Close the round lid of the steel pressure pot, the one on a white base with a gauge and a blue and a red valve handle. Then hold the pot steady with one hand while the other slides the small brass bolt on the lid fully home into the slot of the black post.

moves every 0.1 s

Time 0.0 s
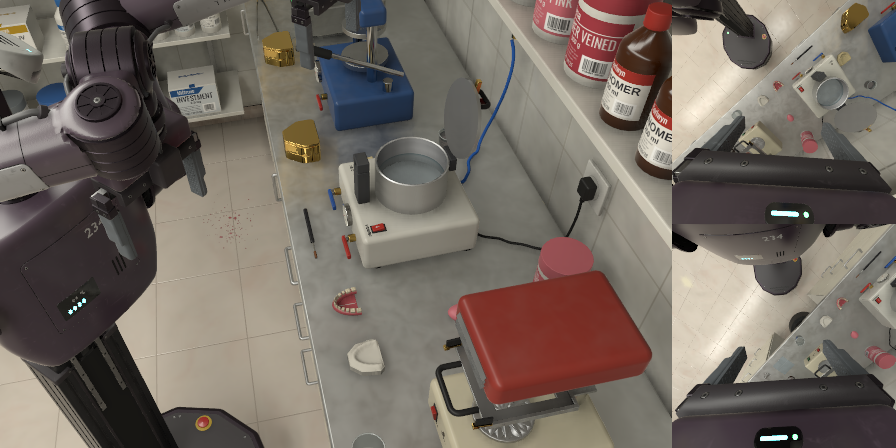C547 R444639385500600500556500583110e378597347 L494632468500600500556500583110e426598429

R498500500 L498499500
R498501500 L498500499
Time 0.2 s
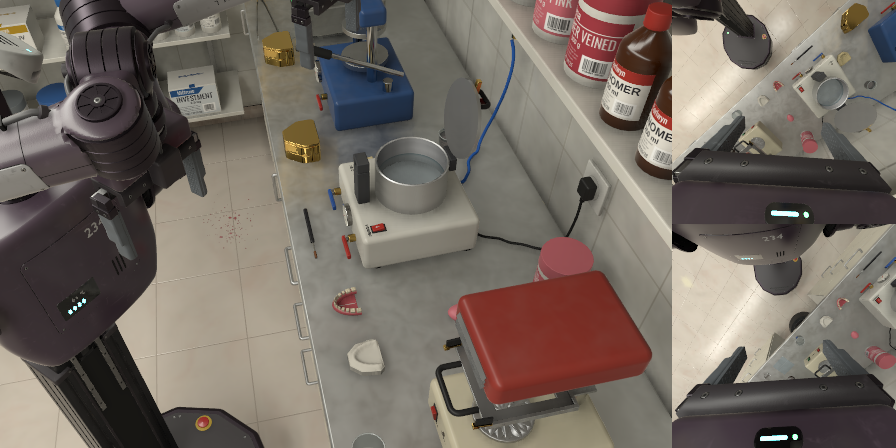C547 R444639385500600500556501583110e378597347 L494632468500600500556500583110e427598429

R498504499e501505499 L498504499e502505500
R498508499e501510499 L498508500e501510500
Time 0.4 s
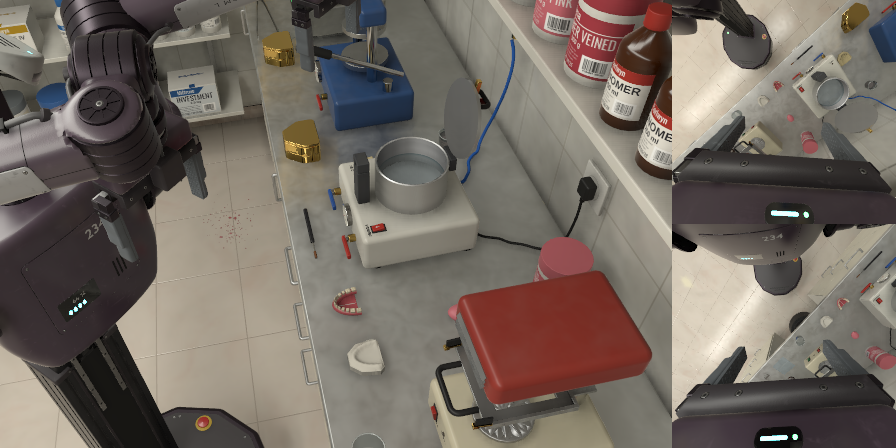C547 R444641385500600500556501583110e378598348 L494634468500600500556500583110e427599429

R498512499e501514499 L498512500e502514500
R498515500e502518499 L498515499e502517499
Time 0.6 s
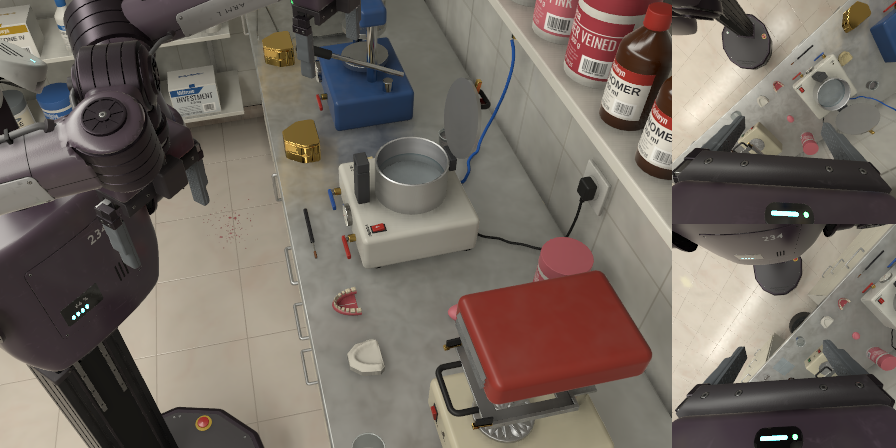C547 R444644385500600500556501583110e378601348 L494637468500600500556500583110e427602429

R498520500e502520500 L498520499e502520500
R498524499e502521502 L498523500e501520501
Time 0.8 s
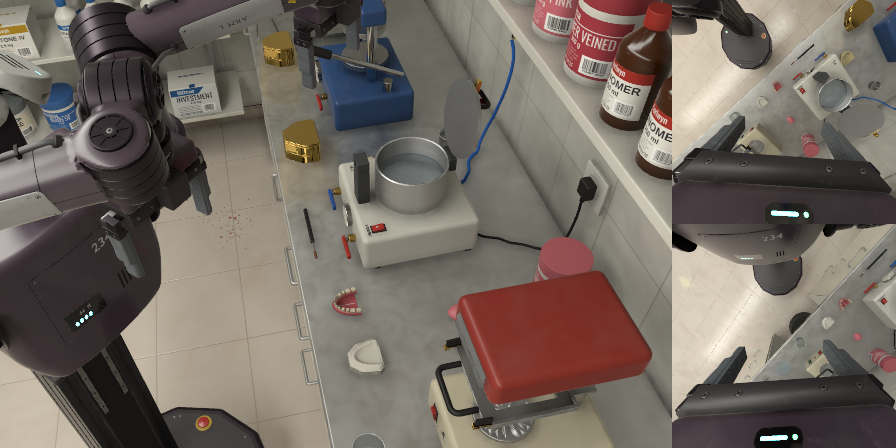C547 R444649385500600500556500583110e378605348 L494642468500600500556500583110e427606429

R498525499e502520503 L498525500e501520502
R498522500e502521501 L498522500e502520501
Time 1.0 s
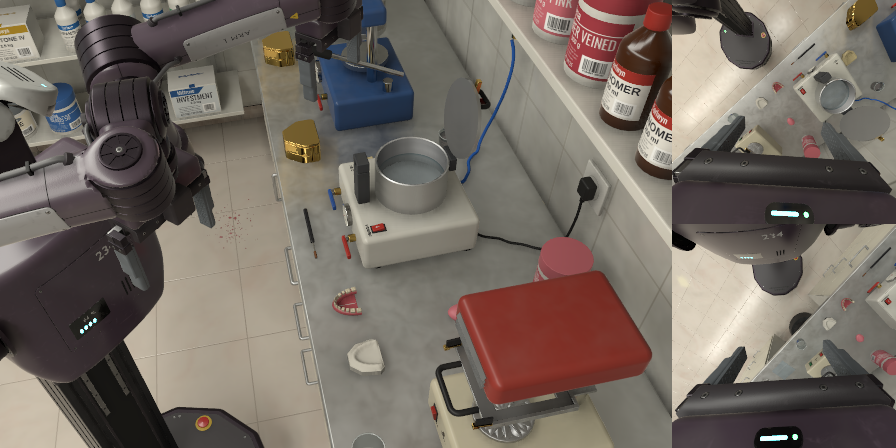C547 R444654385500600500556500583110e378610349 L494648468500600500556500583110e427610430

R498521500e502521500 L498520500e502520500
R498519500e502521499 L498518499e501521499
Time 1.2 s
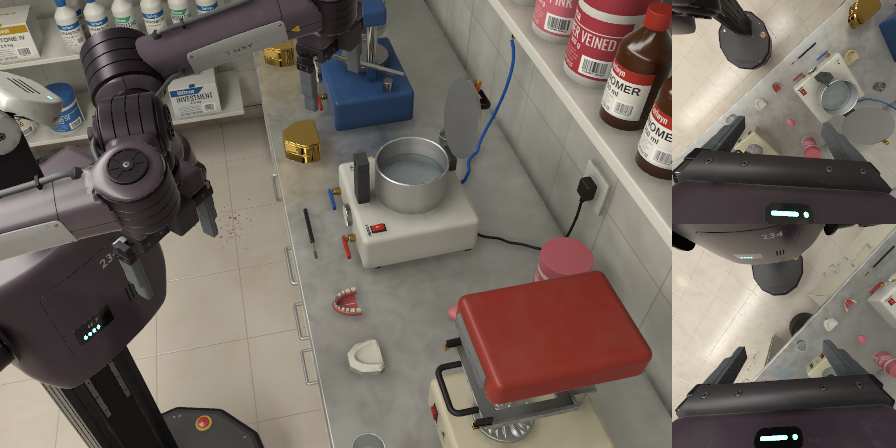C547 R444659385500600500556501583110e378614349 L494653468500600500556500583110e427615430

R498519500e501521499 L498518499e501521499
R498520499e502521499 L497519499e502521499
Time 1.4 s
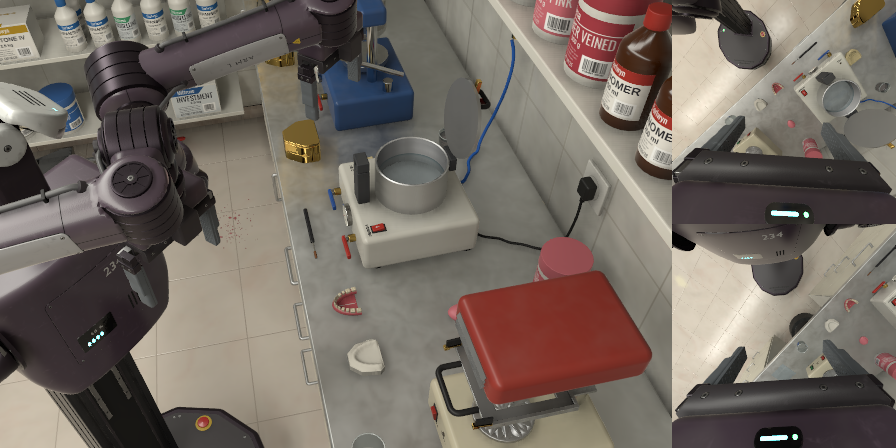C547 R444663385500600500556500583110e378619349 L494657468500600500556500583110e427620430

R498521499e502521500 L498520500e502520500
R498519500e502521499 L498519500e502520500
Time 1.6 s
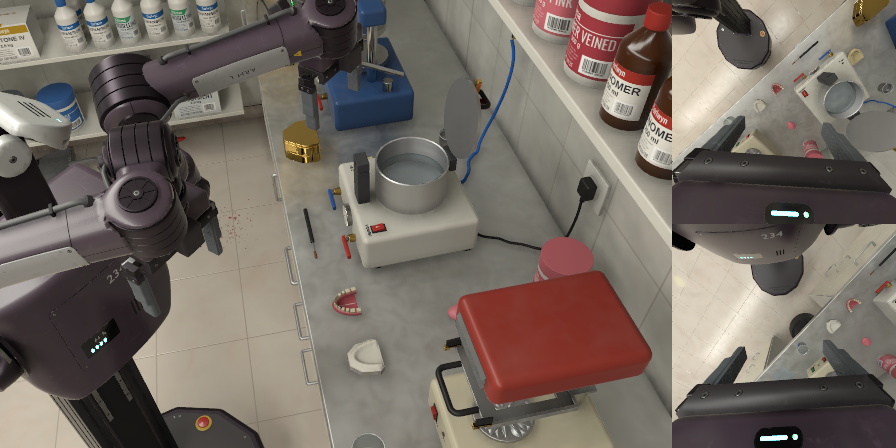C547 R444668385500600500556501583110e378623349 L494661468500600500556500583110e427624430

R498518500e501521499 L498518500e501520499
R498520500e501520500 L498519500e501520500
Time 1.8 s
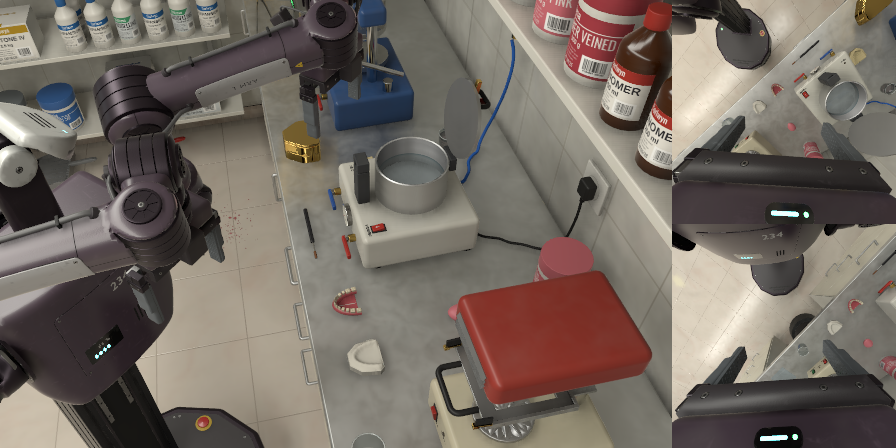C547 R444672385500600500556501583110e378628349 L494666468500600500556500583110e427629430

R498520499e501521499 L498519499e502521500
R498520499e502521499 L498520499e502521500
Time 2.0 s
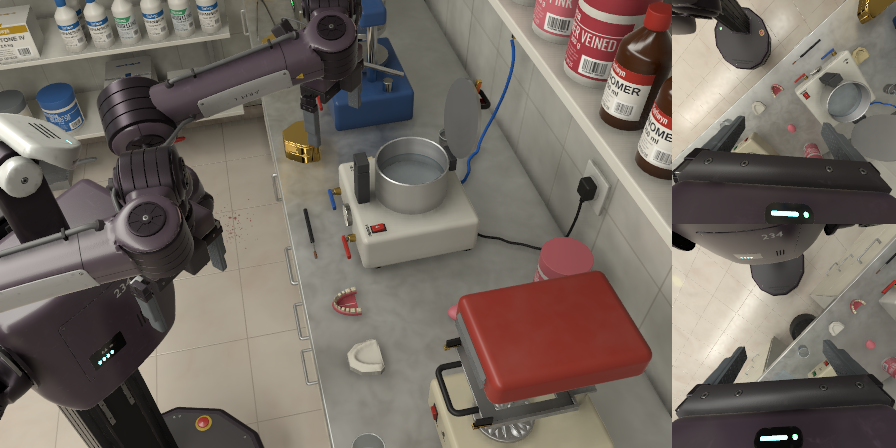C547 R444676385500600500556501583110e378632349 L494669468500600500556500583110e427633430

R498519500e502521499 L498519500e502521500
R498520500e502521500 L498520500e502520500
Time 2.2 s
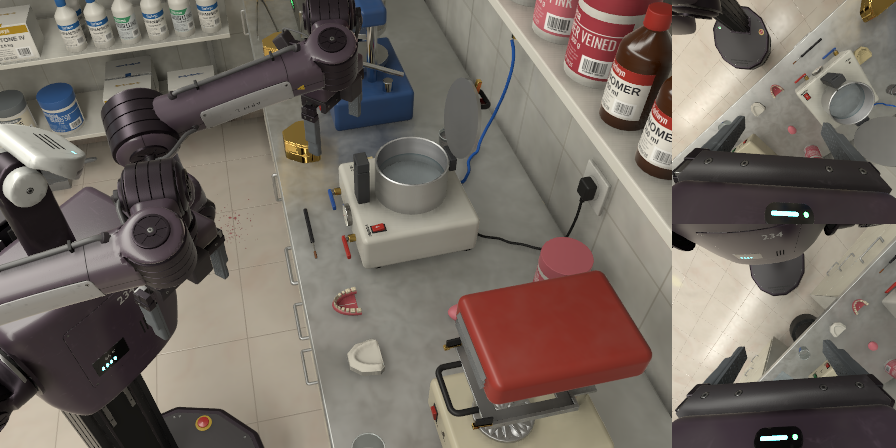C547 R444681385500600500556501583110e378637349 L494675468500600500556500583110e427638430

R498519500e501521499 L498519500e502520499
R498519500e501521499 L498519500e501520500
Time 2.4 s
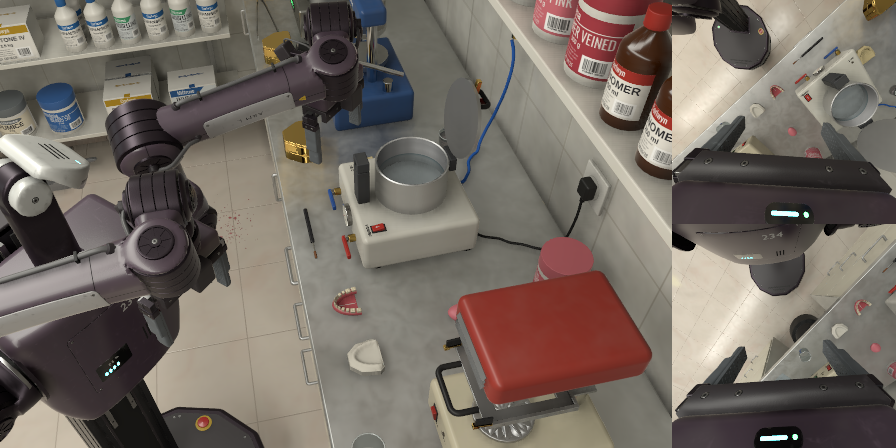C547 R444686385500600500556501583110e378641349 L494679468500600500556500583110e427642430

R498519499e501521499 L498519499e501521500
R498521499e502521500 L498520499e502521500
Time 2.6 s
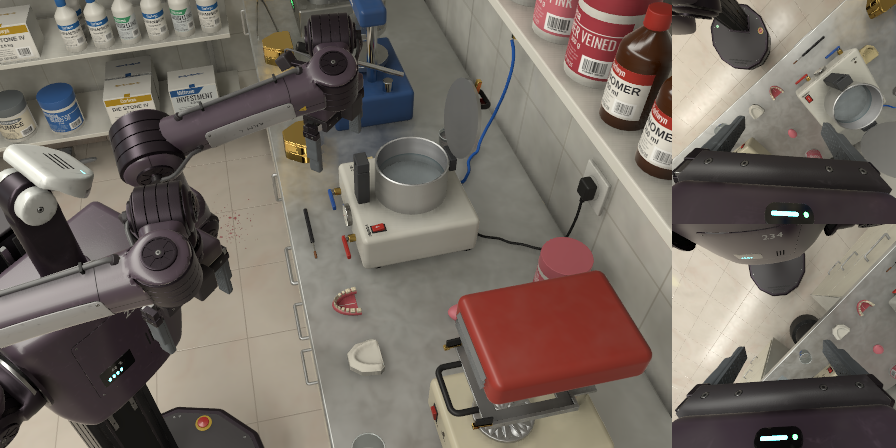C547 R444690385500600500556501583110e378646348 L494684468500600500556500583110e426647430

R498520499e502521500 L498519499e502520499
R498520500e502520500 L499519500e502520500
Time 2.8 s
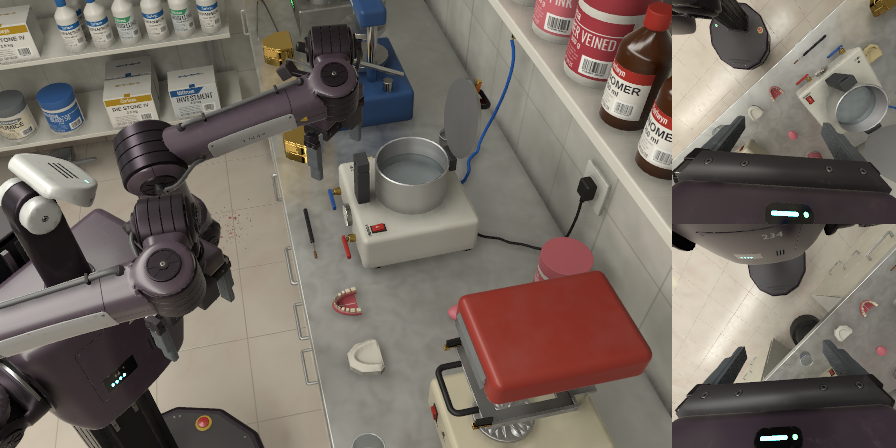C547 R444695385500600500556501583110e378650349 L494689468500600500556500583110e427651430

R498519500e501521500 L498519500e502520500
R498519500e501521499 L498519500e501520500
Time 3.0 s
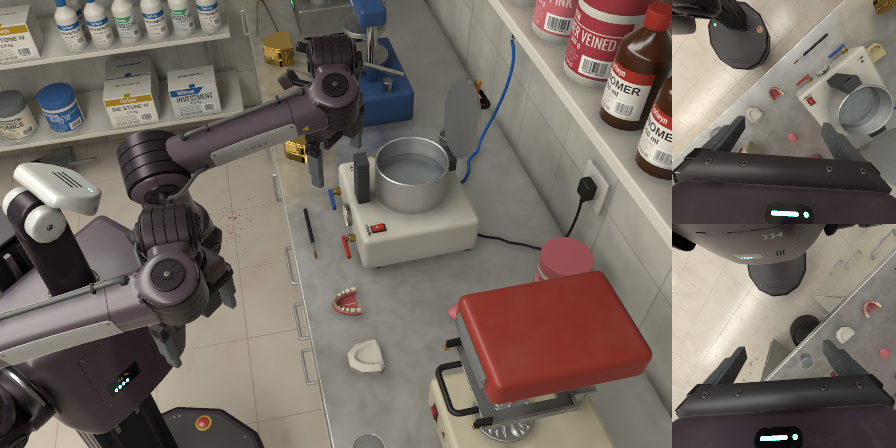C547 R444699385500600500556501583110e378655349 L494693468500600500556500583110e427656430

R498519500e502521499 L498518499e501521500
R499519499e502521499 L498518499e502521499
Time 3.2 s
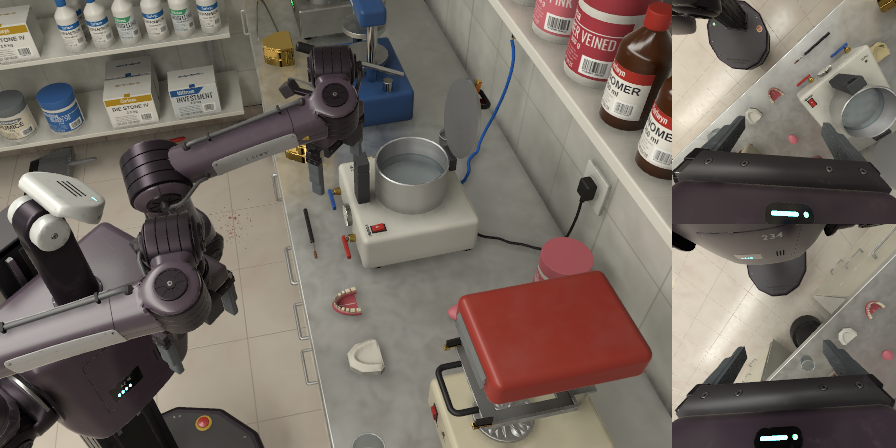C547 R444704385500600500556501583110e378659348 L494697468500600500556500583110e426660430

R499516499e501521497 L498516500e502521498
R498512499e500520495 L499512500e501520498
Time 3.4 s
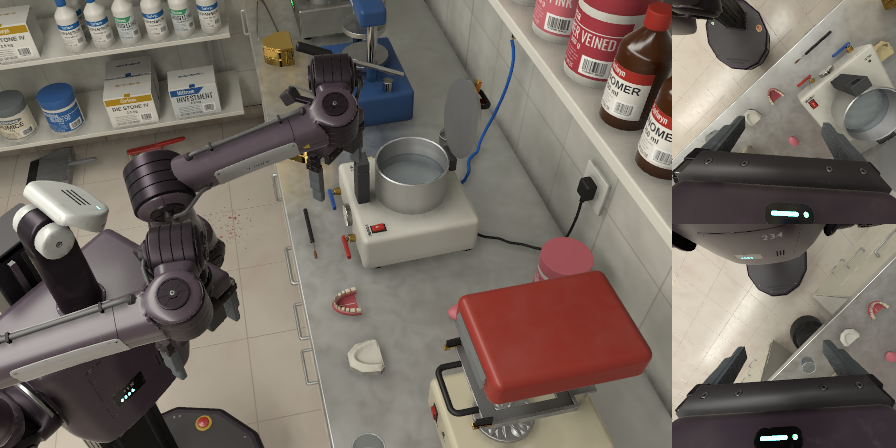C547 R444707385500600499556501583110e378664348 L494701468500600500556500583110e427665429

R498508500e501513497 L499507500e501513499
Re502505499 L498503499e501505499
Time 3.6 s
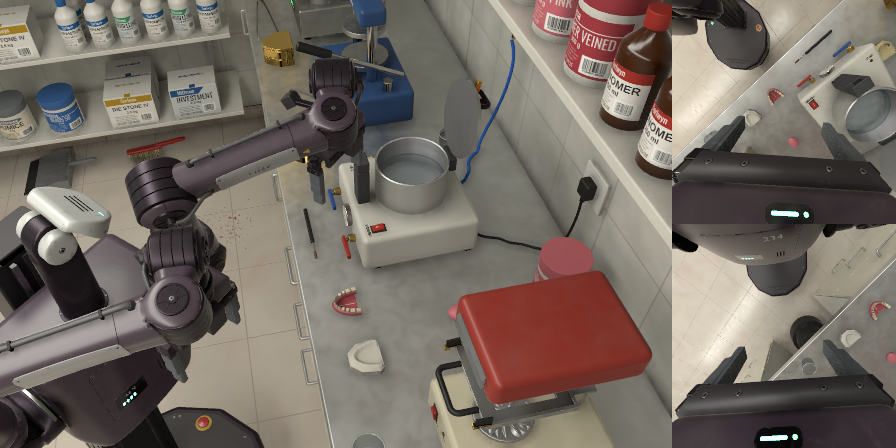C547 R444709385500600500556501583110e378667347 L494702468500600500556500583110e427668429

hold
L498500500
hold
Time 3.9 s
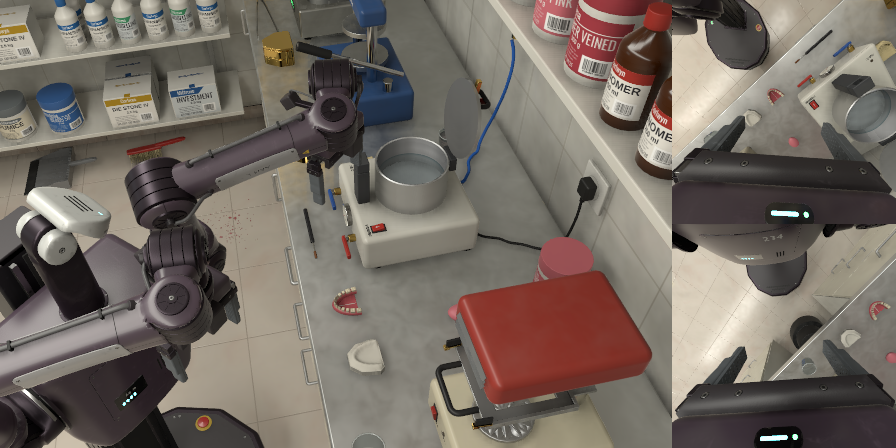C547 R444709385500600500556501583110e378667347 L494702468500600500556500583110e426668429

hold
L500499502501502500475
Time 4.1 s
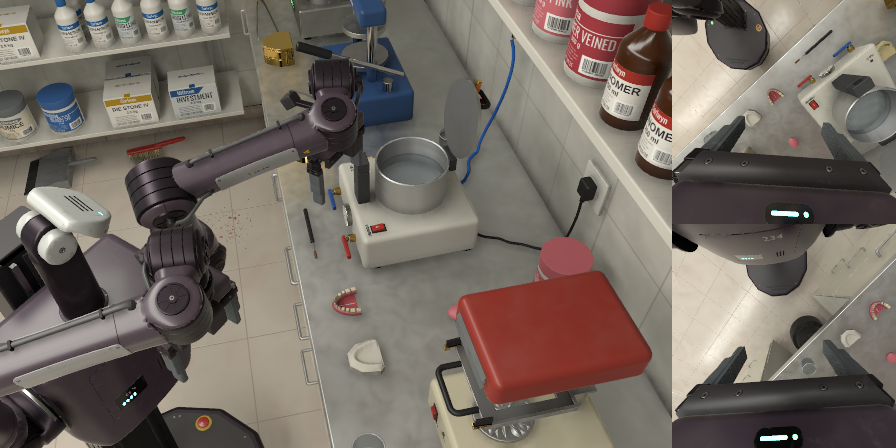C547 R444709385500600500556501583110e378667347 L494702468500600500556500583110e427668429

L501499504502504500500
L504498508503508501500
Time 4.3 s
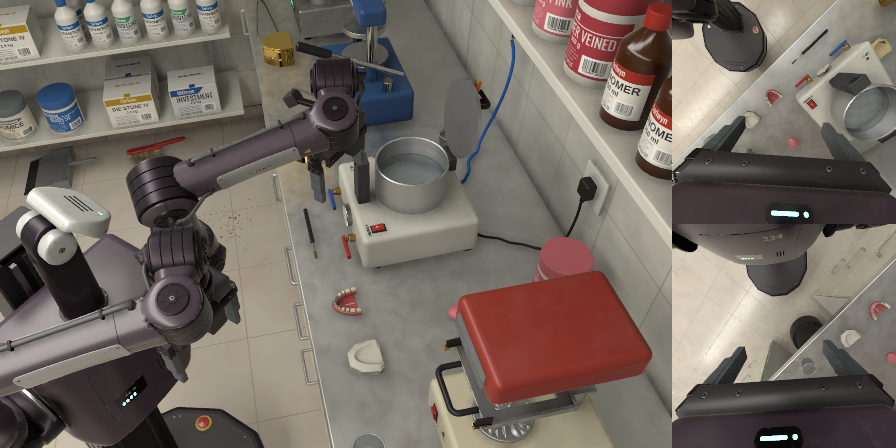C547 R444709385500600500556501583110e378667347 L495702469500600502560499580102e427668429

L506497512503512502500
L509496515504515502500
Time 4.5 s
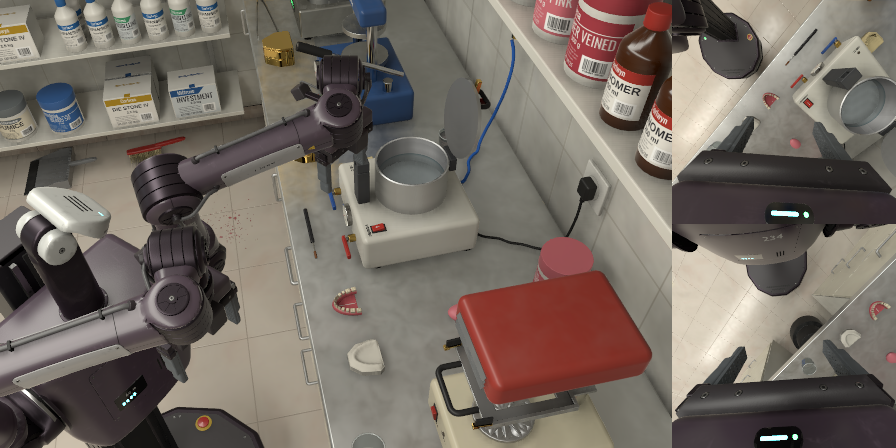C547 R444709385500600500556501583110e378667347 L497702472498600505568498573085e429668431

L510495517506516502500
L510495518506517502500
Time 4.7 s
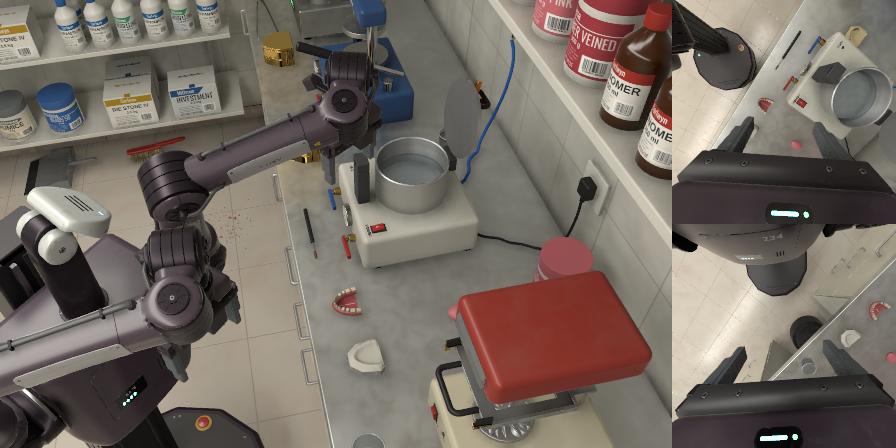C547 R444709385500600500556501583110e378667347 L500701476497600509577496564085e431668432

R498500499 L511495519506517502500
L512495519506517502500
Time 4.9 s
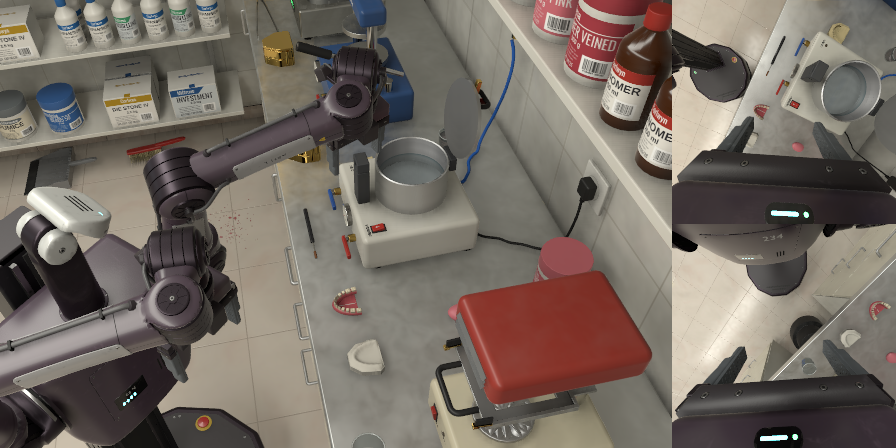C547 R444709385500600500556501583110e378667347 L503700480497599514585495553085e433667433

L513495520505517502500
L514494520505517501500
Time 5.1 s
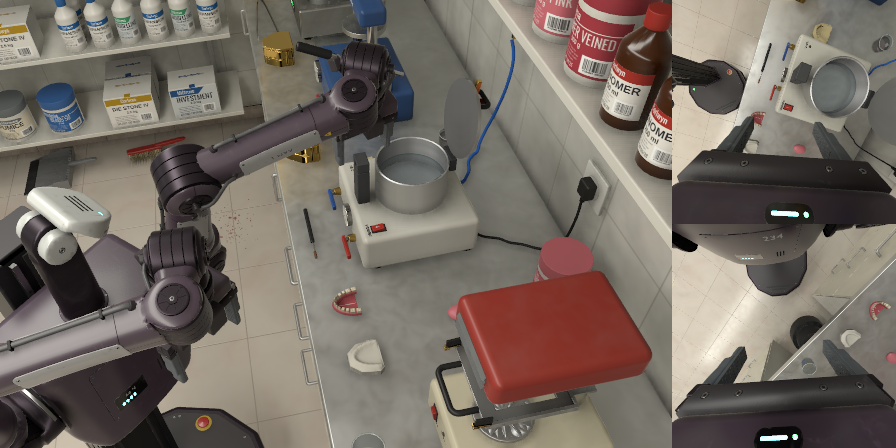C547 R444709385500600500556501583110e378667347 L506699485497598518591495541085e435667435

L514493521506518500500
L515493521506518499500
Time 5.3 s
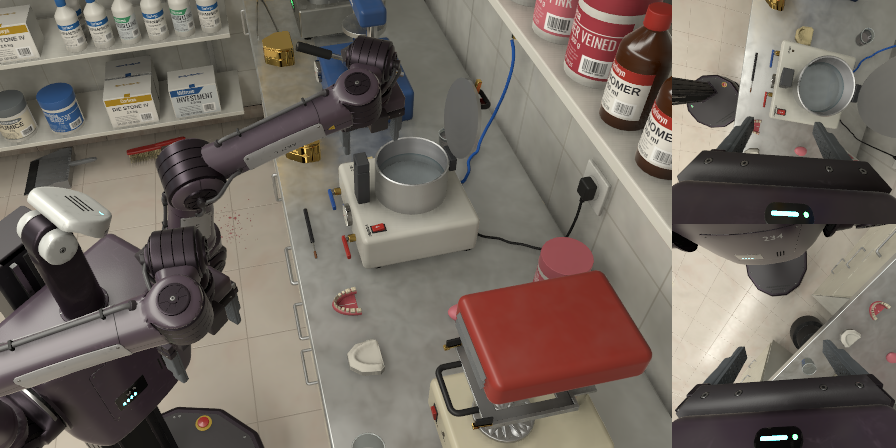C547 R444709385500600500556501583110e378667347 L510697489500597523596493527085e437667438

L517493521506517499500
L518493521506517499500
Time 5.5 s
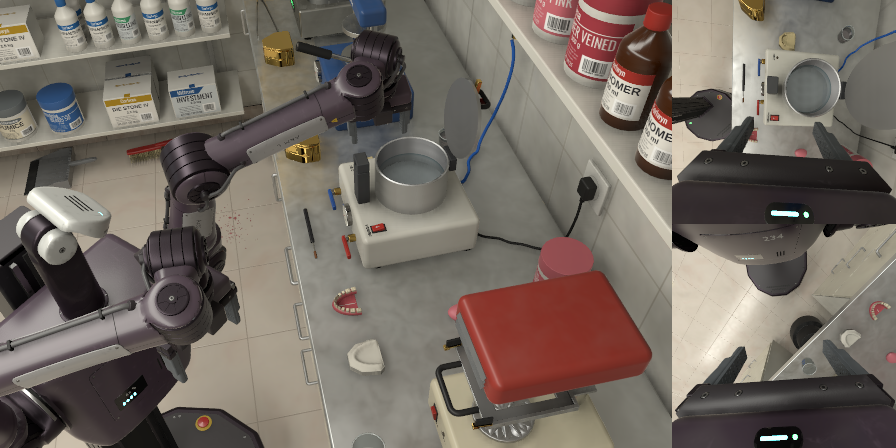C547 R444709385500600500556501583110e378667347 L514696494504596527599492514085e438667440

L519493521506517498500
L520492520507517498500
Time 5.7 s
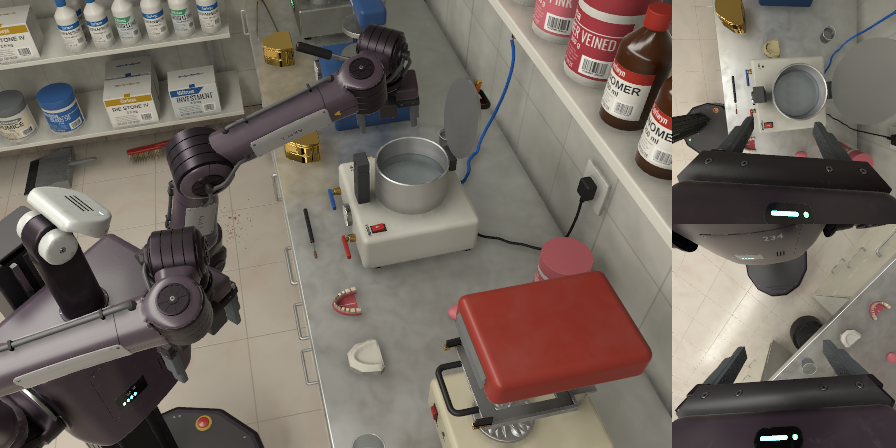C547 R444709385500600500556501583110e378667347 L519694499509595530600490500085e439666444

L519492519507517497500
L519493518507517497500
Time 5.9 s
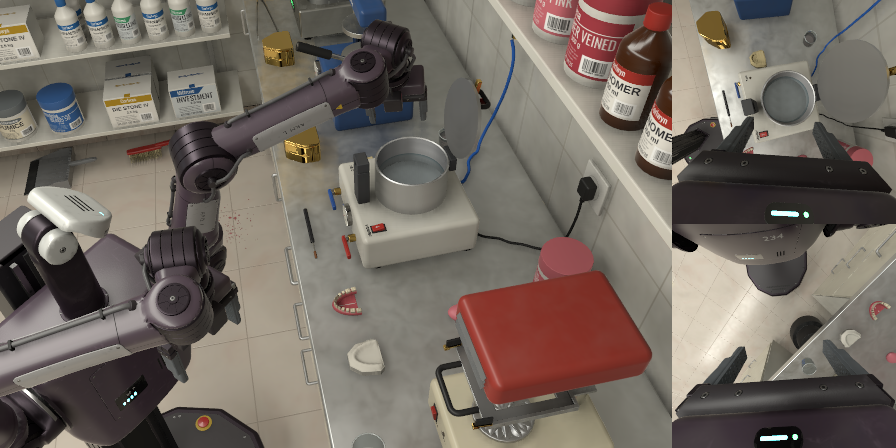C547 R444709385500600500556501583110e378667347 L524693503515593533598489487085e440666446

L519493517507517496500
L518494515506517496500
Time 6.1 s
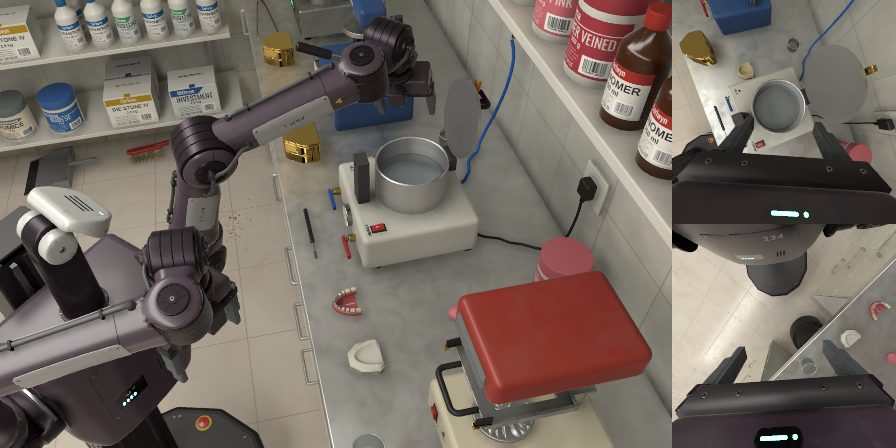C547 R444709385500600500556501583110e378667347 L529692506522591536596487473085e440666450

L517493513506517497500
L516494512506516497500
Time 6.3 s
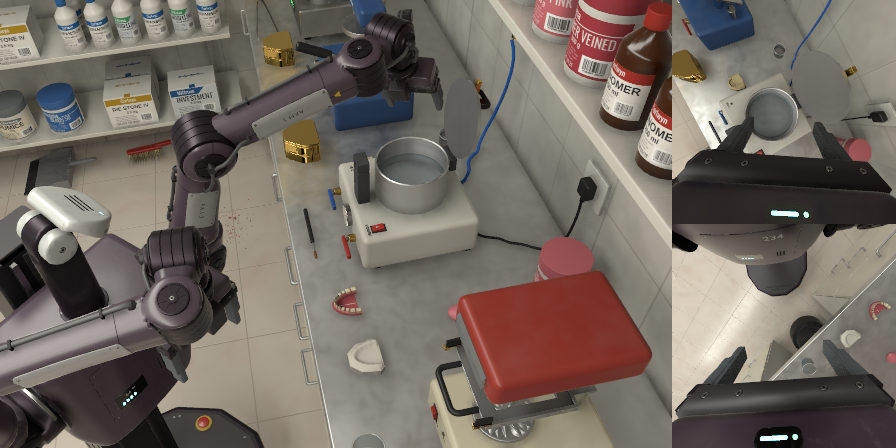C547 R444709385500600500556501583110e378667347 L533691509528589536591487461085e440665453

L515495511506516496500e495498504
L514496509506517496500e495499500
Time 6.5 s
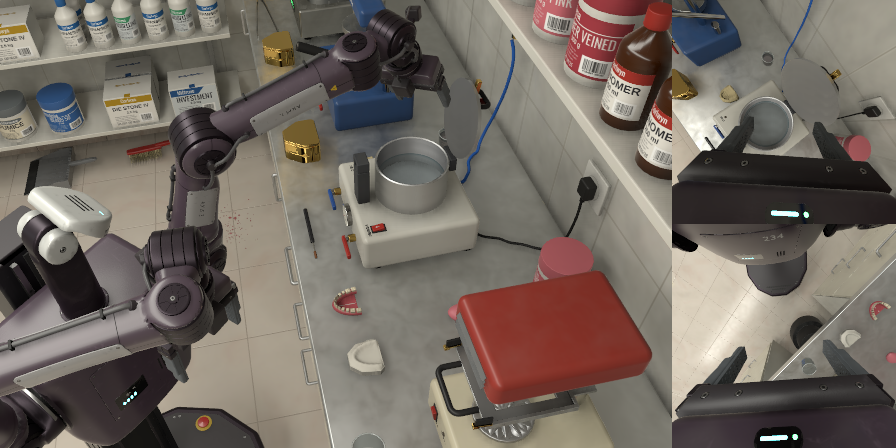C547 R444709385500600500556501583110e378667347 L537690512535586536585487449085e439665454

L512496507506517497500e499500502
L512496507506517497500e502500506
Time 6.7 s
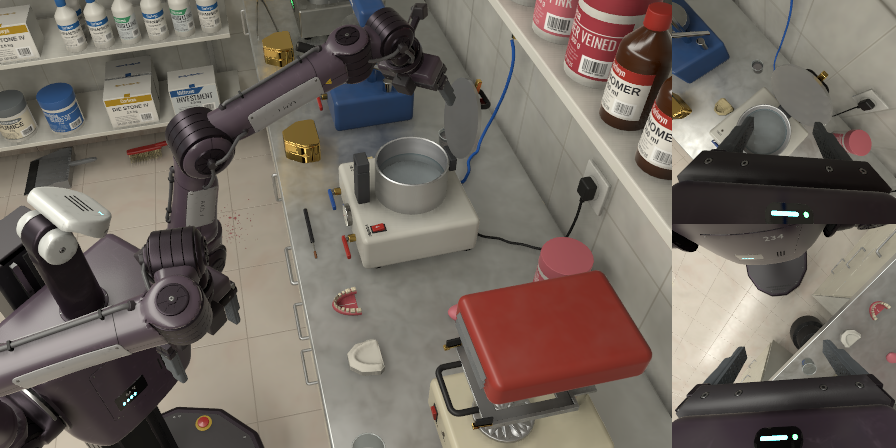C547 R444709385500600500556500583110e378667347 L540689513541584535577488438085e438665454

L514496507505517497500e504500507
L513497507505517497500e505501508
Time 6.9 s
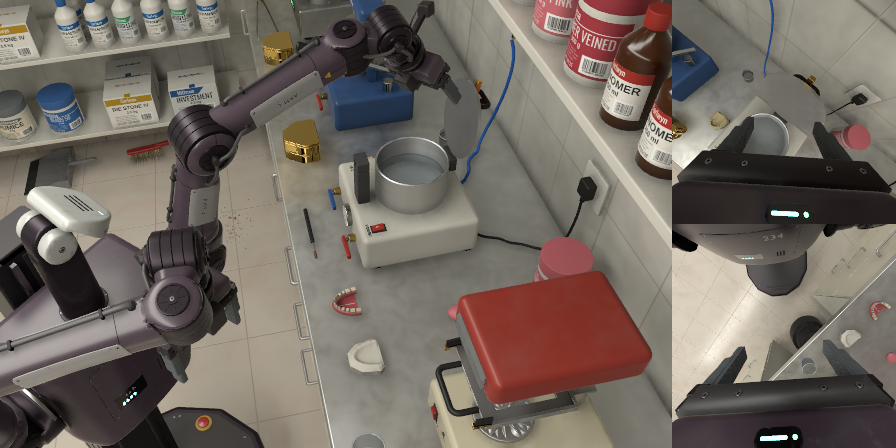C547 R444709385500600500556501583110e378667347 L544688515548582533568489428085e439665456

L512497506506518497500e505502509
L511497505506518497500e505502510
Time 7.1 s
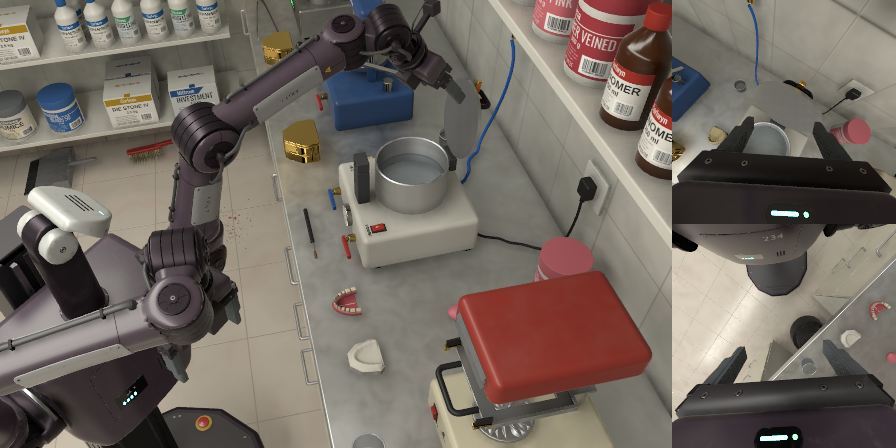C547 R444709385500600500556501583110e378667347 L546688516552580530560491421085e440665458

L510496504505517497500e506502511
L510497504505517497500e508503513
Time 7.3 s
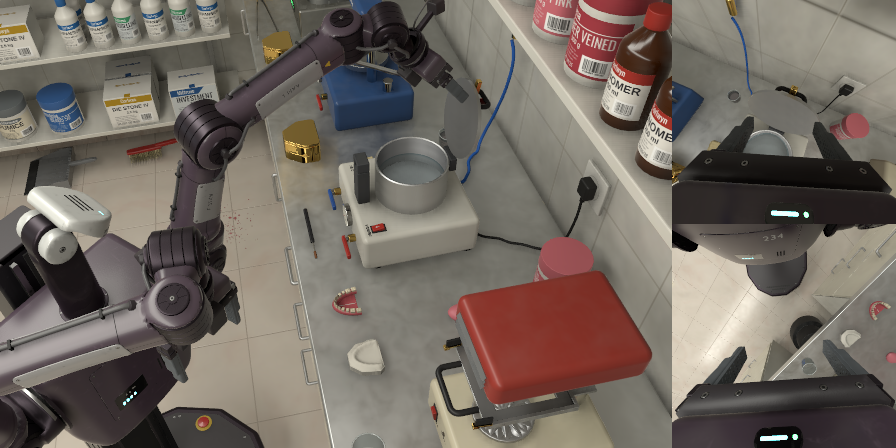C547 R444709385500600500556500583110e378667347 L549688517559577525546494411085e441666460

L510498505505517497500e509504514
L510498504505515497500e508504514
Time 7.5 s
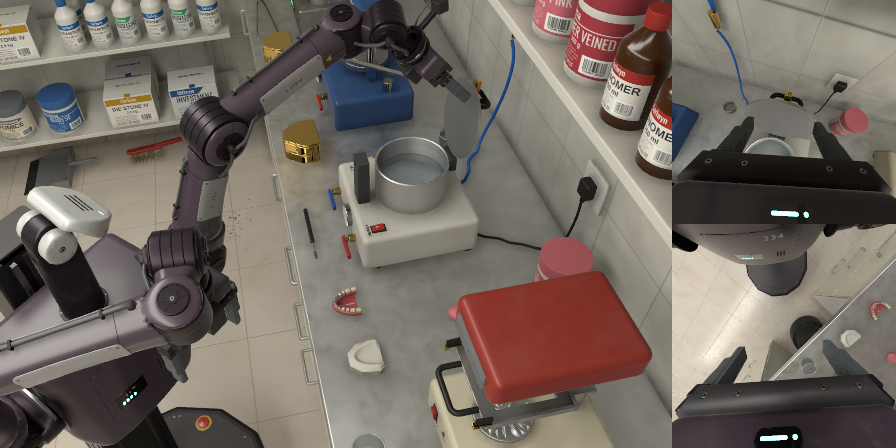C547 R444709385500600500556501583110e378667347 L552687518563575520534496406085e443666463

L508497502505514497500e507504513
L505497501503510498500e507504510
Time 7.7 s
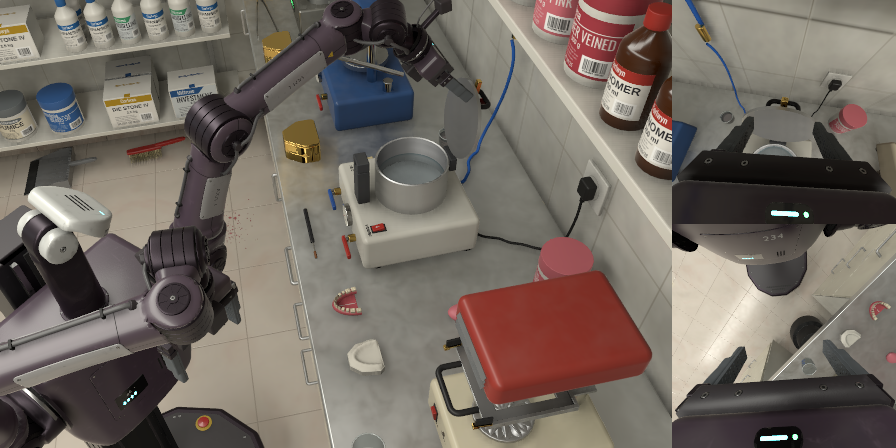C547 R444709385500600500556501583110e378667347 L554687518567573516524499403085e444667466

L502498501502506499500e507503508
L500499500501503499500
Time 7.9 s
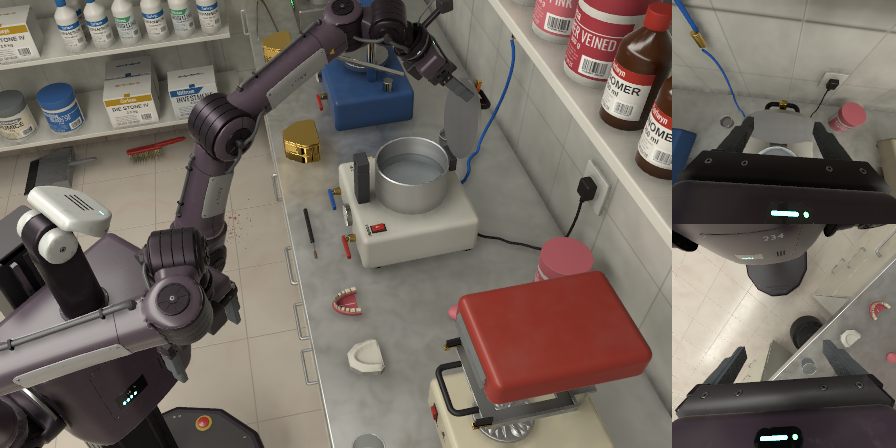C547 R444709385500600500556501583110e378667347 L555687519568572514521500402085e445668467

L499499500
hold
L498499500500500500500
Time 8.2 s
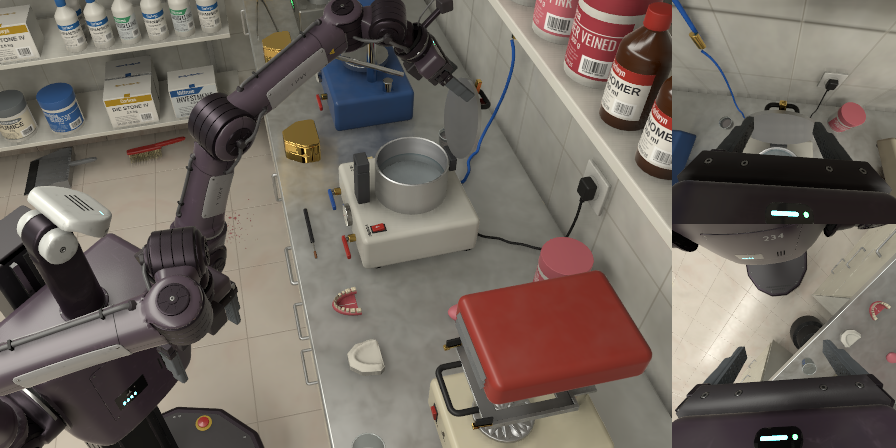C547 R444709385500600500556501583110e378667347 L555687519568572514521500402085e445668467

R498500500500500500460
R499500501500499501460 L502499501
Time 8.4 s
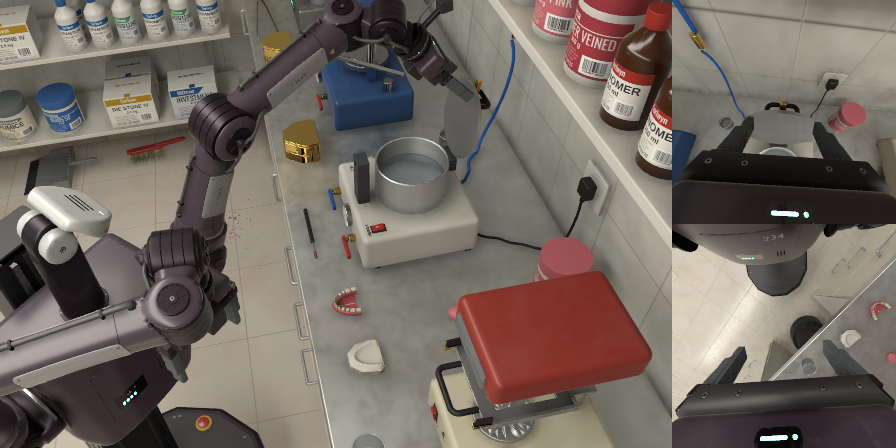C547 R444709385499600500556501583110e378667347 L555687519568572514520500402085e445668467

R501501502501499503460 L507499502
R505504505502498506500 L514501504
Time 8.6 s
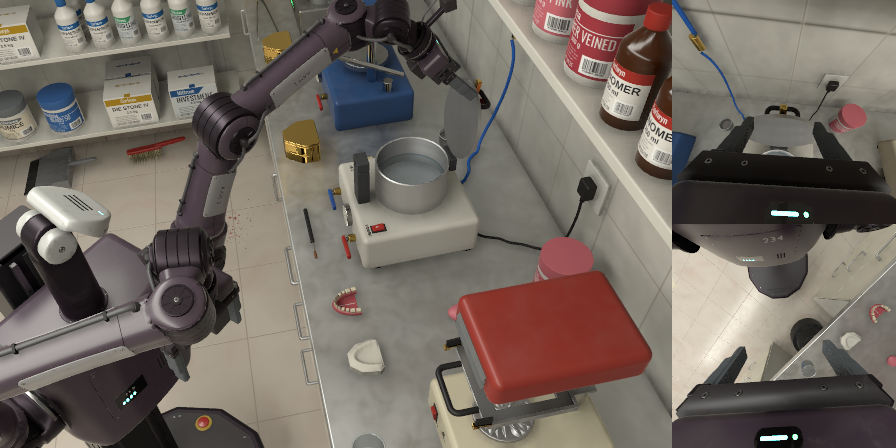C547 R444709386496600501555502584102e379668346 L558687519568572514521500402085e447669469

R508506508503497510500 L520503505
R509507511504496513460 L520507505
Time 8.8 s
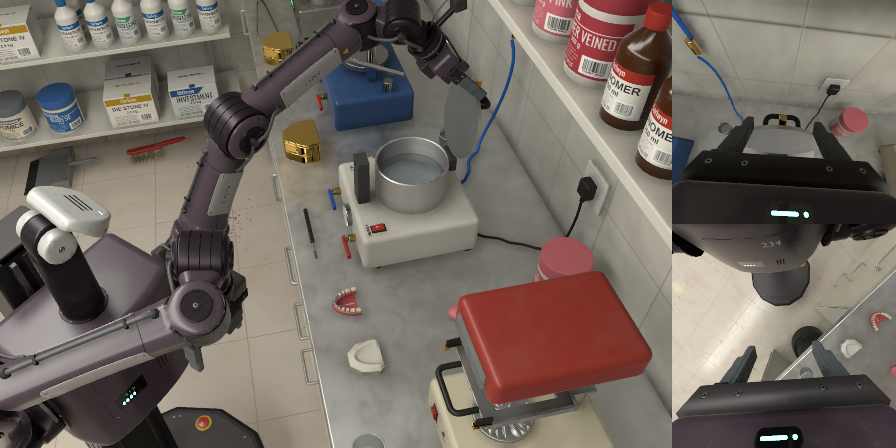C547 R447711388487599503552504585073e385671343 L563688521568572514521500402085e451671472

R510508513505495515460 L515511504
R510508515506496515460e534519500 L503510501500500501500
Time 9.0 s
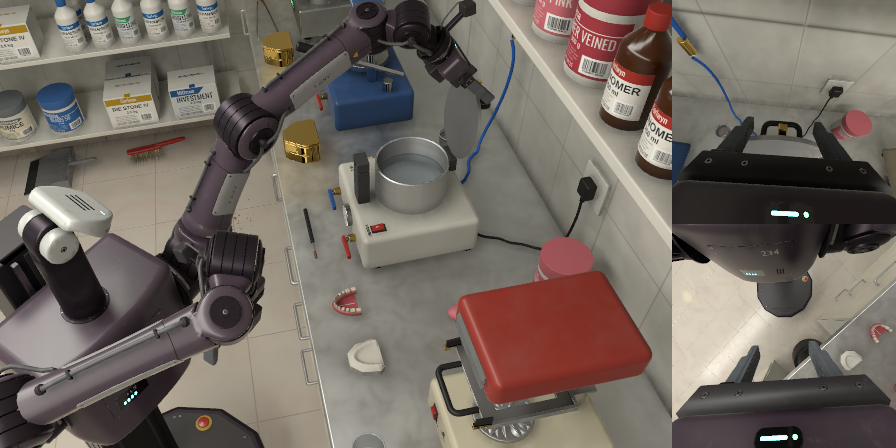C547 R450713391475596507548507587070e393675341 L566691521567573514521500402085e454673473

R509509516506498516460e527514507 L492508498499500504500
R508509517506501515460e525515509 L484508496498500507500
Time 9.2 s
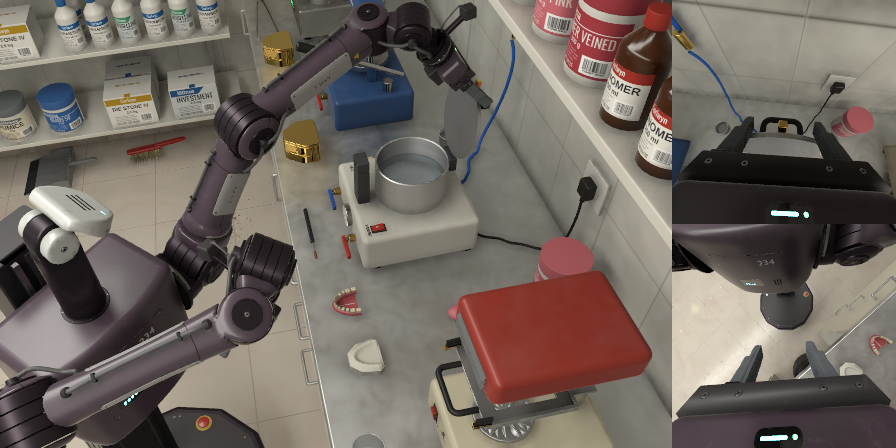C547 R452715395463592511546508588055e399678342 L564693521564575514521500402085e454672473

R509509519507503514460e525517509 L480511495498500509481
R509510520508505513467e524519505 L482514496498500509500
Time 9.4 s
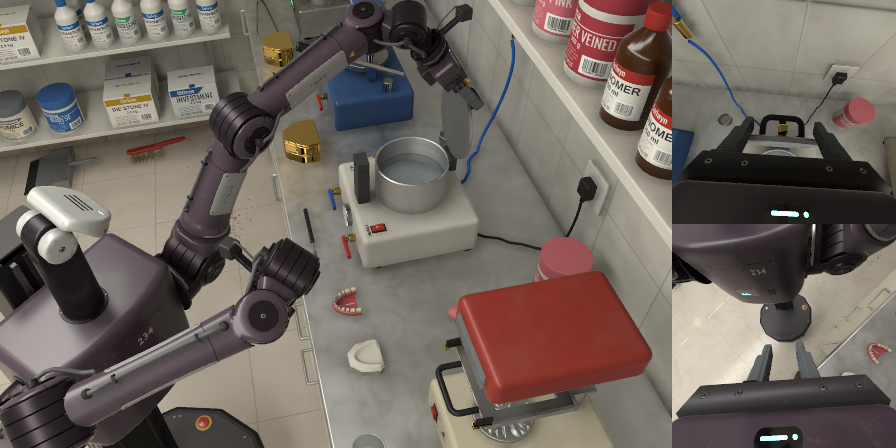C547 R454717399454587517548508587028e404682343 L559694520560579514520501402085e453672473

R509510521509508512500 L486516496497500508500
R508509521509510510500 L488513497497500505500
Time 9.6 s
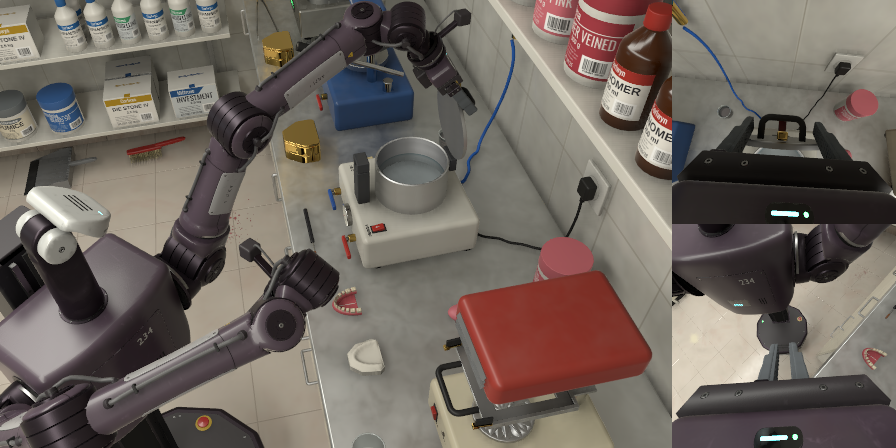C547 R457719404447581527553507584014e409686343 L557696519556582513520501402080e452672473

R506509522509512507500 L487509497498499504500
R503508521510513505500 L485507496
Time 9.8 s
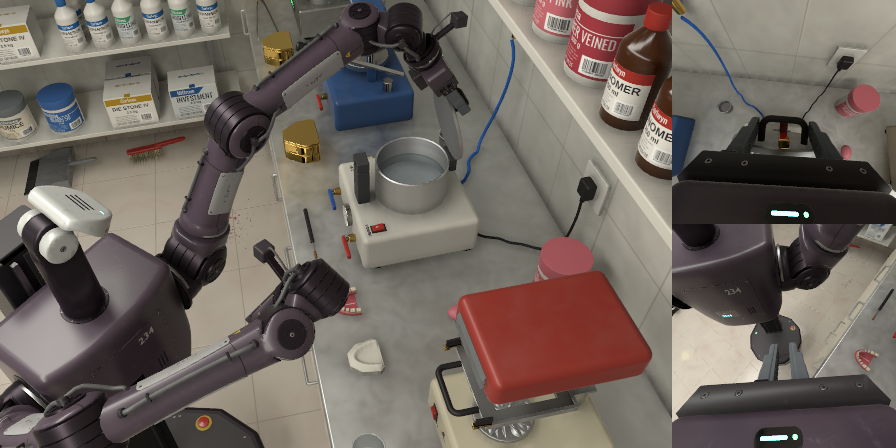C547 R458721409447576537560504580014e412690342 L554698519554583512521501402069e451671472

R502507519511514504500 L483506494499500501500
R501506517511515503500 L479507493
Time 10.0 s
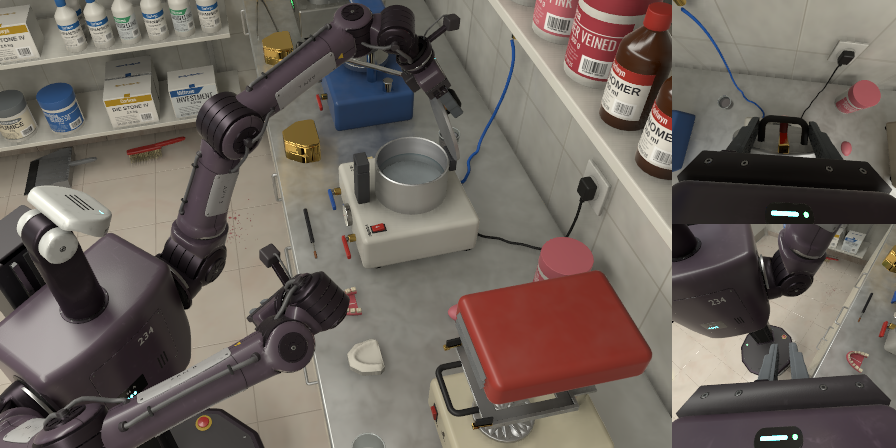C547 R459723413449571549569499573014e412692338 L550698518554584512521500402069e448669470

R501506517510515502500 L475509493500500500495e491494479
R502506517510515501500 L471513492e495495472
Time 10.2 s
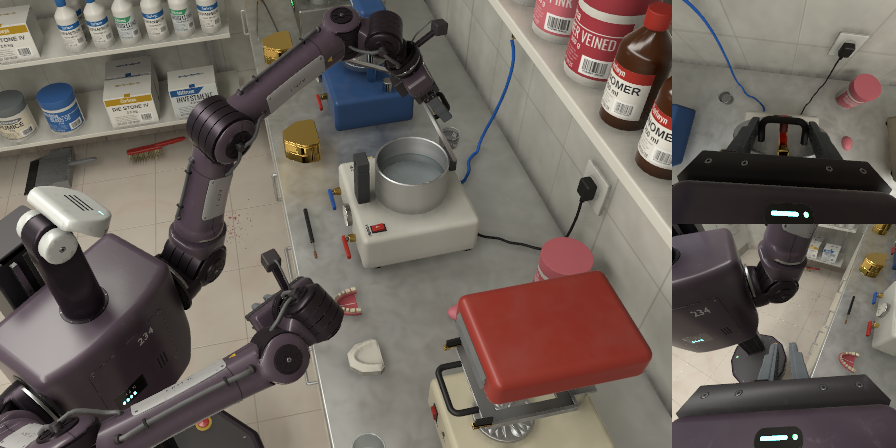C547 R459724416453567557575496566014e411692335 L546700517554583512521500402069e445667465

R502506517511515500500 L469516491500500500500e499497467
R502505516511514500500 L470520491e504500465
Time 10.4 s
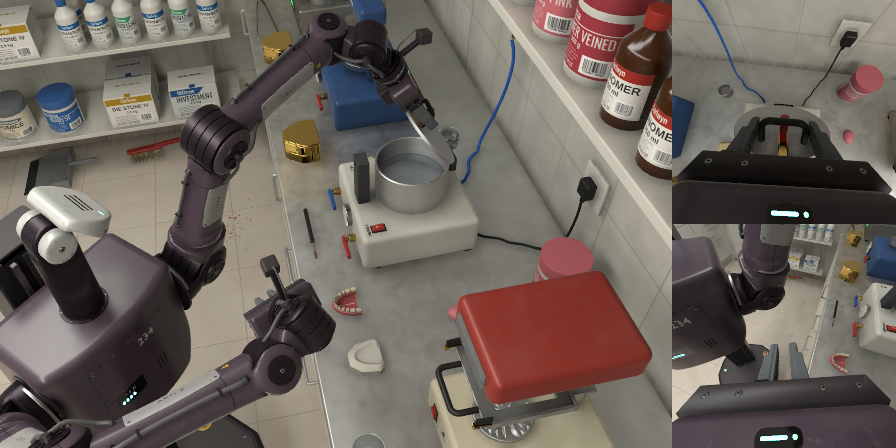C547 R460726421462561570583490554014e409692331 L538704516554583512521500402069e444667458

R502505515511514500500 L472522492500500499500e508504466
R502505515511515500500 L475524492e507505470
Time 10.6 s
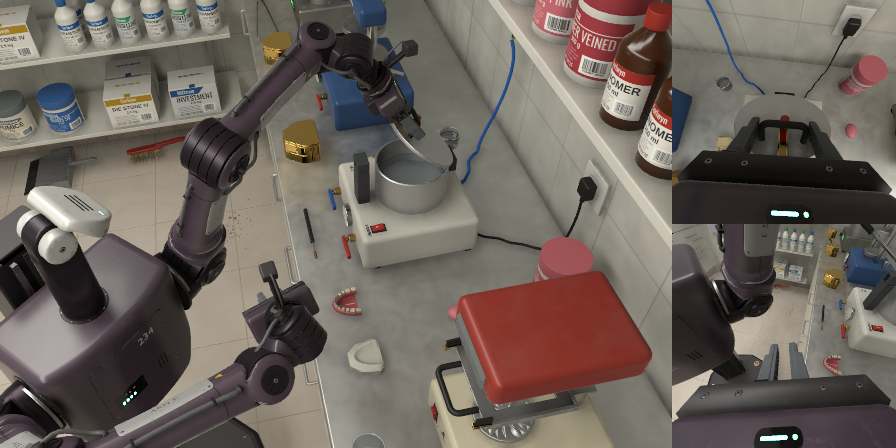C547 R461727424470555578589486544014e407693328 L532710514555583512521500402069e445667450

R501505515511515499500 L477525493e504504475
R501505515510514499500 L481525494
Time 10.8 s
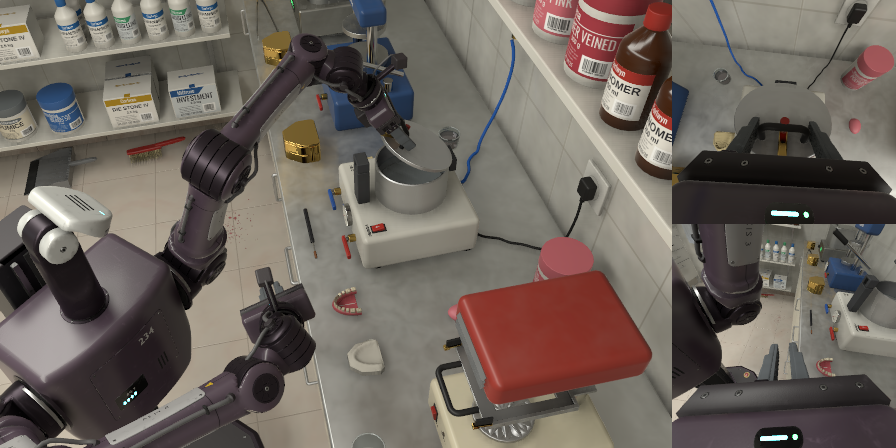C547 R462728428479548585593482533014e404693325 L528716514555583512521500402069e445668444

R502505514511514499500 L484524494500500499500
R503505514511515499500 L487520495
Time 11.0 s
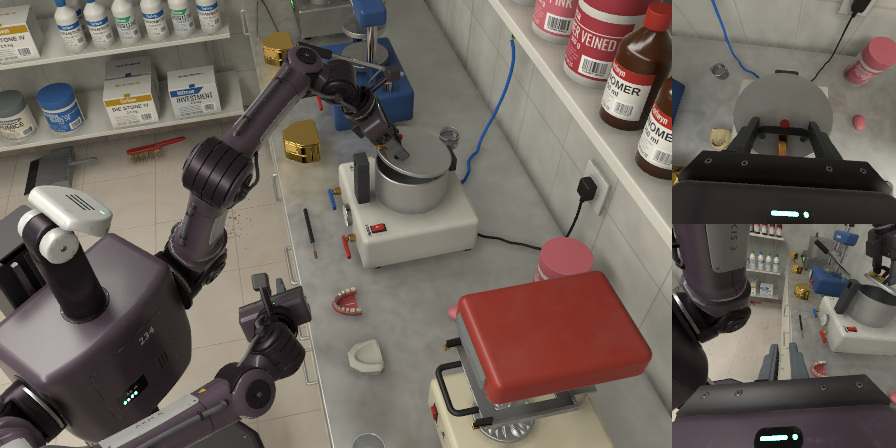C547 R463729431487543589595480524014e403693323 L526720513556582512521500402069e446669440

R503506514511515499500 L490516496
R503506514511514498500 L492512496
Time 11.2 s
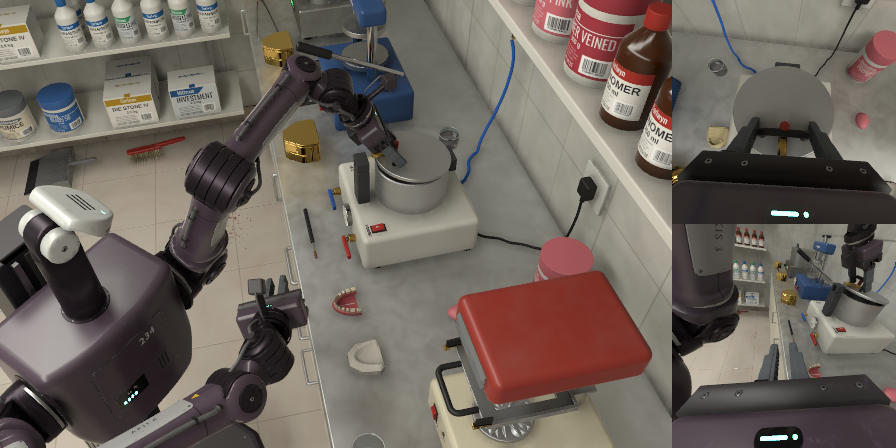C547 R464731435500534594597477508014e402694321 L524725513556582512521500402069e447670438

R503506514511514498500 L493509497
R504506514512514499500 L493505497
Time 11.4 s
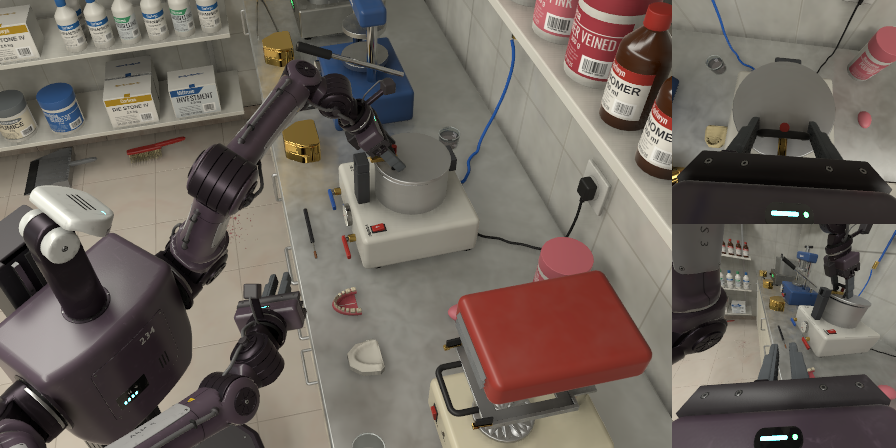C547 R466733438511525596597476496014e402695320 L524728513556582512521500402069e448670437

R506507514512514499500 L494502497500500500514
R508508516511514499500 L494500497
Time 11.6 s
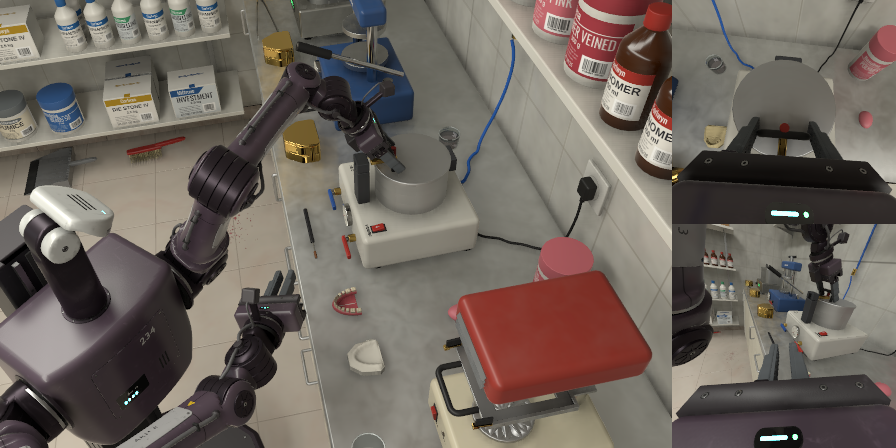C547 R468735442521517596596476483014e404698319 L524728513557581513521501402069e448671437

R509510517511514499500
R512512518511514500500 L495499497499500501500
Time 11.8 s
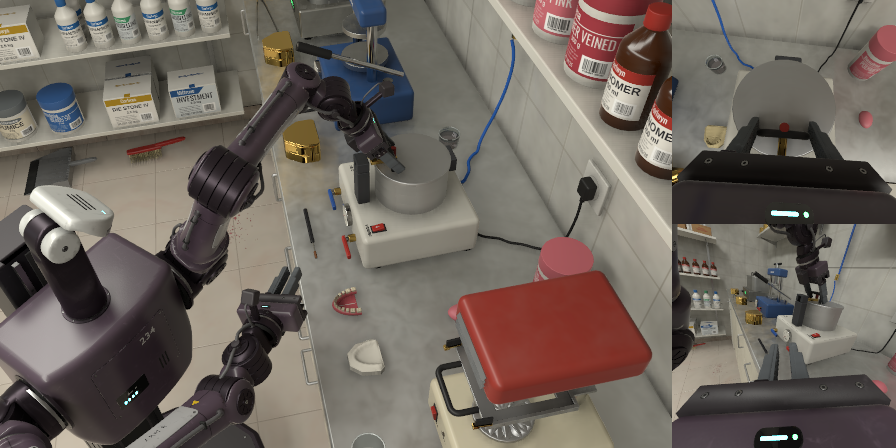C547 R471737446531509595593477471014e408702320 L523729512556582512521500402077e448671437

R517514520511513501500
R524518523510512503500
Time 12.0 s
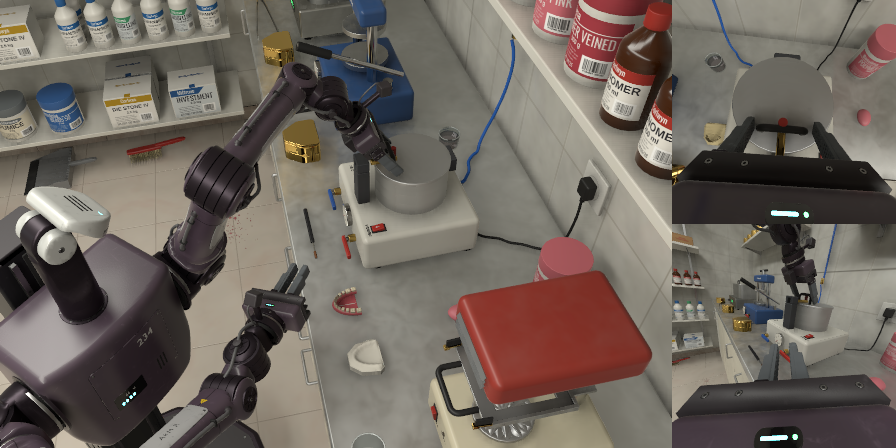C547 R475741450540501592590481461014e414708323 L522728512556582512521500402083e448671437

R530522525508511505500e529531529 L500500501
R533524526506510506500e525527531
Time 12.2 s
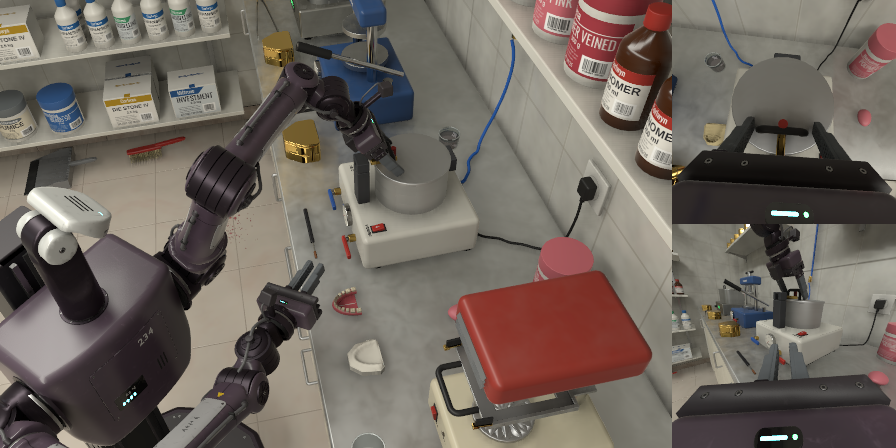C547 R483746456547498588587488453014e421715329 L523728512556582512521500402083e448671437

R533525525503508508500
R531522522501505508500
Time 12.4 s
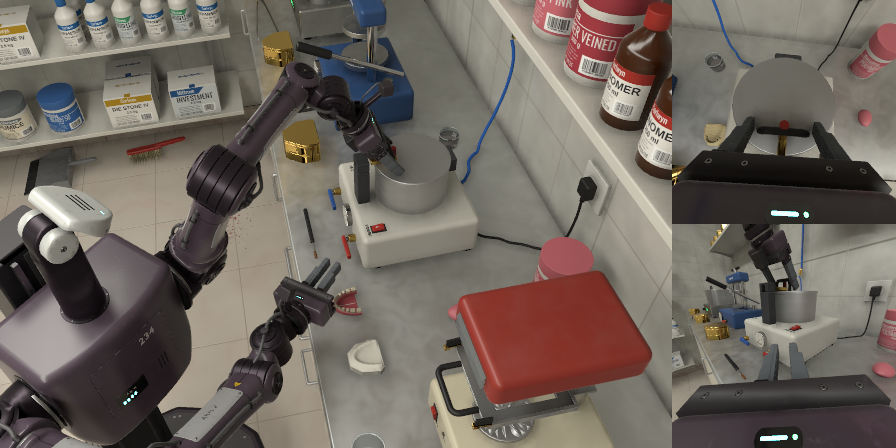C547 R491752461552500585585494448014e426721336 L523728512556582512521500402083e448670437

R527518517500504507500
R520513512500503505500
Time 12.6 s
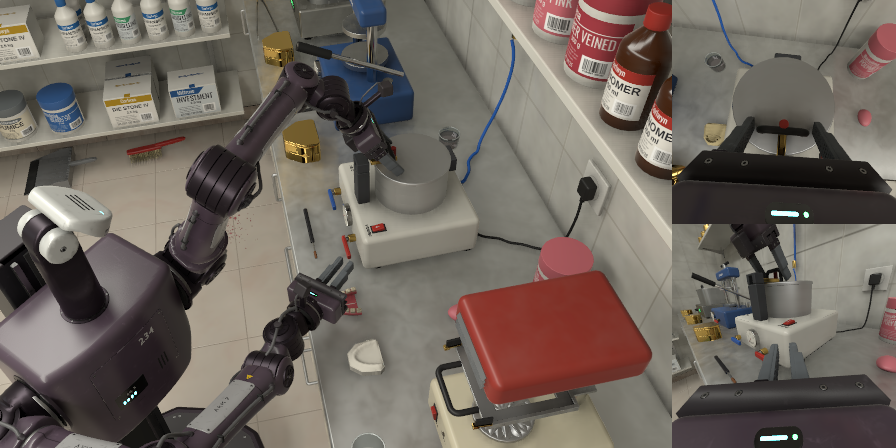C547 R496756465554502584584498446014e429725341 L523728512556582512521500402083e448670437

R513508507500501504500
R506504503499501502500
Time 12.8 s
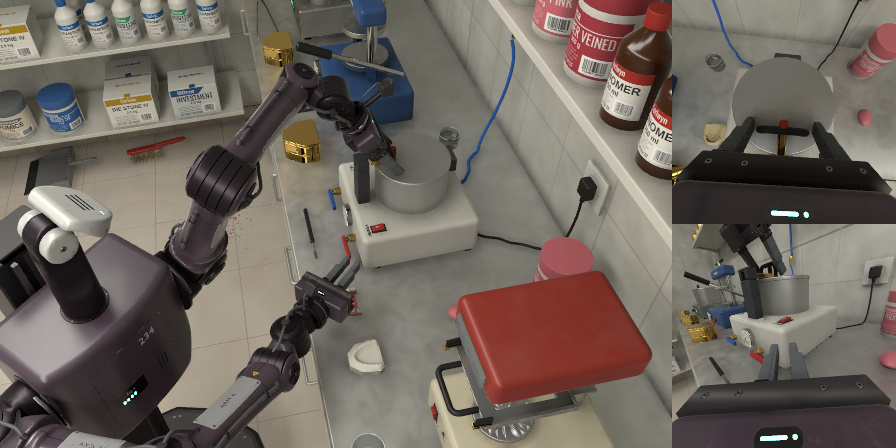C547 R499757466554503584584501446014e430727344 L523728512556582512521500402083e448670437

hold
R499499500500500500500
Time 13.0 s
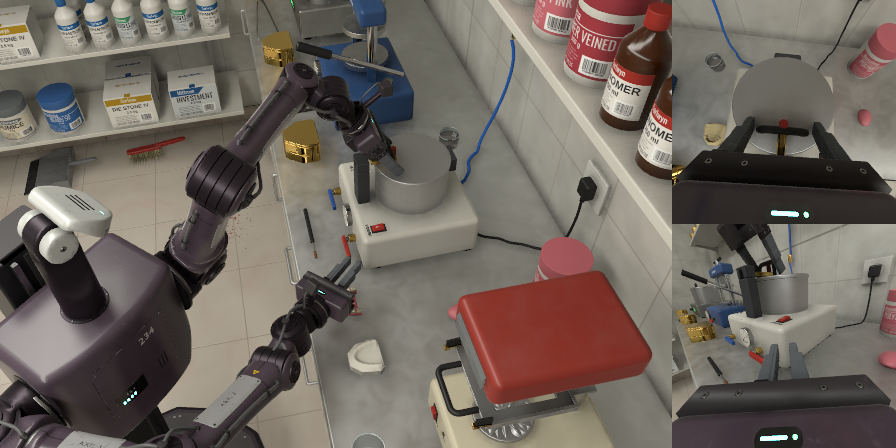C547 R499757466555504584584500445014e430727344 L522728512556582512521500402083e448670437

hold
hold
hold
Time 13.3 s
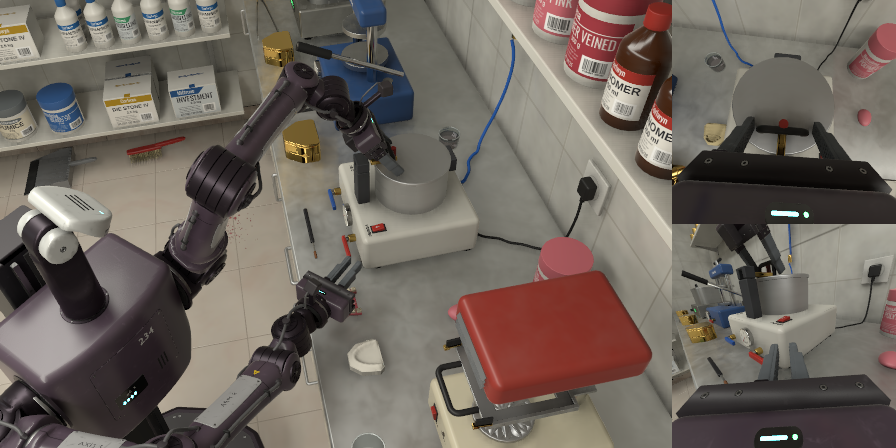C547 R499757466555504584584501445014e430727344 L523728512556582512521500402083e448670437

R498499499
R497498499 L497498499
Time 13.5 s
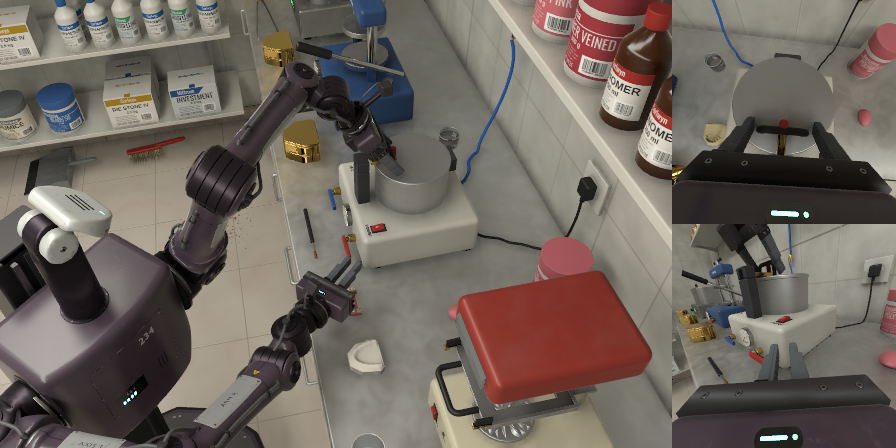C547 R499757466555504584584501445014e430727344 L523728512556582512521500402083e448670437

hold
hold
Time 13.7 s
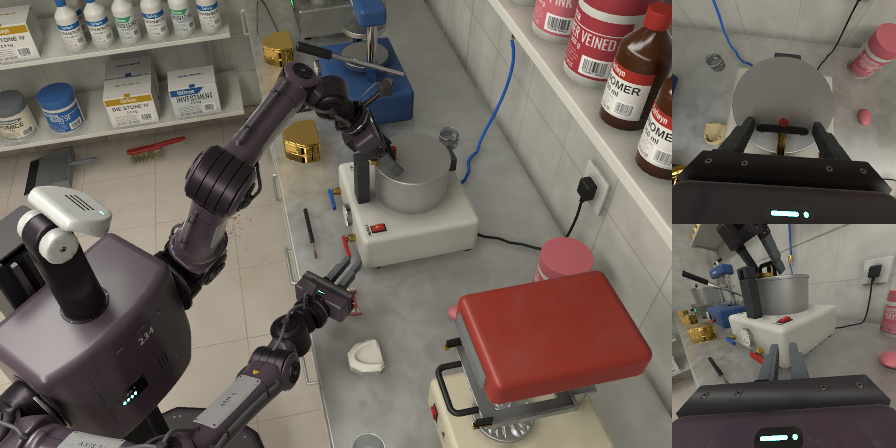C547 R499757466555504584584500445014e430727344 L522728512556582512521500402083e448670437

hold
hold
Re501509499
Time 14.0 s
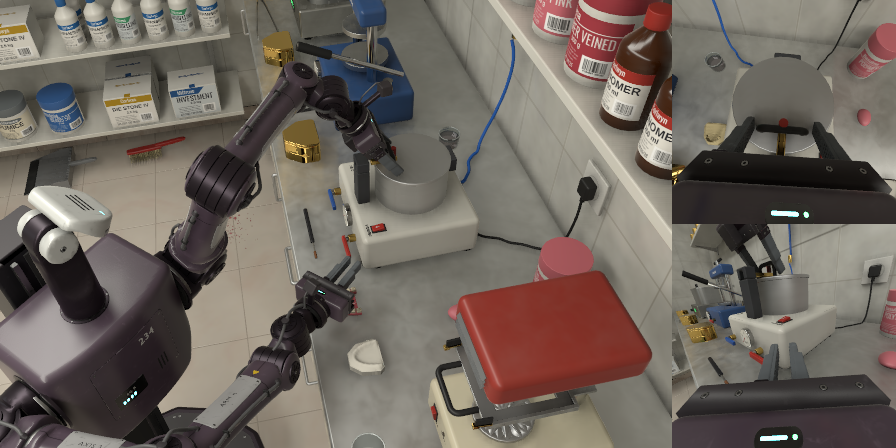C547 R499757466555504584584500445014e430727344 L522728512556582512521500402083e448670437

Re501522494
Re500533489
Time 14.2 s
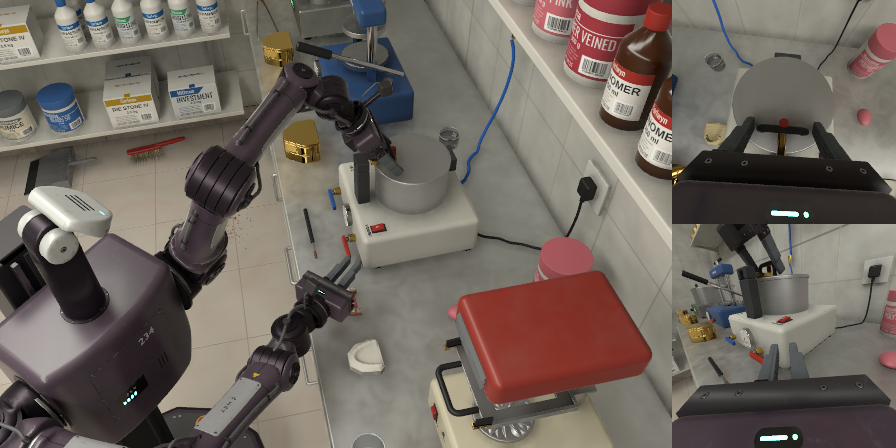C547 R499757466555504584584500445014e430731342 L522728512556582512521500402083e447671437

Re499535492
R498500499e498534495
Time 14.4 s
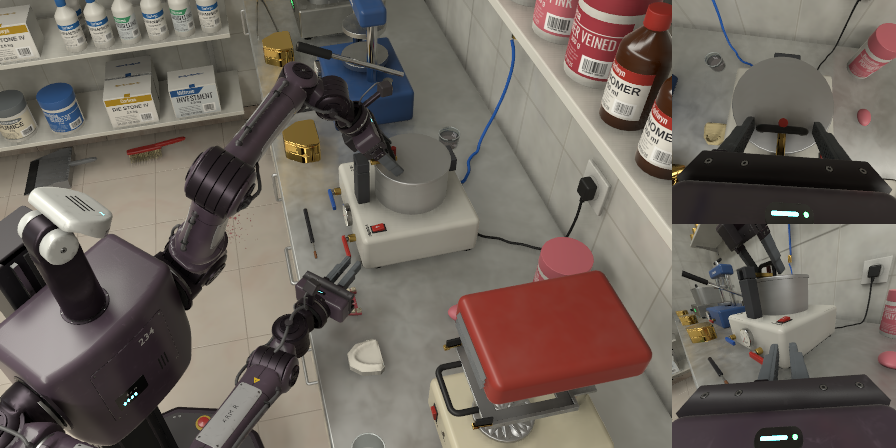C547 R499757466555504584584500445014e430739340 L522728512556582512521500402083e447671437

R498500500e497532497
Re496532500
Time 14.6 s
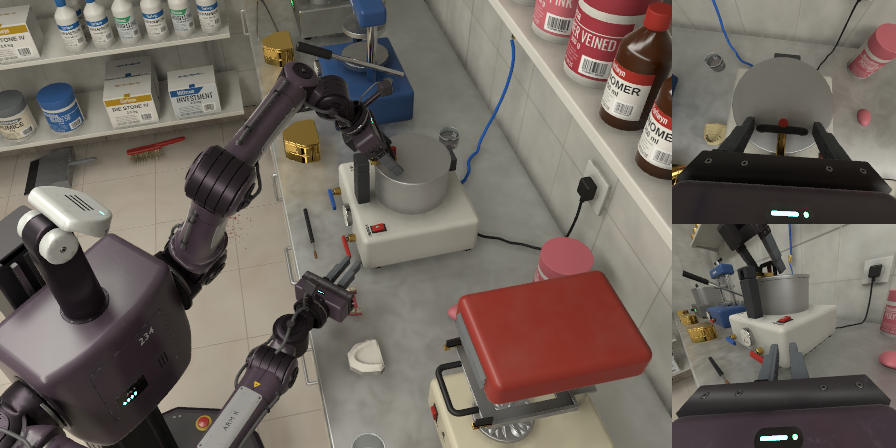C547 R499757466555503584584500445014e429746339 L522728512556582512521500402083e447670437

R501500503e497526504 L496499500
R504499510e502512514 L493498499
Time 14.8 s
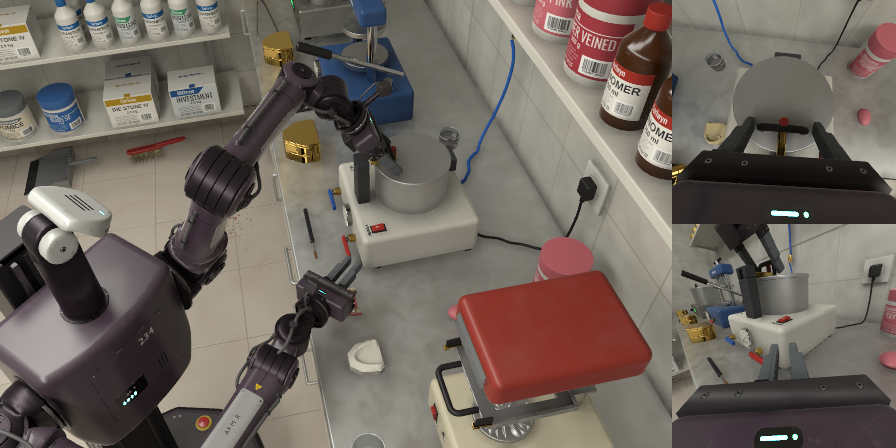C547 R500757467555503584584500445014e428752340 L521728512556582512521500402083e447670437

R507500518e505503521 L488497497
R509499522e506500526 L483495496
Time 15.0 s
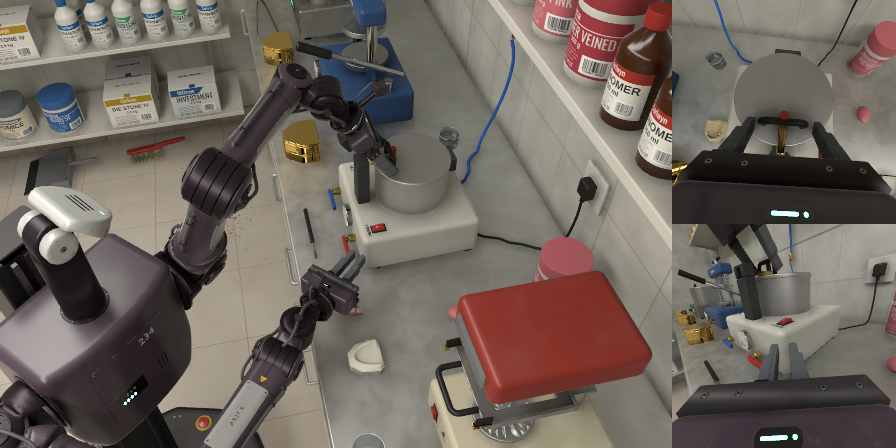C547 R502758472555503584584500445014e429753344 L519727511556582512521500402083e446670436

R507499519e504502523 L483495496
R504499512e502504516 L486496497
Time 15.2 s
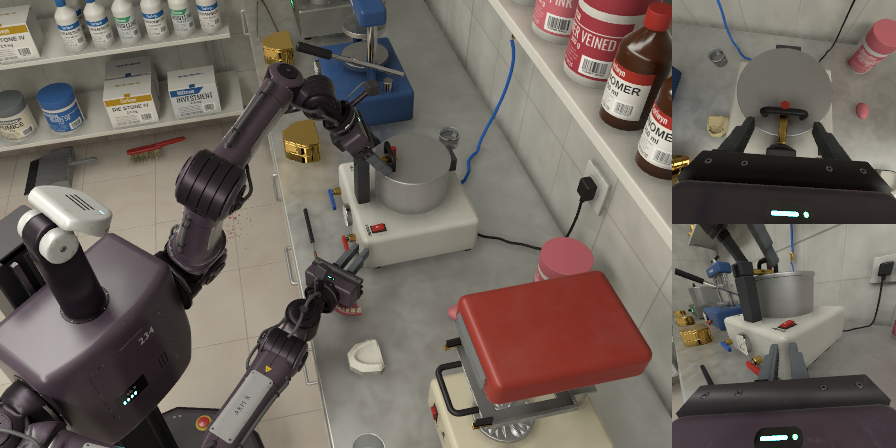C547 R504757475554503584584500445014e430753349 L516727511556582512521500402083e444670434

R502500505e500506509 L491498498
L496498498
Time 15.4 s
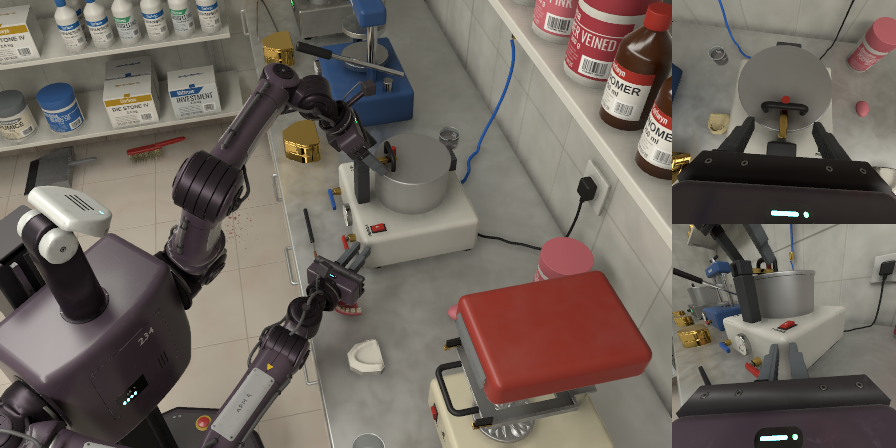C547 R504758477555503584584500445014e430754351 L514726510556582512521500402083e443670433

R499499500
hold
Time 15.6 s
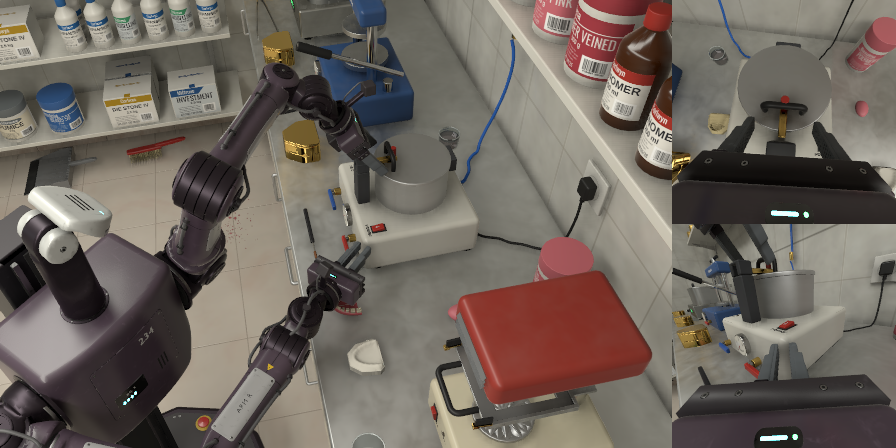C547 R505758477555503584584500445014e430754351 L514726510556582512521500402083e443670433

R499499500499500499492 L498499500500500500460
L498499500500500500460
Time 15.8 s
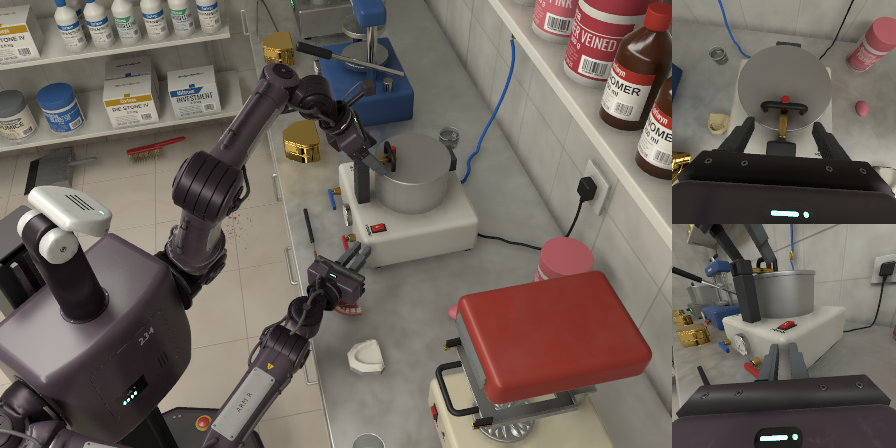C547 R505758477555504584584499445014e431754351 L514726510556582512521500402083e443670433

R498499499500500500500 L499499500500500500460
hold
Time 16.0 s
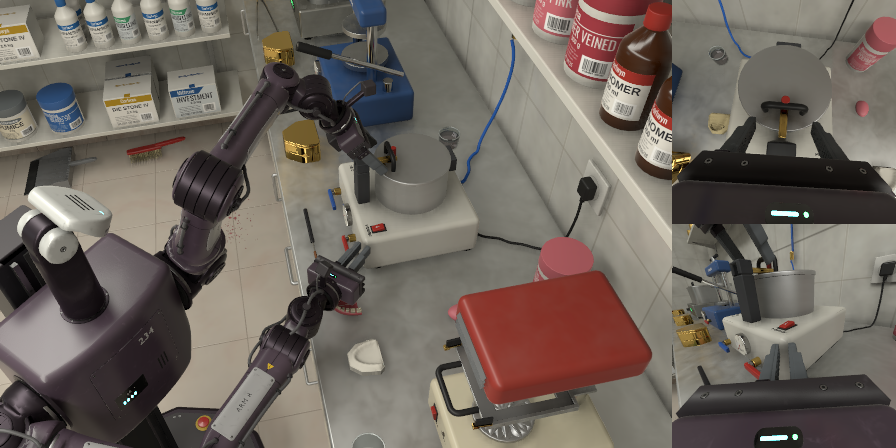C547 R505758476555504584584500445006e431754351 L514726510556582512521500402072e443670433

L498499499500500500460
L498499500500500500460
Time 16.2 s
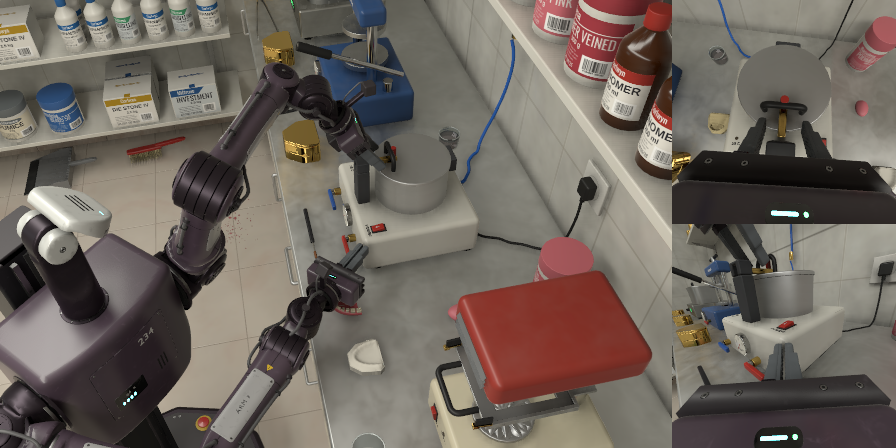C547 R504758476555504583584500445003e430754351 L514726510556582512521500402044e443670433

L499499501500500499470
hold
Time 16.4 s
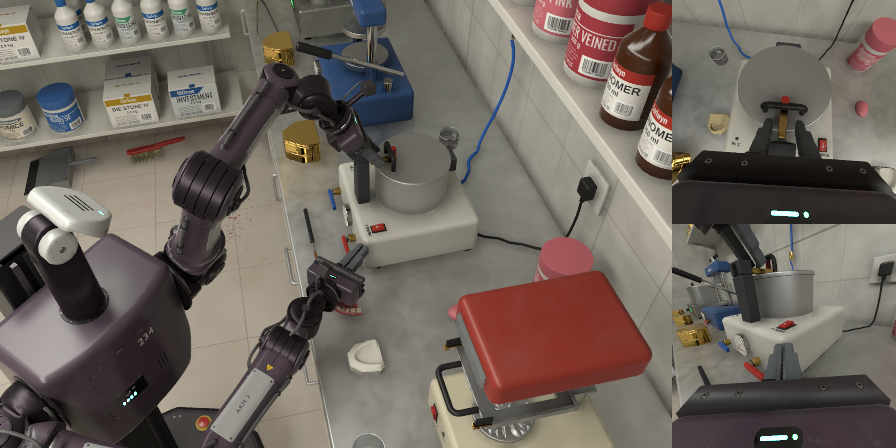C547 R504758476555504584584500445003e430754351 L514726510556582512521500402025e443670433

L498499500500500500500
hold
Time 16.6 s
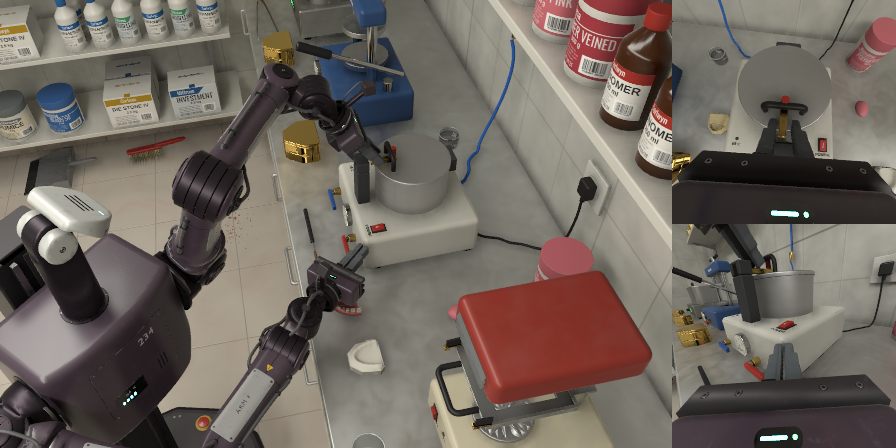C547 R504758476555504584584500445003e430754351 L514726510556582512521500402020e443670433

L500500500
L502501500
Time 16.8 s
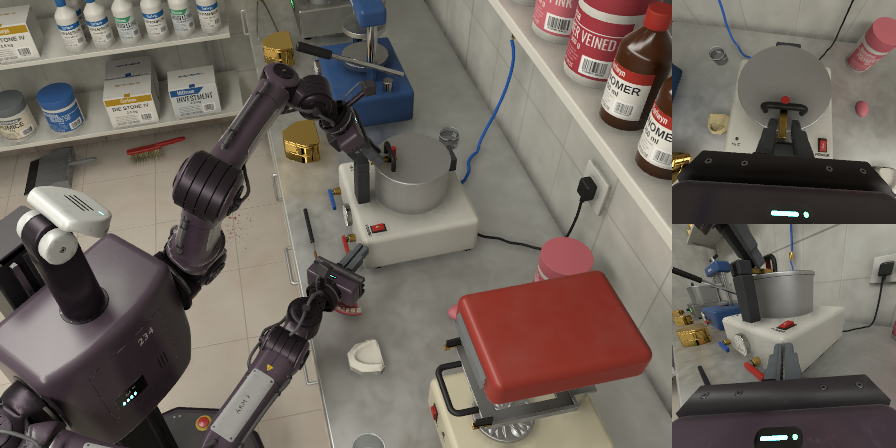C547 R504758476555504584584500445003e430754351 L515726510556582512521500402020e443670433

L504502501
L506503502
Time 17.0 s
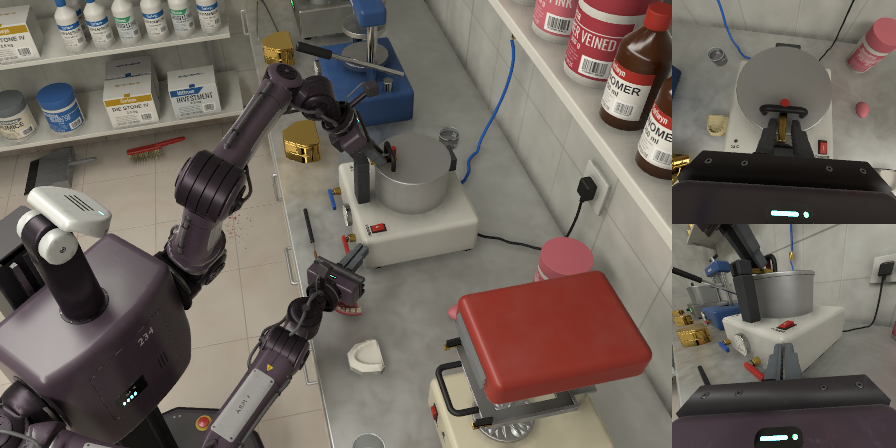C547 R504758476555504584584500445003e430754351 L516727511556582512521500402020e444670434

L506503502
L505502502
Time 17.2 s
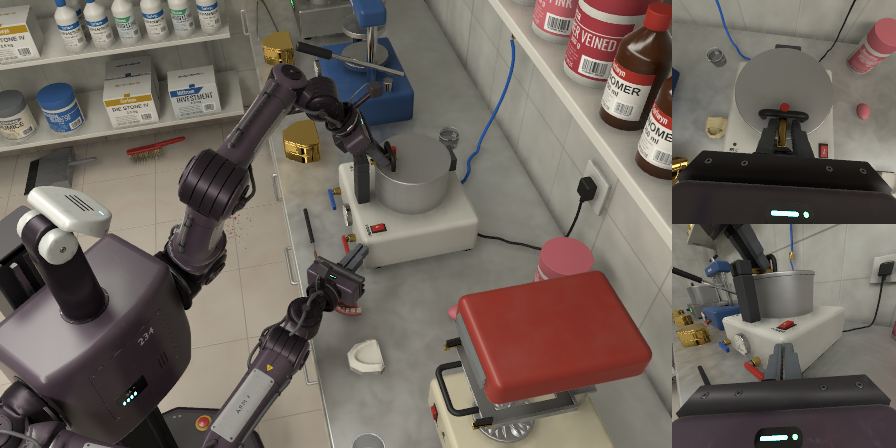C547 R504758476555504584584500445003e430754351 L518728511556582512521500402020e445670435

L503501501
R499499502
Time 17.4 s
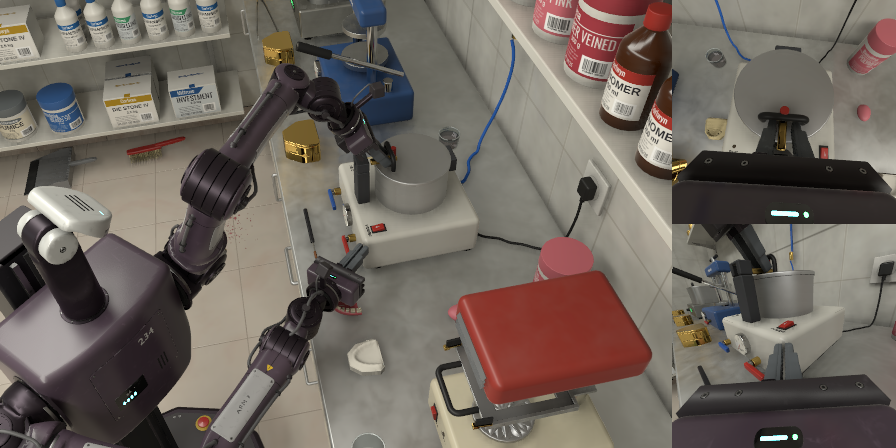C547 R504758476555504584584500445003e430754351 L518728511556582512521500402020e446670435

hold
L498499500500500500480
hold
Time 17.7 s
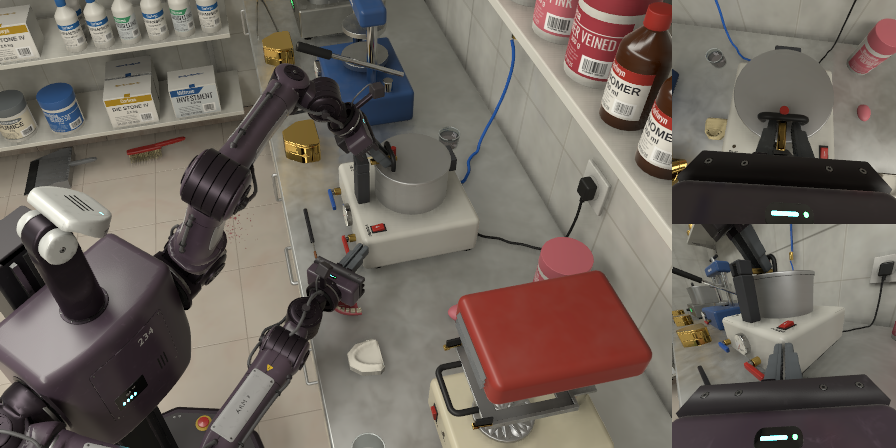C547 R504758476555504584584500445003e430754351 L518728511556582512521500402020e446670435

hold
hold
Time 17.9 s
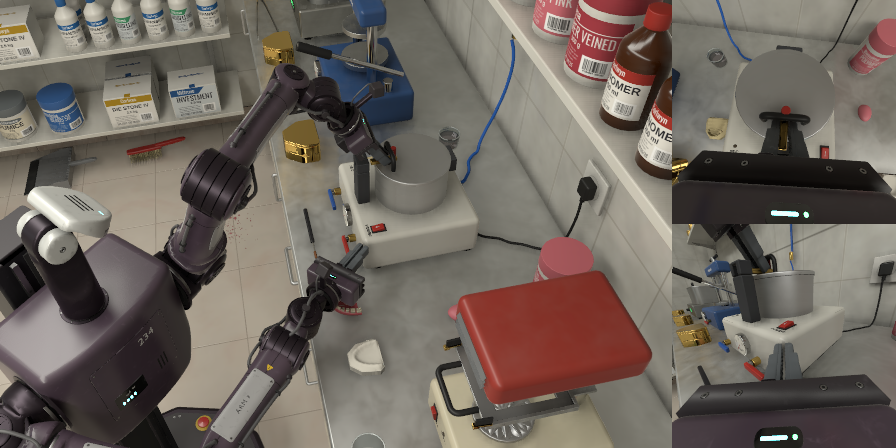C547 R504758476555504584584500445003e430754351 L518728512556582512521500402011e446670435

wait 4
R499499503
R500499503
hold
hold
L498499498499500502500
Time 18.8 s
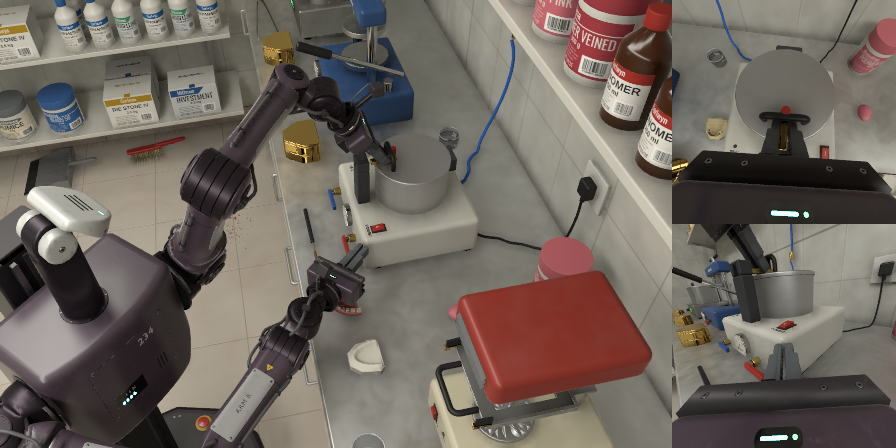C547 R505758476555504584584500445004e430754351 L518728512556582512521500402011e446670435

L496500498499500505500
L494500497497500510500
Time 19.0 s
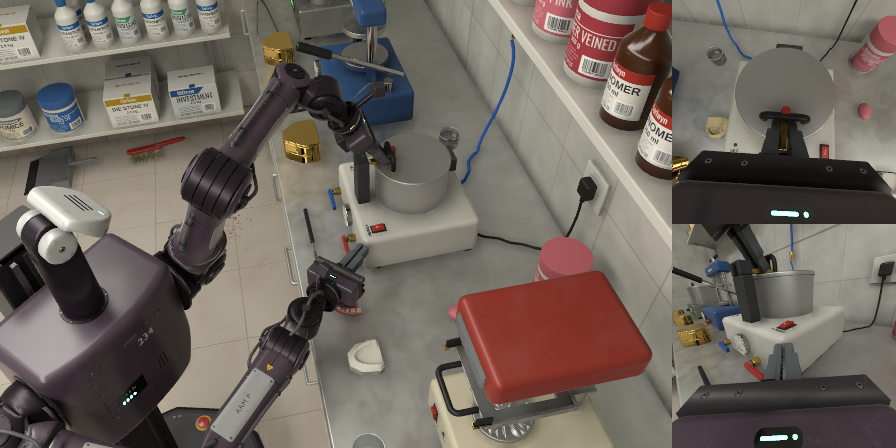C547 R505758476555504584584500445004e430754351 L518728511553584512521500402011e447670436

L492501497496500515500
L491501496496500517500
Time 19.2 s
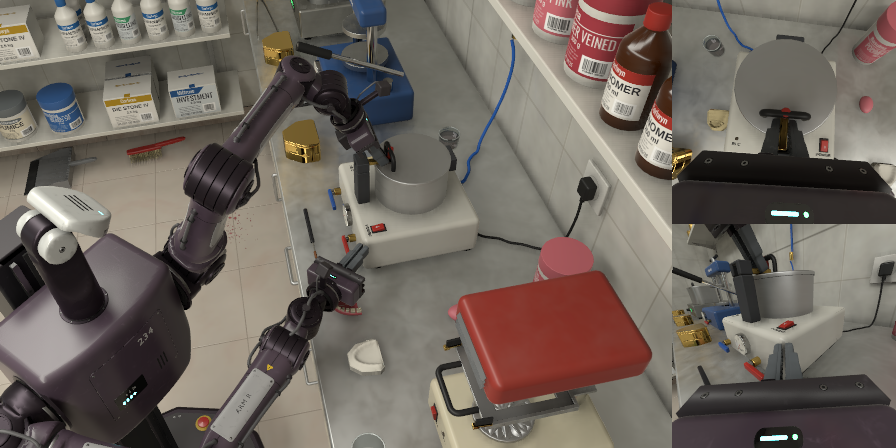C547 R505758476555504584584500445004e430754351 L516728511544589510521500402011e448670438

L490501496495500518500
L490502496495500518500
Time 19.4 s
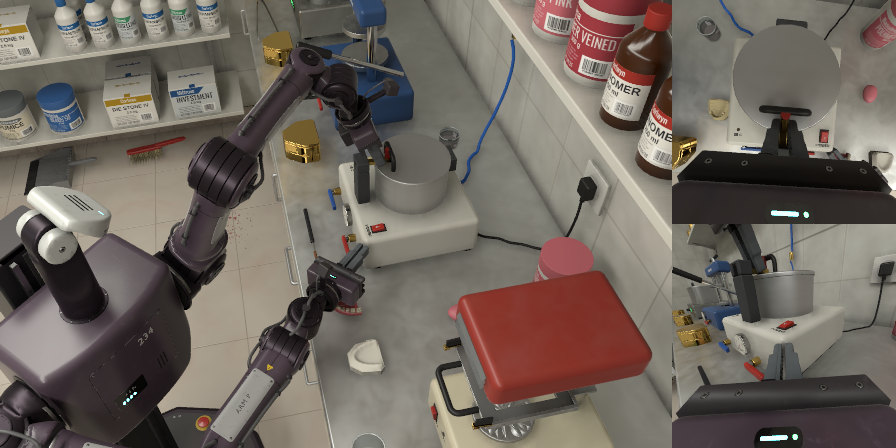C547 R505758476555504584584500445004e430754351 L515729511532594507521500402012e449669442

L490502496495500518500
L490502496495500518500
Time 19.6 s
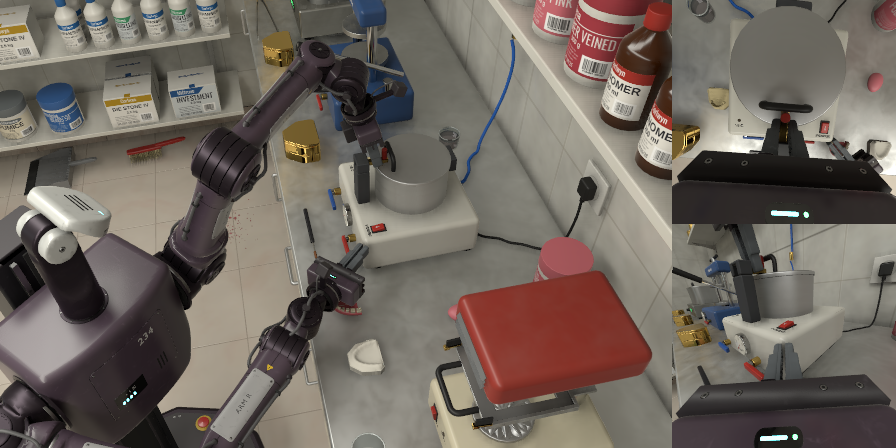C547 R505758476555503584584500445004e430754351 L513729510520598504521500402012e449669448

L491502497496500517500e495497535
L494502498497500512500e492497529
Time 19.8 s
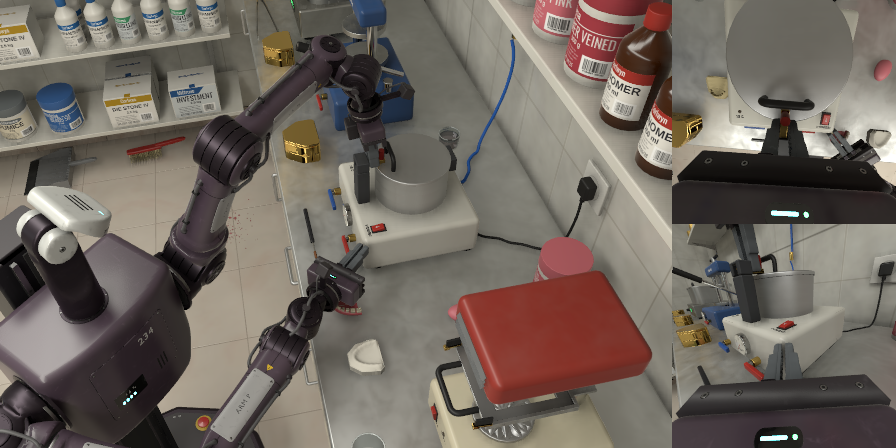C547 R505758476555503584584500445004e430754351 L511729510507600502521501402012e448668455

L495502498497500508500e495498521
Le499500512
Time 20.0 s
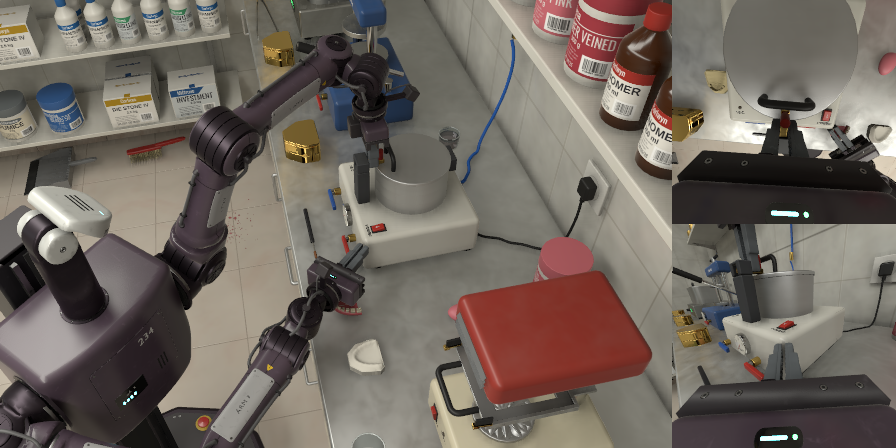C547 R505758476555503584584500445004e430754351 L511729510503600501521501402011e447668459

hold
hold
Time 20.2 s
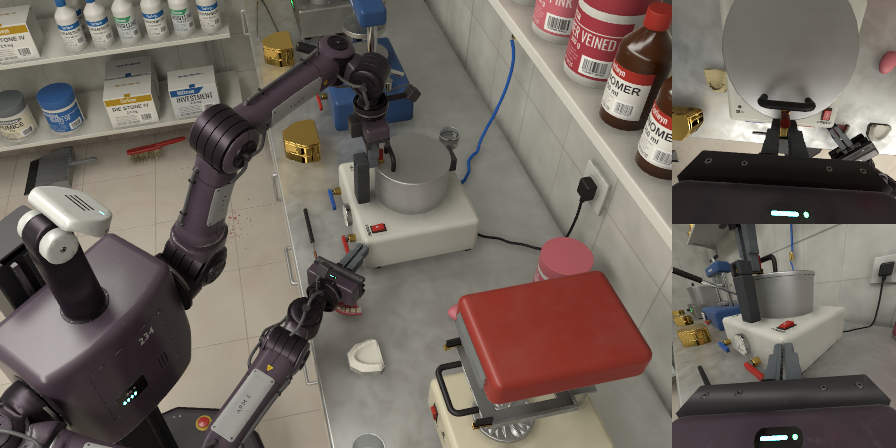C547 R505758476555503584584500445004e430754351 L511729510501600501521500402011e447668459

hold
R499499502 L496500498
R499499501500500500510 L496499499499500502513
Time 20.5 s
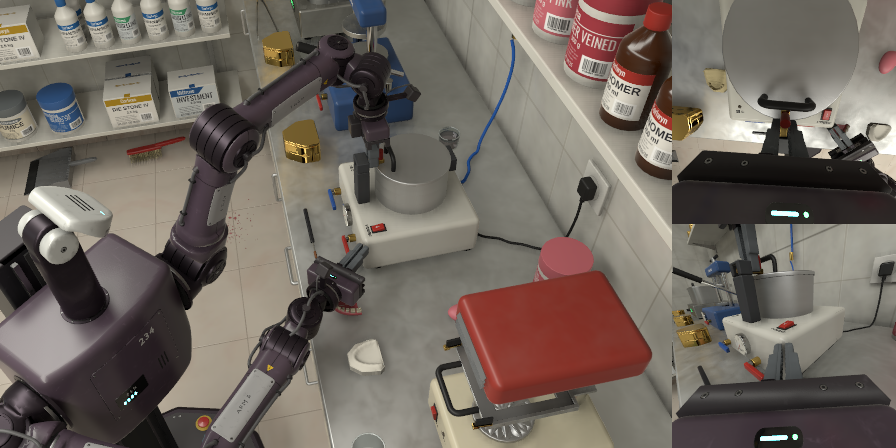C547 R505758476555503584584500445004e430754351 L511729510501600500521500402011e447668460

R498499501
hold
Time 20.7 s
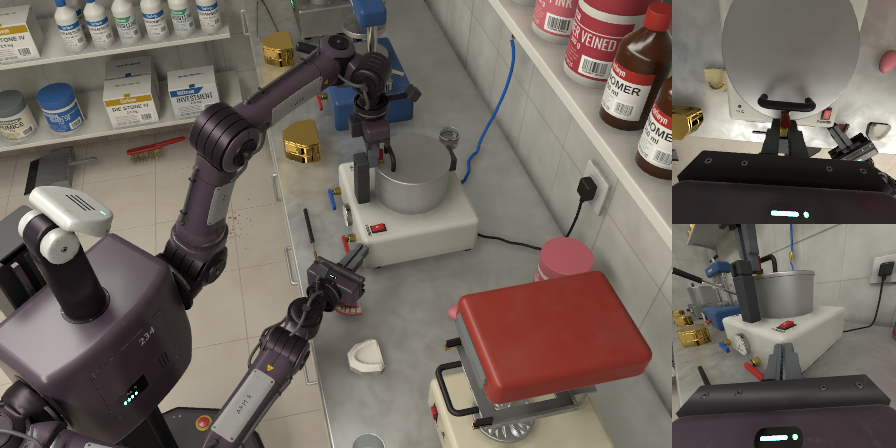C547 R505758476555503584584500445004e430754351 L511729510500600500521500402012e447668460

hold
hold
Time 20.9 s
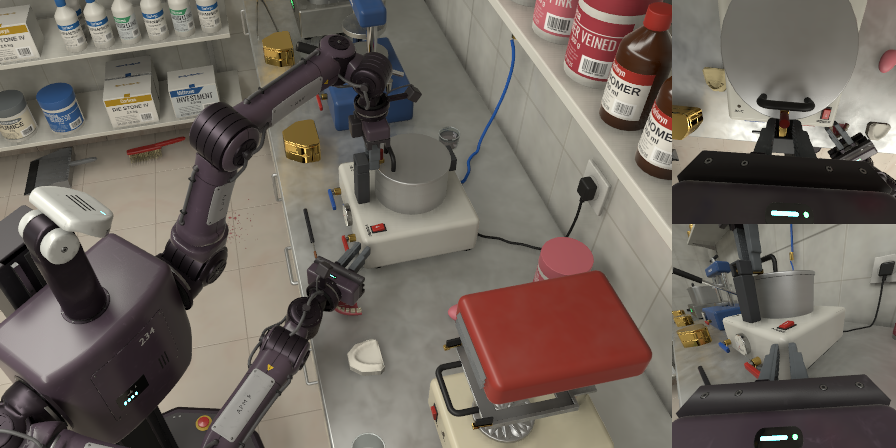C547 R504758476555503584584500445014e430754351 L511729510500600500521500402024e446667460

hold
R498499498 L496498500500500500500
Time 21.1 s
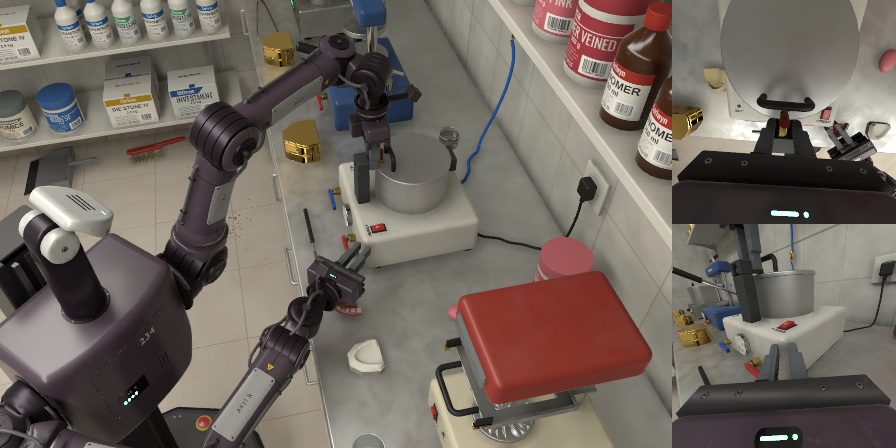C547 R505758477555503584584500445014e430754351 L511729510500600500521500402024e446667461

R496497495 L496495500
R493494491 L496489500
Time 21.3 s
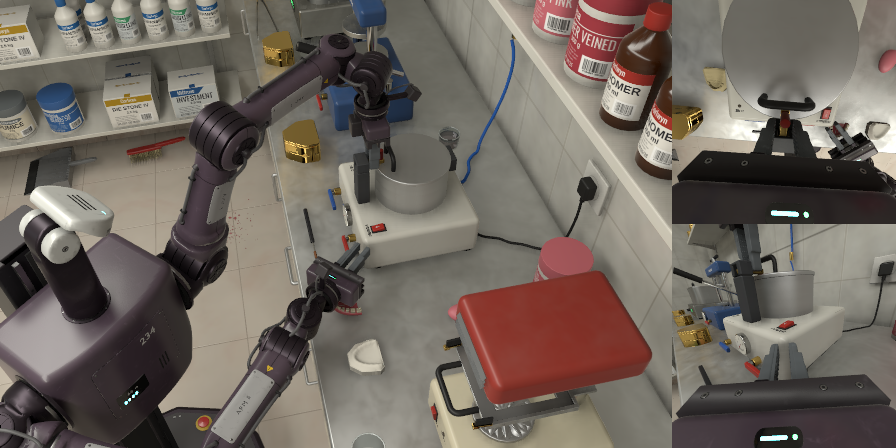C547 R504757475555504584584500445014e430754350 L511728510500600500521500402024e446667461

R489489485 L497481499e494500519
R486487480 L497480498e501504526
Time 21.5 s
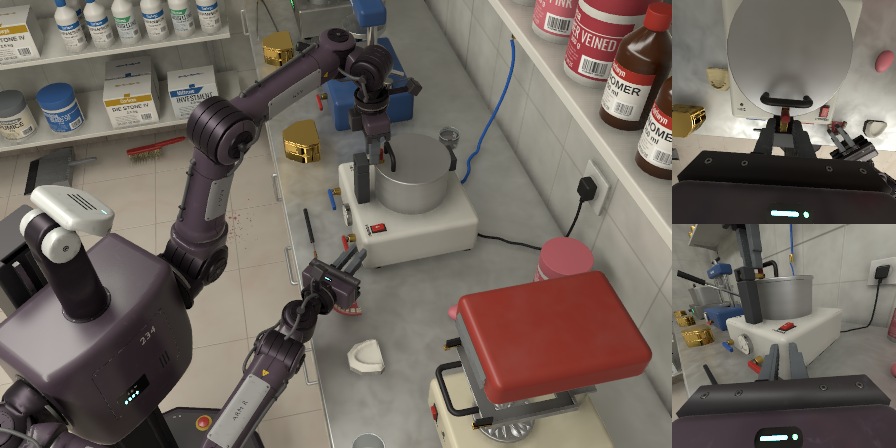C547 R501755472555503584584500445014e430754346 L511724510500600500521500402024e444667464

R490491485 L496487499e505504520
L498497500e505503511
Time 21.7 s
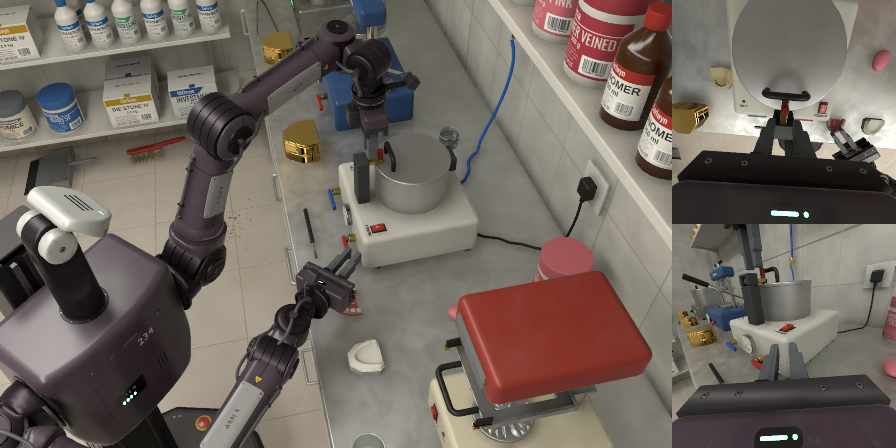C547 R499753469555503584584500445014e429753342 L510722510500600500521500402024e445668468

R500500501
hold
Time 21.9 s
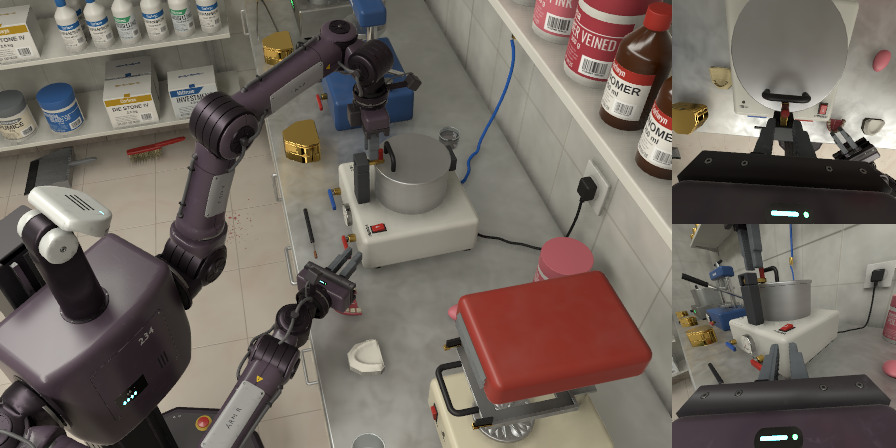C547 R500754470555504584584500445014e429753342 L510722510500600500520500402024e445668468

hold
hold
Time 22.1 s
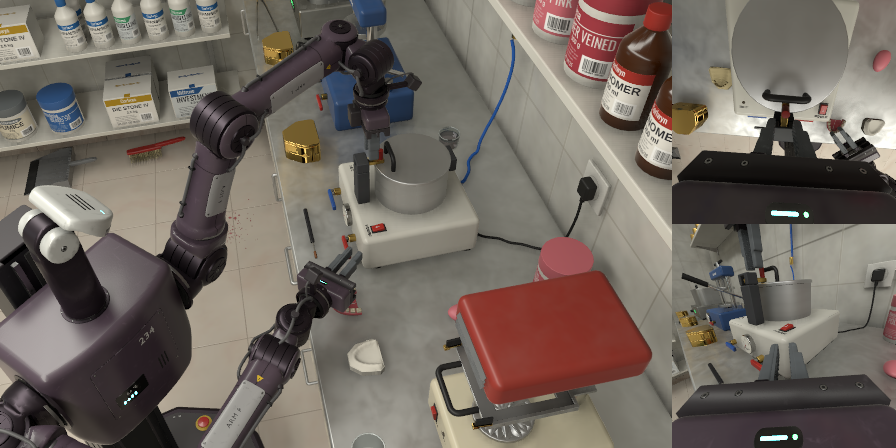C547 R500753470555504584584500445014e429753343 L510722510500600500521500402024e445668469

L497498499
R498499499 L497499499
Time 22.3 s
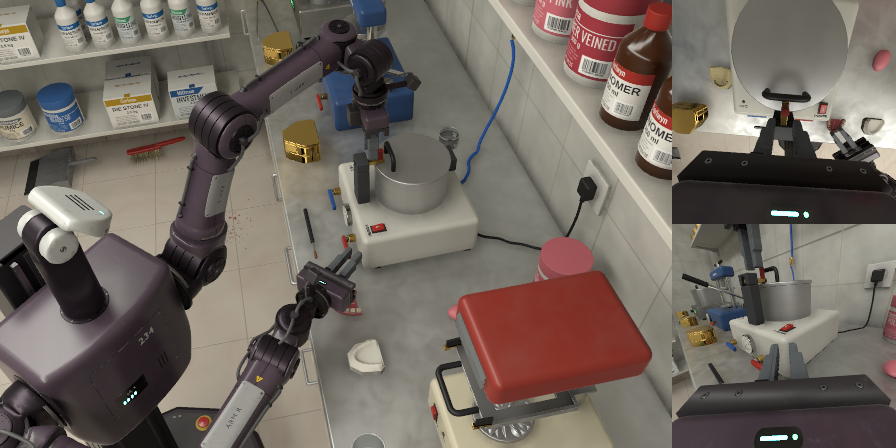C547 R500753469555503584584500445014e429753342 L510722510500600500521500402024e445668469

R498499499
L498499499
hold
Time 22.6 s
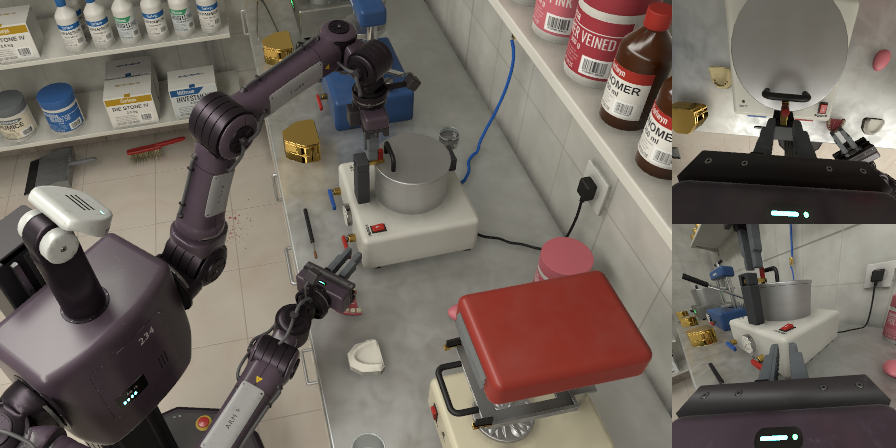C547 R500753469555504584584500445014e429753342 L510722510500600500521500402024e445668468

hold
R497498498 L496495499501500498500
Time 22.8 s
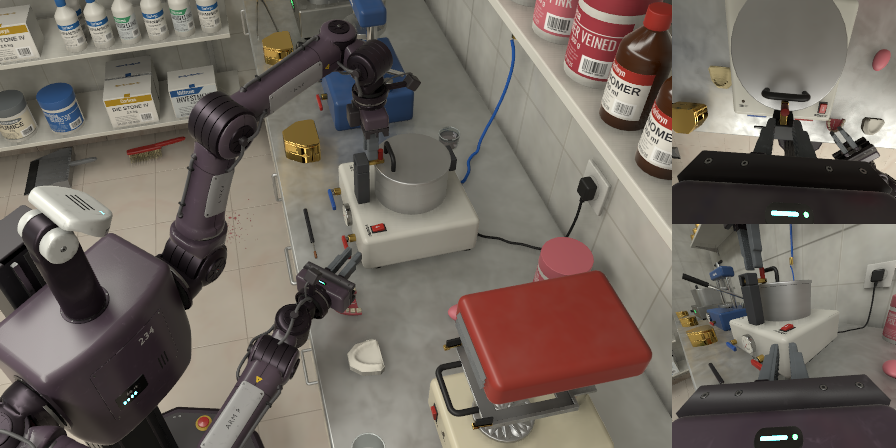C547 R500753469555504584584500445014e429753342 L510722510500600500521500402024e445668468

R496497495 L493490499501500495540
R494494491 L489482497502500491540e489494474
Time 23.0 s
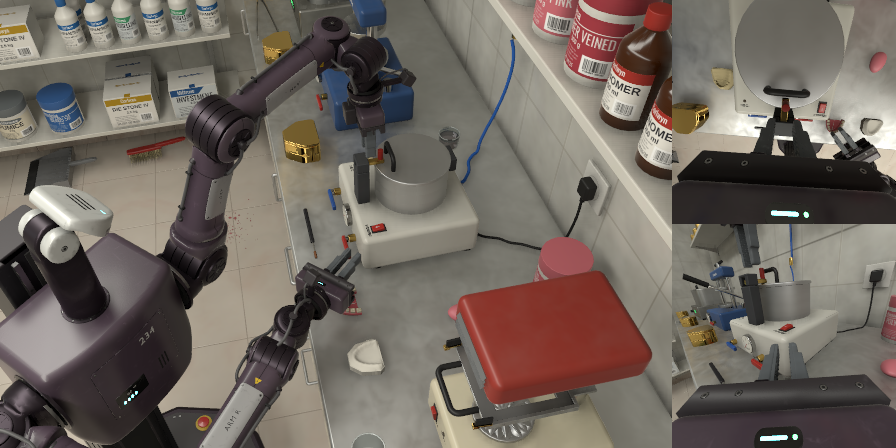C547 R499753468555504584584500445014e428753341 L508719510505600501521500402024e444667465

R491493489 L486476496503500487540e480492466
R490492487 L483471495504500484540e475494466
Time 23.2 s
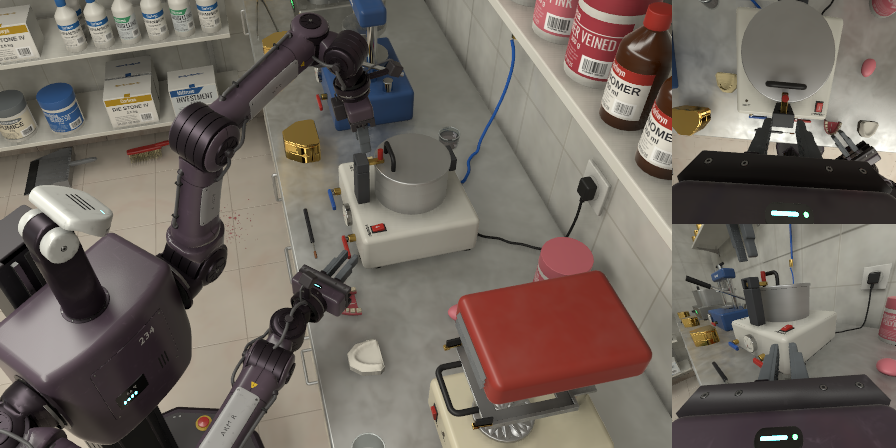C547 R497751465555503584584500445014e428752338 L505714509516599503521500402041e439665457

R491492488 L482470496504500484540e475497469
R492493488 L483471497504500485540e479499474
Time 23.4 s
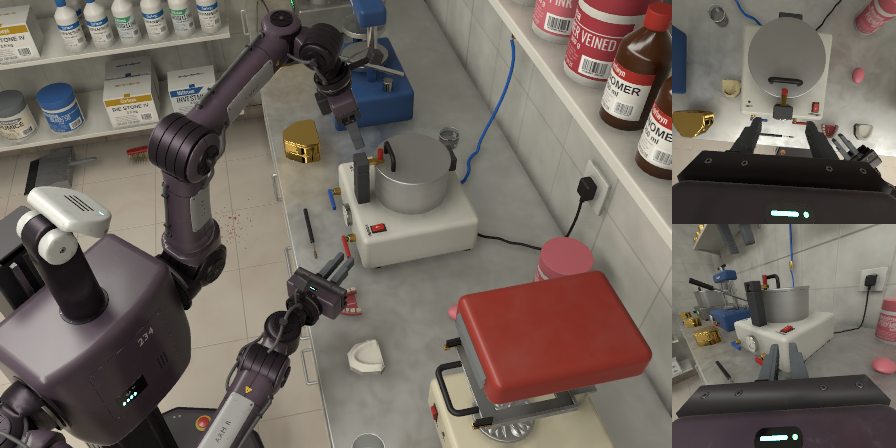C547 R495750463555503584584500445014e427752336 L501707508528596506521500402064e433664450

R493494489 L485474497504500486540e484500478
R494495492 L489481497502500490540e489501485
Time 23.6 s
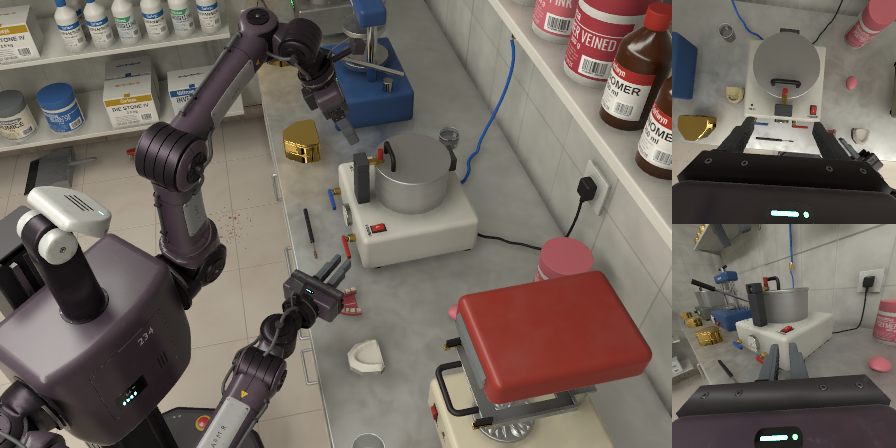C547 R494749460555503584584500445014e426751333 L499702507538592508521500402091e428664445

R495496494 L492487498501500494500e495500492
L496493500501500497500e499501496
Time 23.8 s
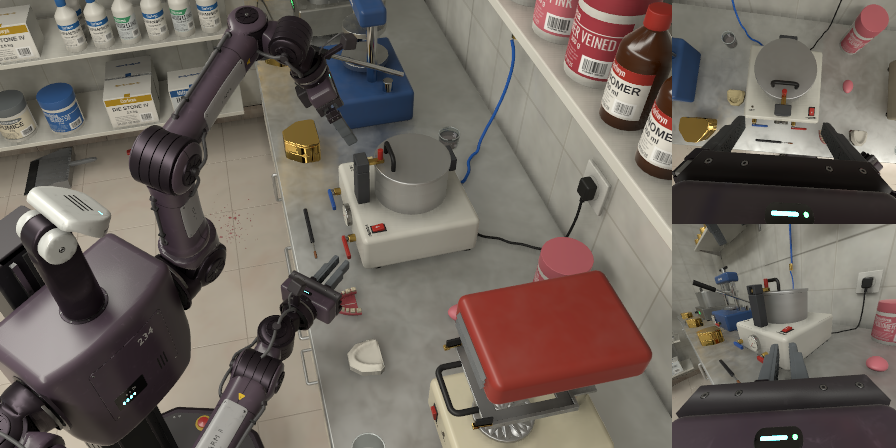C547 R493748459555503584584500445014e425751332 L498699507541591509521500402109e427664443

L498498500
hold
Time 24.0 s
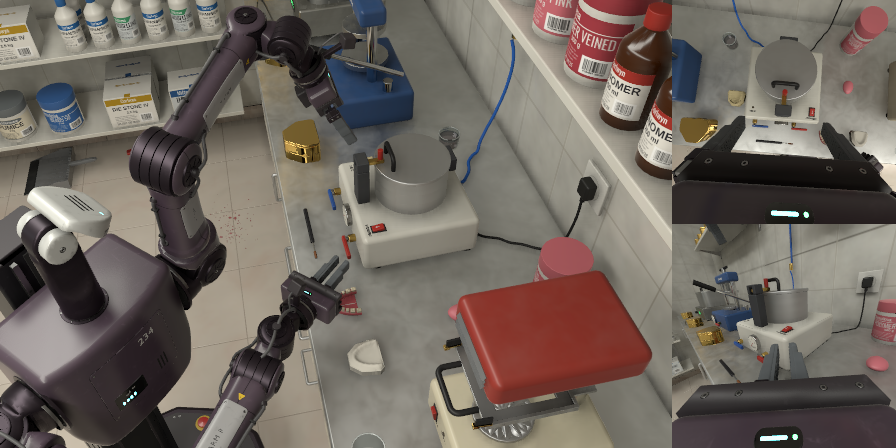C547 R493748459555504584584500445014e425751331 L498700507541591509521500402109e427664443

hold
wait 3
L499500501
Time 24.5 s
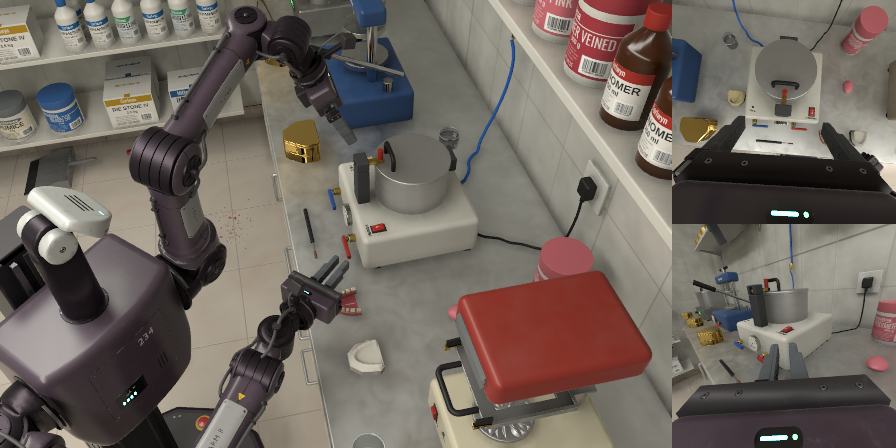C547 R493748459555504584584500445014e425751331 L498699507541591509521500402109e427664443

hold
hold
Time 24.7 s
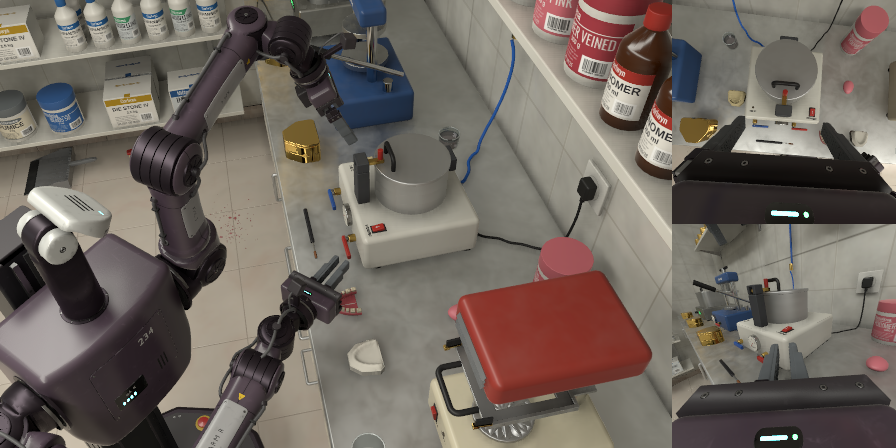C547 R493748459555504584584500445014e425751331 L498700507541591509521500402109e427664443

hold
hold
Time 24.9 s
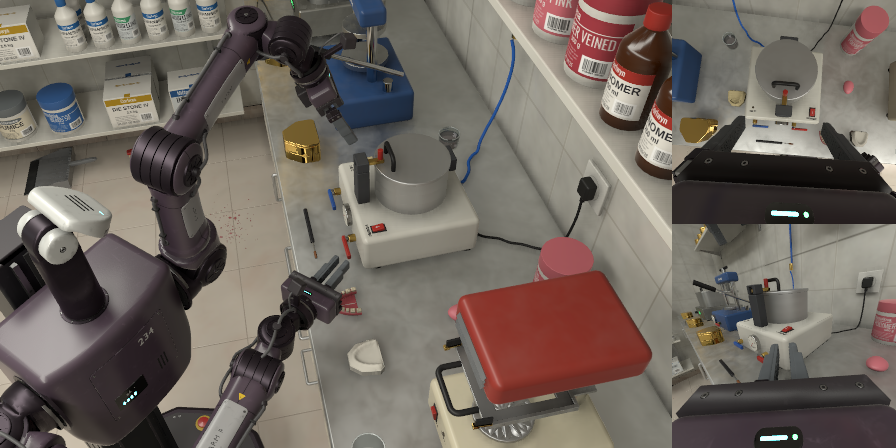C547 R493748459555504584584500445014e425751331 L498700507541591509521500402109e427664443

hold
hold
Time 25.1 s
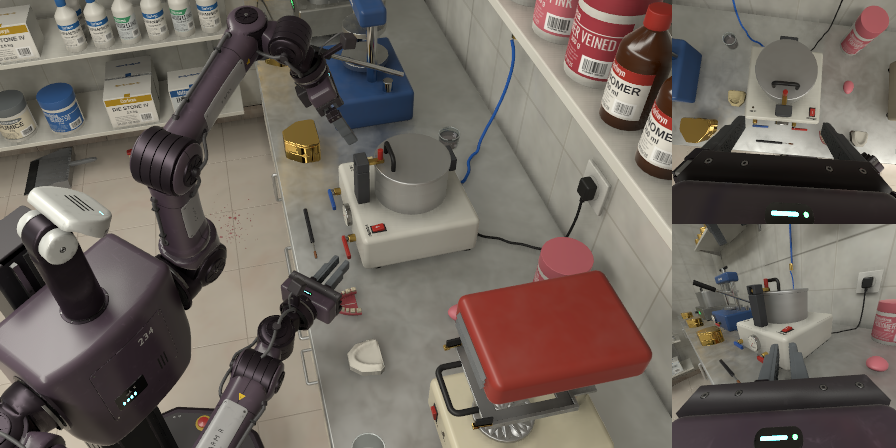C547 R493748459555504584584500445014e425751331 L498700507541591509521500402109e427664443

hold
hold
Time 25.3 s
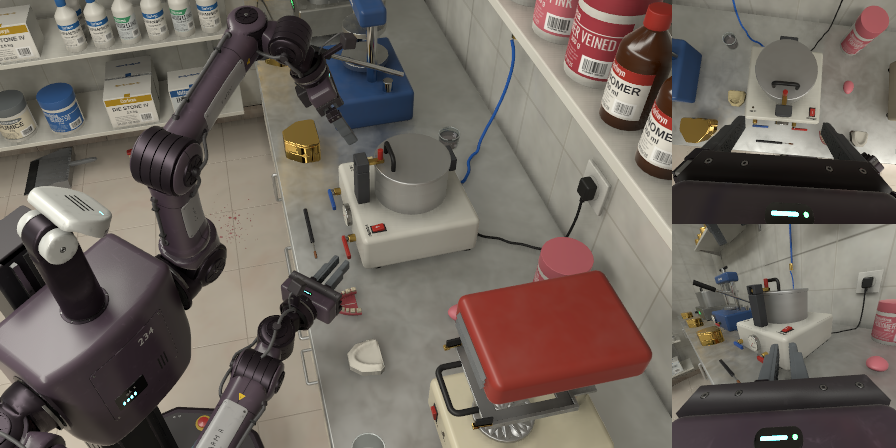C547 R493748459555504584584500445014e425751331 L498700507541591509521500402109e427664443

hold
hold
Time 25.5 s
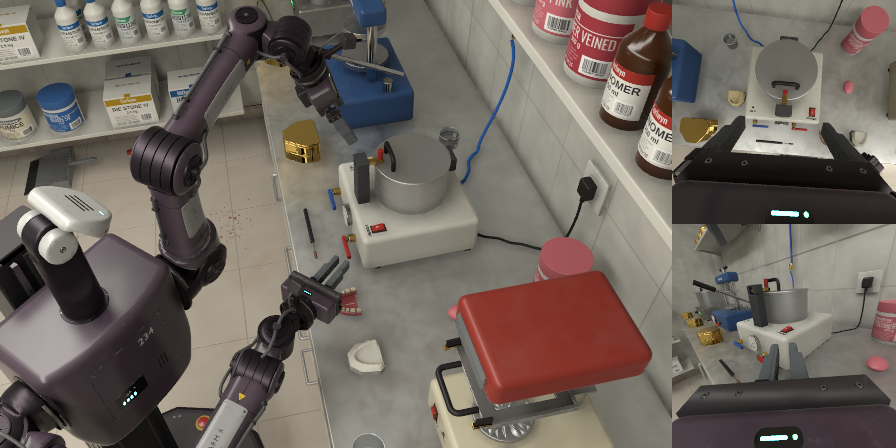C547 R493748459555504584584500445014e425751331 L498700507541591509521500402109e427664443

done
